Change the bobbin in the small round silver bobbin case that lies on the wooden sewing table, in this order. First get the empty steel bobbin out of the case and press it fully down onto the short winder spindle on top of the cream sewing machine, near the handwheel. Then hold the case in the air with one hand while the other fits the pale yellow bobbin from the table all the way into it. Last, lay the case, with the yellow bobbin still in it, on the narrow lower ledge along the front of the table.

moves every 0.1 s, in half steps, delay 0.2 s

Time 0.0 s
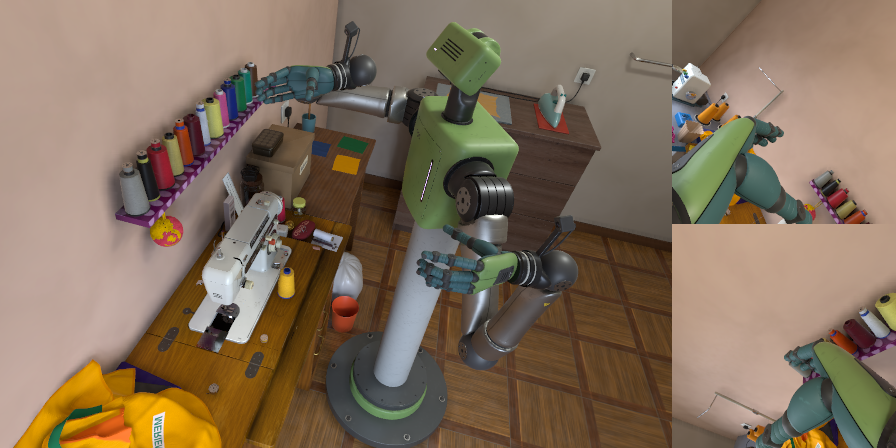C540 R483602476464506407407507536096t515488623i521606624m504606625r487607622l472604602e491642575 L558626393415499552552514584096t515512623i521394624m504394625r487393622l472396602e606716403

hold
Lm500502500
Li498500500m500519499r500511501l500502501
Li496500500m500544485r500542494l502524507
Li495500500m501556462r502564467l506554496
Li496500500m502543456r503553448l507562468
Lm502520467r502526452l504540454
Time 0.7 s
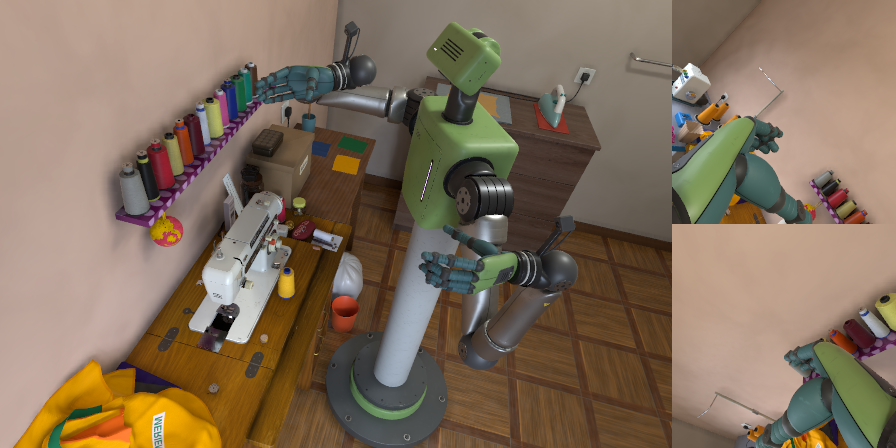C540 R483602476464506407407508537096t515488623i521606624m504606625r487607622l472604602e491642575 L558626393415499552552514585087t515512623i518395624m504426619r487420621l473409608e606716403

Lm501505486
Lm501502493r500500492l501500485
Lm500500495r500499497l501500497
Rm500498500 Ll501500498
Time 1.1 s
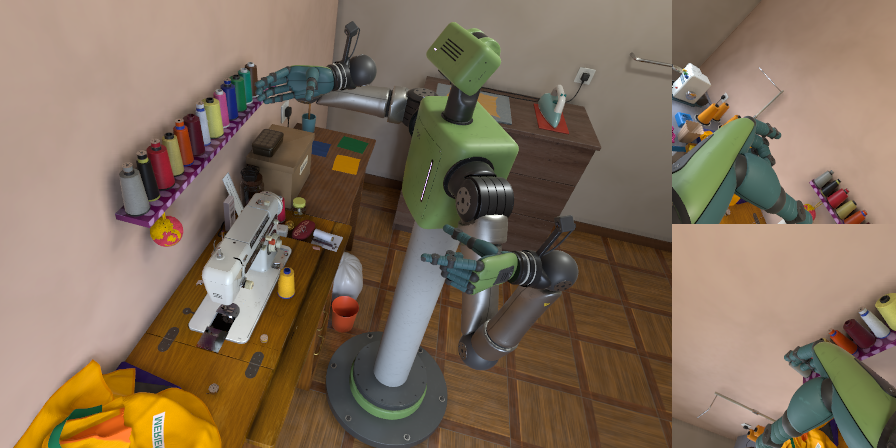C540 R483602476464506407407508537096t515488623i521606624m504606625r487607622l472604602e491642575 L558626393415499552552514585071t515512623i515395624m506457579r490461568l478461564e606716403

Ri498500500m500481499r500489501l500498501
Ri496500500m500456485r500458494l502476507 Ll500500498
Ri495500500m502444462r502436467l506446496 Ll500500498
Ri496500500m502457456r503447447l507438468
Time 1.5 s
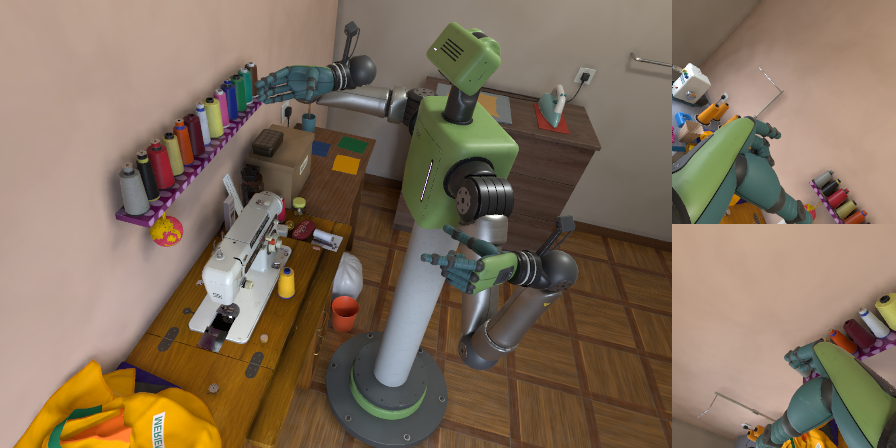C540 R483602476464506407407508537096t515488623i520606624m504595625r487601622l472603603e491642575 L558626393415499552552514585072t515512623i515395624m506457574r490460566l479461562e606716403

Rm502480467r502475452l504460454
hold
Rm500498493l501500485
Rm500500495r500500498l501500497 Li500503501
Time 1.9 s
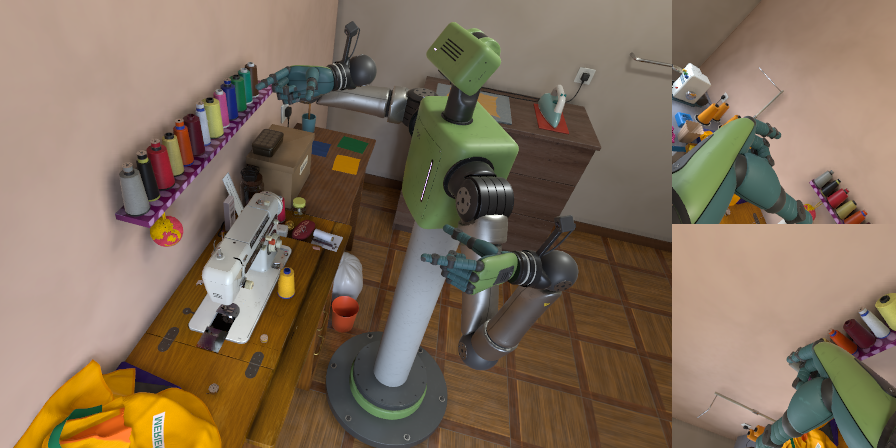C540 R483602476464506407407508537072t515488623i516605624m506544580r490540571l478538570e491642575 L558626393415499552552514585072t515512623i515395624m506457574r490460566l478461560e606716403

Rr500500499l501500498 L492510500499504498500t500494501i500511501
L477524500497510495500t500489501i500516501
Rl500500498 L457540499496514491500t500488501i500514500
Rl500500498 L440558499495516486500t500487500i500512500
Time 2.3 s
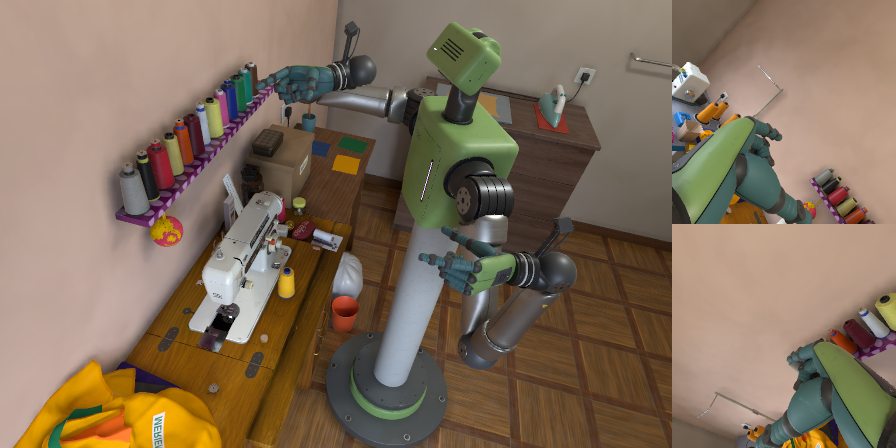C540 R483602476464506407407508537072t515488623i515605624m506543574r490540567l479539562e491642575 L556628393416500554554514583065t515509624i515402625m506457574r490460566l478461560e606716403

L428572498495512486500t500487500i500513500
L419582500495506486500t500487500i500513500
L415586503497500487500t500487500i500510500
L417588504497492487500t500489500i500505500
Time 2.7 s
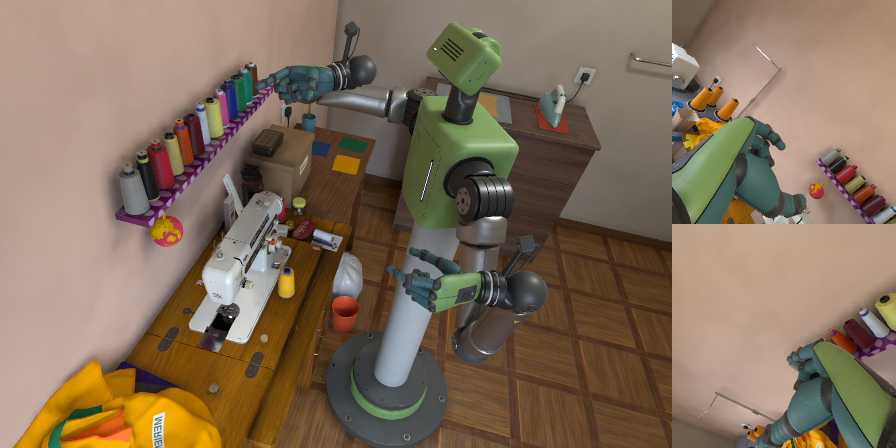C540 R483602476464506407407508537072t515488623i515605624m506544574r490540566l478539560e491642575 L542642393422509562563511577040t515493624i515419625m506457574r490460566l478461560e605721410

L417588504496486484500t500501500i500501500e488526563
L415588503494482484500t501491499i501512498m500500499r500500499l501500498
L415586503494476482500t500499500i500501500m500500501r500500501l501500499
L417586504493468480500t499496500e513510538
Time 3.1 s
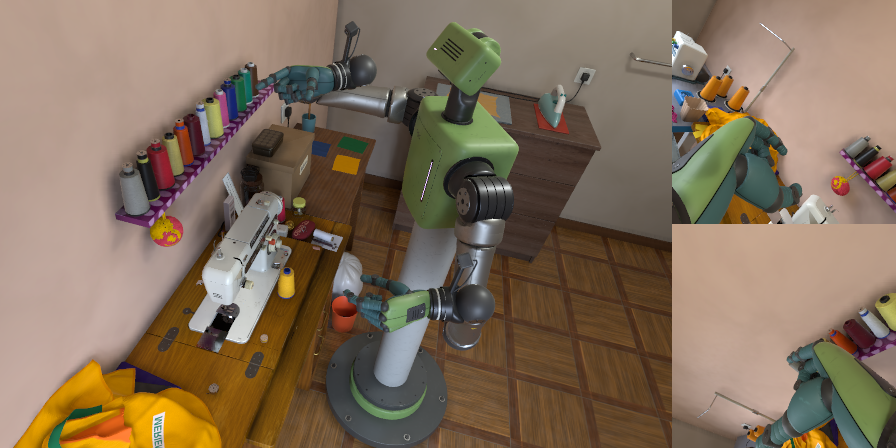C540 R483602476464506407407508537072t515488623i515605624m506543574r490540566l478539560e491642575 L523662394420519557559507580028t515484624i516426625m506457574r490460566l478461560e603727423

L416586505491468477500t500491499i500506499m500500499r500500499e530502514
L417586504493474478500t499499500i499498500m500499500r501500500e514500502
L415584501495480480500m500499500r501500500e487502503
L413586503494486482500t500504501i499494501m500500501r500500501e469504507
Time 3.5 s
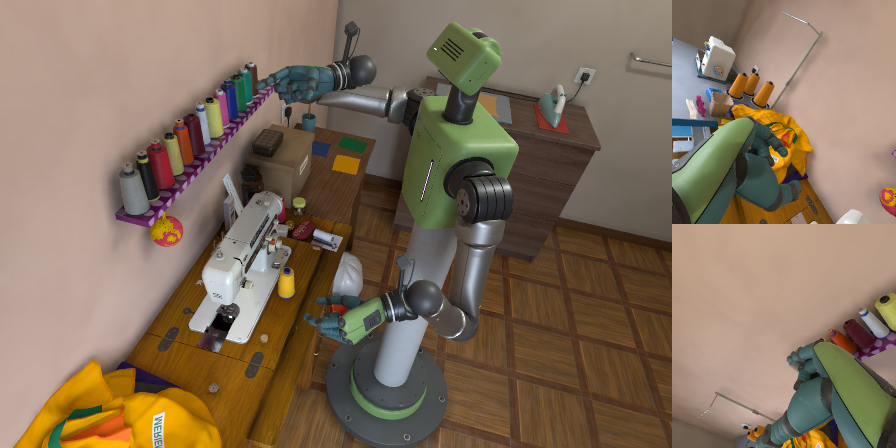C540 R483602476464506407407507537072t515488623i515605624m506543574r490540566l478539560e491642575 L504682394415535539543503590017t515476624i516432624m506457574r490460566l479461559e604729431

L413586503494490482500e466500495
L413586501496490483500e457500499
L413586501496490483500e452496492
L413586503496490483500e446494492
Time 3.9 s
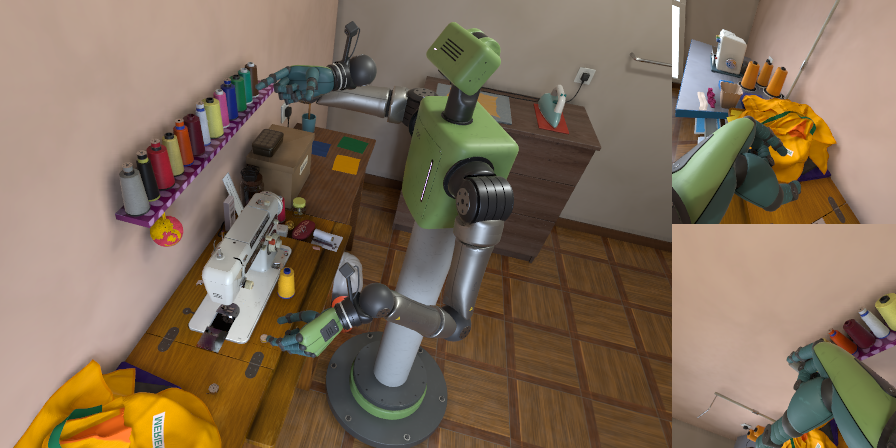C540 R483602476464506407407508537072t515488623i515605624m506543574r490540566l478539560e491642575 L485702395418548530535502594022t515479625i515427625m506456575r490460566l479461559e599730431

L415588501496490483500e441494497
L415588501496492483500e439490495
L419594502496492484500e438490501
L427600504497492487500e448488495
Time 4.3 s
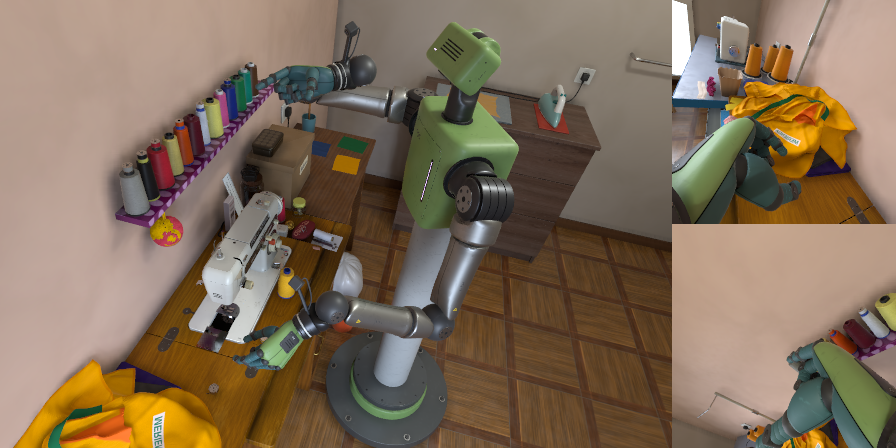C540 R483602476464506407407508537072t515488623i515605624m506543574r490540566l478539560e491642575 L467722395423560523529500596022t515479625i515427625m506456574r490460566l479461559e588729430

L443600506498494491500e461490498
L460592502e477492494
L474576504e486494490
L487552501
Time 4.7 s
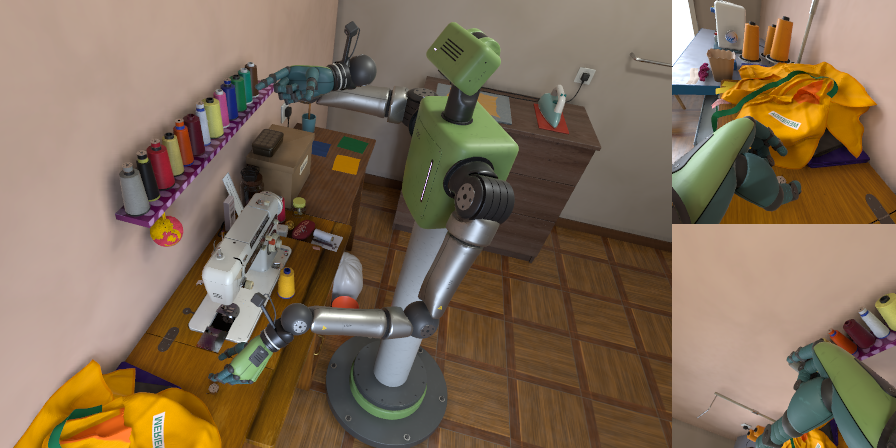C540 R482602476464506407407508537072t515488623i515605624m506543574r490540566l478539560e491642575 L452743396428567519525500597022t515479625i515427625m506456574r490460566l479461559e577726430

L494530500
hold
hold
hold
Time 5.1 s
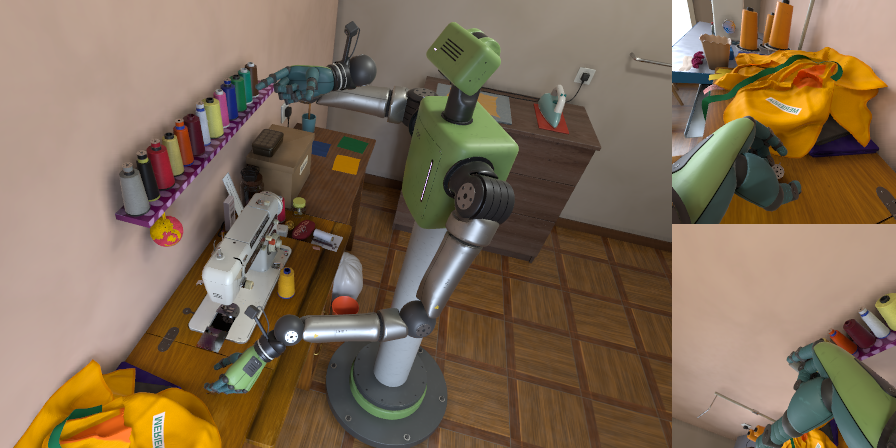C540 R483602476464506407407508537072t515488623i515605624m506543574r490540566l478539560e491642575 L450754397428567518525500597022t515479625i515427625m506456574r490460566l479461559e575726429

hold
L500502498
L501506496
L501510494
L502510492
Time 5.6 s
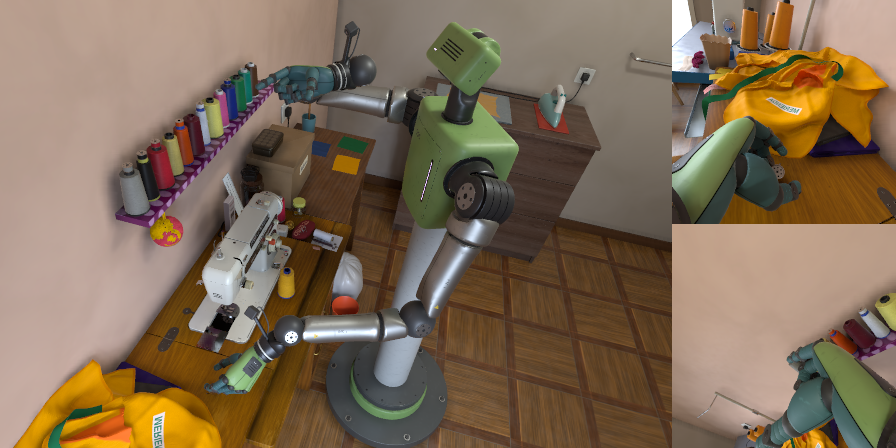C540 R483602476464506407407508537072t515488623i515605624m506543574r490540566l478539560e491642575 L450754396428567518525500597022t515479625i515427625m506456574r490460566l479461559e575726429

L502510492
L501508494
L501508496
L501510494
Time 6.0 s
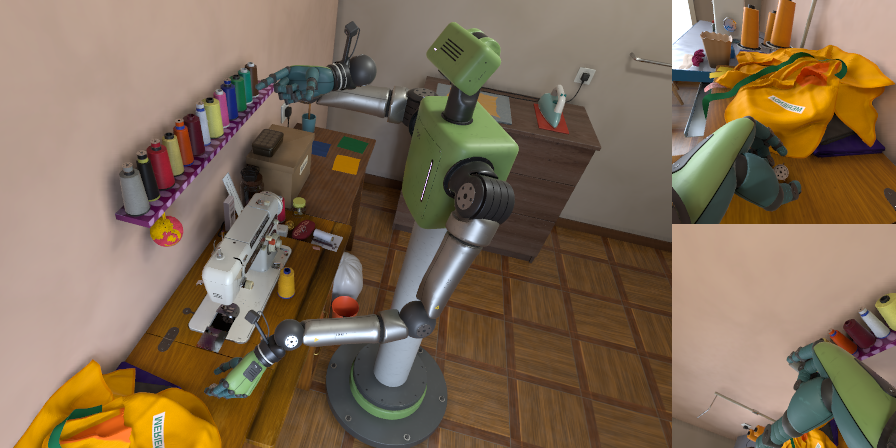C540 R483602476464506407407508537072t515488623i515605624m506544574r490540566l478539560e491642575 L450756395428567518525500597022t515479625i515427625m506456574r490460566l479461559e575726429

L501512494
L501510494
L501508496
L501510496
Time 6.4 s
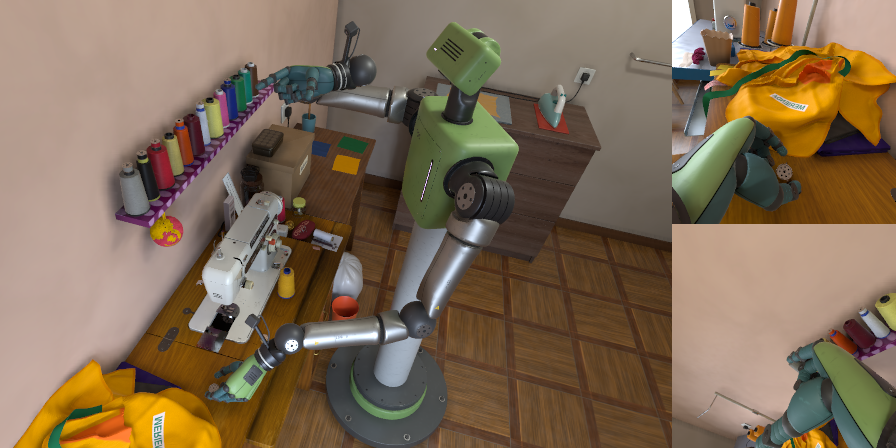C540 R483602476464506407407508537072t515488623i515605624m506543574r490540566l478539560e491642575 L450758394428567518525500597022t515479625i515427625m506456574r490460566l479461559e575725429

L501512496
L500510498
L498510500
L498510500
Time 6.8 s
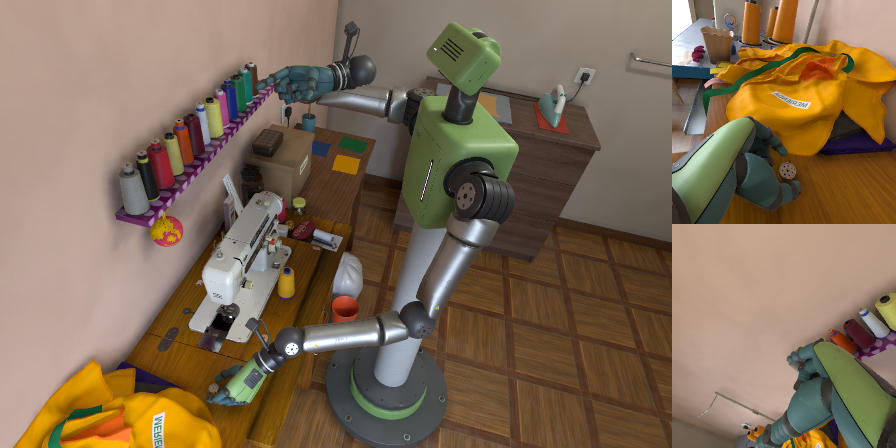C540 R483602476464506407407508537072t515488623i515605624m506543574r490540566l478539560e491642575 L451760393428567518525500597022t515479625i515427625m506456574r490460566l479461559e575725429

L498510500
L500508500
L500506502
L500508500500500498500
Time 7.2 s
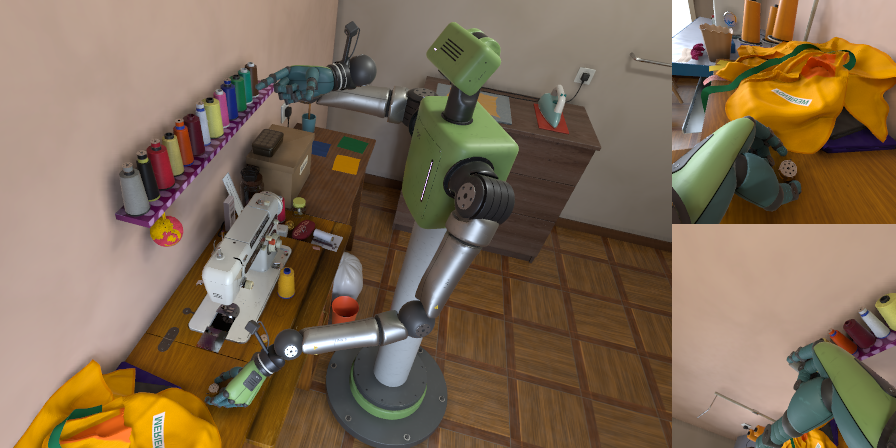C540 R483602476464506407407508537072t515488623i515605624m506543574r490540566l478539560e491642575 L450762393428566518525500597022t515479625i515427625m506456574r490460566l479461559e574725429

L500500500500500500500l500500501
L500500500500500500500t499500499
L500500500
hold
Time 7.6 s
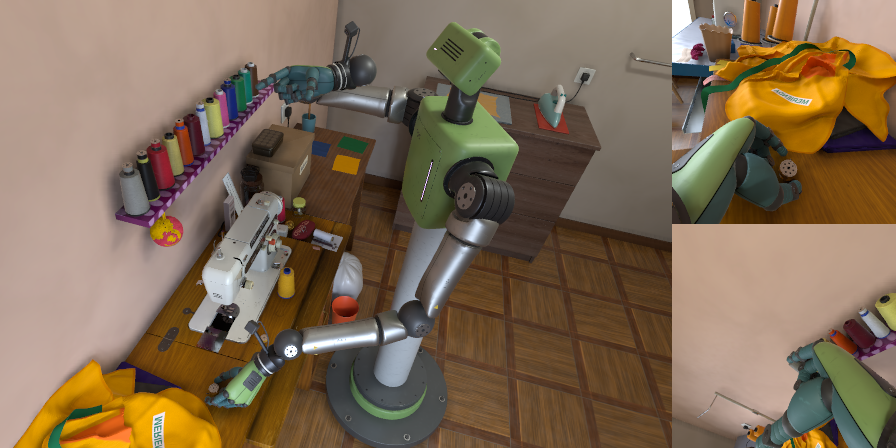C540 R483602476464506407407508537072t515488623i515605624m506544574r490540566l478539560e491642575 L450762393428567518525500597022t515479624i515427625m506456574r490460566l479461560e574725429

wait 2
L503500503t500500501
L507500504t500499501i500502500
Lt500496500i500505500
Lt500495500
L500500500t500495500i500505500
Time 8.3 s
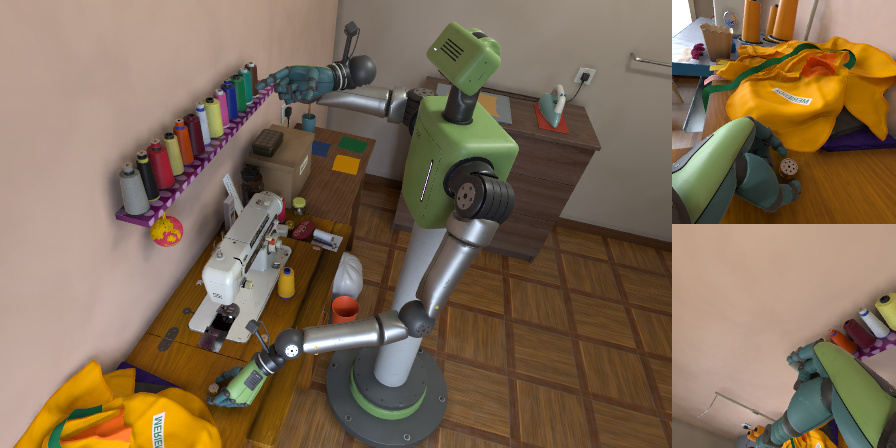C540 R483602476464506407407508537072t515488623i515605624m506543574r490540566l478539560e491642575 L451762393428567518525500597022t515479624i515427625m506456574r490460567l479461560e575726430

Lt500496500i500505500
Lt500496500i500505500
Lt499495500i500505500
Li500505500
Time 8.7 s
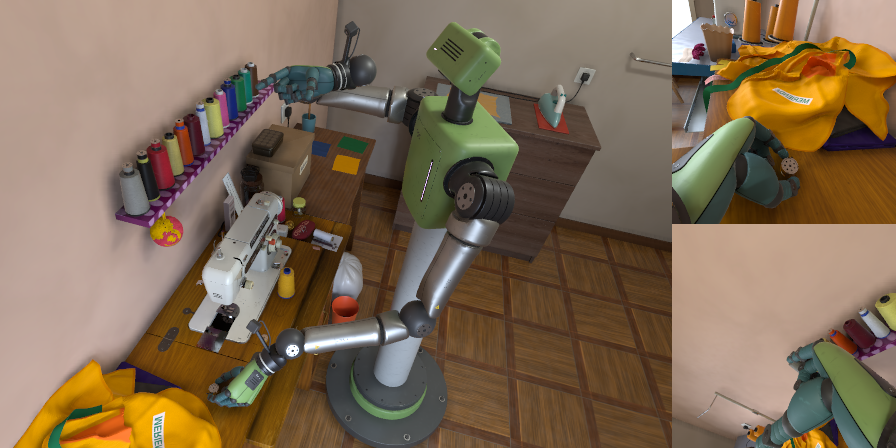C540 R483602476464506407407508537072t515488623i515605624m506543574r490540566l478539560e491642575 L451762393428567518525500597014t515474624i515433625m506457574r490460567l479461560e575726430

Lt500498499i500502499
Lt501494498i501507498m500500498r500500498l500500498
L500500500t501492497i502509497m500500497r500500497
L500492500t501494499i501505499l501500497
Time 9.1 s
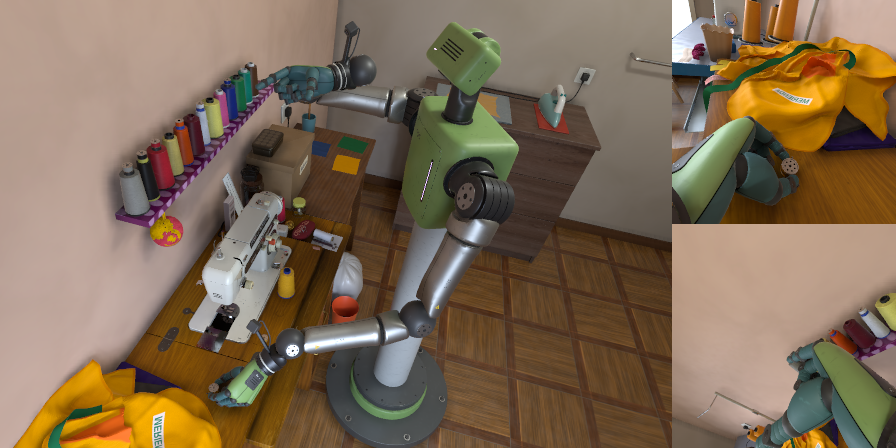C540 R483602476464506407407508537072t515488623i515605624m506543574r490540566l478539560e491642575 L451762393428567518525500597010t515472625i515436626m506457574r490460567l479461560e575726430

L500484500t500497499i500503499m500500497r500500497l501500497
L500476500m500500497r500500497
L500472500m500500497
L500482500r500499498l500499499
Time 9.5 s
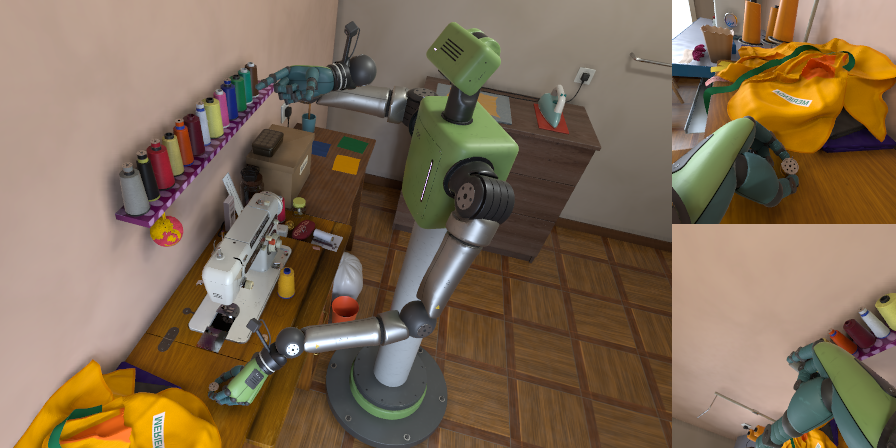C540 R483602476464506407407508537072t515488623i515605624m506543574r490540566l478539560e491642575 L451761393428567518525500597010t515471624i516437625m506456571r490460564l479461557e575726429

hold
hold
L511488505498510493500
L524474510495522486500
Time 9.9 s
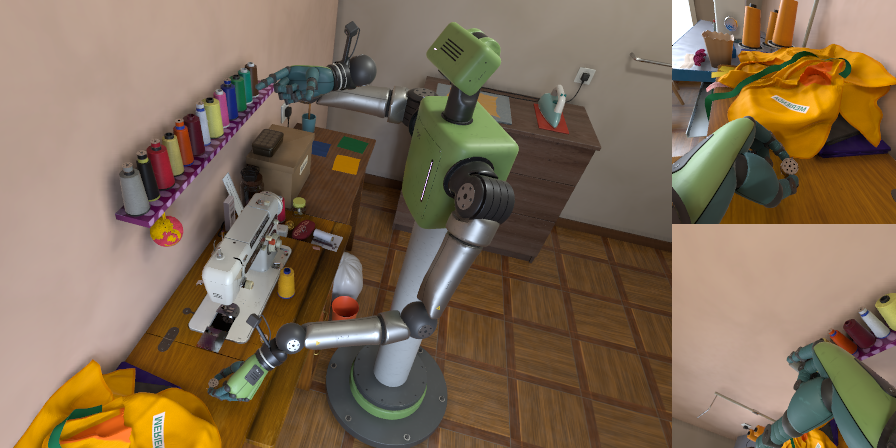C540 R483602476464506407407508537072t515488623i515605624m506543574r490540566l478539560e491642575 L451757393428567518525500597010t515472624i515437625m506456569r490459561l479460555e576726429

L539460518492536482500
L550452531489546477500e551464397
L562448549486556474500t501494499i501505499m500500499r500499499l500500499
L571452563481562470500i501506499m500500498r500499498
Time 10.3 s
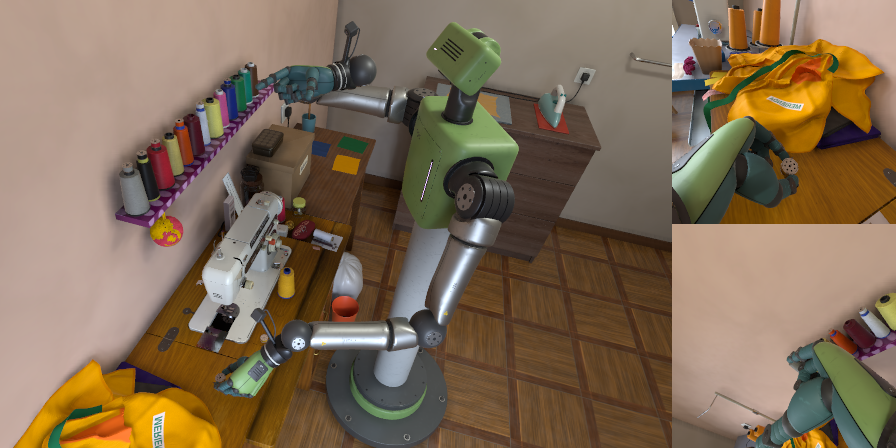C540 R483602476464506407407508536072t515488623i515605624m506543574r490540566l478539560e491642575 L456752396437573526539501592010t515472624i515437625m506456569r490459561l479460555e581723419

L570458580478564474500t501493498i501507498m500500497l500499498
L569468592475564477500t501492499i501508498m500500497r499499497l500499498
L569474600472564480500m500500497
L567476604471564484500m500499498l500499498
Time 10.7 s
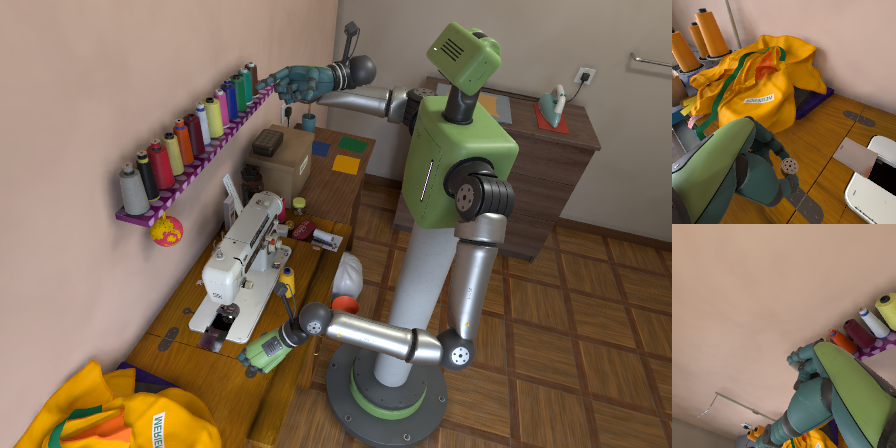C540 R483602476464506407407508536072t515488623i515605624m506543574r490540566l478539560e491642575 L472742409467588535574501567010t516471624i515437625m506456567r490458559l479460554e591713399

L568478606470564486500t500492498m500499498r500499498
L567478608468564490500
L567482610466564495500
L565484611467564500500
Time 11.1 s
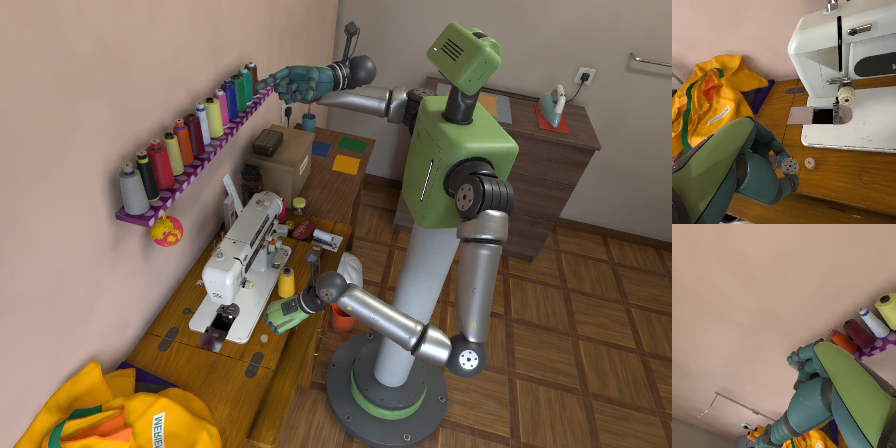C540 R483602476464506407407508537072t515488623i515605624m506543574r490540566l478539560e491642575 L488737431493597523597501526010t516471625i515437625m507455564r490457557l478458552e591706391

L557488607468564504500
L546494603471564507500
L536500594473564510500t501494498i501506498
L526506585474564514500t501495499m500500501r500501501
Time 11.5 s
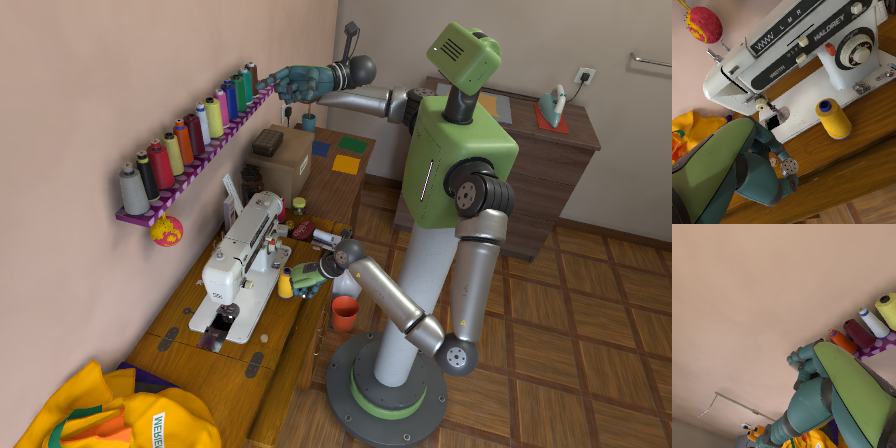C540 R483602476464506407407508537072t515488623i515605624m506543574r490540566l478539560e491642575 L502734454499600498598500478010t515471624i515437625m507455563r490457556l478458551e586706392

L521510582477564517500t501494498l501501501
L519512581481564520500t501493498i501507498
L517516581482564522500t501492498
L510520581484564523500m500500499r500499499l500499499
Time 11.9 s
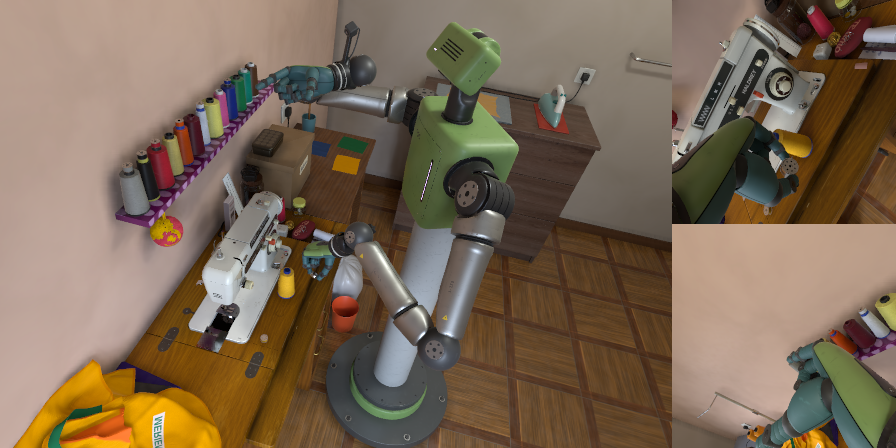C540 R483602476464506407407508537072t515488623i515605624m506543574r490540566l478539560e491642575 L508735473484597481576500435010t516471624i516437625m507455564r490458557l478458551e578708396

L502532591488564524500
L492544603493564527500
L478558610497564528500
L470566602499560529500
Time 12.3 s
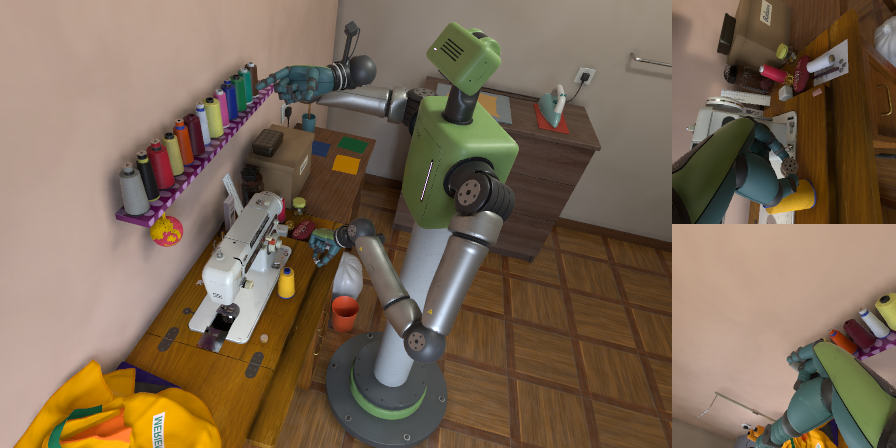C540 R483602476464506407407508537072t515488623i515605624m506543574r490540566l478539560e491642575 L509740492458589483536499407010t516471624i516437625m507455563r490457556l478458551e570710402

L474564563498538531500
L484556523502512532500
L495546503504502534500
L500534498503500536500
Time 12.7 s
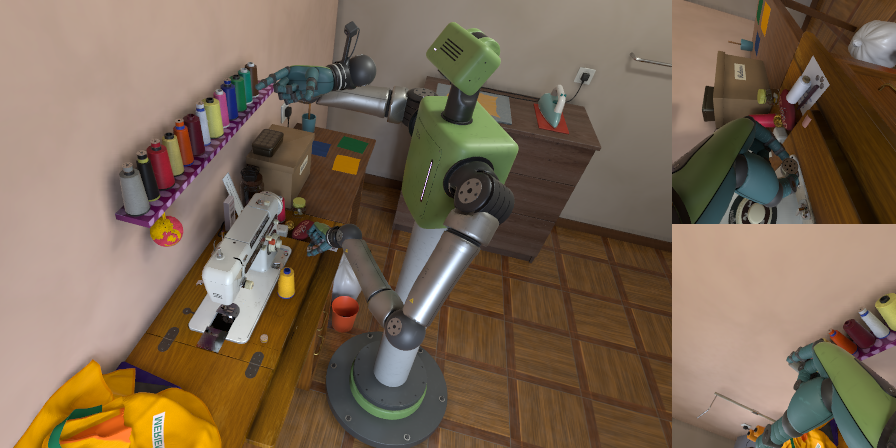C540 R482602476464506407407508537072t515488623i515605624m506543574r490540566l478539560e491642575 L503753513436577502496499400010t516471624i516437625m507455563r490457556l478458551e562712410

L503524497503498536500
L502516499503498536500
L502512499503498538500
L502510499503498538500t500494499
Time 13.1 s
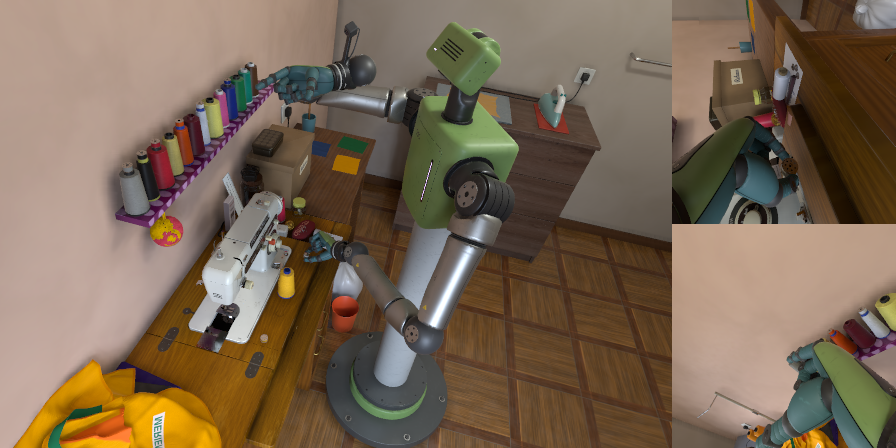C540 R482602476464506407407508537072t515488623i515605624m506543574r490540566l478539560e491642575 L502760513419558504495500400010t516471624i516437625m507455563r490457556l478458551e577720413

L500506498501498537500t500493498
L499506498501500537500t500494499i501506499
L501508496500500533500t500495499i500505499m500500501l500501501
L503508497499498529500t500496499m500500502r500501501
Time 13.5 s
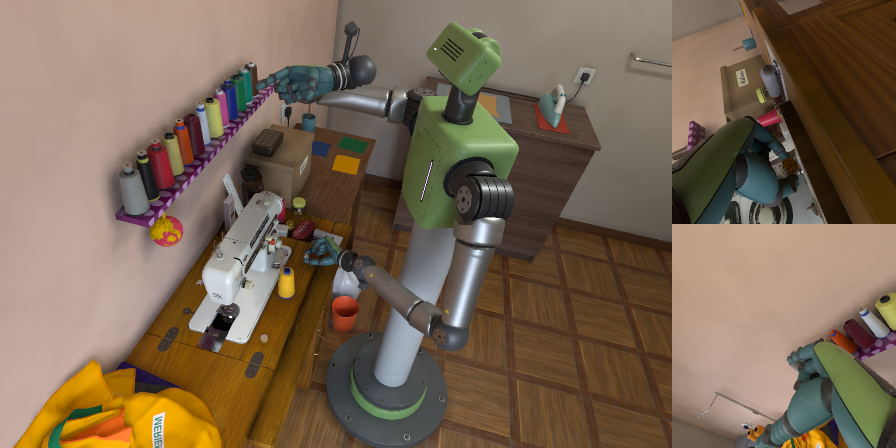C540 R483602476464506407407508536072t515488623i515605624m506543574r490540566l478539560e491642575 L502761513406533504495500400010t516471624i516437625m507455563r490457556l478458551e598727423

L498506500500498525500t500497499i500504499m500500503r500501502l501501502
L496504499501500519500m500501503r500501503l501501502
L496502499501500513500m500501503l501501502
L494500500500500508500r500501502
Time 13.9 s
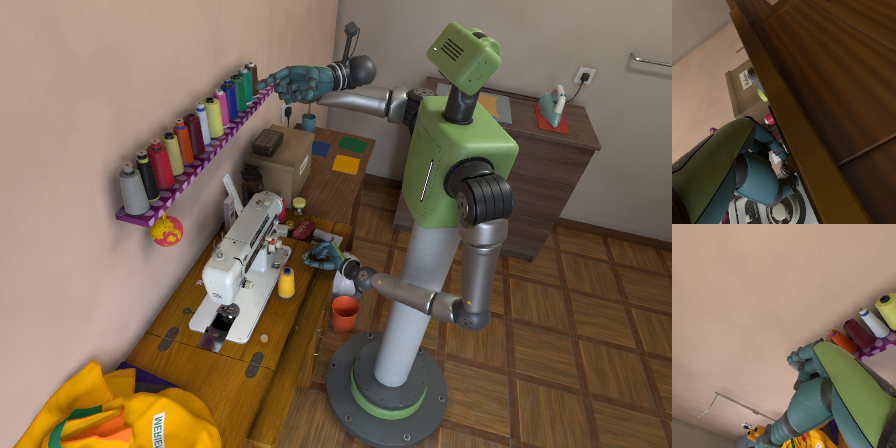C540 R483602476464506407407508536072t515488623i515605624m506543574r490540566l478539560e491642575 L502762513401512505495500400010t515472624i515437625m507456564r490458557l478459552e616730443

L493500502
L491496504
L491496504
L491494502501498504500
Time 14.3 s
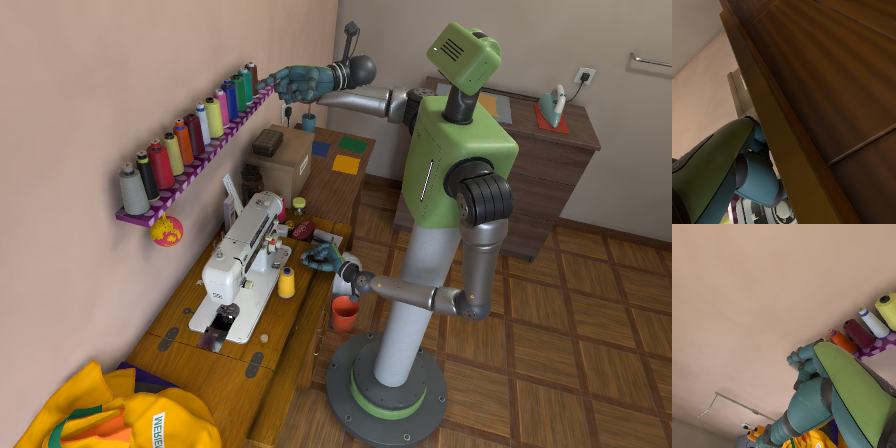C540 R483602476464506407407508537072t515488623i515605624m506543574r490540566l478539560e491642575 L501762513400505505495500400010t515472624i515437625m507457567r490459560l479460554e618730449

L496490501500500506500
L500488500500500508500
L500490498
hold
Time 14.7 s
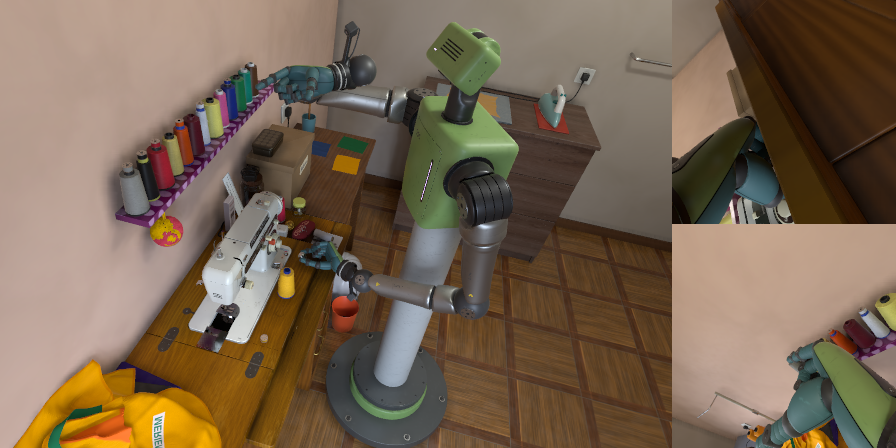C540 R483602476464506407407508537072t515488623i515605624m506543574r490540566l478539560e491642575 L500760514400502505495500400010t515472624i515437625m507457567r490459560l479460554e617730451

hold
hold
L501492502500494492500
L503480503501488482500
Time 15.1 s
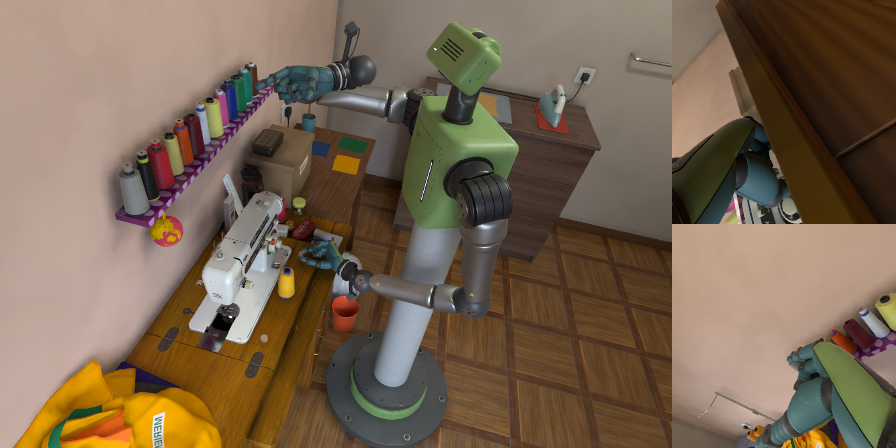C540 R483602476464506407407508537072t515488623i515605624m506543574r490540566l478539560e491642575 L500759514400500505495500400010t515472624i515437625m507457567r490459560l479460554e618730452

L506468501502482469500
L508460502504476460500
L510456501506470452500
L513456497507468448500
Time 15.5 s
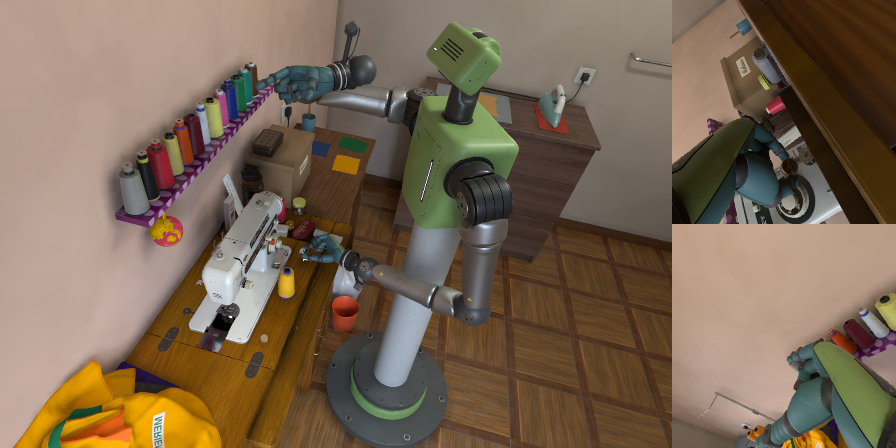C540 R483602476464506407407508537072t515488623i515605624m506543574r490540566l478539560e491642575 L500755514402517494506500400010t515472624i515437625m507457567r490459560l479460554e616730445

L514462495511466449500
L510468494514464452500t501496500l500500501
L504476491518458455500t501495499i501505498
L502482490519456457500i501504499m500499500r500499499l500499500e496506588
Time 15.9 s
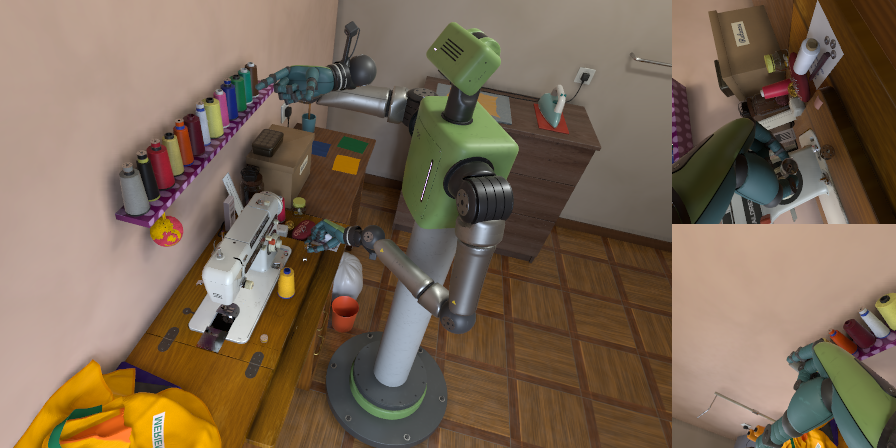C540 R483602476464506407407508537072t515488623i515605624m506543574r490540566l478539560e491642575 L503747512419552474531501405010t515472624i515437625m507457567r490459560l479460554e605731439

L502486490522454460500i501505499m500499499e475502564
L501486488523454465500t500496499i500504499e453502531
L500488485527456468500t500497500e444500510
L500490485531456469500m500500501e445498498
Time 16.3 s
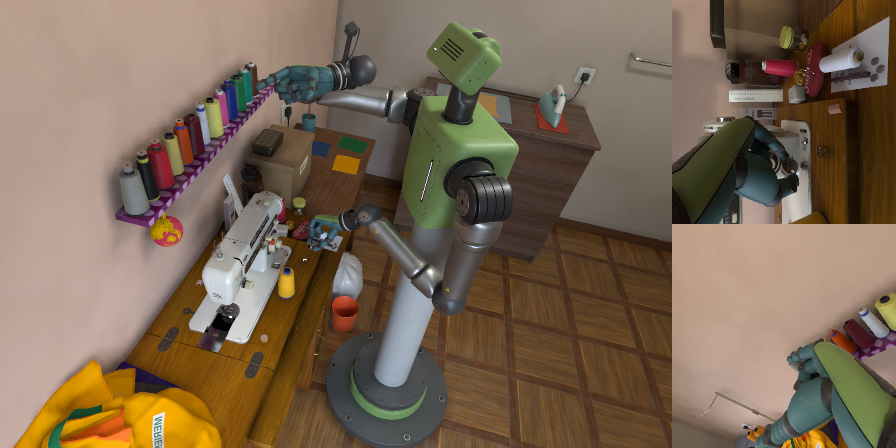C540 R483602476464506407407508537072t515488623i515605624m506543574r490540566l478539560e491642575 L505744510450578463561501421010t516471624i516436625m507456567r490458559l478459554e602732454

L500492484534454472500r500501501l501501500e451498490
L501492482536454474500t500496499e460496479
L500496477538456479500e469496467
L498498477540456481500e478496457
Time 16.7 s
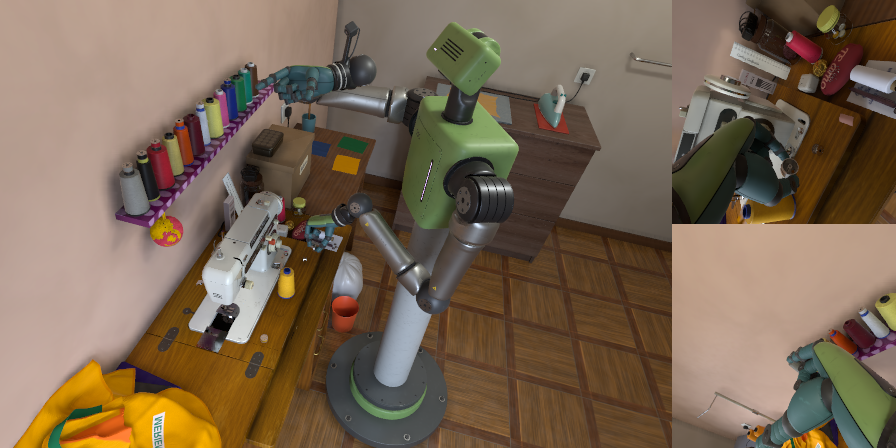C540 R483602476464506407407508537072t515488623i515605624m506543574r490540566l478539560e491642575 L506742507482594472584500446011t516472625i515437625m507456567r490459560l479460554e591732455

L498502477539454485500e487496453
L498506475540452490500e497494446
L496510474541452494500e507494440
L494512474540452496500e518494447
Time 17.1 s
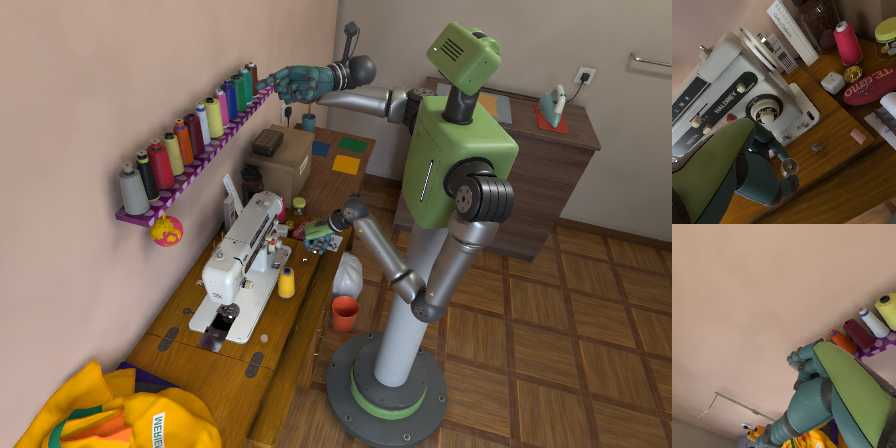C540 R482602476464506407407508537072t515488623i515605624m506543574r490540566l478539560e491642575 L507742503499600499598500478011t516472624i515437625m507456567r491459560l479460554e586731446

L493514478541452500500e544500472
L495516480540452504500e570506501
L497518481539452508500e584506519
L497520481538450512500e580502512
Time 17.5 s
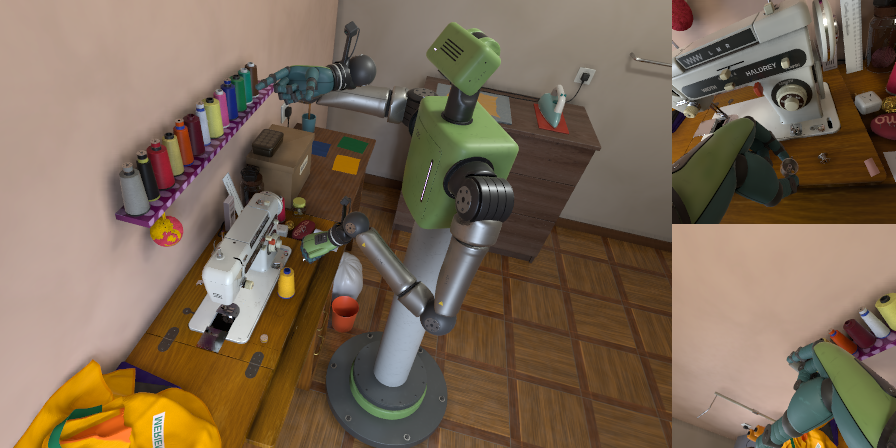C540 R482602476464506407407508536072t515488623i515605624m506543574r490540566l478539560e491642575 L505745499496596529599500514011t516472624i515437625m507456567r491459560l479460554e591730436

L498520483535450517500e574496509
L498524485534452519500e569494513
L494542484532456521500e563494518
L490558481526462519500e549494519
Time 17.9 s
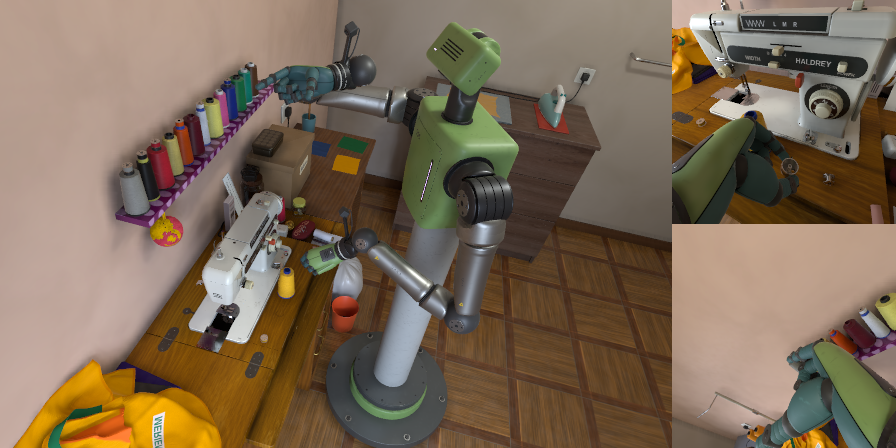C540 R482602476464506407407508536072t515488623i515605624m506543574r490540566l478539560e491642575 L504749495472582549587500549011t516472624i515437625m507456567r491459560l479460554e607731438

L493556486517472515500e528496511
L496542493510482509500i501503499e512498503
L499522498505492505500l500500501e504500501
L500506500501498502500m500500501e502500500
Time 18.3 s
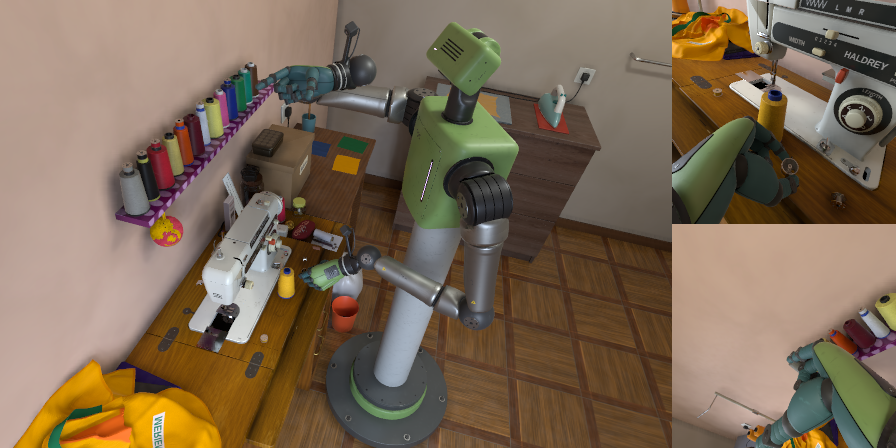C540 R483602476464506407407508537072t515488623i515605624m506543574r490540566l478539560e491642575 L502759492450569552572500569011t516472624i515437625m507456567r491459560l479460554e618730441

hold
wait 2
L500502500
L500504500
L500506500
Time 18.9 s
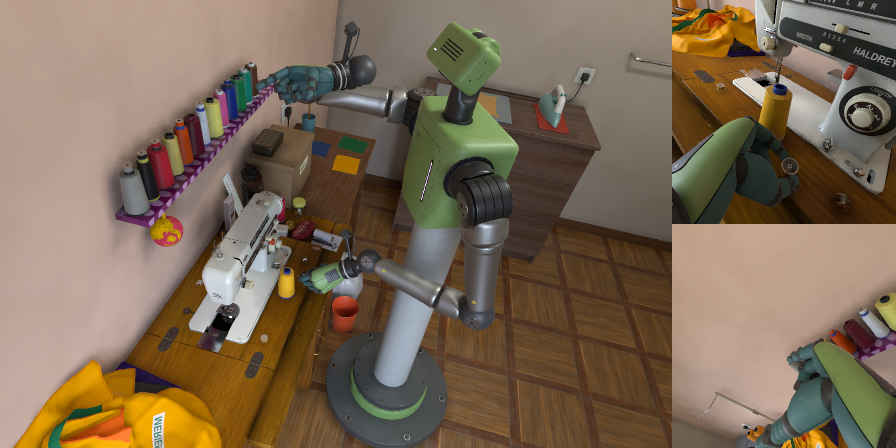C540 R483602476464506407407508537072t515488623i515605624m506544574r490540566l478539560e491642575 L501761492447567552571500571011t516472624i516436625m507456568r490459560l479460555e618729442

L500506500
L500506500
L500506500
L500506500
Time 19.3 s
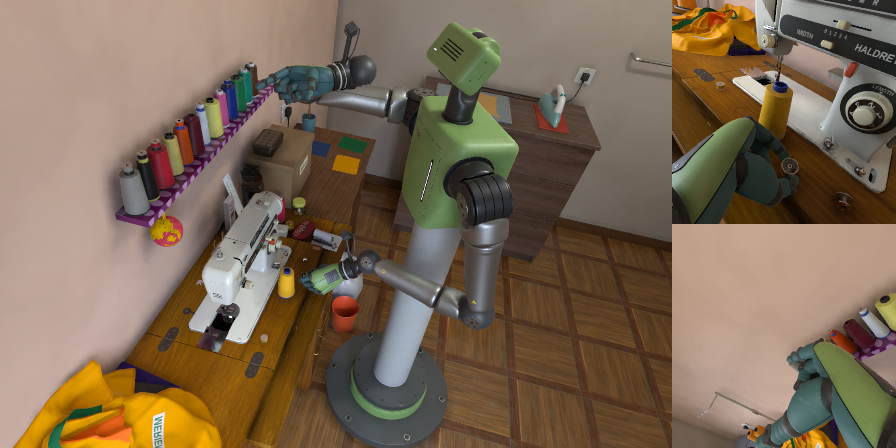C540 R483602476464506407407508537072t515488623i515605624m506543574r490540566l478539560e491642575 L501762492447567552571500571011t516472624i516436625m507456568r490459560l479460555e618729442

L500506500
L500506498
L500500500
Lt499496499
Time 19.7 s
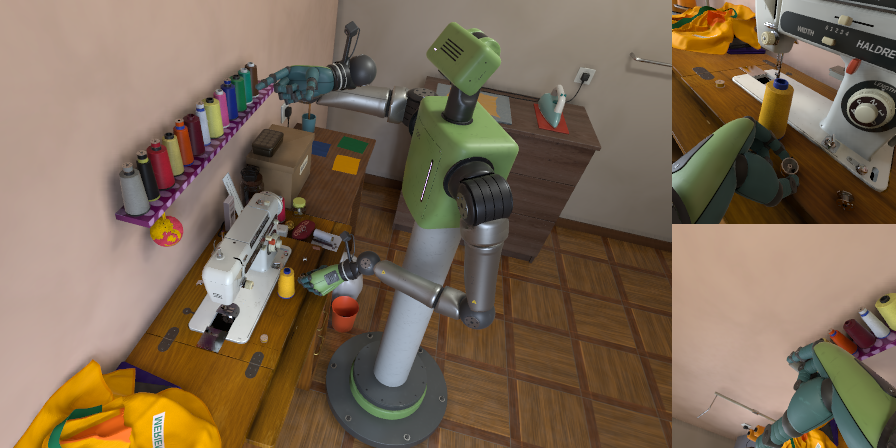C540 R483602476464506407407508537072t515488623i515605624m506544574r490540566l478539560e491642575 L501763492447567553571500571010t516472624i516436625m507456568r490459560l479460555e619729442

hold
hold
hold
hold
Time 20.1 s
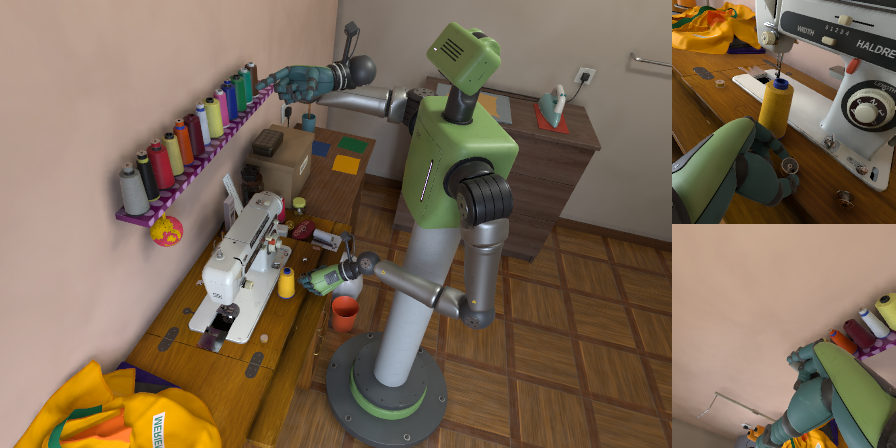C540 R483602476464506407407508537072t515488623i515605624m506543574r490540566l478539560e491642575 L501763492448567552571500571010t516471624i516436625m507456568r490459560l479460555e619729442

Ll500500499
L500500498t500498500i500502500l500500499
Lt500501500i500499500l500500501
Ll500500501
Lt500502500i500498500
Lt500503500i500498500
Li500498500
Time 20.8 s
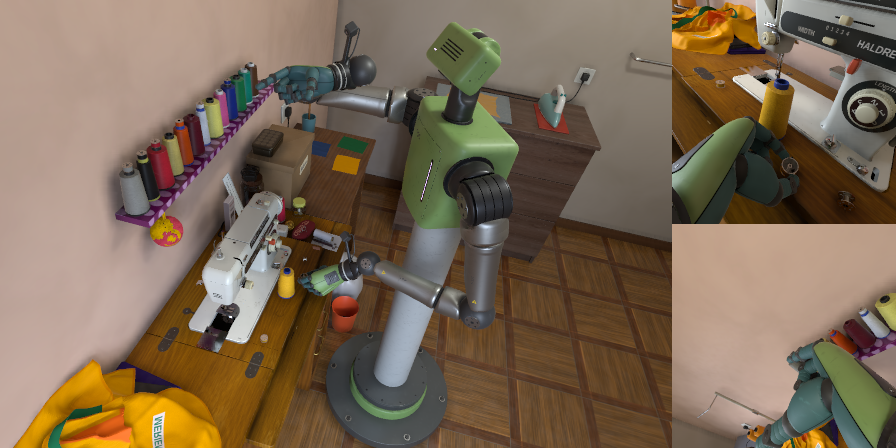C540 R483602476464506407407508537072t515488623i515605624m506543574r490540566l478539560e491642575 L501763492447567552571500571012t516472624i516435625m507456568r490459560l478460555e619729442

hold
Ri500497501
R496510499505500503500t500506501i500489501 L502488499
R490528498515502508500t500511501i500484501 L505468495497504497500
R484550496526504513500t500512501i500486500 L510444486495508495500t500501500i500499500m500500503r500500502l500500501
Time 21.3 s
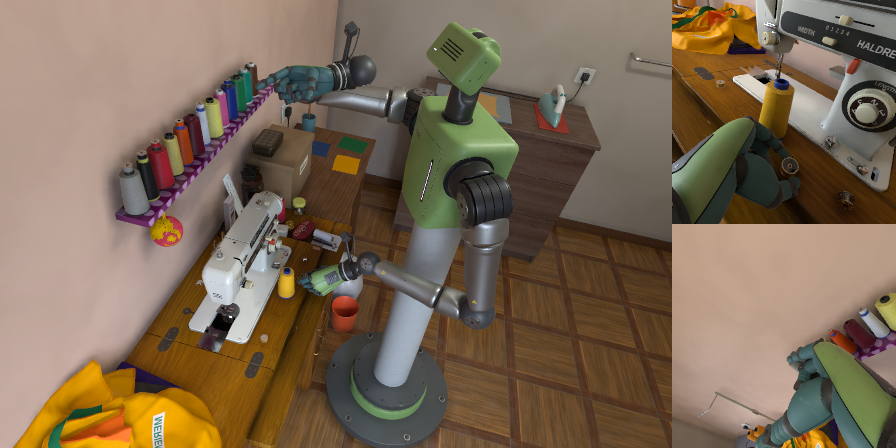C540 R483602476464506407407508537072t515488623i515605624m506544574r490540566l478539560e491642575 L501763492447567552571500571016t516475624i516433625m507456568r490459560l478460555e619729442

R481570493535506517500t500513500i500488500e503504519 L514424477492512492500t499501500i499498500m500501504r500500503l501501502e483494444
R483588494544506522500t500513500i500487500e503502521 L514420470485522488500m499501505l501501503e461490420
R486600497549506525500t500513500i500487500e503502519 L509434465478536482500m499500502r500500502e433482400
R492606498554504524500t500513500i500489500e503502513 L508446461470544480500t500503500i500497500m500500502r500500502l500500502e420472393
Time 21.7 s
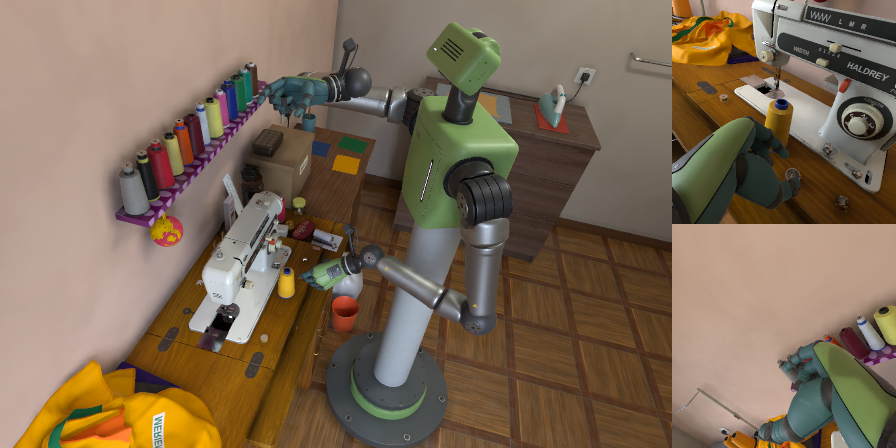C540 R479613475460519410408492539050t515501624i515587625m506543574r490540566l478539560e491643578 L504752489453571552574500567017t516476624i516432625m507456570r490459562l478460556e617729435

R498608500556502523500t500511500i500495500e502502507 L508452459468548481500e418462399
R508610502556500523500t500499500i500499500e500502502 L506456454465548485500r499500502l500500501e421452406
R511612505556500523500t501509499i501489498m500500499r500500498l501500498e499500496 L500462451464548489500t500501500m500500501
R516610508557498521500t500501500i500498500m500500501r500500499l501500499e498500491 L490472444463548491500r500501501
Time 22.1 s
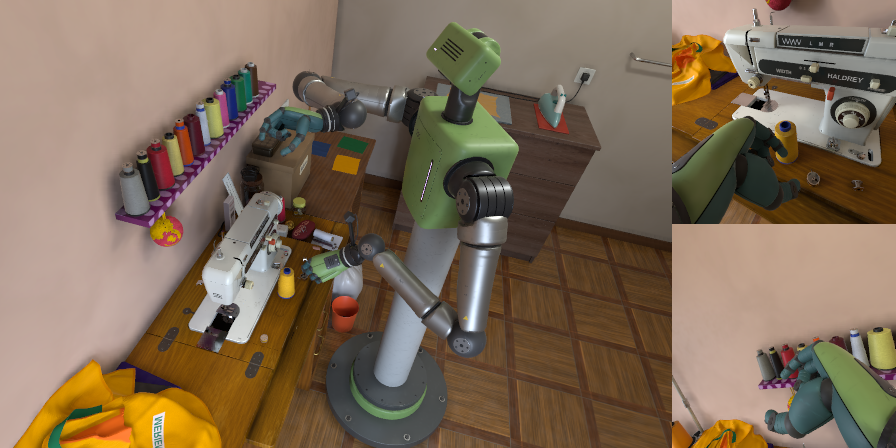C540 R477636475452544424414461532028t515516624i516574625m506543574r490540566l478539560e492644581 L507740480478586546591500542020t515478624i515429625m506457573r491459564l479461559e602723413

R522606510555496520500t499504500m500500501e498502485 L477482436465546493500
R528608513557494521500t500507499i500496500m501500500e497502479 L461494428466548497500
R531608516557494519500t501519496i502482496m500500497r500501498l500500498e496502474 L447508425467550502500
R532606519557492519500t500504500i499497500m500500499r500500501l500500501e495502470 L439516423468550504500
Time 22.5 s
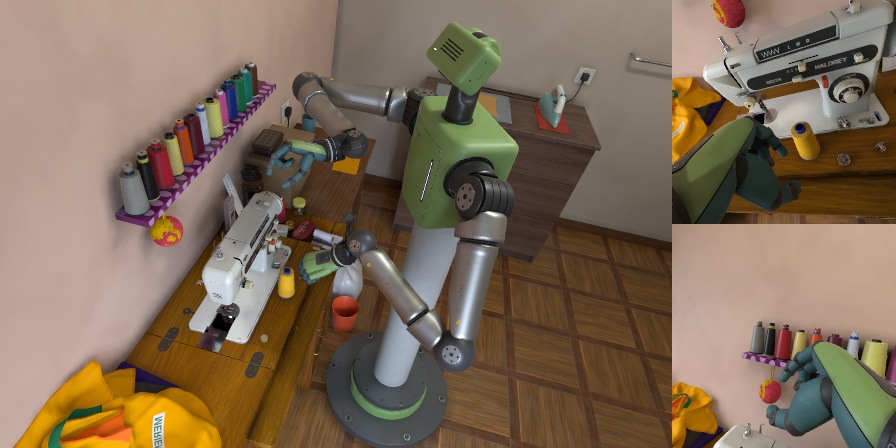C540 R480661478443563447423437509022t515520624i516570625m506543574r490540565l479539559e492644579 L505734467498597524600501508021t515479624i515428625m507457574r490460566l479461559e587710396

R534602521555490518500t500495501i499508501m500500501l500500501e496504466 L436522426469550507500
R535600525555490518500t499489502e497506462 L437530430470550511500
R536598528555488518500e496508458 L439538431471550515500
R536594530556486516500e500516461 L449550442476542514500
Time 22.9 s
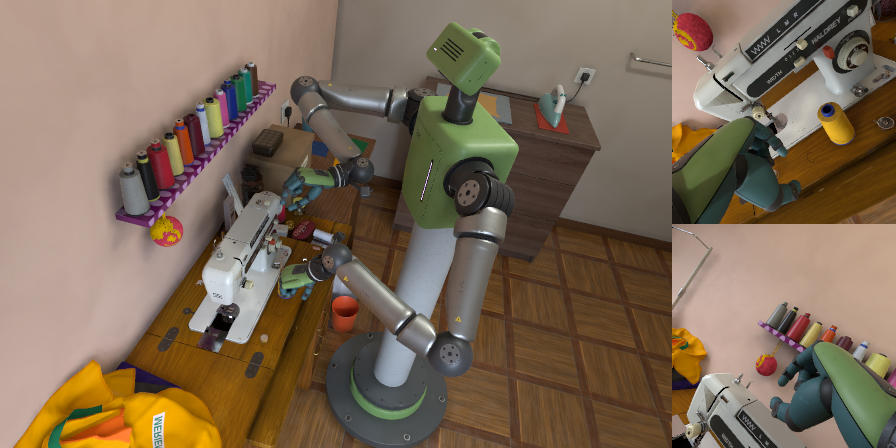C540 R487685483435571472434429475011t515528623i516565625m506543573r490540566l479539559e491645573 L493737449500600500595500470021t515479624i515428625m507457574r490460566l479461559e580697386

R535592534556484516500e501544480 L459566457481532512500
R534588537555484518500e505568503 L473564477487522509500
R535586540553482518500e510576517 L486548488492514508500
R535582542553480518500e513572528 L495528495495508505500
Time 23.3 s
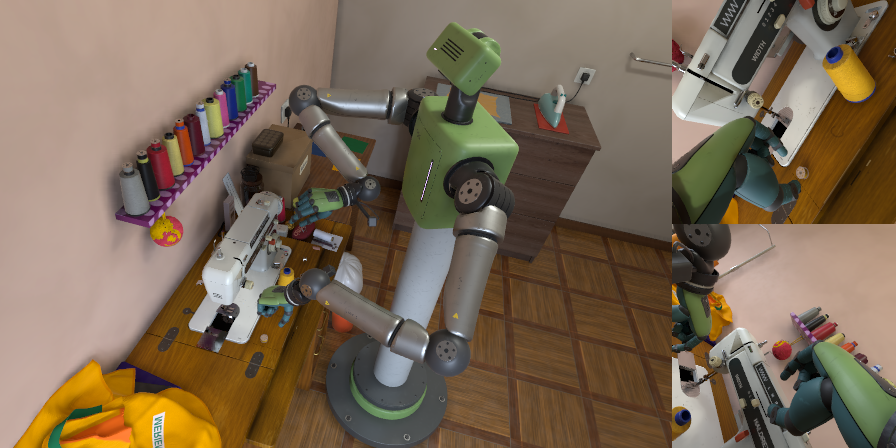C540 R495706491427568494448439440021t515521624i515572625m507543574r490540566l479539560e490650565 L481747436488598483581500442021t515479624i515428625m507457574r490460566l479461559e576693384

R532576545553478518500e515566537
R529570547551474519500e518556544 L500502502
R531564549549472519500e522550553
R529568547546472520500e525550556
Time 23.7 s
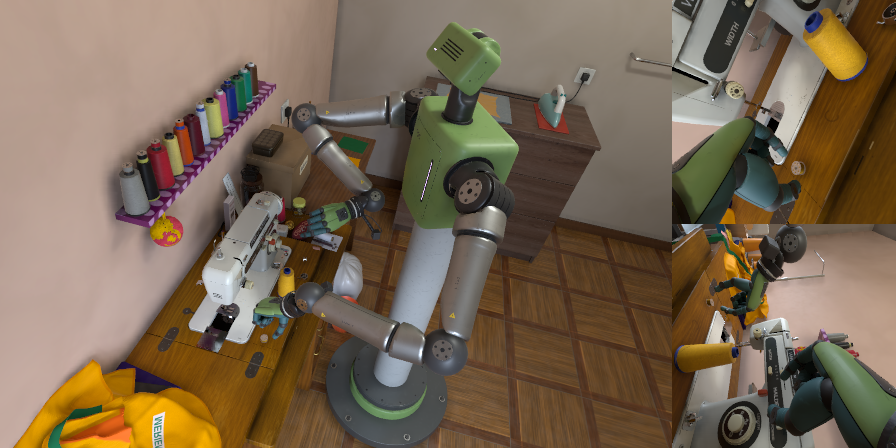C540 R502723500418556508467463413022t515521624i515572625m507543574r490540566l479539560e493666570 L479754434483597480577500436021t515479624i515428625m507457574r490460566l479461559e576695385

R524584545544472523500e533558556 L500498500
R510594534533476525500e540564554
R496594517517482523500e547568549
R490580508506488518500e547560541
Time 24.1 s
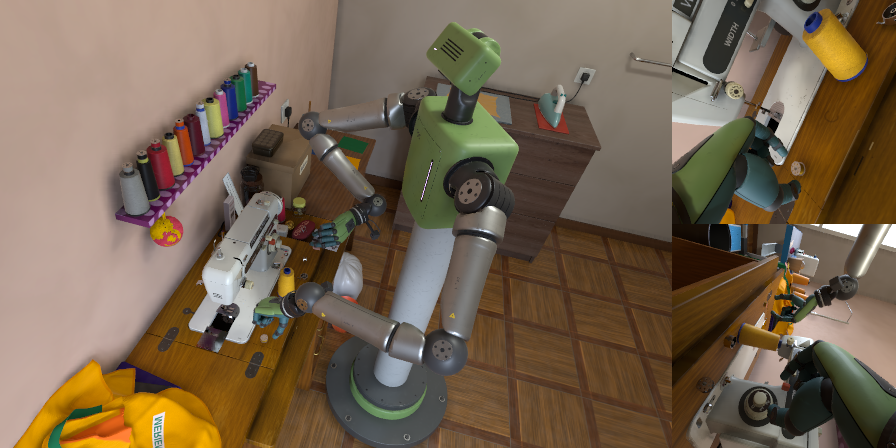C540 R508739511408539506491493401022t515521624i515572625m507543574r490540566l479539560e499678582 L479754434483597480577500436021t515479624i515428625m507457574r490460566l479461559e576695385

R491556504501494511500e538544528
R494528500500498506500e521524516
R496510499500498502500
hold
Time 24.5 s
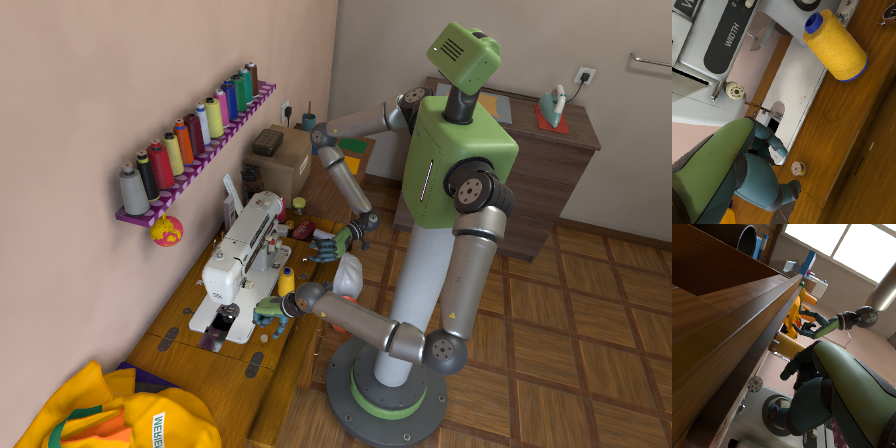C540 R506755513403525500501500400022t515521624i515572625m507543574r490540566l479539560e508691591 L479754434483597480577500436021t515479624i515428625m507457574r490460566l479461559e576695385

hold
R500500500
R496506501e505504505
R492512500e510508511
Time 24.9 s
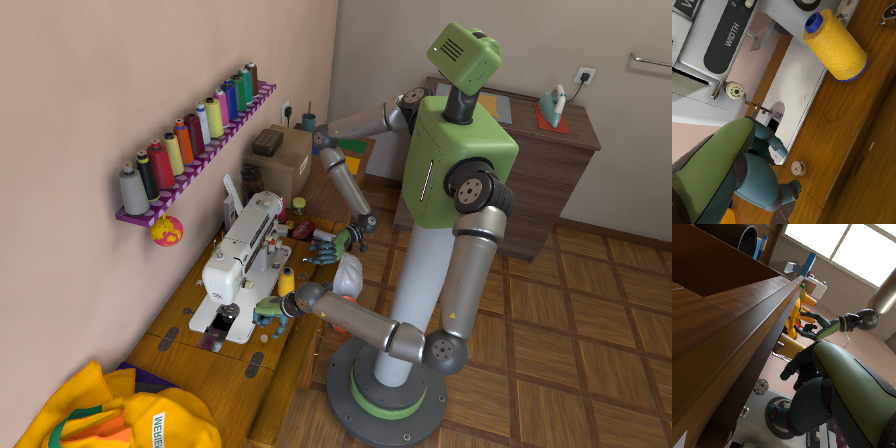C540 R506756513403524499502500400022t515521624i515572625m507543574r490540566l479539560e509692591 L479754434483597480577500436021t515479624i515428625m507457574r490460566l479461559e576695385

R490514499e512510511
R492516500e512510511
R492516500e512510509
R492516500e512510509
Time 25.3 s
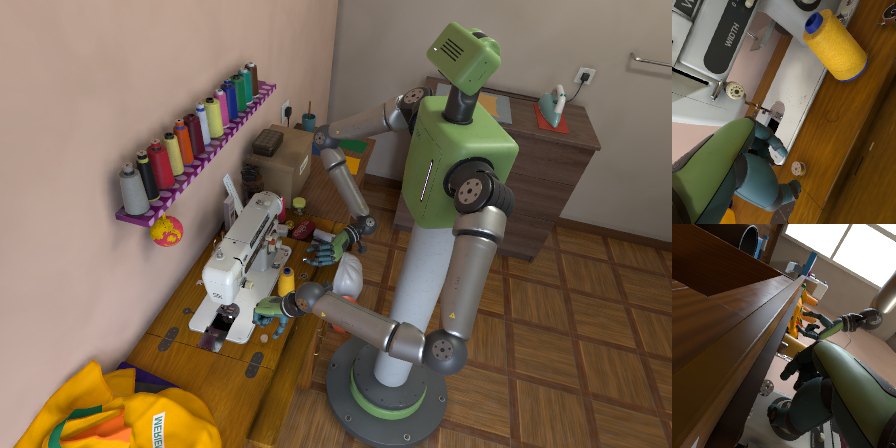C540 R504759513403524499501500400022t515521624i515572625m507543574r490540566l479539560e511694593 L479754434483597480577500436021t515479624i515428625m507457574r490460566l479461559e576695385

R494514500e512510509
R496512501e512508509
Re507506506
hold
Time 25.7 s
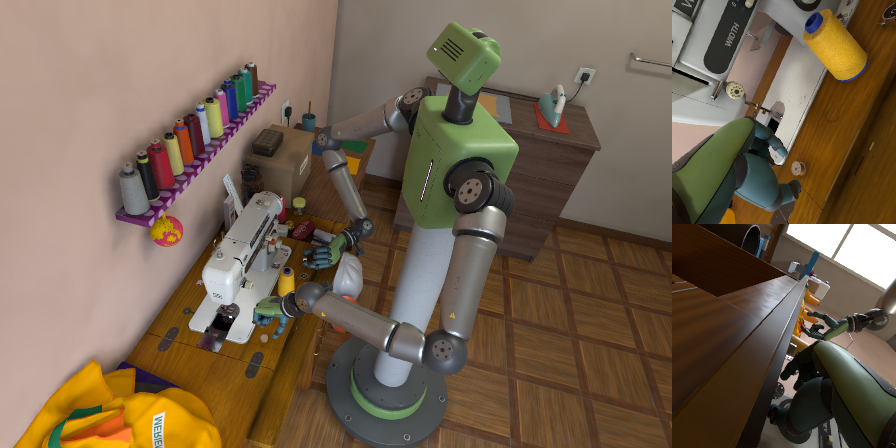C540 R503762513403524499501500400022t515521624i515572625m507543574r490540566l479539560e514696595 L479754434483597480577500436021t515479624i515428625m507457574r490460566l479461559e576695385

hold
R500500498e505502505
Rt500503500i499498500e510504509
Rt500505500i499496500
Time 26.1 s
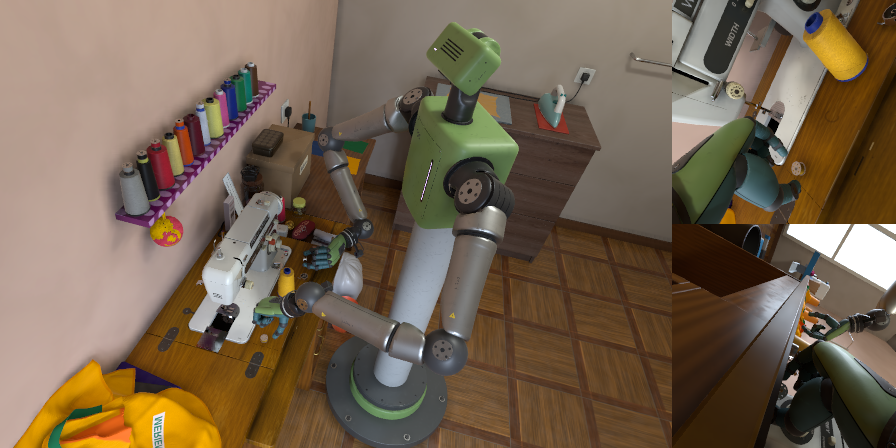C540 R502763513403524499501500400022t515521624i515572625m507543574r490540566l479539560e515697596 L479754434483597480577500436021t515479624i515428625m507457574r490460566l479461559e576695385

Ri500496500
Rt500504500i500495500
Rt500504500i500495500
Ri500495500
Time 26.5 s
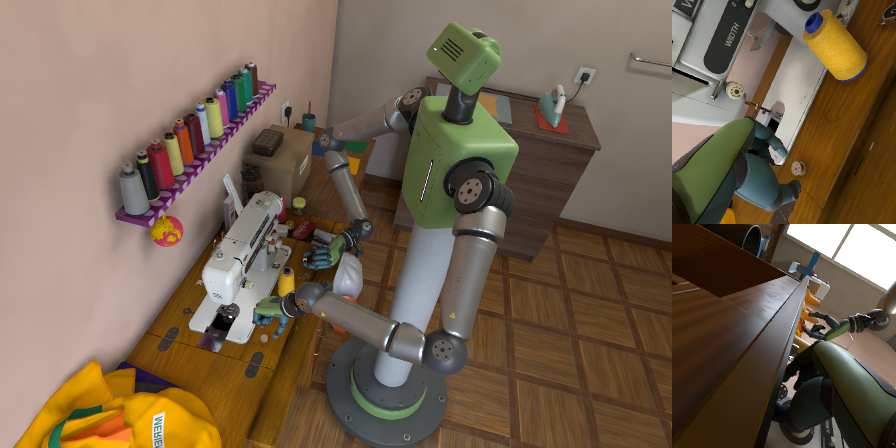C540 R502763513403524499501500400016t515525624i515569625m507543574r490540566l479539560e516697597 L479754434483597480577500436021t515479624i515428625m507457574r490460566l479461559e576695385

Rt500503500i500495500
Rt500504500i501495500
Ri501495500
Rt500500499i500498500
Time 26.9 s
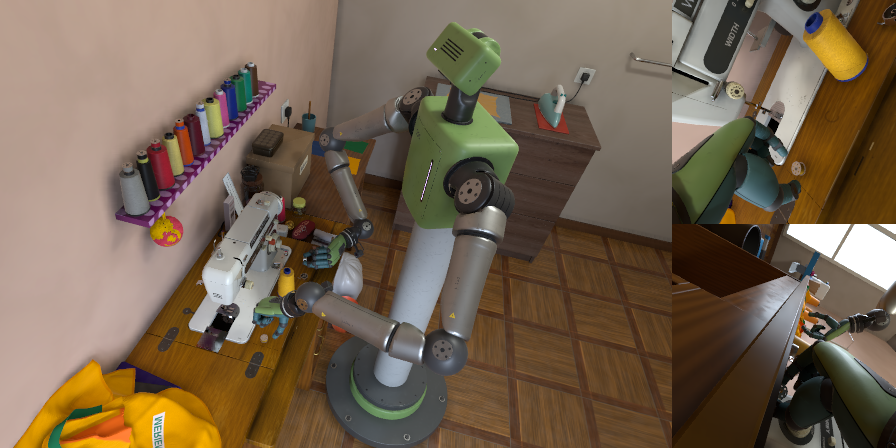C540 R502763513403524499501500400009t515529624i515563625m507543574r490540566l479539560e516697597 L479754434483597480577500436021t515479624i515428625m507457574r490460566l479461559e576695385

Rt500504499i500494498m500500499r500500499l500500499
Rt501509498i501491497m500500497r500500497l501500497
R500498500t501512497i502489496
R500492500i501491497m500500497r500500497e504498509
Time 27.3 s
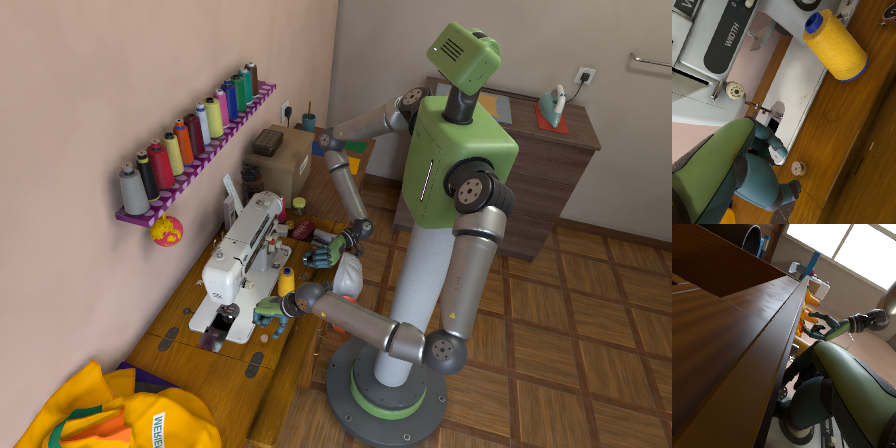C540 R502763513403524499501500400008t515529624i515561625m507543574r490540566l478539559e516697597 L479754434483597480577500436021t515479624i515428625m507457574r490460566l479461559e576695385

R500482500t501512497i502489497m500500497r500500497l501500497e508498518
R500472500m500500497e512496526
R500466500m500500497r500500497
R500476500m500500497r500500497l500500498
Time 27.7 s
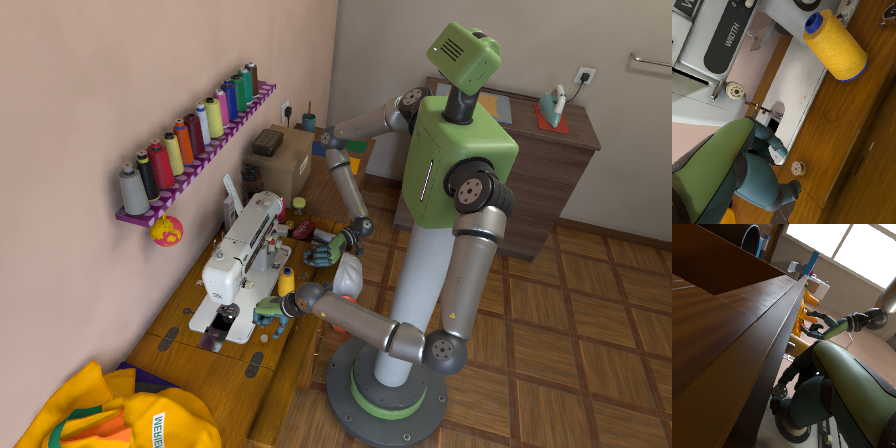C540 R502760513403524499501500400007t515531624i516561625m507544570r490540562l479539556e517697599 L479754434483597480577500436021t515479624i515428625m507457574r490460566l479461559e576695385

hold
Rm500500497r500501497l500501498
hold
R500496500m500500497l500501498
R498482500500502494500
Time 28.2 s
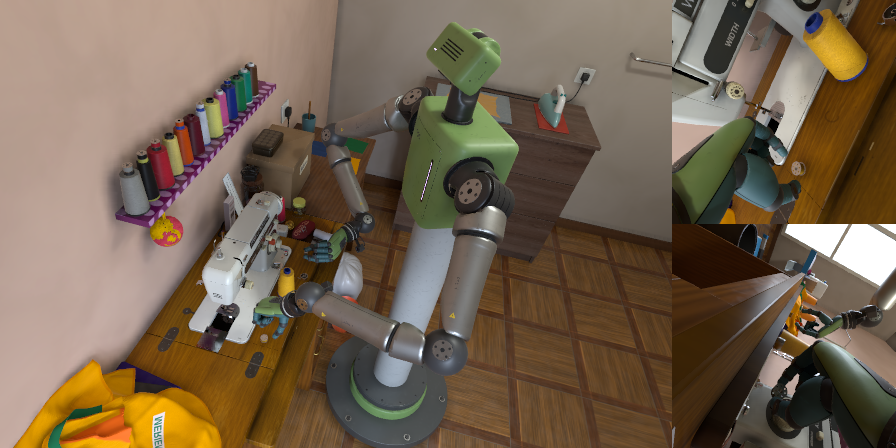C540 R502756512403524499501500400007t515531624i516561626m507544566r490540559l479539553e517696602 L479754434483597480577500436021t515479624i515428625m507457574r490460566l479461559e576695385

R499466498498506483500t502511497m500501498r500501499l500501499
R497444497497512472500
R497426495496514466500e481460518
R495410495496516460500r499502499l500501500e474448514
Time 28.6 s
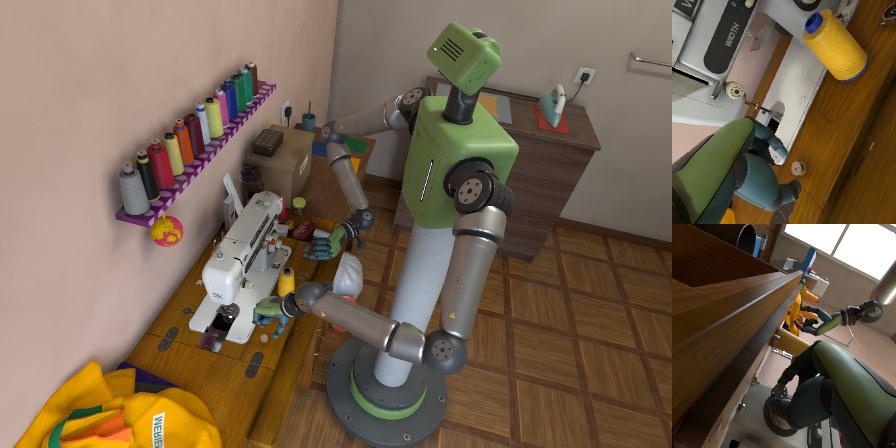C540 R502752512405530500499499400007t515531624i516561626m507544563r490541557l478541551e517694603 L479754434483597480577500436021t515479624i515428625m507457574r490460566l479461559e576695385

R495406495496520460500e471450507
R495416495500528469500e471474478
R496438493505534481500e470498449
R493454494512530478500
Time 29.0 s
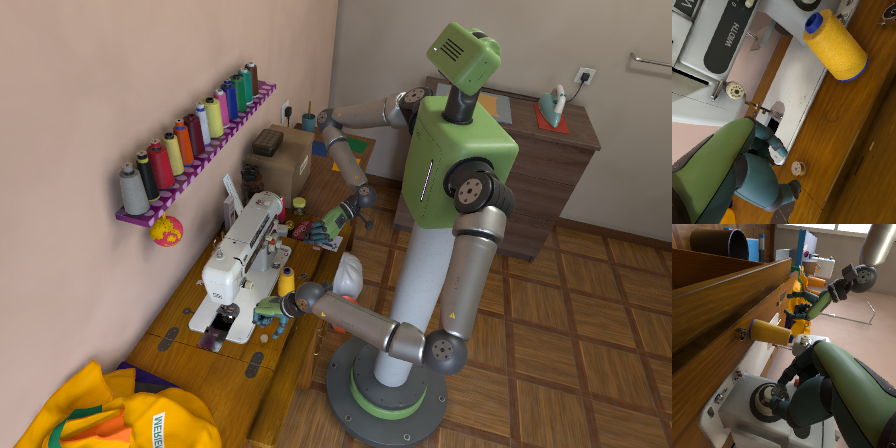C540 R502735512418556510486498401007t516531624i516561626m507545563r490543556l478542551e512684607 L479754434483597480577500436021t515479624i515428625m507457574r490460566l479461559e576695385

R491462496516524469500
R488464497510512459500
R488462499501504455500
R484448504488502458500
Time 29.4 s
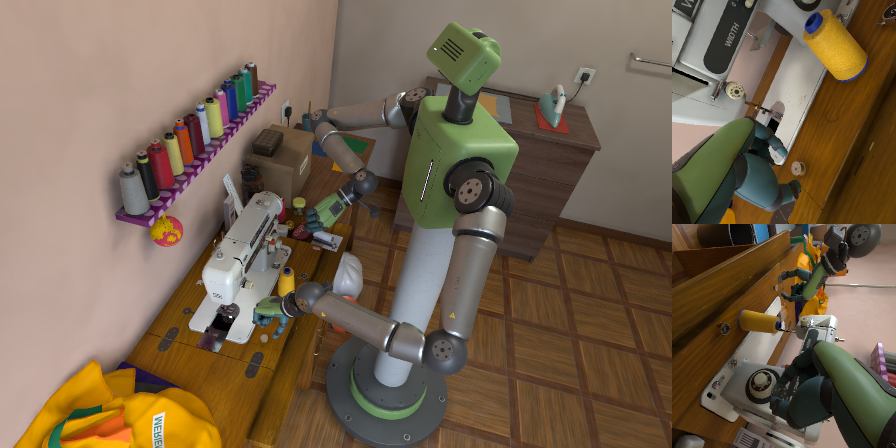C540 R501724511434568532466511406007t516531624i516561626m507545563r490543556l478542551e505682597 L479754434483597480577500436021t515479624i515428625m507457574r490460566l479461559e576695385

R479434503475502461500
R472420505464510470500
R463412507462520478500e521456557
R456416510467524475500e514456543
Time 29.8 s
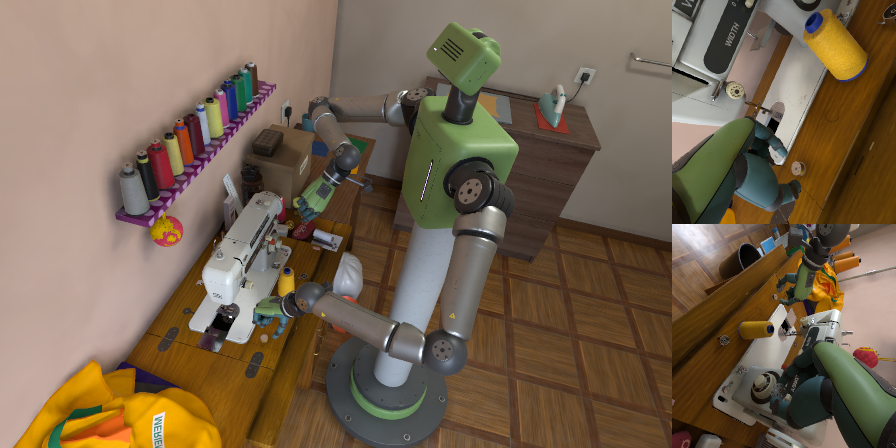C540 R498713511460588526469514406007t516531624i516561626m507545563r490543556l478542551e505672605 L479754434483597480577500436021t515479624i515428625m507457574r490460566l479461559e576695385

R448426509475524469500
R435440512476524465500
R424456514476522463500
R408478520474518463500
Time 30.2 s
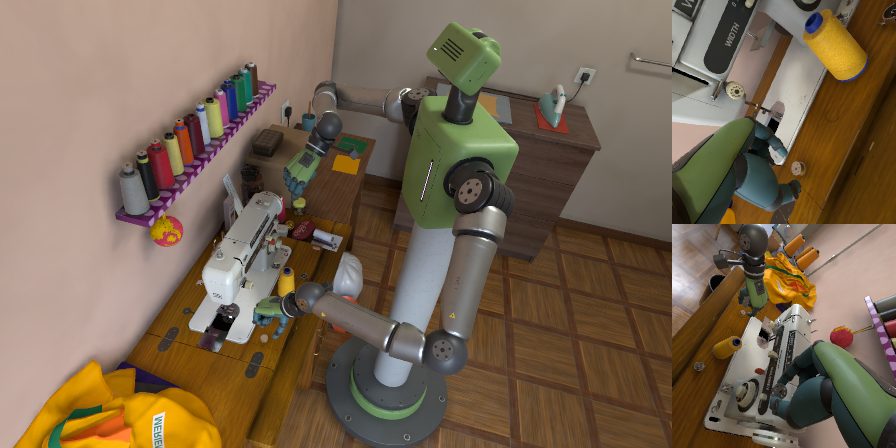C540 R489695512481598509454499411007t516531624i516561626m507545563r490543556l478542551e509663614 L479754434483597480577500436021t515479624i515428625m507457574r490460566l479461559e576695385

R397500523474516464500
R410526522478514474500
R432540518486510484500
R460542511494504492500
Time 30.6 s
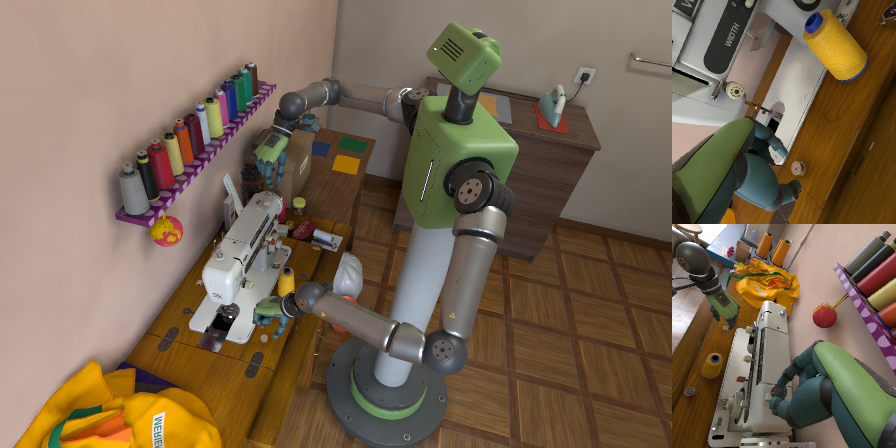C540 R471689516509599491441498419007t516531624i516561626m507545563r490543556l478542551e511662617 L479754434483597480577500436021t515479624i515428625m507457574r490460566l479461559e576695385

R483536504
R496520501
hold
hold
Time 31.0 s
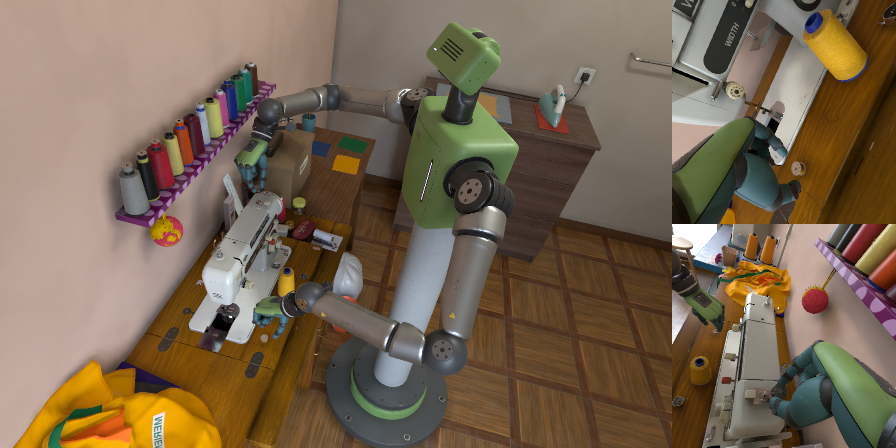C540 R461697518517597483438497422007t516531624i516561626m507545563r490543556l478542551e511667617 L479754434483597480577500436021t515479624i515428625m507457574r490460566l479461559e576695385

hold
R502502499
R503506497
R503508495
R506508493
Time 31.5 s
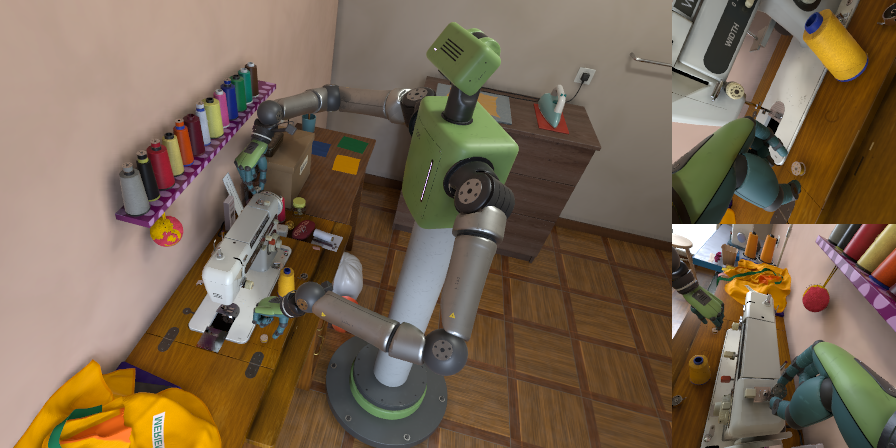C540 R461698518516597483437497422007t516531624i516561626m507545563r490543556l478542551e511667617 L479754434483597480577500436021t515479624i515428625m507457574r490460566l479461559e576695385

R506508493
R506508493
R506508491
R506506493
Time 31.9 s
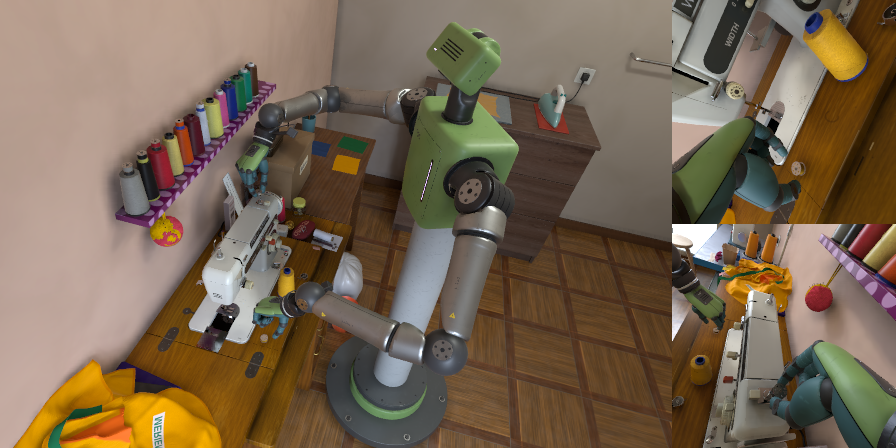C540 R462700516516597483437497422007t516531624i516561626m507545563r490543556l478542551e511668616 L479754434483597480577500436021t515479624i515428625m507457574r490460566l479461559e576695385

R503506497
R500508498
R500508500
R498506500
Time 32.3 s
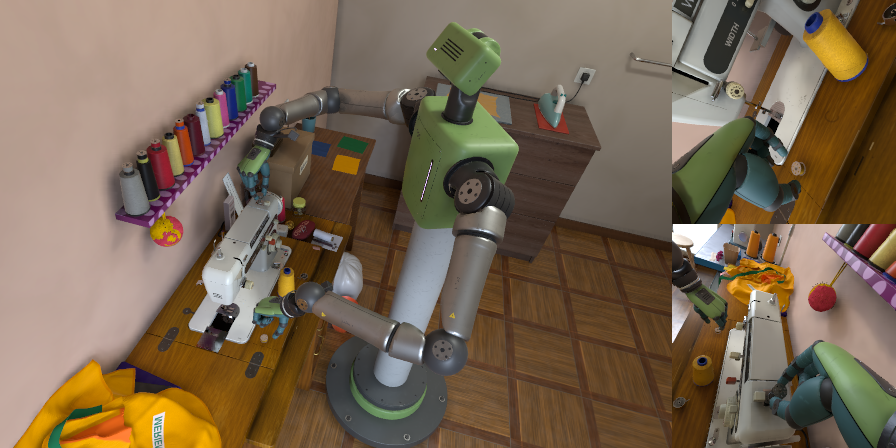C540 R463702515516597483438497422007t516531624i516561626m507545563r490543556l478542551e511669616 L479754434483597480577500436021t515479624i515428625m507457574r490460566l479461559e576695385

hold
R500502498
R502502500
hold
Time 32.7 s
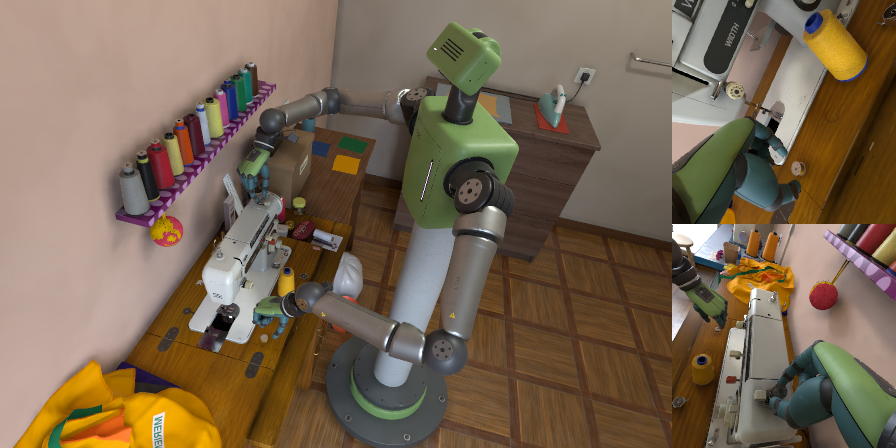C540 R463703515516597483437497422007t516530624i516561626m507545563r490543556l478542551e511669616 L479754434483597480577500436021t515479624i515428625m507457574r490460566l479461559e576695385

R500502500
R498502500
R498504500
R500508500
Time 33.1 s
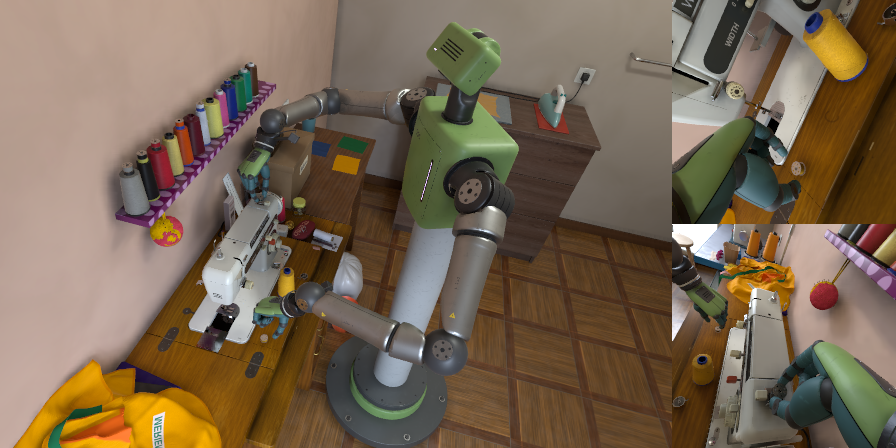C540 R463703515516597483437497422007t516530624i516561626m507545563r490543556l478542551e512669616 L479754434483597480577500436021t515479624i515428625m507457574r490460566l479461559e576695385

R500510500
R500508500
R500506500
R500506500
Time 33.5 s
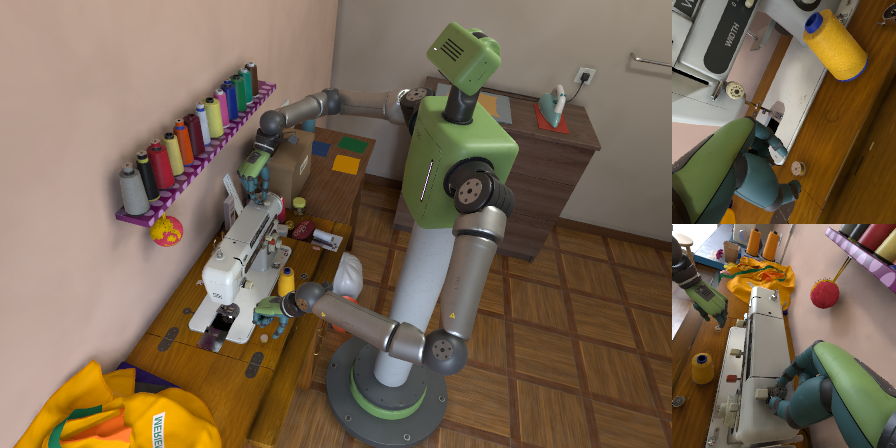C540 R463705515516597483437497422007t516530624i516561626m507545563r490543556l478542551e512670616 L479754434483597480577500436021t515479624i515428625m507457574r490460566l479461559e576695385

R500506500
R500506500
hold
R500500500
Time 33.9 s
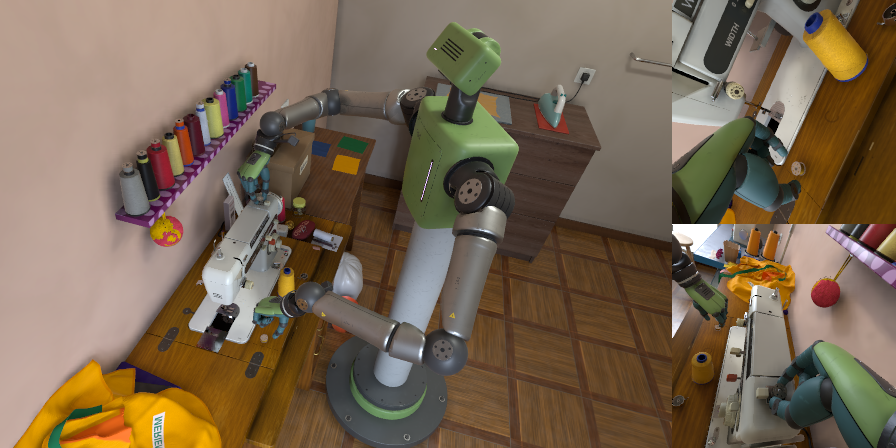C540 R463705515516597483437497422007t516530624i516560626m507545563r490543556l478542551e512670616 L479754434483597480577500436021t515479624i515428625m507457574r490460566l479461559e576695385

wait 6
R500502500
R500504500
R500506500
hold
R500508500
hold
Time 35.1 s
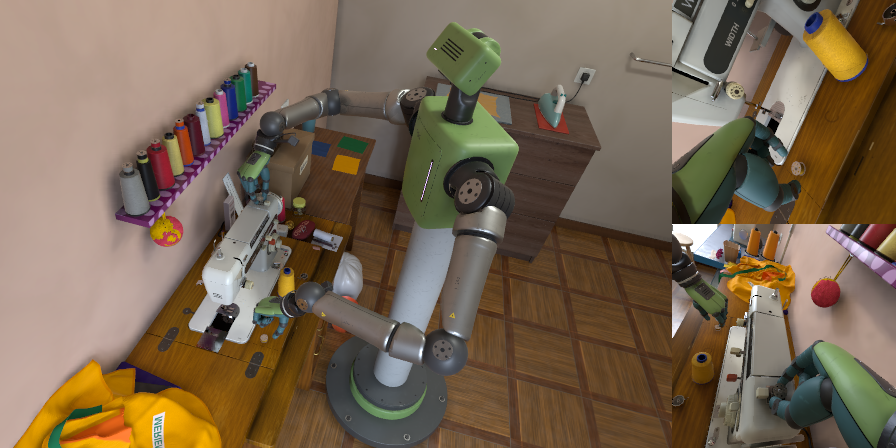C540 R463705515516597483437497422007t516530624i516561626m507545563r490543556l478542551e512670616 L479754434483597480577500436021t515479624i515428625m507457574r490460566l479461559e576695385

R500510500
hold
R500510500
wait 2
Rt501517495i502484494
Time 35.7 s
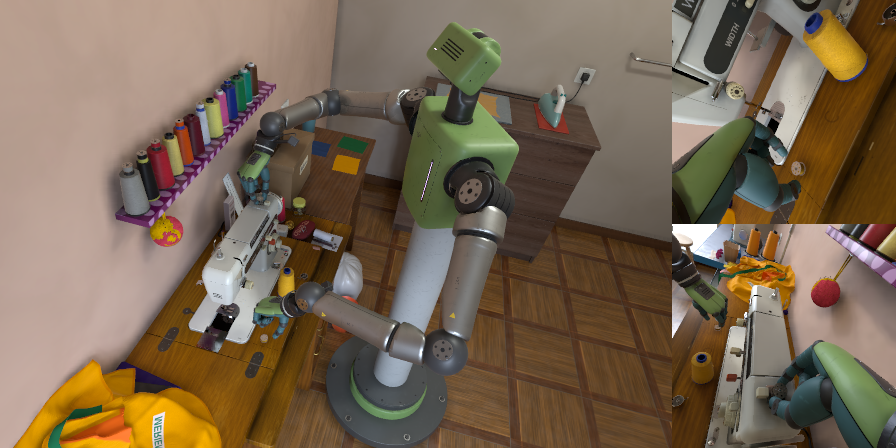C540 R463706515516597483437497422007t517530624i516560626m507545563r490543556l478542551e512671616 L479754434483597480577500436021t515479624i515428625m507457574r490460566l479461559e576695385

R500512500t501522492i503479491
hold
R500514500t502523492
Rt501522493
R500516500
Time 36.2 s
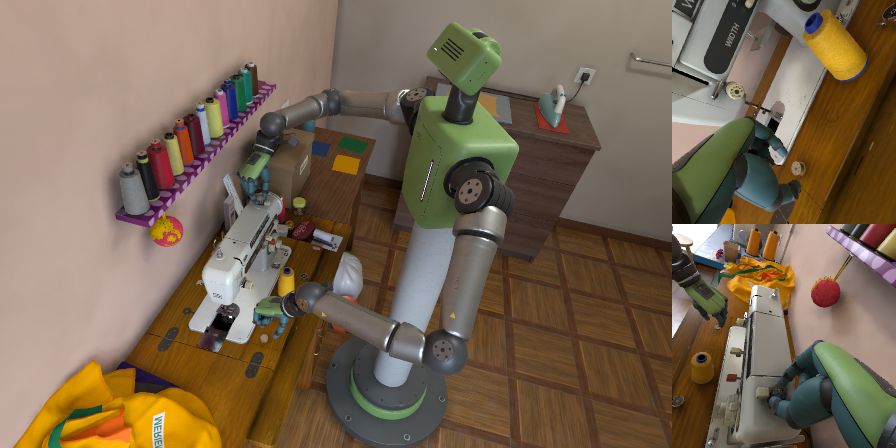C540 R463706515516597483438497422007t517530624i516560625m507545563r490543556l478542551e512671616 L479754434483597480577500436021t515479624i515428625m507457574r490460566l479461559e576695385

R500518500
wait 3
R500512500t501521493i504481493
R500506500t500519494i503483494
R500500500t500517495i503485495
R502496500t501516496i501486495
R500496500t501515496
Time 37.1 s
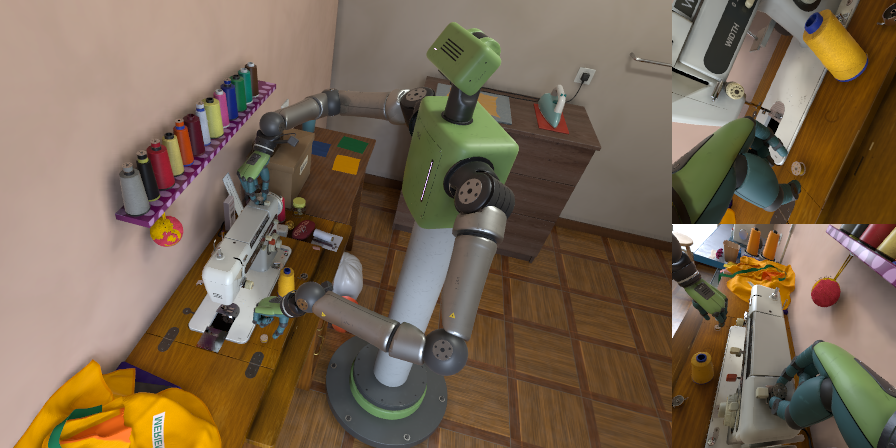C540 R463706515516597483437497422007t516530624i517560625m507545563r490543556l478542551e512671616 L479754434483597480577500436021t515479624i515428625m507457574r490460566l479461559e576695385

R500494500t501514496i501486495
Ri501487495
Rt502513496
hold
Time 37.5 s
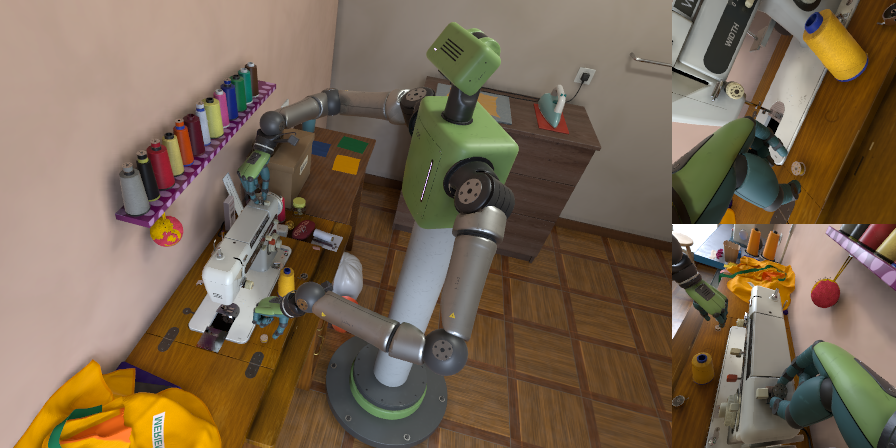C540 R463705515516597483437497422007t515531624i516560625m507545563r490543556l478542551e512670616 L479754434483597480577500436021t515479624i515428625m507457574r490460566l479461559e576695385

Ri502487496
Rt501513496i502488496
R500496500
R500492500
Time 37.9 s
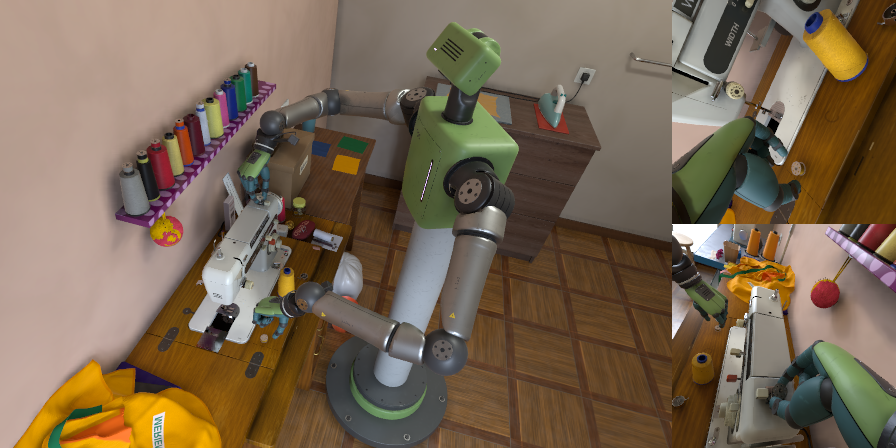C540 R463705515516597483437497422007t516531624i515561625m507545563r490543556l478542551e512670616 L479754434483597480577500436021t515479624i515428625m507457574r490460566l479461559e576695385

R500490500
R500492500
hold
R500502500
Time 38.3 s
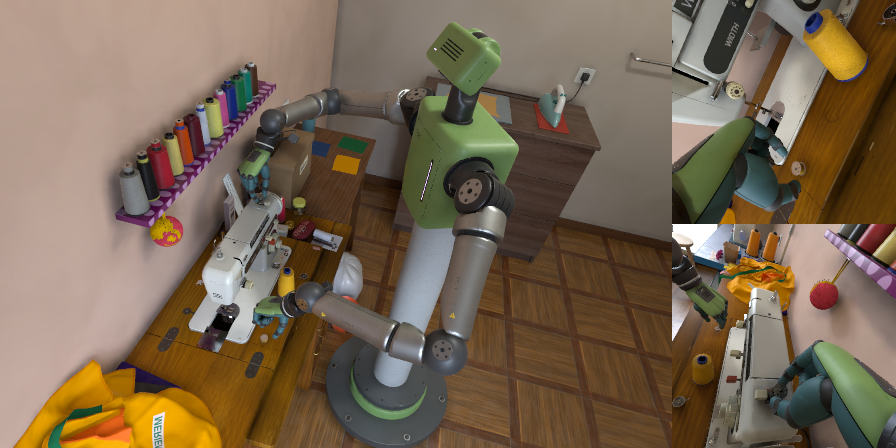C540 R463703515516597483437497422007t516531624i515561625m507545563r490543556l478542551e512670616 L479754434483597480577500436021t515479624i515428625m507457574r490460566l479461559e576695385

R500508500
R500510500
R500510500
R500510500
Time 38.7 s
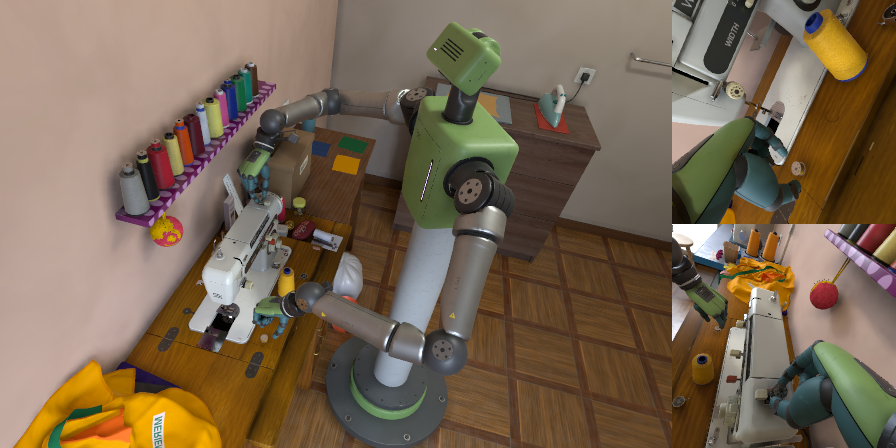C540 R463704515516597483437497422007t516531624i515561625m507545563r490543556l478542551e512670616 L479754434483597480577500436021t515479624i515428625m507457574r490460566l479461559e576695385

R500510500
R500508500
hold
R500508500
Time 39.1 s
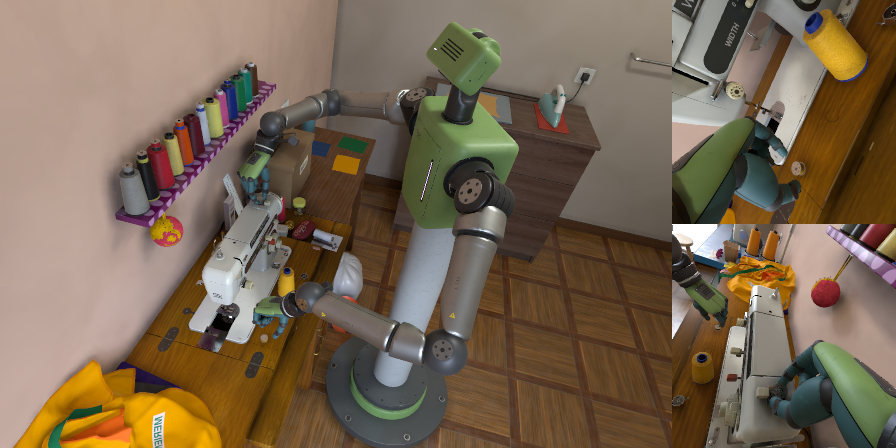C540 R463706515516597483437497422007t516531624i516561625m507545563r490543556l478542551e512671616 L479754434483597480577500436021t515479624i515428625m507457574r490460566l479461559e576695385

R500510500
R500500500
hold
hold
hold
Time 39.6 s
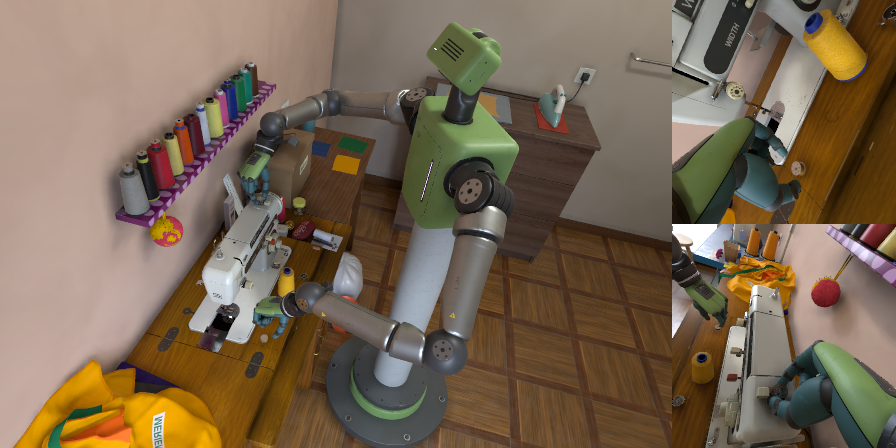C540 R463706515516597483437497422007t516531624i516561625m507545563r490543556l478542551e512671616 L479754434483597480577500436021t515479624i515428625m507457574r490460566l479461559e576695385

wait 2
Rt500512497
Rt500506499i501494499
Rt500499500i500501500
hold
Rt500498500i500502500
Rt500498500i500502500
Rt500497500i500503500
Rt500494500i500506500m500500502r500499502l500500502
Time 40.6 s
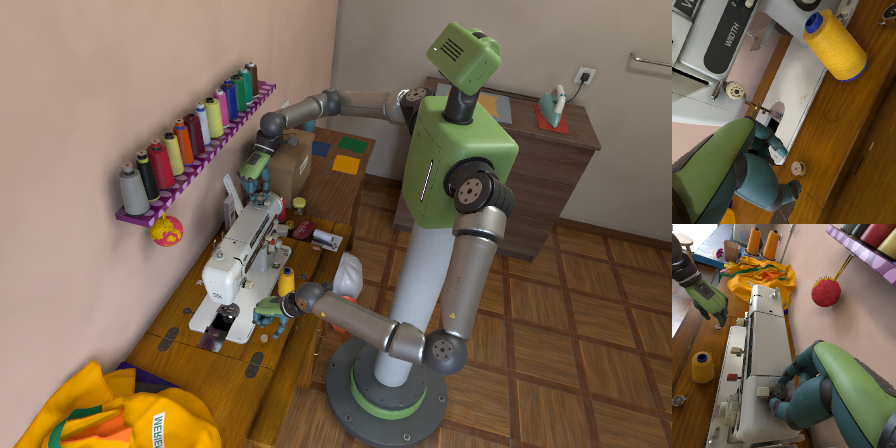C540 R463706515516597483437497422010t516529624i516563625m507545563r490543556l478542551e512671616 L479754434483597480577500436021t515479624i515428625m507457574r490460566l479461559e576695385

Rt499493500m500499507r500498506l501498505
Rt499494500m500498508r500499504l500499503
Rt499496500m499499508r500499503l501498505
R498490500500502498500t499497500m499500505r500498504l500500503
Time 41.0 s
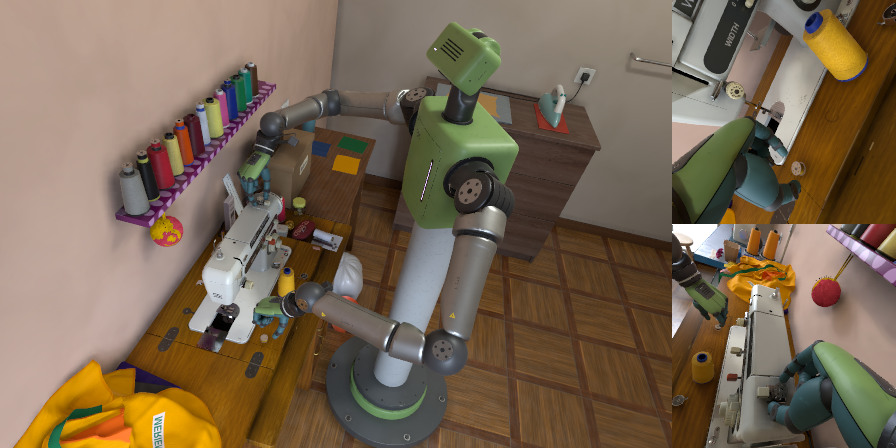C540 R463706515516597483437497422018t515523624i516568626m507544567r490541560l478541554e512671616 L479754434483597480577500436021t515479624i515428625m507457574r490460566l479461559e576695385

R498476500501508496500l500500502
R515456498503512497500t500503500i499500500l500500502
R539440493506516501500m500500501r500500502
R571448487510514509500
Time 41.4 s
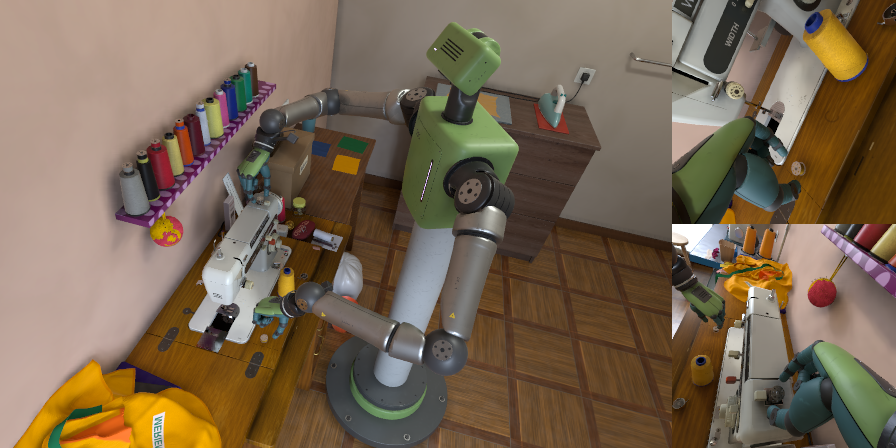C540 R463702515518597483434499425022t515520624i516569626m506543573r490539564l478540557e511670615 L479754434483597480577500436021t515479624i515428625m507457574r490460566l479461559e576695385

R606476482516508517500t500501500i500501500r500501501
R626506476520504519500t500498500i500503500r500501501l501499501
R627524472522504520500
R603538477513514507500
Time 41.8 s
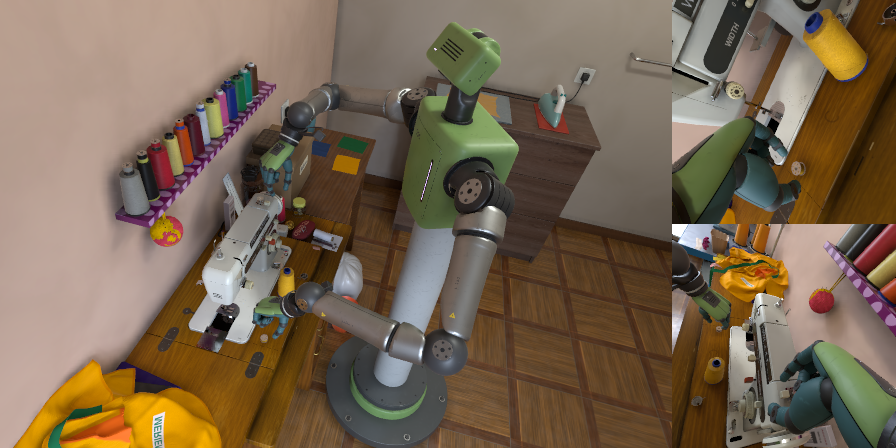C540 R481694512508599492428500430019t515523624i515570626m506543574r490540565l478540559e511666616 L479754434483597480577500436021t515479624i515428625m507457574r490460566l479461559e576695385

R571546481501530490500e485534461
R543552486491544477500e497540472
R528556487484550473500
R519558490481554479500
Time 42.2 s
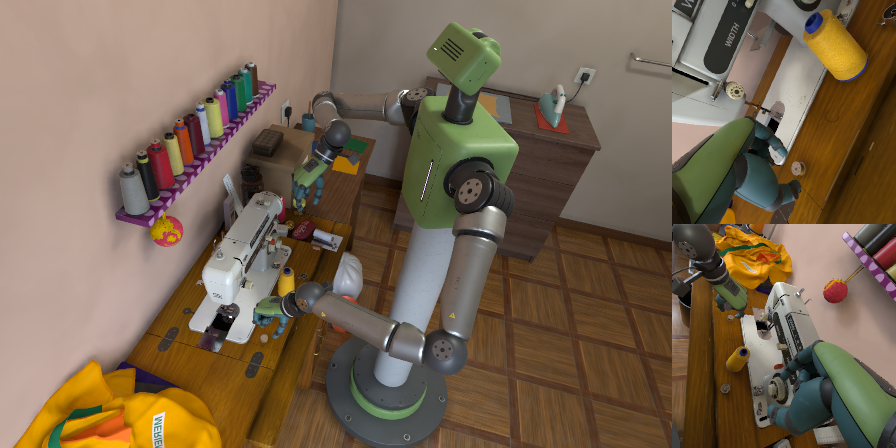C540 R501703508506600497418503443022t515521624i515573626m506543574r490540566l479539560e507671609 L479754434483597480577500436021t515479624i515428625m507457574r490460566l479461559e576695385

R512558493480556482500
R511558490478556488500
R511558490480558497500
R512556493480558507500
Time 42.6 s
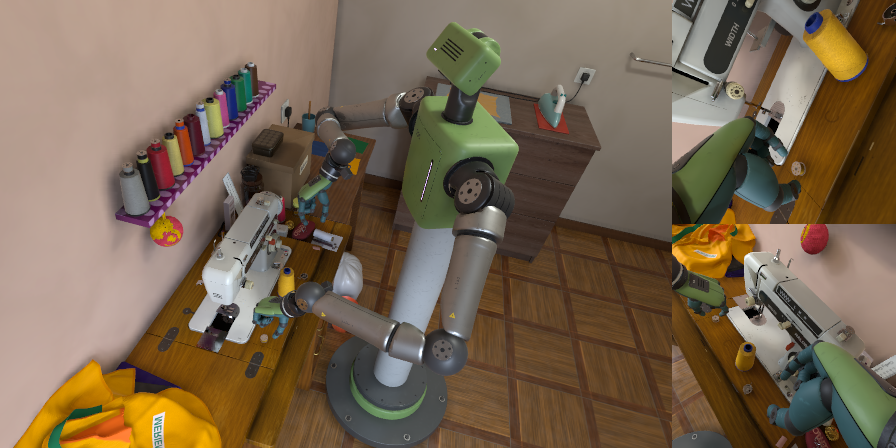C540 R505715505516596477403511479022t515521624i515573626m506543574r490540566l479539560e511683606 L479754434483597480577500436021t515479624i515428625m507457574r490460566l479461559e576695385

R512550493479554517500e539566475
R514546493474546522500e546558489
R510544494463538524500e559550511
R508548494464538522500
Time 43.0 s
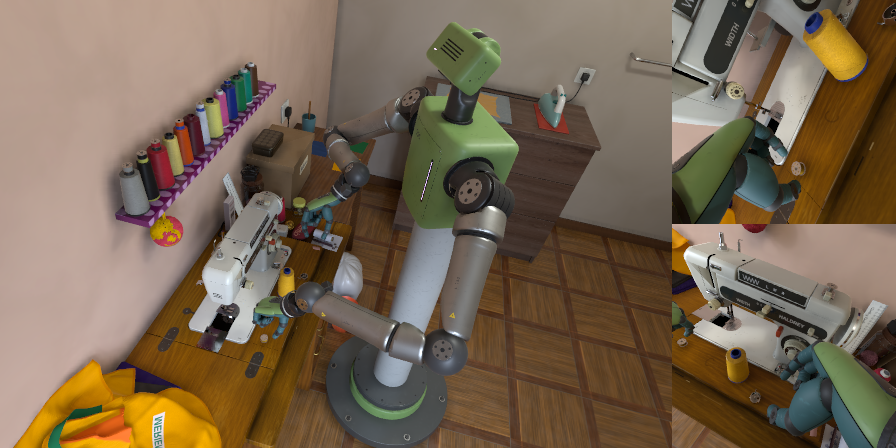C540 R507727502496591458402505519022t515521624i515573626m506543574r490540566l479539560e519698601 L479754434483597480577500436021t515479624i515428625m507457574r490460566l479461559e576695385

R509554490471548517500
R506556483476554514500
R504558483478556515500e589578434
R501558482481558518500e616580424
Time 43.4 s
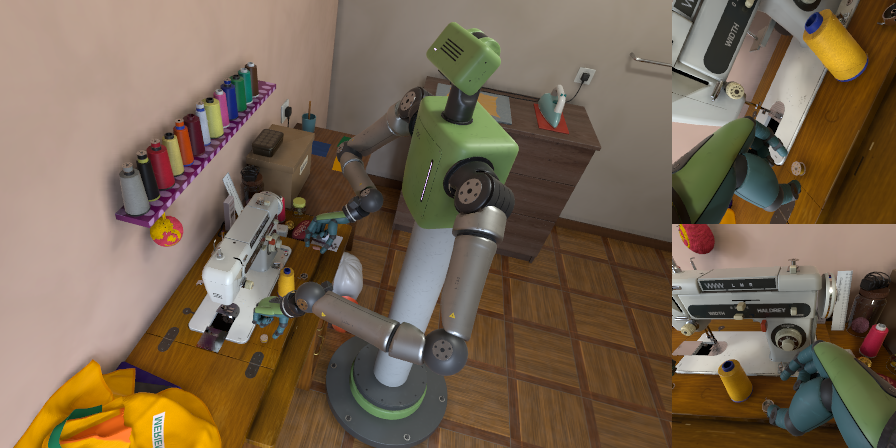C540 R508737500467576444413500550022t515521624i515573626m506543574r490540566l479539560e533711599 L479754434483597480577500436021t515479624i515428625m507457574r490460566l479461559e576695385

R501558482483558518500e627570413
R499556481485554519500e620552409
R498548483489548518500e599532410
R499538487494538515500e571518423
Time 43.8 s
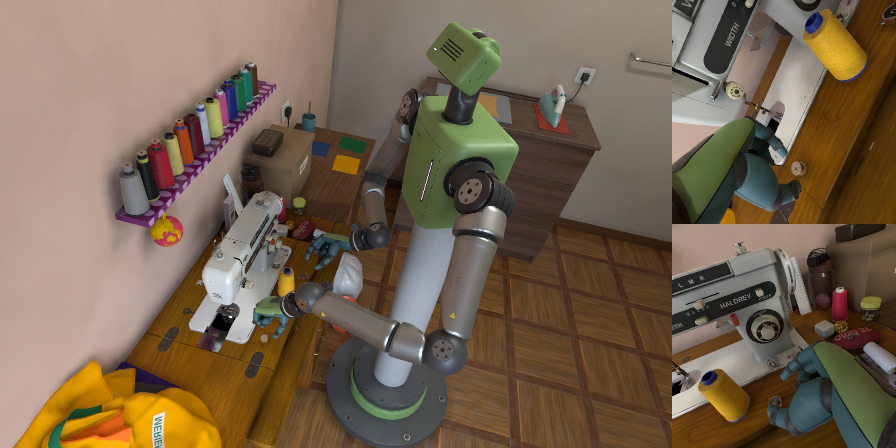C540 R507749496436562455442500582022t515521624i515573626m506543574r490540566l479539560e556727583 L479754434483597480577500436021t515479624i515428625m507457574r490460566l479461559e576695385

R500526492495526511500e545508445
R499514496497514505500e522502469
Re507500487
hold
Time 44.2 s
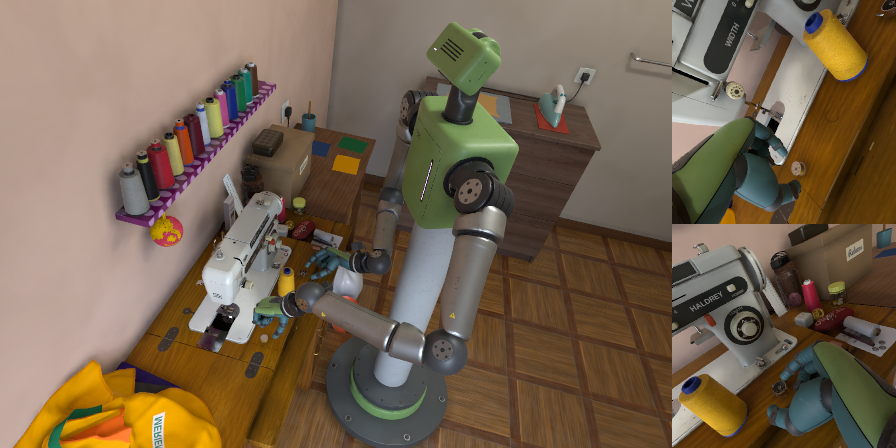C540 R506756494421553470465500594022t515521624i515573626m506543574r490540566l479539560e572732567 L479754434483597480577500436021t515479624i515428625m507457574r490460566l479461559e576695385

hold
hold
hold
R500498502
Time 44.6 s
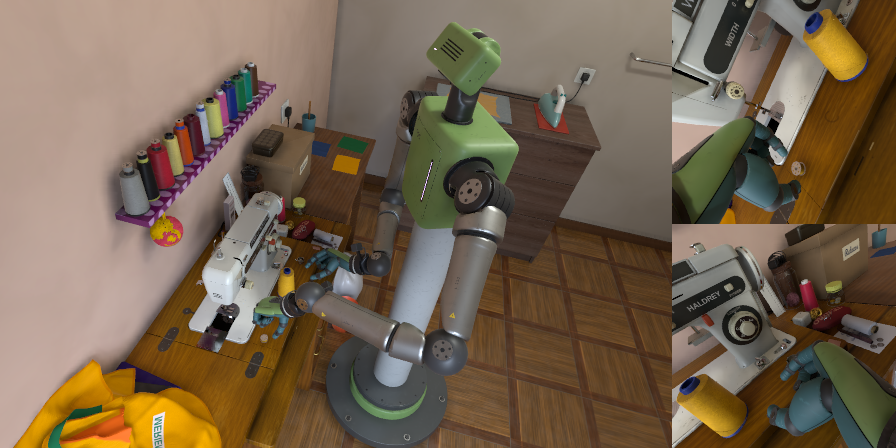C540 R506757494420553471466500594022t515521624i515573626m506543574r490540566l479539560e573732565 L479754434483597480577500436021t515479624i515428625m507457574r490460566l479461559e576695385

R497494514503498497500
R493488527504496493500
R488484540504494491500
R485486550505494487500
R487496552506494485500
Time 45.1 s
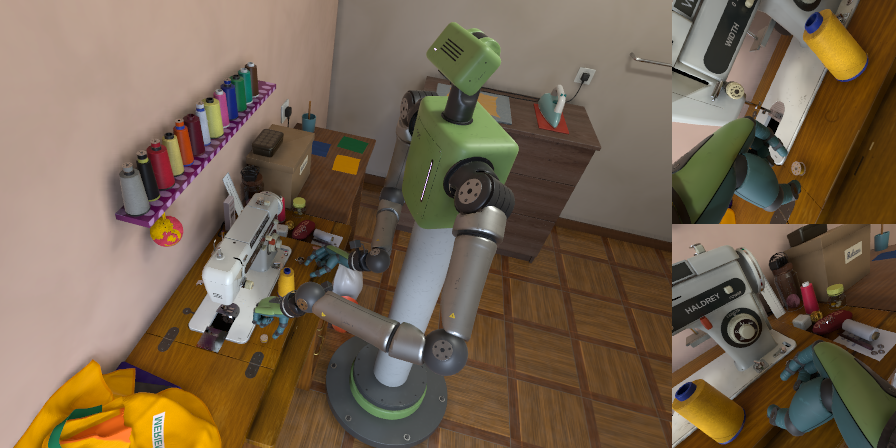C540 R505755497422555470464500593022t515521624i515573626m506543574r490540566l479539560e573732569 L479754434483597480577500436021t515479624i515428625m507457574r490460566l479461559e576695385

R487506552505492487500e517494546
R489508543504494491500e522494536
R493506529503496495500
R495504513501498496500
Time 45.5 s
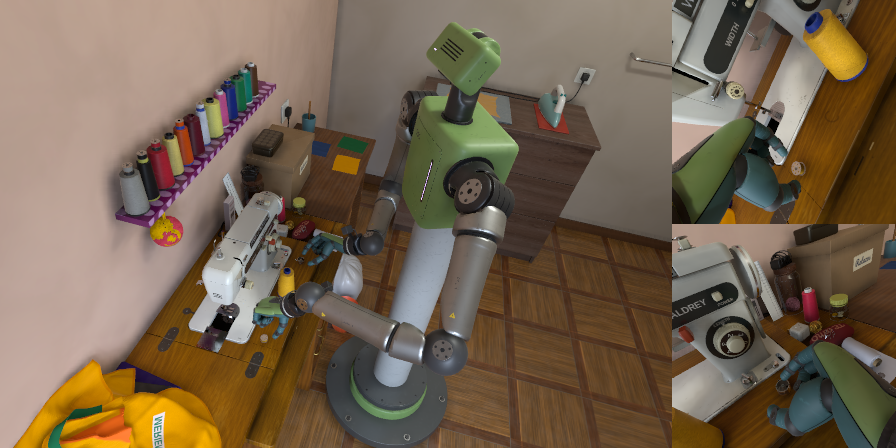C540 R503755508430564469459500591022t515521624i515573626m506543574r490540566l479539560e574731579 L479754434483597480577500436021t515479624i515428625m507457574r490460566l479461559e576695385

R499502504500500498500
hold
R500500500
hold
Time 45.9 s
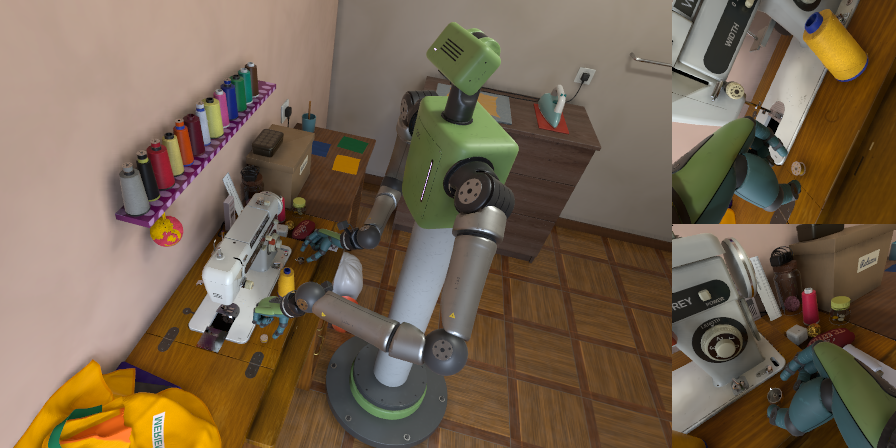C540 R502756512433567468457500590022t515521624i515573626m506543574r490540566l479539560e575730583 L479754434483597480577500436021t515479624i515428625m507457574r490460566l479461559e576695385

R496504499
R494506499
R494508499
R494508499
R494506500
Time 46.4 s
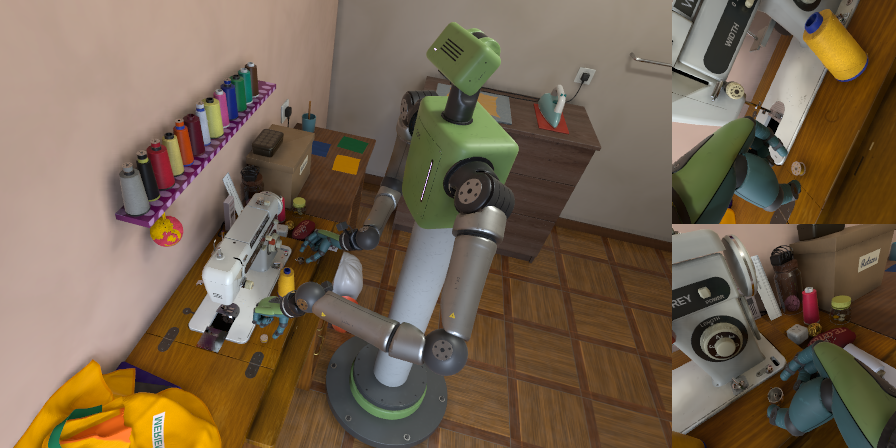C540 R501756512433567468458500591022t515521624i515573626m506543574r490540566l479539560e575730583 L479754434483597480577500436021t515479624i515428625m507457574r490460566l479461559e576695385

R494506500
R494508500
R494508499
R494508499
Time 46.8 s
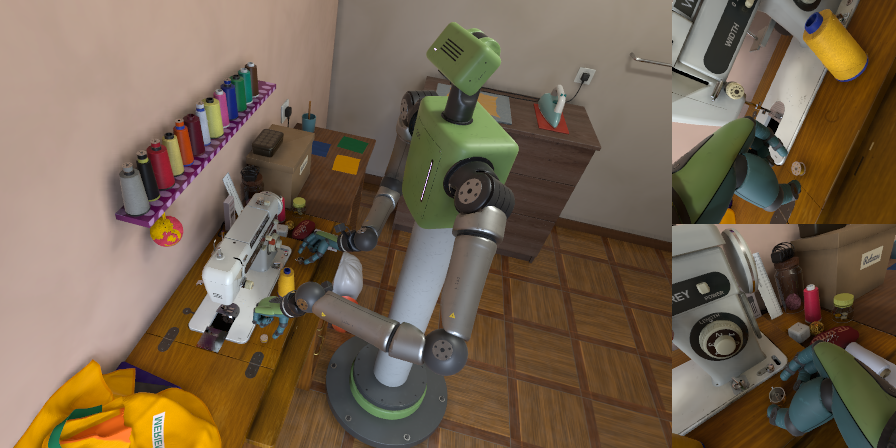C540 R499758512433567468457500591022t515521624i515573626m506543574r490540566l479539560e574730582 L479754434483597480577500436021t515479624i515428625m507457574r490460566l479461559e576695385

R494508499
R496508499
R498510500
R498510500
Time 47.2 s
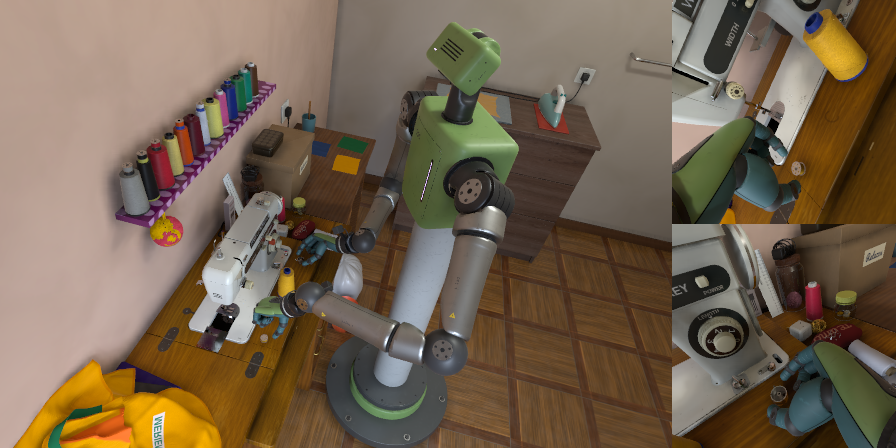C540 R498760511433567468458500591022t515521624i515573626m506543574r490540566l479539560e574731582 L479754434483597480577500436021t515479624i515428625m507457574r490460566l479461559e576695385

R498508500
R498508500
R500506500
R500500500
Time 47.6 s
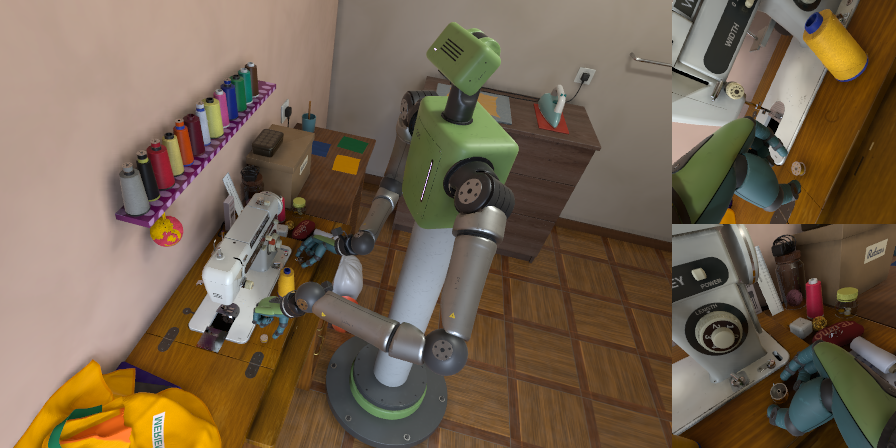C540 R498762511433567468458500591022t515521624i515573626m506543574r490540566l479539560e574731581 L479754434483597480577500436021t515479624i515428625m507457574r490460566l479461559e576695385

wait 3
Rt499500500
hold
hold
L498502500
L496506499
L494508499
L492510498
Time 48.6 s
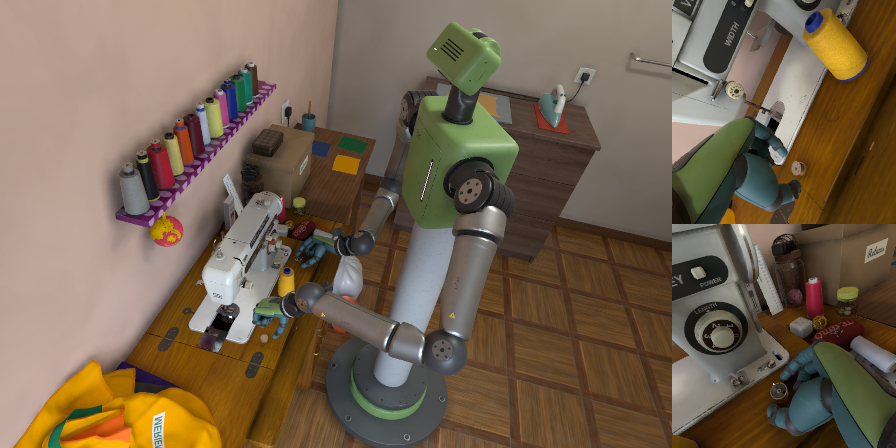C540 R498762511433567468458500591022t515521624i515573626m506543574r490540566l479539560e574731581 L479755434483597480577500436021t515479624i515428625m507457574r490460566l479461559e576695385

Rt499500501 L493510496
L495508497
L494508499
Rt498499500 L494510499
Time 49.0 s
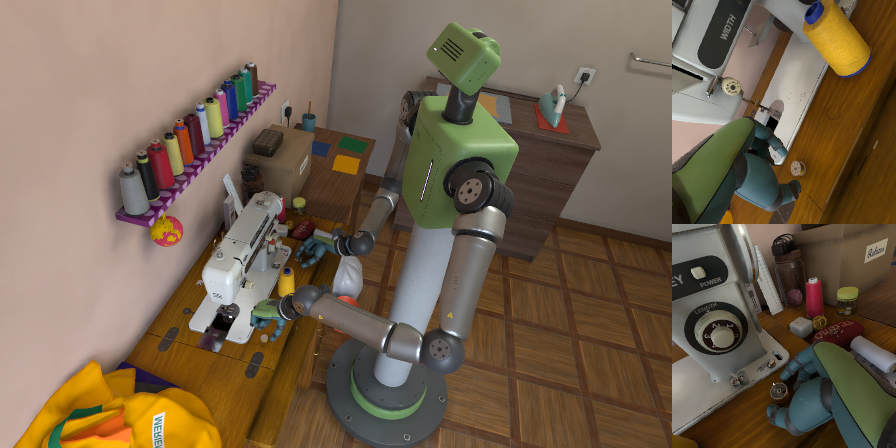C540 R498762511433567468458500591022t515521625i515573626m506543574r490540566l479539560e574731581 L477757433483597480577500436021t515479624i515428625m507457574r490460566l479461559e575696386

L496512499
Rt498499499 L498512500
L500510500
L500510500
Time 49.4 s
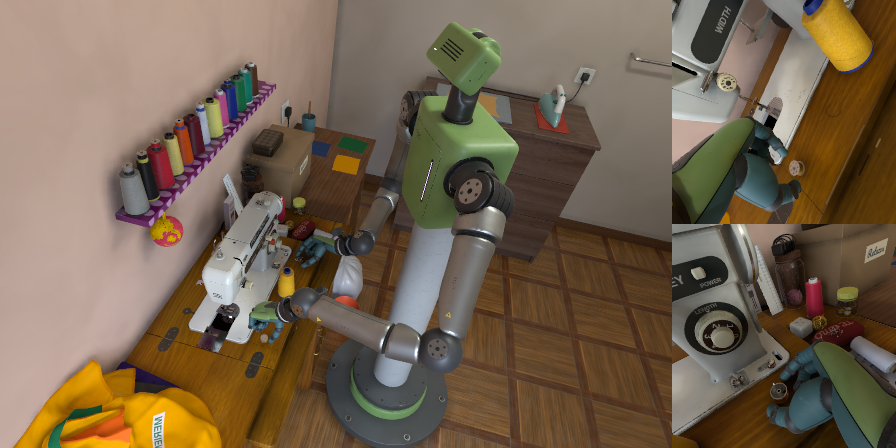C540 R498762511433567468457500591022t515521625i515573626m506543574r490540566l479539560e574731581 L476759433483597480577500436021t515479624i515428625m507457574r490460566l479461559e574696387

L500510500
L500508500
Rt498499500 L500506498
L500506498
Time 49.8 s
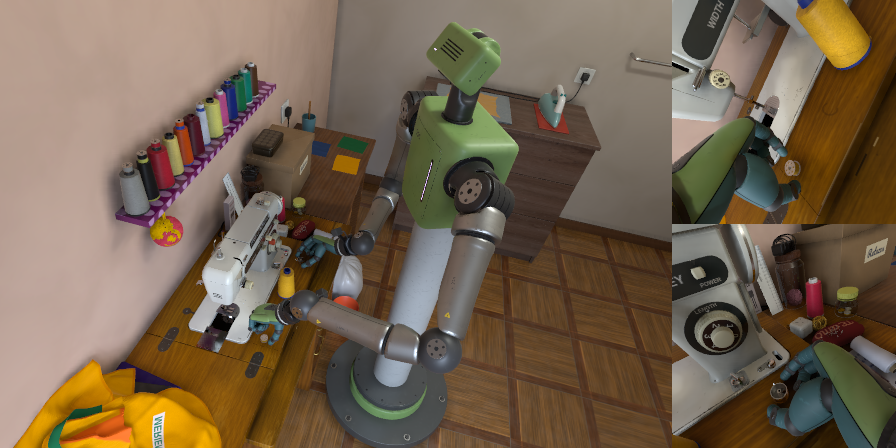C540 R498762511433567468458500591022t515521624i515573626m506543574r490540566l479539560e574731581 L476761433483597480577500436021t515479624i515428625m507457574r490460566l479461559e574697387

L500506500
L498504500
R500500500 L500500500
hold
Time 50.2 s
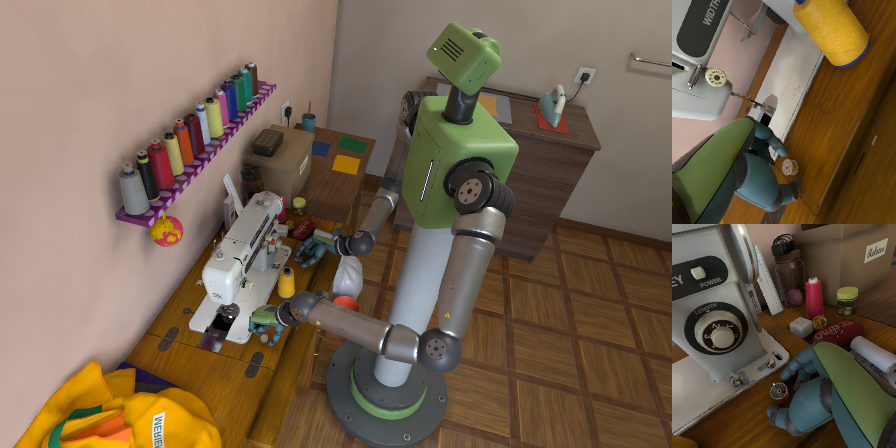C540 R498762511433567468458500591022t515521624i515573626m506543574r490540566l479539560e574731581 L476762433483597480577500436022t515479624i515428625m507457574r490460566l479461559e574698388

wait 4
L496500499
R502500499t500502500i500496500 Lt500497500i500502500
Rt500505500i500494500 L498498501t500495500i500504500
Ri500494500
Rt500504500i500494500 Lt500496500i500504500
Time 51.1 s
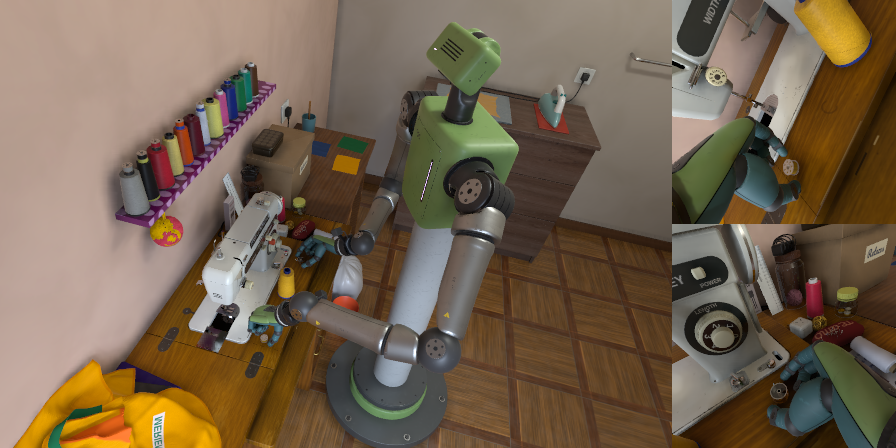C540 R498762511433567468458500591022t515521624i515572626m506543574r490540566l479539560e574731581 L476762433483597480577500436021t515479624i515428625m507457574r490460566l479461559e574698388

Rt500504500i500494500 Lt500496500i500504500
Rt500504500i500494500 Lt500496500i500504500
Rt500504500i501493500 Lt500496500i500504500
Rt500501500i500496499 Lt500496500i500504500
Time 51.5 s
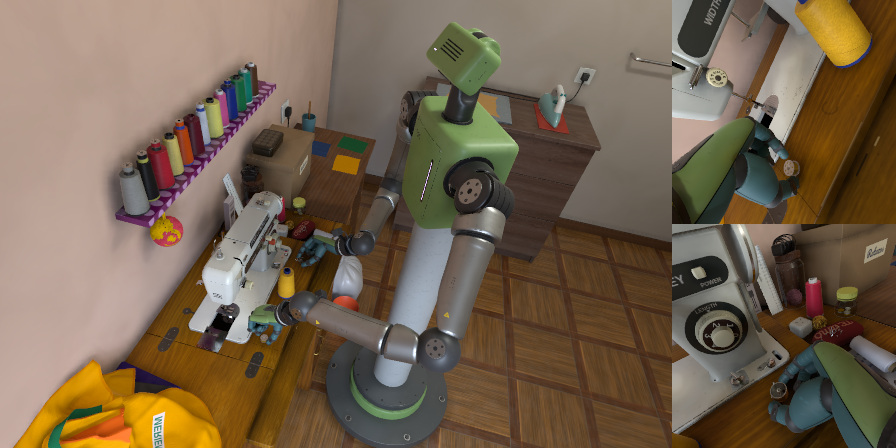C540 R498762511433567468457500591013t515526624i515565626m506543574r490540566l479539560e574731581 L476762433483597480577500436013t515473624i515433625m507457574r490460566l479461559e574698388

Rt500506498i501492497m500500499r500500498l500500498 Lt500496500i500504500
Rt500509497i501491496m500500497r500500497l501500497 Lt500501500i500502500
Ri501492497 Lt500497499i500504499m500500499
Rt501511498i501492498m500500497r500500497l501501497 Lt500492498i501508498m500500497r500500497l500499498
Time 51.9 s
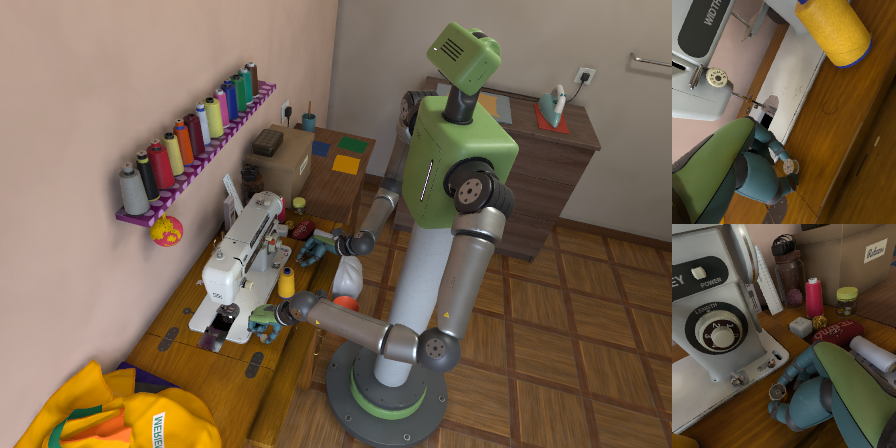C540 R498762511433567468458500591011t515526625i515561626m506543574r490540566l479539559e574731581 L476762433483597480577500436008t515469625i515436626m507457574r490460566l479461559e574698388

R500498500m500500497r500500497 Ll501500497
R500492500m500500497l500500498 L500494500t500490498i501508498m500500497r500500497l501499497
R500484500t501509498m500500497r500500497l500500498 L500484500t501491498m500500497r500500497l501499498
R500476500 L500476498m500500497r500500497l501500498
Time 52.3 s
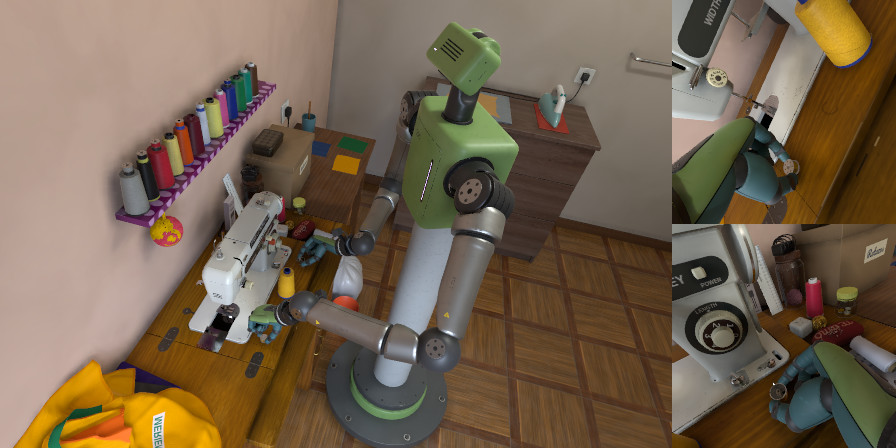C540 R498762511433567468457500591010t515527624i515562625m506543570r490540562l479540556e574731581 L476762433483597480577500436007t515469624i515438625m507457572r490460564l479461558e574698388

R500472500i502490497m500500497r500501497l500501498 L500474498m500500497r500500497l500500498
R500482500 L500482500m500500497r500500497l500500498
hold
Rm500500497r500501498l500501498 Lm500500497r500499497l500499498
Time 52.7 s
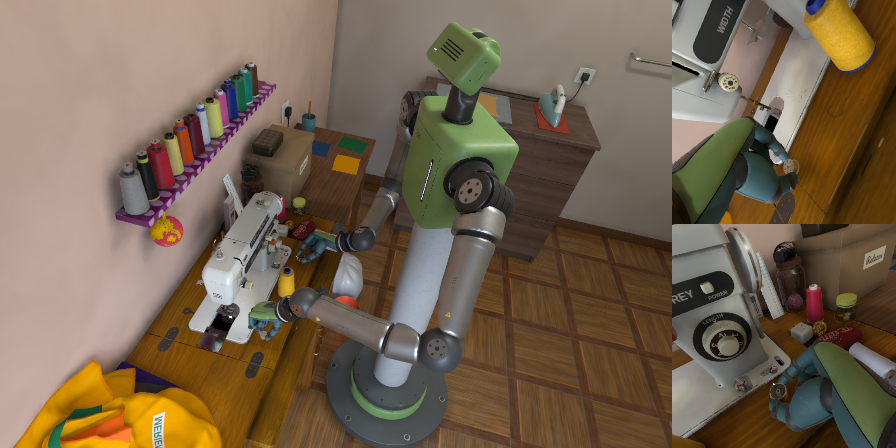C540 R498757511433567468458500591010t515528624i515562626m506544567r490540559l479540554e574731581 L476757433483597480577500436006t515468624i515437625m507456569r491460561l479460555e574696386

hold
R500496500i501491498m500501498r500501499 L501496502
R502480499500496500500t500508498i500492498r499502499 L509476506500504500500t501493498i501507498m500499498r499499499l500499499
R503466497500490500500t500507498i500493498r499501500l500500501 L520454511500510500500r499498500
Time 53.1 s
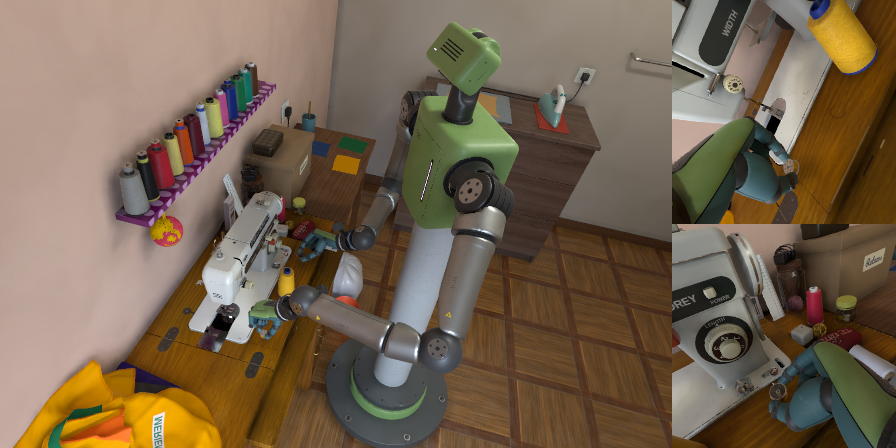C540 R498756511433567468458500591010t515527624i516561626m506544564r490541557l478541551e574731581 L476756433483597480577500436006t515468624i515437625m507456565r491459557l479459553e574696386

R504470493500478500500m500500501r500501501e485492533 L531432516500514500500t501494498i501506498m500499500
R504480491500468500500t500506499i501493498m500500502e479486548 L540420522500516500500r500499501l500501501
R505488489500464500500i501494498r500500501l501499501e480484553 L543418534500516500500m500500502r500500501
R505492487500464500500m500500502r500499501e479482550 L542424544500518498500t500495499i501505499r500500501
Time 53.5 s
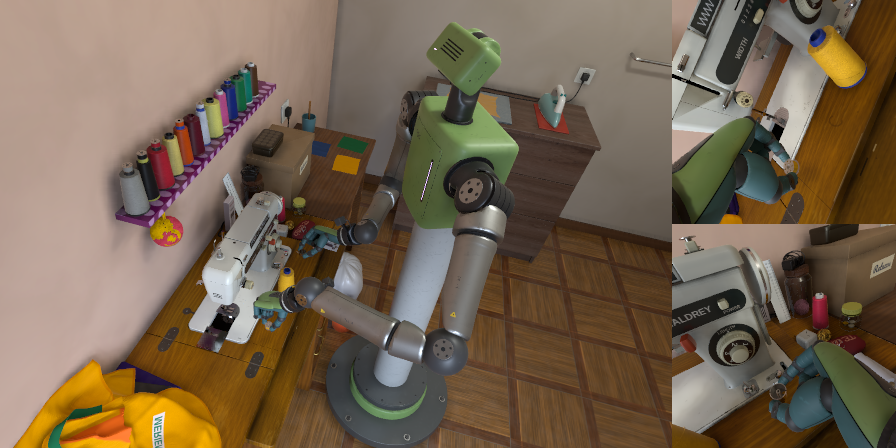C540 R499751510436567463450500586011t515527624i515562626m506544563r490542557l478541552e573730585 L480747435482597481573500432007t515468624i515437625m507455564r490458557l478458552e576692383

R503492486500464500500r500499501l501499501e477480550 L542436560500524498500r500500501l501500501
R505494487498464500500t501506499e477478550 L543450573500528500500m499500501
R507496487498464500500i501494499m500500501r500500501l500500501e475474549 L541464583500530500500
R505496489500464500500e472472546 L536474587500532500500
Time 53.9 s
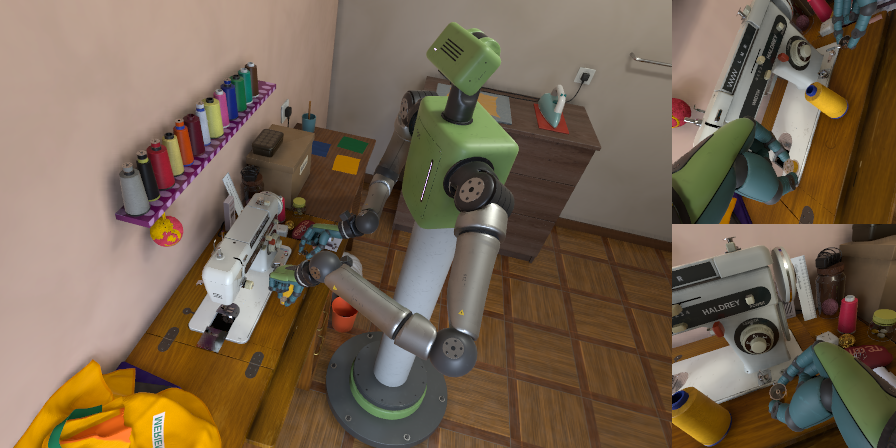C540 R500749507448567447428500570011t515527624i515562625m506544565r490542558l479540553e568726596 L489731445479597484562500422007t515469624i516437625m507456565r490458558l478459553e576686379

R503496488500464500500m500500501e468472544 L535482591500532498500m500500501r500501501
R503494486500466500500e467472539 L532486593500532498500
R504496491500472500500 L526490593500528500500
R503498495500480500500 L523496595500524500500
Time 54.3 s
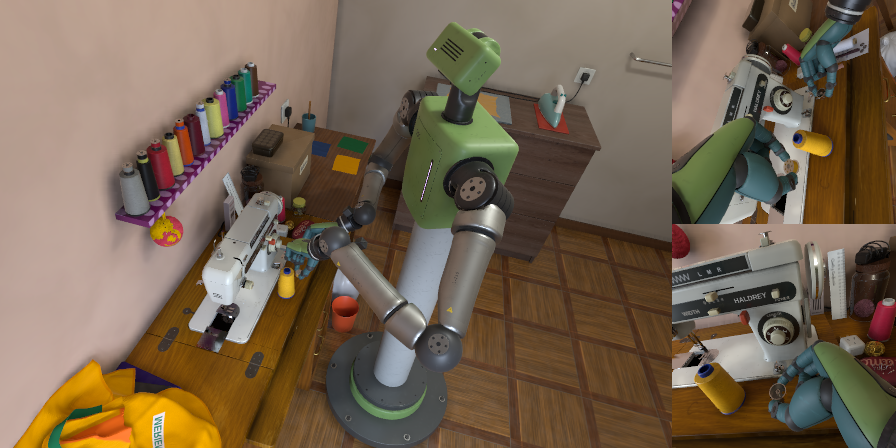C540 R502748503464567435412500548011t515527625i516562626m506544566r490542559l478540554e562720606 L497724465476597489542500409007t515469624i516437625m506456566r490458559l479459553e569688383

L518504598500520500500
L513516596502518499500
L506536582502516500500
L505556563500512500500
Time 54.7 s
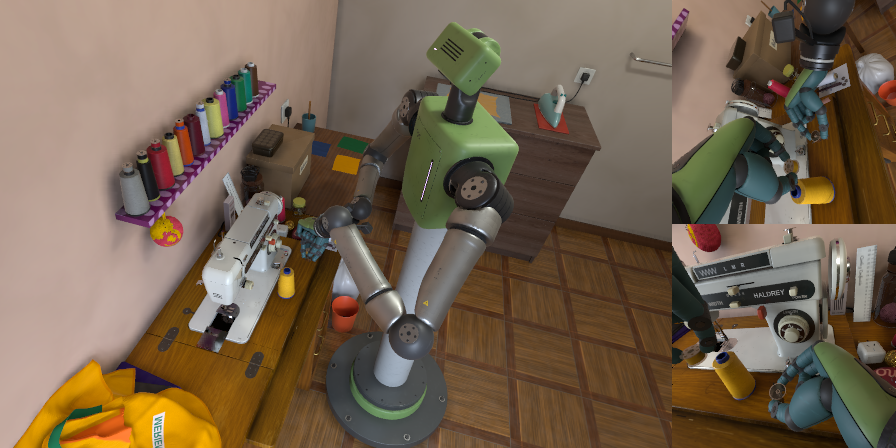C540 R503747502475567430406500534011t515527625i516562626m506544566r490542559l478540554e558717610 L502724486475597493524500403007t515469624i516437625m506456566r490459559l479459553e558694394

L504558534500508500500
L501546511
L502526500
hold
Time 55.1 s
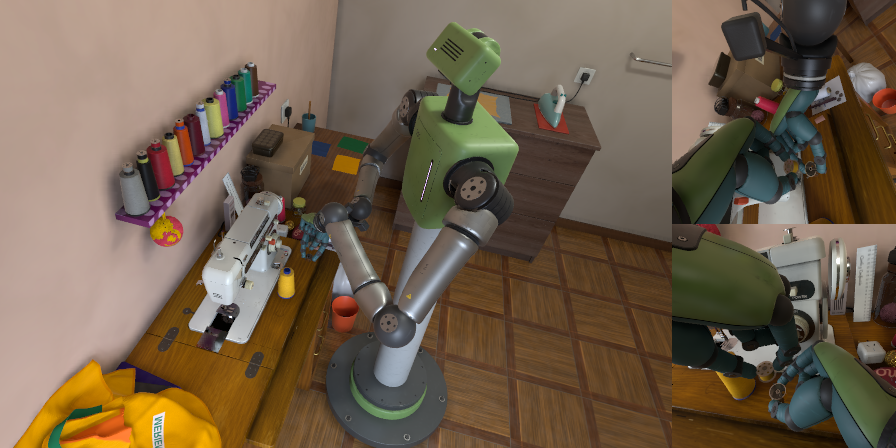C540 R503747502474567430406500534011t515527625i516562626m506544566r490542559l478540554e558717610 L503734500475597496515500401007t515469624i516437625m506456567r490459559l479459553e553701404

hold
hold
L496504499
L492510498
L492514498
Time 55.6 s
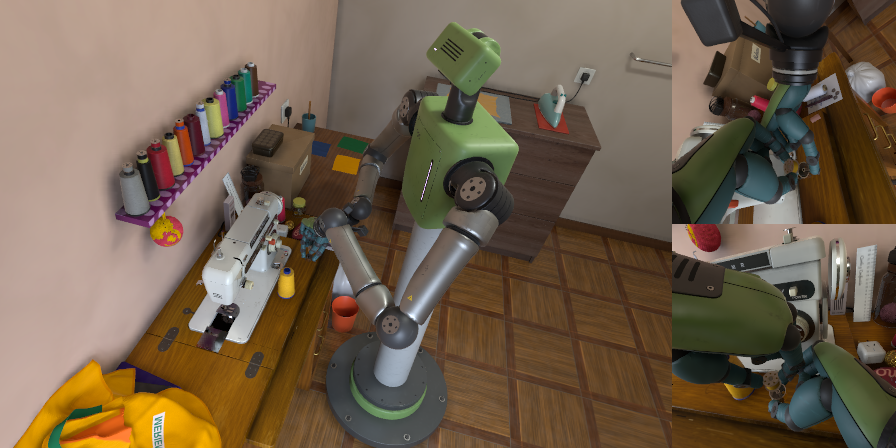C540 R503747502474567430406500534011t515527625i516562626m506544566r490542559l478540554e558717610 L504737500474597496514500401007t515469624i516437625m506456567r490459559l479459553e554702404

L496514501
L498510500
L500506500
hold
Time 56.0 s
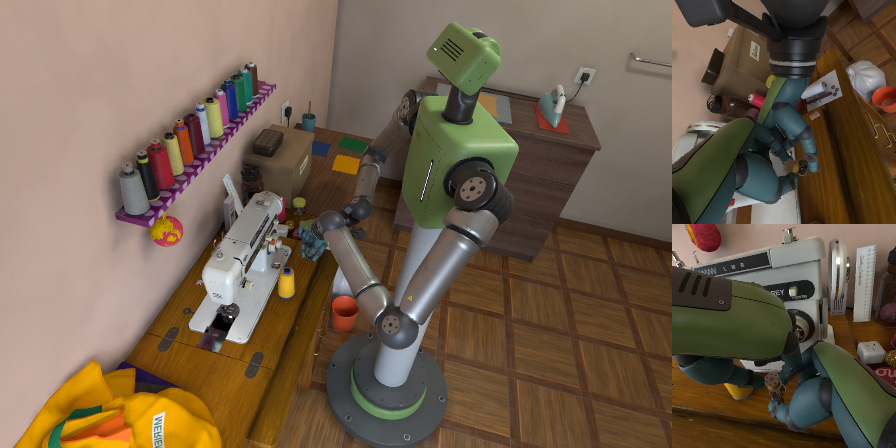C540 R503747502474567430406500534011t515527625i516562626m506544566r490542559l478540554e558717610 L502740500474597496514500401007t515469624i516437625m506456567r490459559l479459553e555703404

hold
hold
L500506500t501495499l500500501
L500512500
L500512500
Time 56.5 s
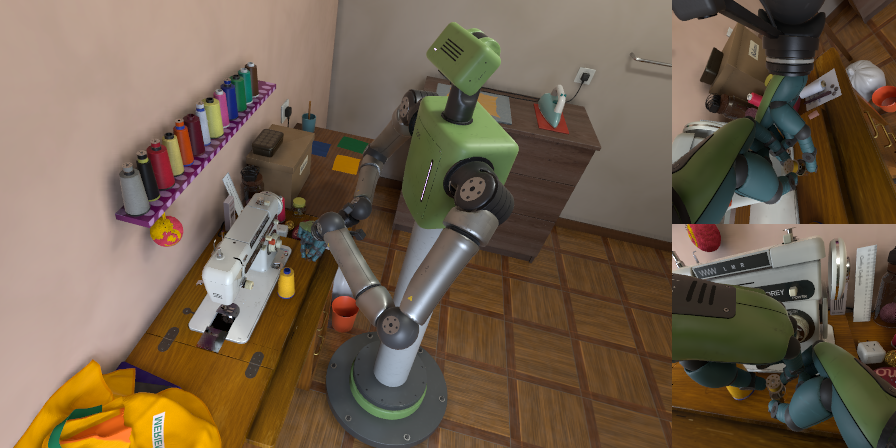C540 R503747502474567430406500534011t515527625i516562626m506544566r490542559l478540554e558717610 L502741500474597496514500401007t515469624i516437625m506456567r490459559l479459553e555703404

L500510500
hold
L502504500
hold
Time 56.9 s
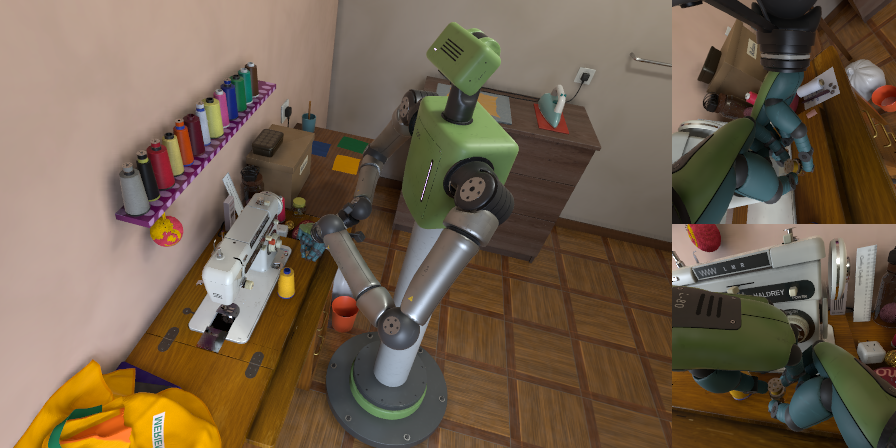C540 R503747502474567430406500534011t515527625i516562626m506544566r490542559l478540554e558717610 L502743500474597496514500401007t516469624i516437625m506456567r490459560l478459554e556704404

L500502502
L498502501
L496502499
hold
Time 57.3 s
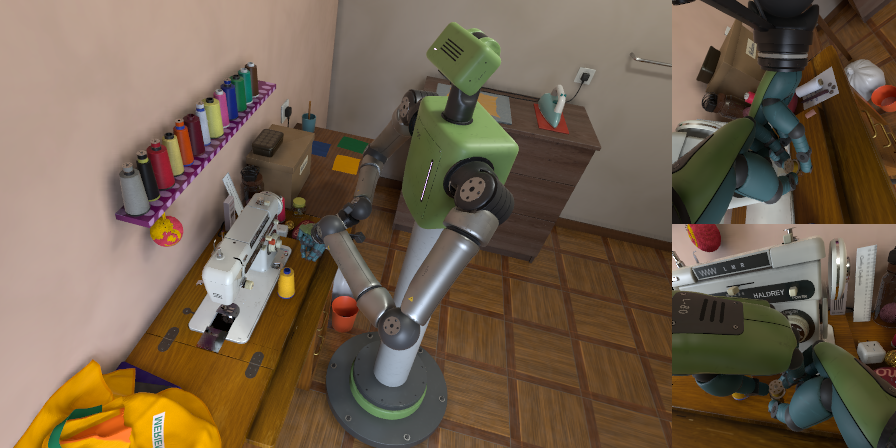C540 R503747502474567430406500534011t515527625i516562626m506544566r490542559l478540554e558717610 L502744500474597496514500401007t516469624i516437625m506456567r490459560l478459554e556704405

L499500496
L503500497
hold
L501502502
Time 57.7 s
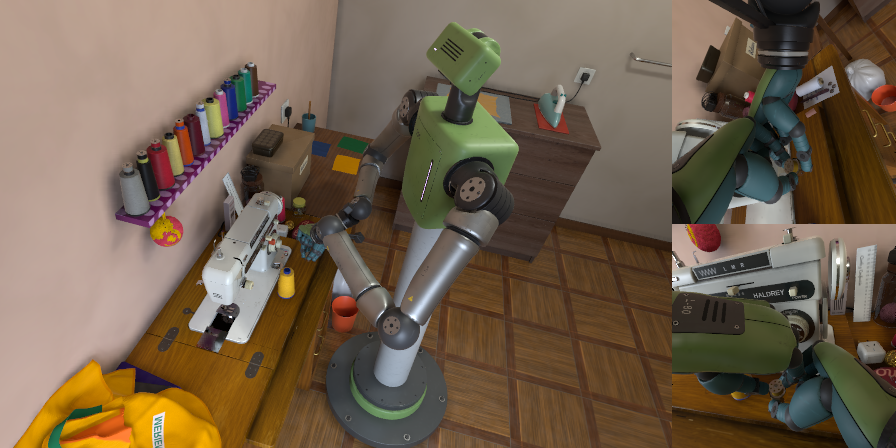C540 R503747502474567430406500534011t516527625i516562626m506544566r490542559l478540554e558717610 L502744500474597496514500401007t516469624i516437625m506456567r490459560l478459554e556704405

hold
hold
L498500500
hold
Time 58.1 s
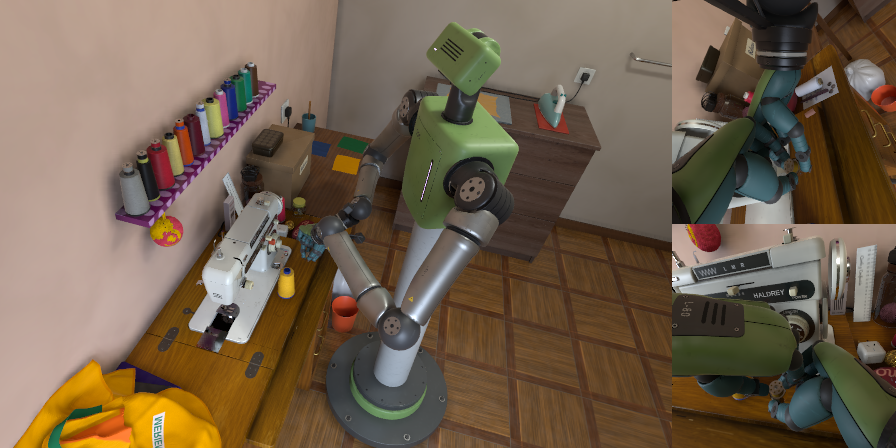C540 R503747502474567430406500534011t516527625i516562626m506544566r490542559l478540554e558717610 L502744500474597496514500401007t516469624i516437625m506456567r490459560l478459554e556704405

L498502500
L500502500
L504500501
L502500500
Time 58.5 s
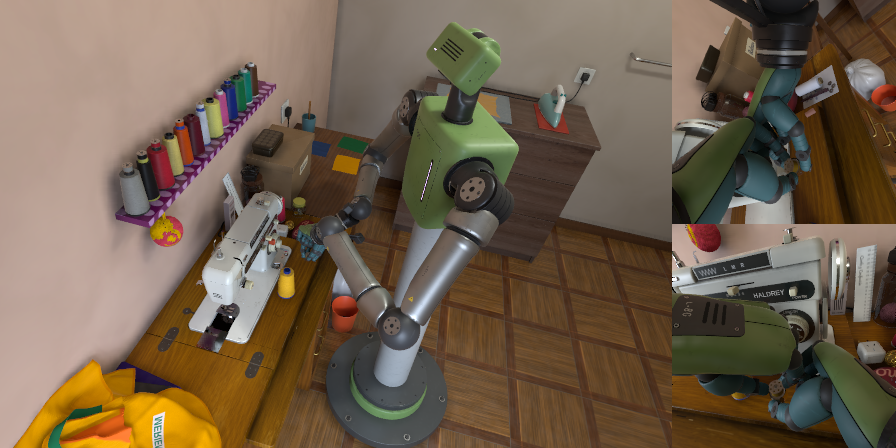C540 R503747502474567430406500534011t516527625i516562626m506544566r490542559l478540554e558717610 L502744500474597496514500401007t516468624i516437625m506456567r490459560l478459554e556704405

L499502498
L498502500
L500500502
hold
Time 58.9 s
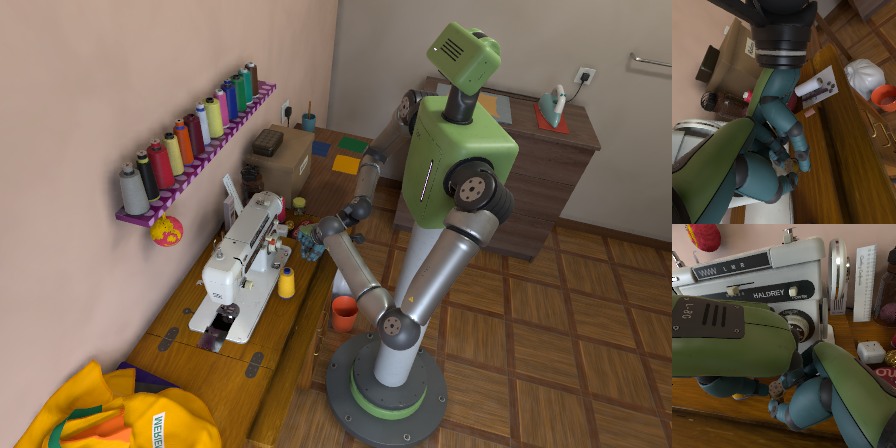C540 R503747502474567430406500534011t516527625i516562626m506544566r490542559l478540554e558717610 L502744500474597496514500401007t516468624i516437625m506456567r490459560l478459554e556704405

L502500499
L500500500
hold
L498502501
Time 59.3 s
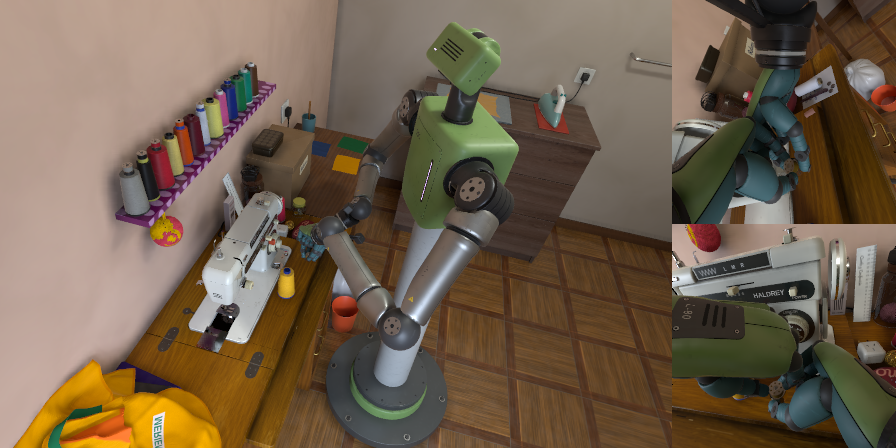C540 R503747502474567430406500534011t516527625i516562626m506544566r490542559l478540554e558717610 L502744500474597496514500401007t516469624i516437625m506456567r490459560l478459554e556704405

L500502500
hold
hold
hold
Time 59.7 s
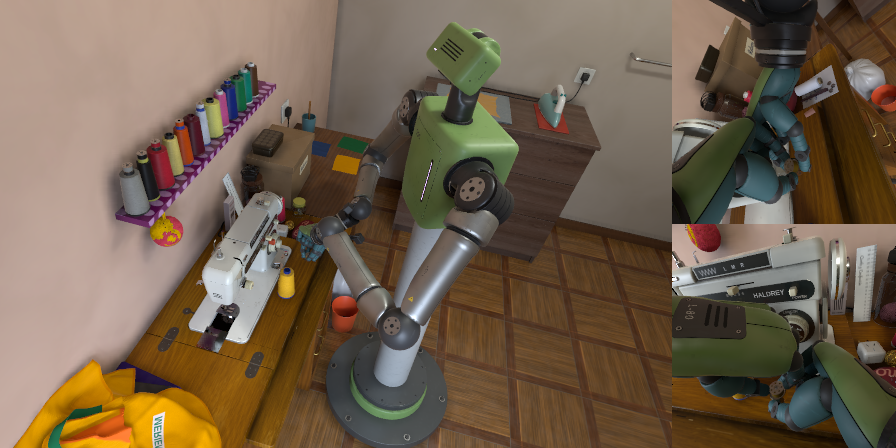C540 R503747502474567430406500534011t516527625i516562626m506544566r490542559l478540554e558717610 L502745500474597496514500401007t516469624i516437625m506456567r490459560l478459554e556704405

Lt500498499i500503499
Lt501500500i500501500
Lt500501500i500499500
Lt500501500i500498500
Lt500502500i500497500
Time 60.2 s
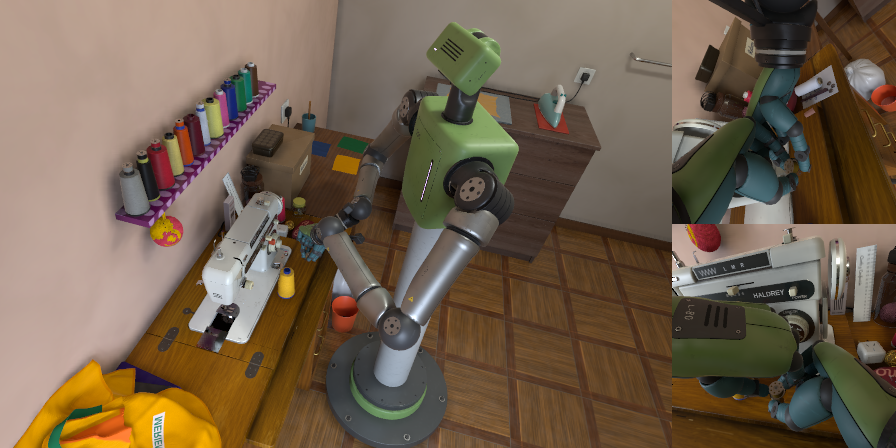C540 R503747502474567430406500534011t516527625i516562626m506544566r490542559l478540554e558717610 L502745500474597496514500401008t516470624i515437626m506456567r490459560l478459554e556704405

Lt500503500i500496500
Li500496500
Li500495500
hold
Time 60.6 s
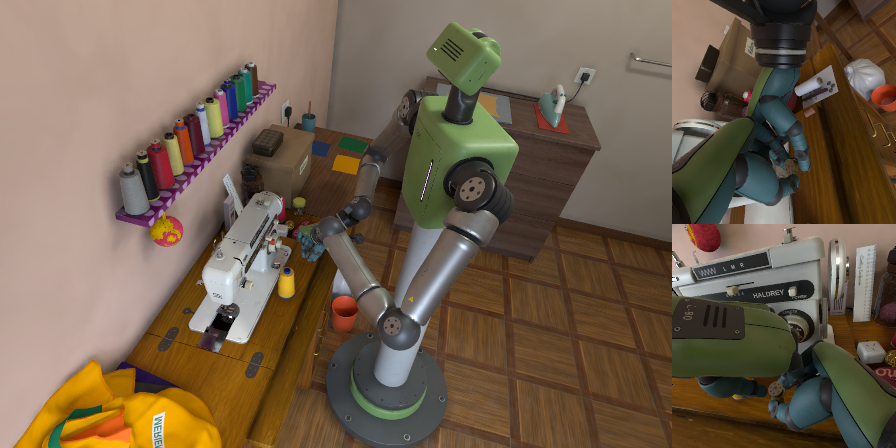C540 R503747502474567430406500534011t516527625i516562626m506544566r490542559l478540554e558716610 L502745500474597496514500401011t516472625i516436625m506456567r490459560l478459554e556704405

Li500495501
L502498500i499494501
L502492500
L500482500
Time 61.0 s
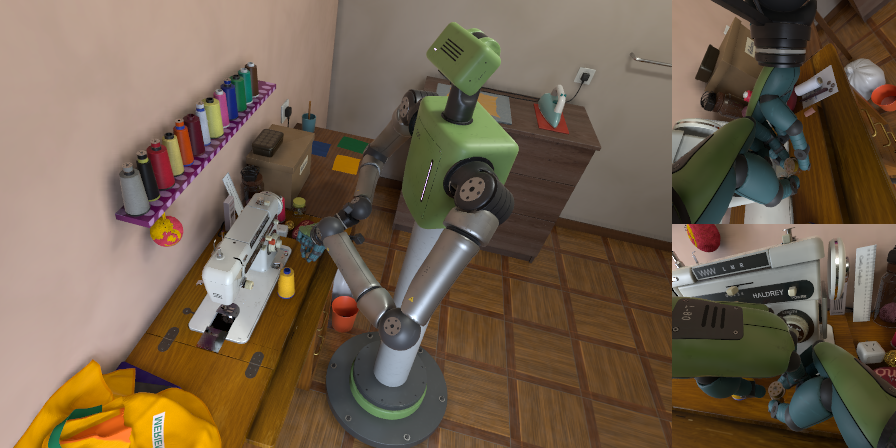C540 R503747502474567430406500534011t516527625i516562626m506544566r490542559l478540554e558716610 L502745500474597496514500401013t516473625i516435625m506456567r490459560l478459554e556704405

L500474500
L500472498i500501500m500500501r500500501
R500500500 L501474496i500503500m500501502r500500502l500500502
L499482496t499500500m500502504r500501503l501502503
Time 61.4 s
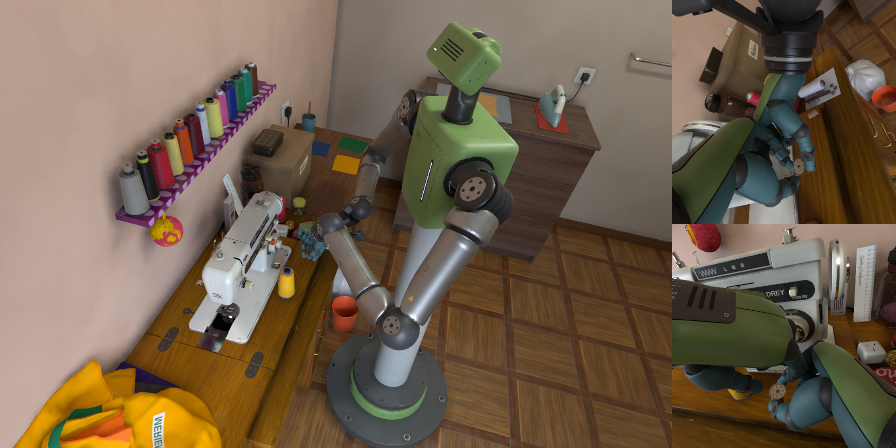C540 R503747502474567430406500534011t516527625i516562626m506544566r490542559l478540554e558717610 L502741499474597496514500401016t516473625i515430626m506456567r490459560l478459554e555703404

Lm500501504r500502503
L500498502i500502500m500501503r500501503l501501503
Lm500500502l500500502
Lm500500502r500500502
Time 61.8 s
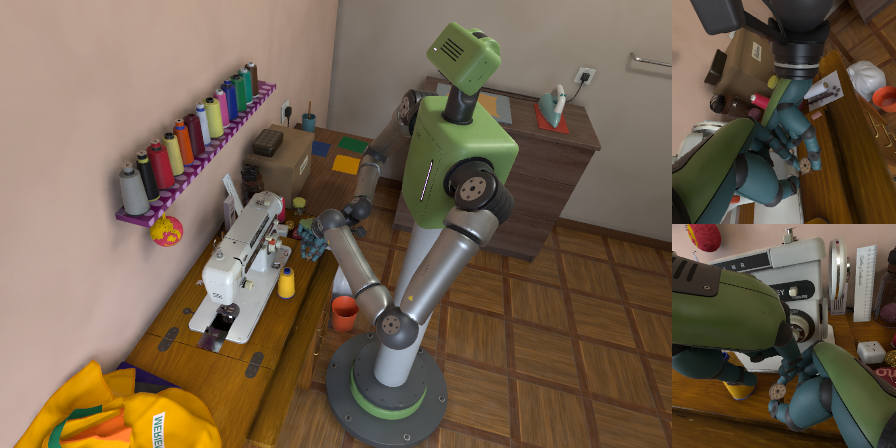C540 R503747502474567430406500534011t516527625i516562626m506544566r490542559l478540554e558717610 L502737499474597496514500401014t515473625i515432626m506457571r490460563l479461557e554702403

R502502499500504500500 L500492494t500505500i500495500r500500502l500500501
R509504496500512500500 L498480483t500507500i500493500m500499502
R518506494500522500500 L498468468t500507500
R524510494500528500500 L498462458500498500500
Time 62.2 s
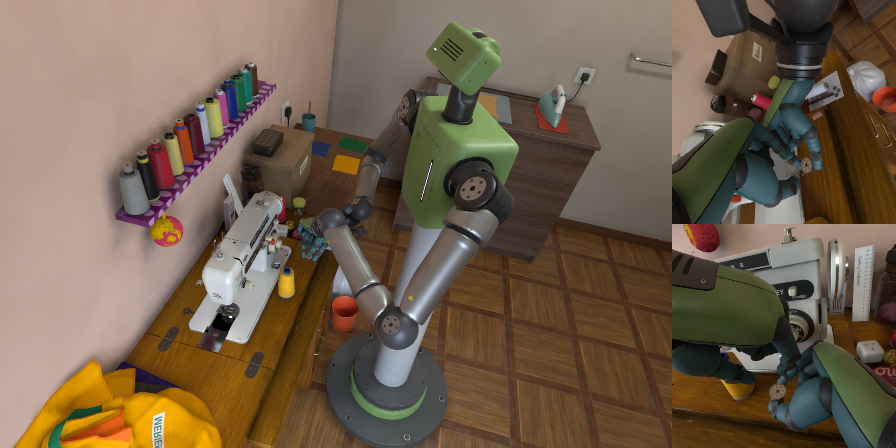C540 R504747501473567431407500537011t516527625i516562626m506544566r490542559l478540554e559717610 L502736498474597496514500401016t515475625i515431626m506457573r490460566l479461559e554701403

R527512490500532500500 L501460449500494500500
R527510490500534500500e546534440 L505466441500492500500m500500501
R527510492500534500500e542528441 L508474438500488500500
R527512492500534500500e543524437 L509480438500486500500
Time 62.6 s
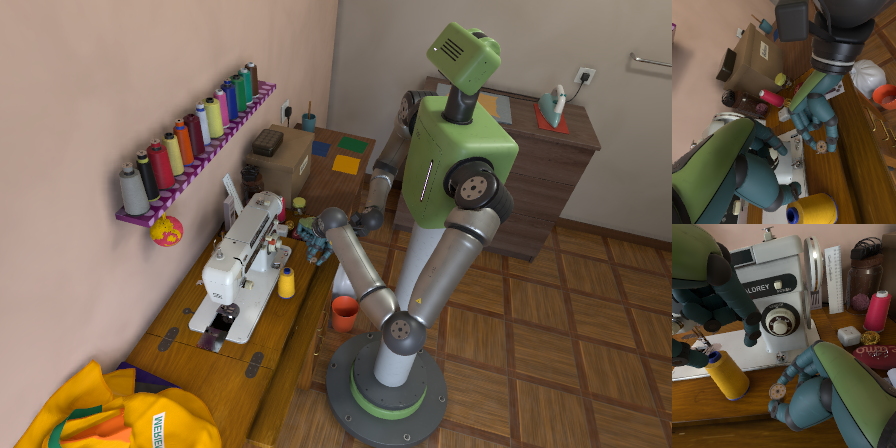C540 R508749500459567438417500556011t516527625i516562626m506544566r490542559l478540554e568724600 L502728488474596496517500401024t515481625i515426626m506457574r490460566l479461559e557696396

R525514490500534500500e543522437 L510484436500486500500
R523516491500536500500e540518434 L510484435500486498500
R523530491500536500500e537514437 L512486435499484498500
R522552493500534500500 L512486435498484500500
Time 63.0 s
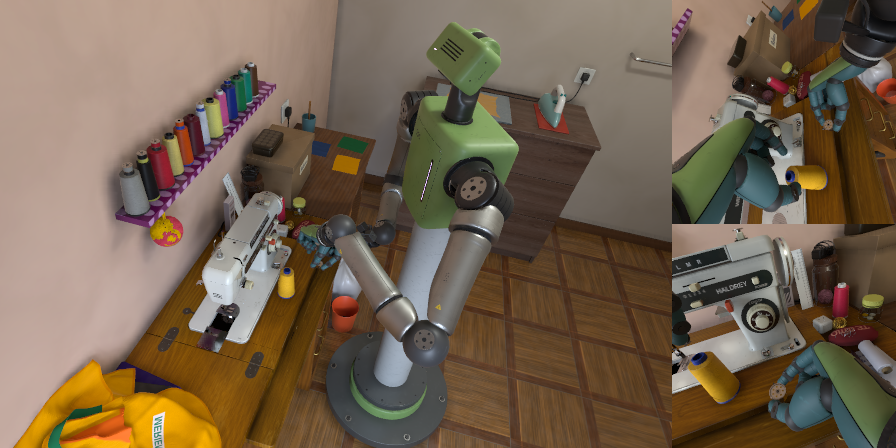C540 R513752499444567451434500575011t516527625i516562626m506544566r490542559l478540554e577729587 L504723474475597493527501404024t515481625i515426626m506457574r490460566l479461559e565690386

R518560494500528500500 L510488445500486500500
R509550496500522500500 L508492459500490500500
R504530499500514500500 L504494476500494500500
R502512500 L501498490
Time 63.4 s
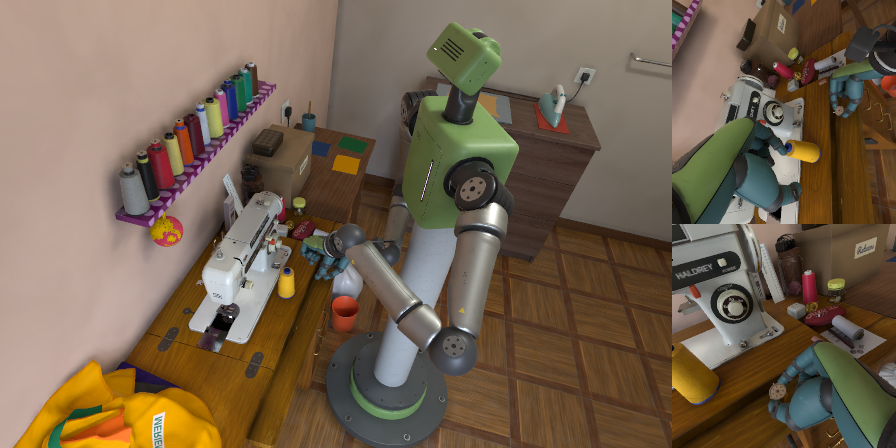C540 R517763498434566465454500589011t516527625i516562626m506544566r490542559l478540554e585732574 L507720461476597490538500407024t515481625i515426626m506457574r490460566l479461559e576683378

L500500498
hold
hold
R498502500
R498504500
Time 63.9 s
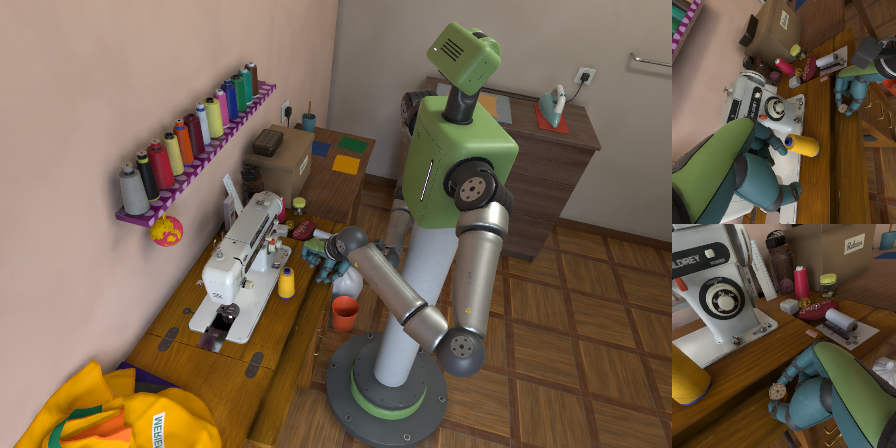C540 R517765498433566468458500591011t516527625i516562626m506544566r490542559l478540554e586732571 L507720459476597490539500408024t515481625i515426626m506457574r490460566l479461559e579681376

R500506500
R500506500
R500506500
R500506500
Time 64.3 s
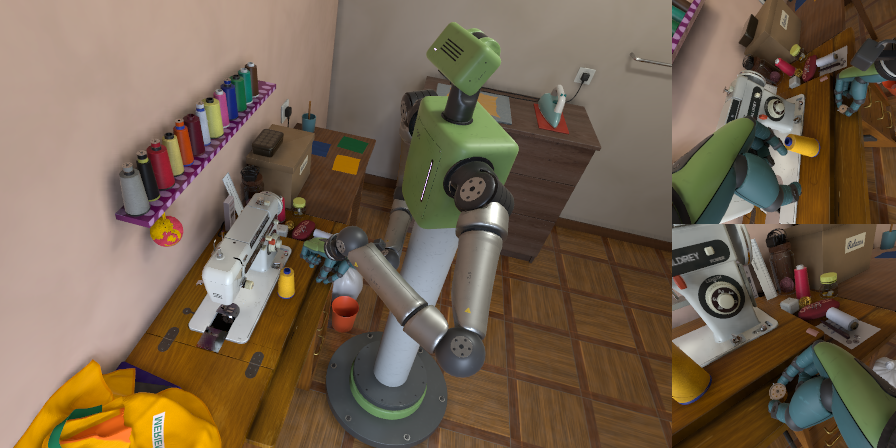C540 R517766498433567468457500590011t516527625i516562626m506544566r490542559l478540554e586732571 L507720459476597490539500408024t515481625i515426626m506457574r490460566l479461559e579681376

hold
R500500500t499506498i501495498
hold
hold
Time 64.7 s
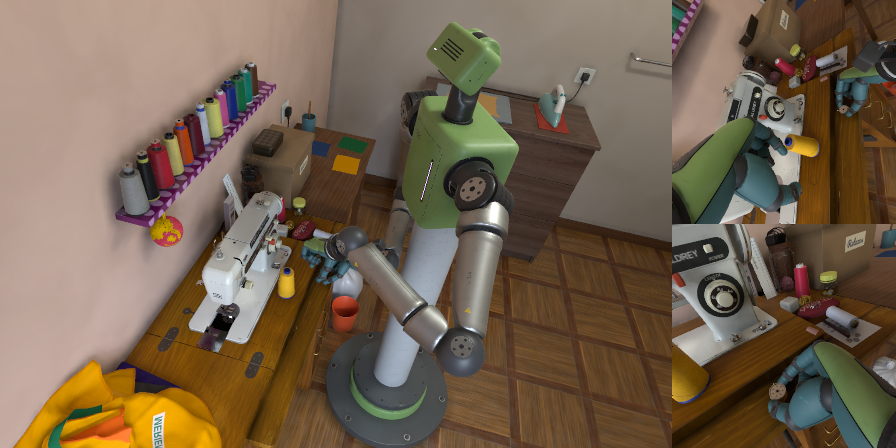C540 R517767498433566468457500590011t516527625i516562626m506544566r490542559l478540554e586732571 L507720459476597490539500408024t515481625i515426626m506457574r490460566l479461559e579681376

hold
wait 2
Rt499505499i500496499
Rt500502500i500499500
Rt500499500i500501500
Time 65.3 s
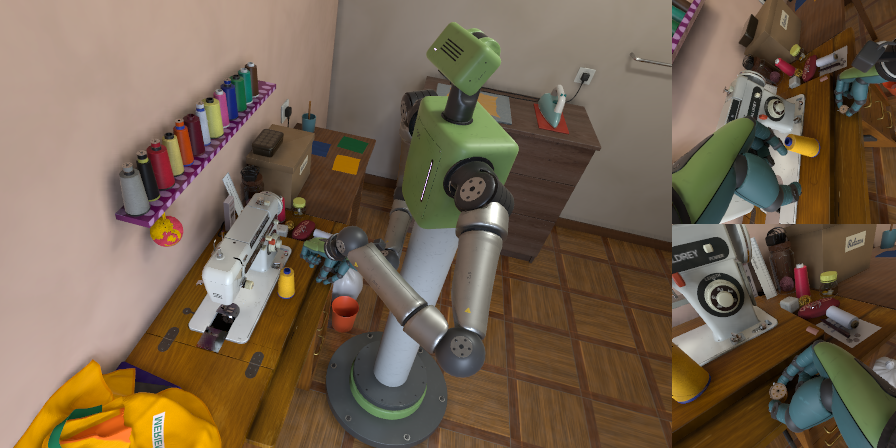C540 R517767498433567468457500590011t515527624i516562625m506544567r490542559l478540554e586732571 L507720459476597490539500408024t515481625i515426626m506457574r490460566l479461559e579681376

Rt500498500i500501500
Rt500498500i500502500
Rt500497500i500502500
Rt500496500i500504500
Rt500496500
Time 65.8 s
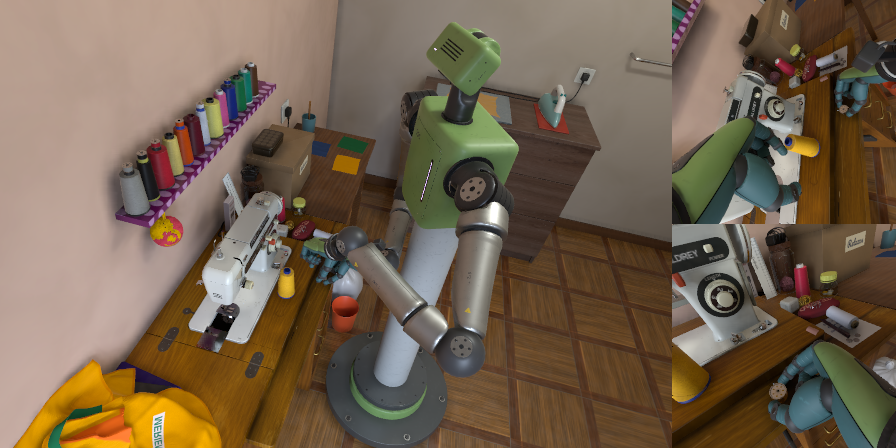C540 R517767498433567468457500590014t516525624i516564626m506544567r490542559l478540554e586732571 L507720459476597490539500408024t515481625i515426626m506457574r490460566l479461559e579681376

hold
Rt500499500
R500498500
R500486500502498499500
R500472502t500501500i500502500m500500503r500500502l500500502
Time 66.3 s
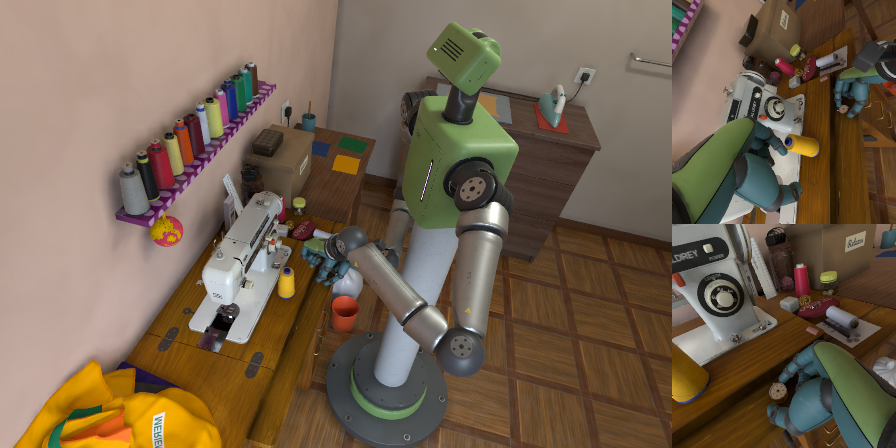C540 R517767498433567468457500590019t516522624i516568626m506544567r490542559l478540554e586732571 L507720459476597490539500408024t515481625i515426626m506457574r490460566l479461559e579681376

R498450508503494495500t500502500m500499505r500499504l500499504
R497436514507488489500i499502500m500500506r500499505
R494442517508484485500t499501500r500499504l501499503e485498527
R491456520510480484500m500500502
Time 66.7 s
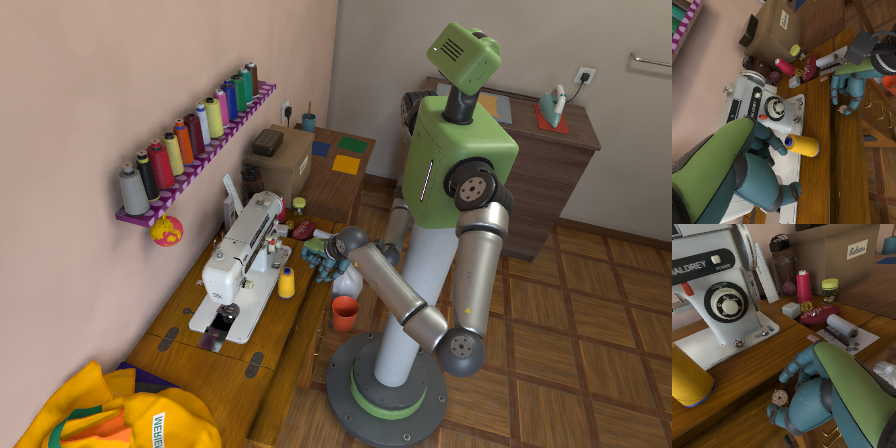C540 R517761499435569468455500589019t516522624i516569626m506544569r490541561l478540555e586732572 L507720459476597490539500408024t515481625i515426626m506457574r490460566l479461559e579681376

R489464526513478483500m500500502r500500502l501500502
R493466529513480483500
R491466527513480483500l500500501
R491470527512480485500
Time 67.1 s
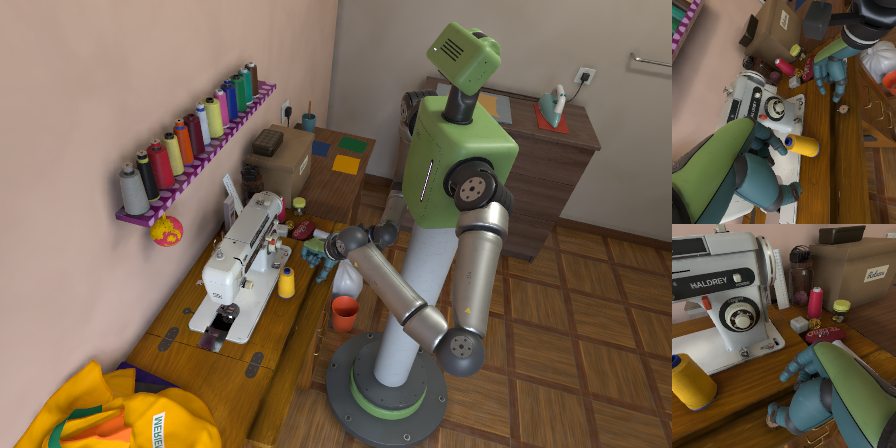C540 R516750503449578465442499582019t515523624i515570626m507543573r490540565l479539559e583731578 L507720459476597490539500408024t515481625i515426626m506457574r490460566l479461559e579681376

R492474523511482488500
R496482516509488490500e494498507
R498492508505494495500e502500499
hold
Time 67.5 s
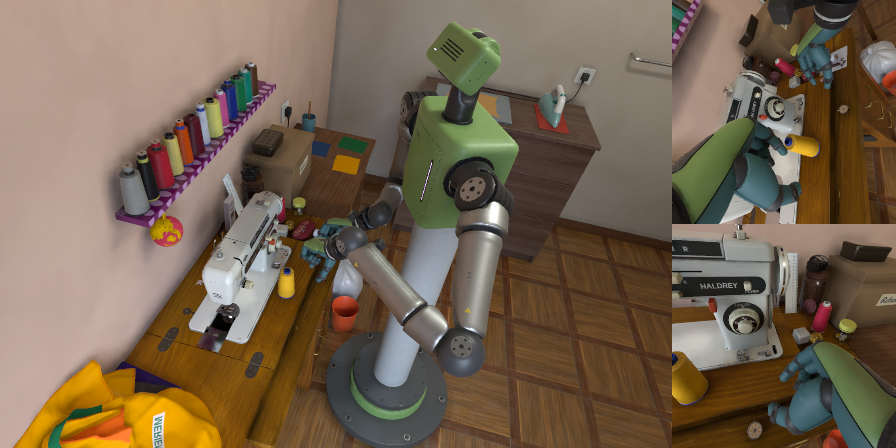C540 R515744509464587466431500572019t515523624i515570626m507544574r490541566l479539559e578730584 L507720459476597490539500408024t515481625i515426626m506457574r490460566l479461559e579681376

R500500500
hold
hold
hold
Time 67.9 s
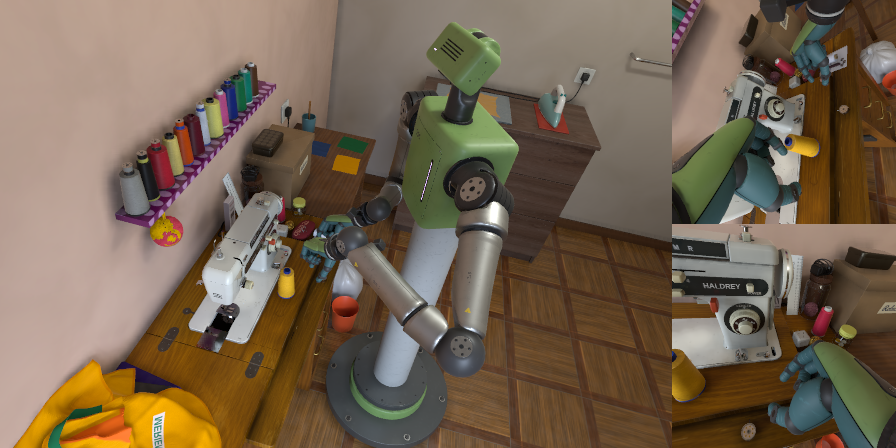C540 R515743510466588467429499570019t515523624i515570626m507544574r490541566l479539559e579730584 L507720459476597490539500408024t515481625i515426626m506457574r490460566l479461559e579681376

hold
hold
hold
hold
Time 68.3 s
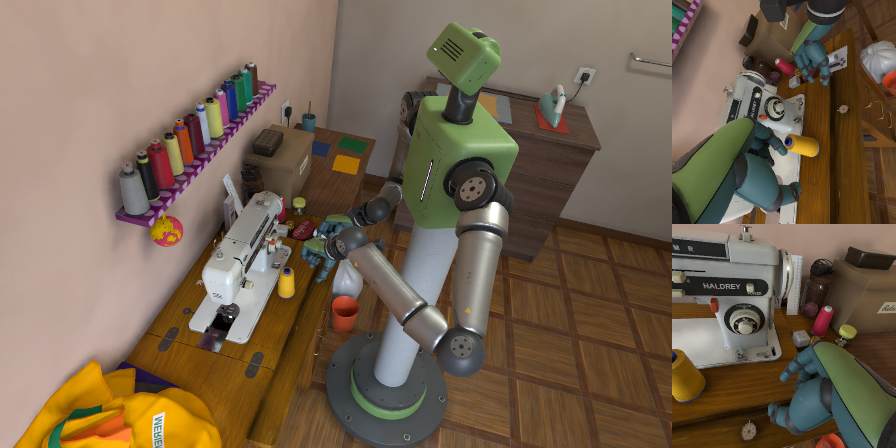C540 R515743510466588467429499570019t515523624i515570626m507544574r490541566l479539559e579730583 L507720459476597490539500408024t515481625i515426626m506457574r490460566l479461559e579681376

hold
hold
hold
hold
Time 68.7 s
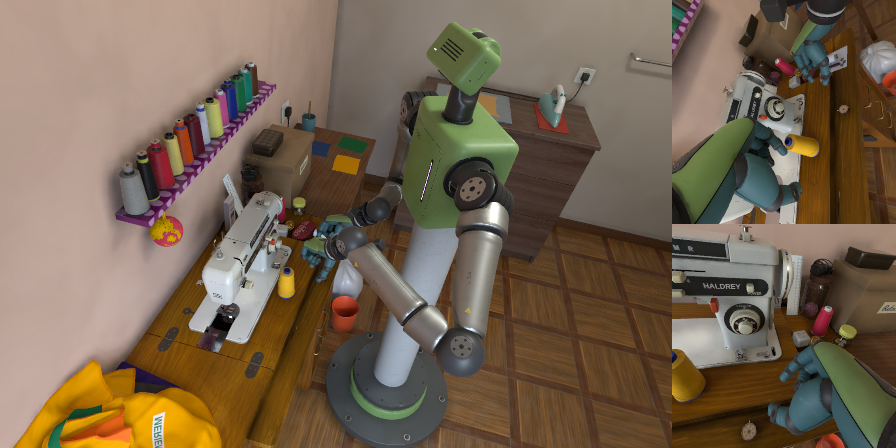C540 R515743510466588467429499570019t515523624i515570626m507544574r490541566l479539559e579730583 L507720459476597490539500408024t515481625i515426626m506457574r490460566l479461559e579681376

done
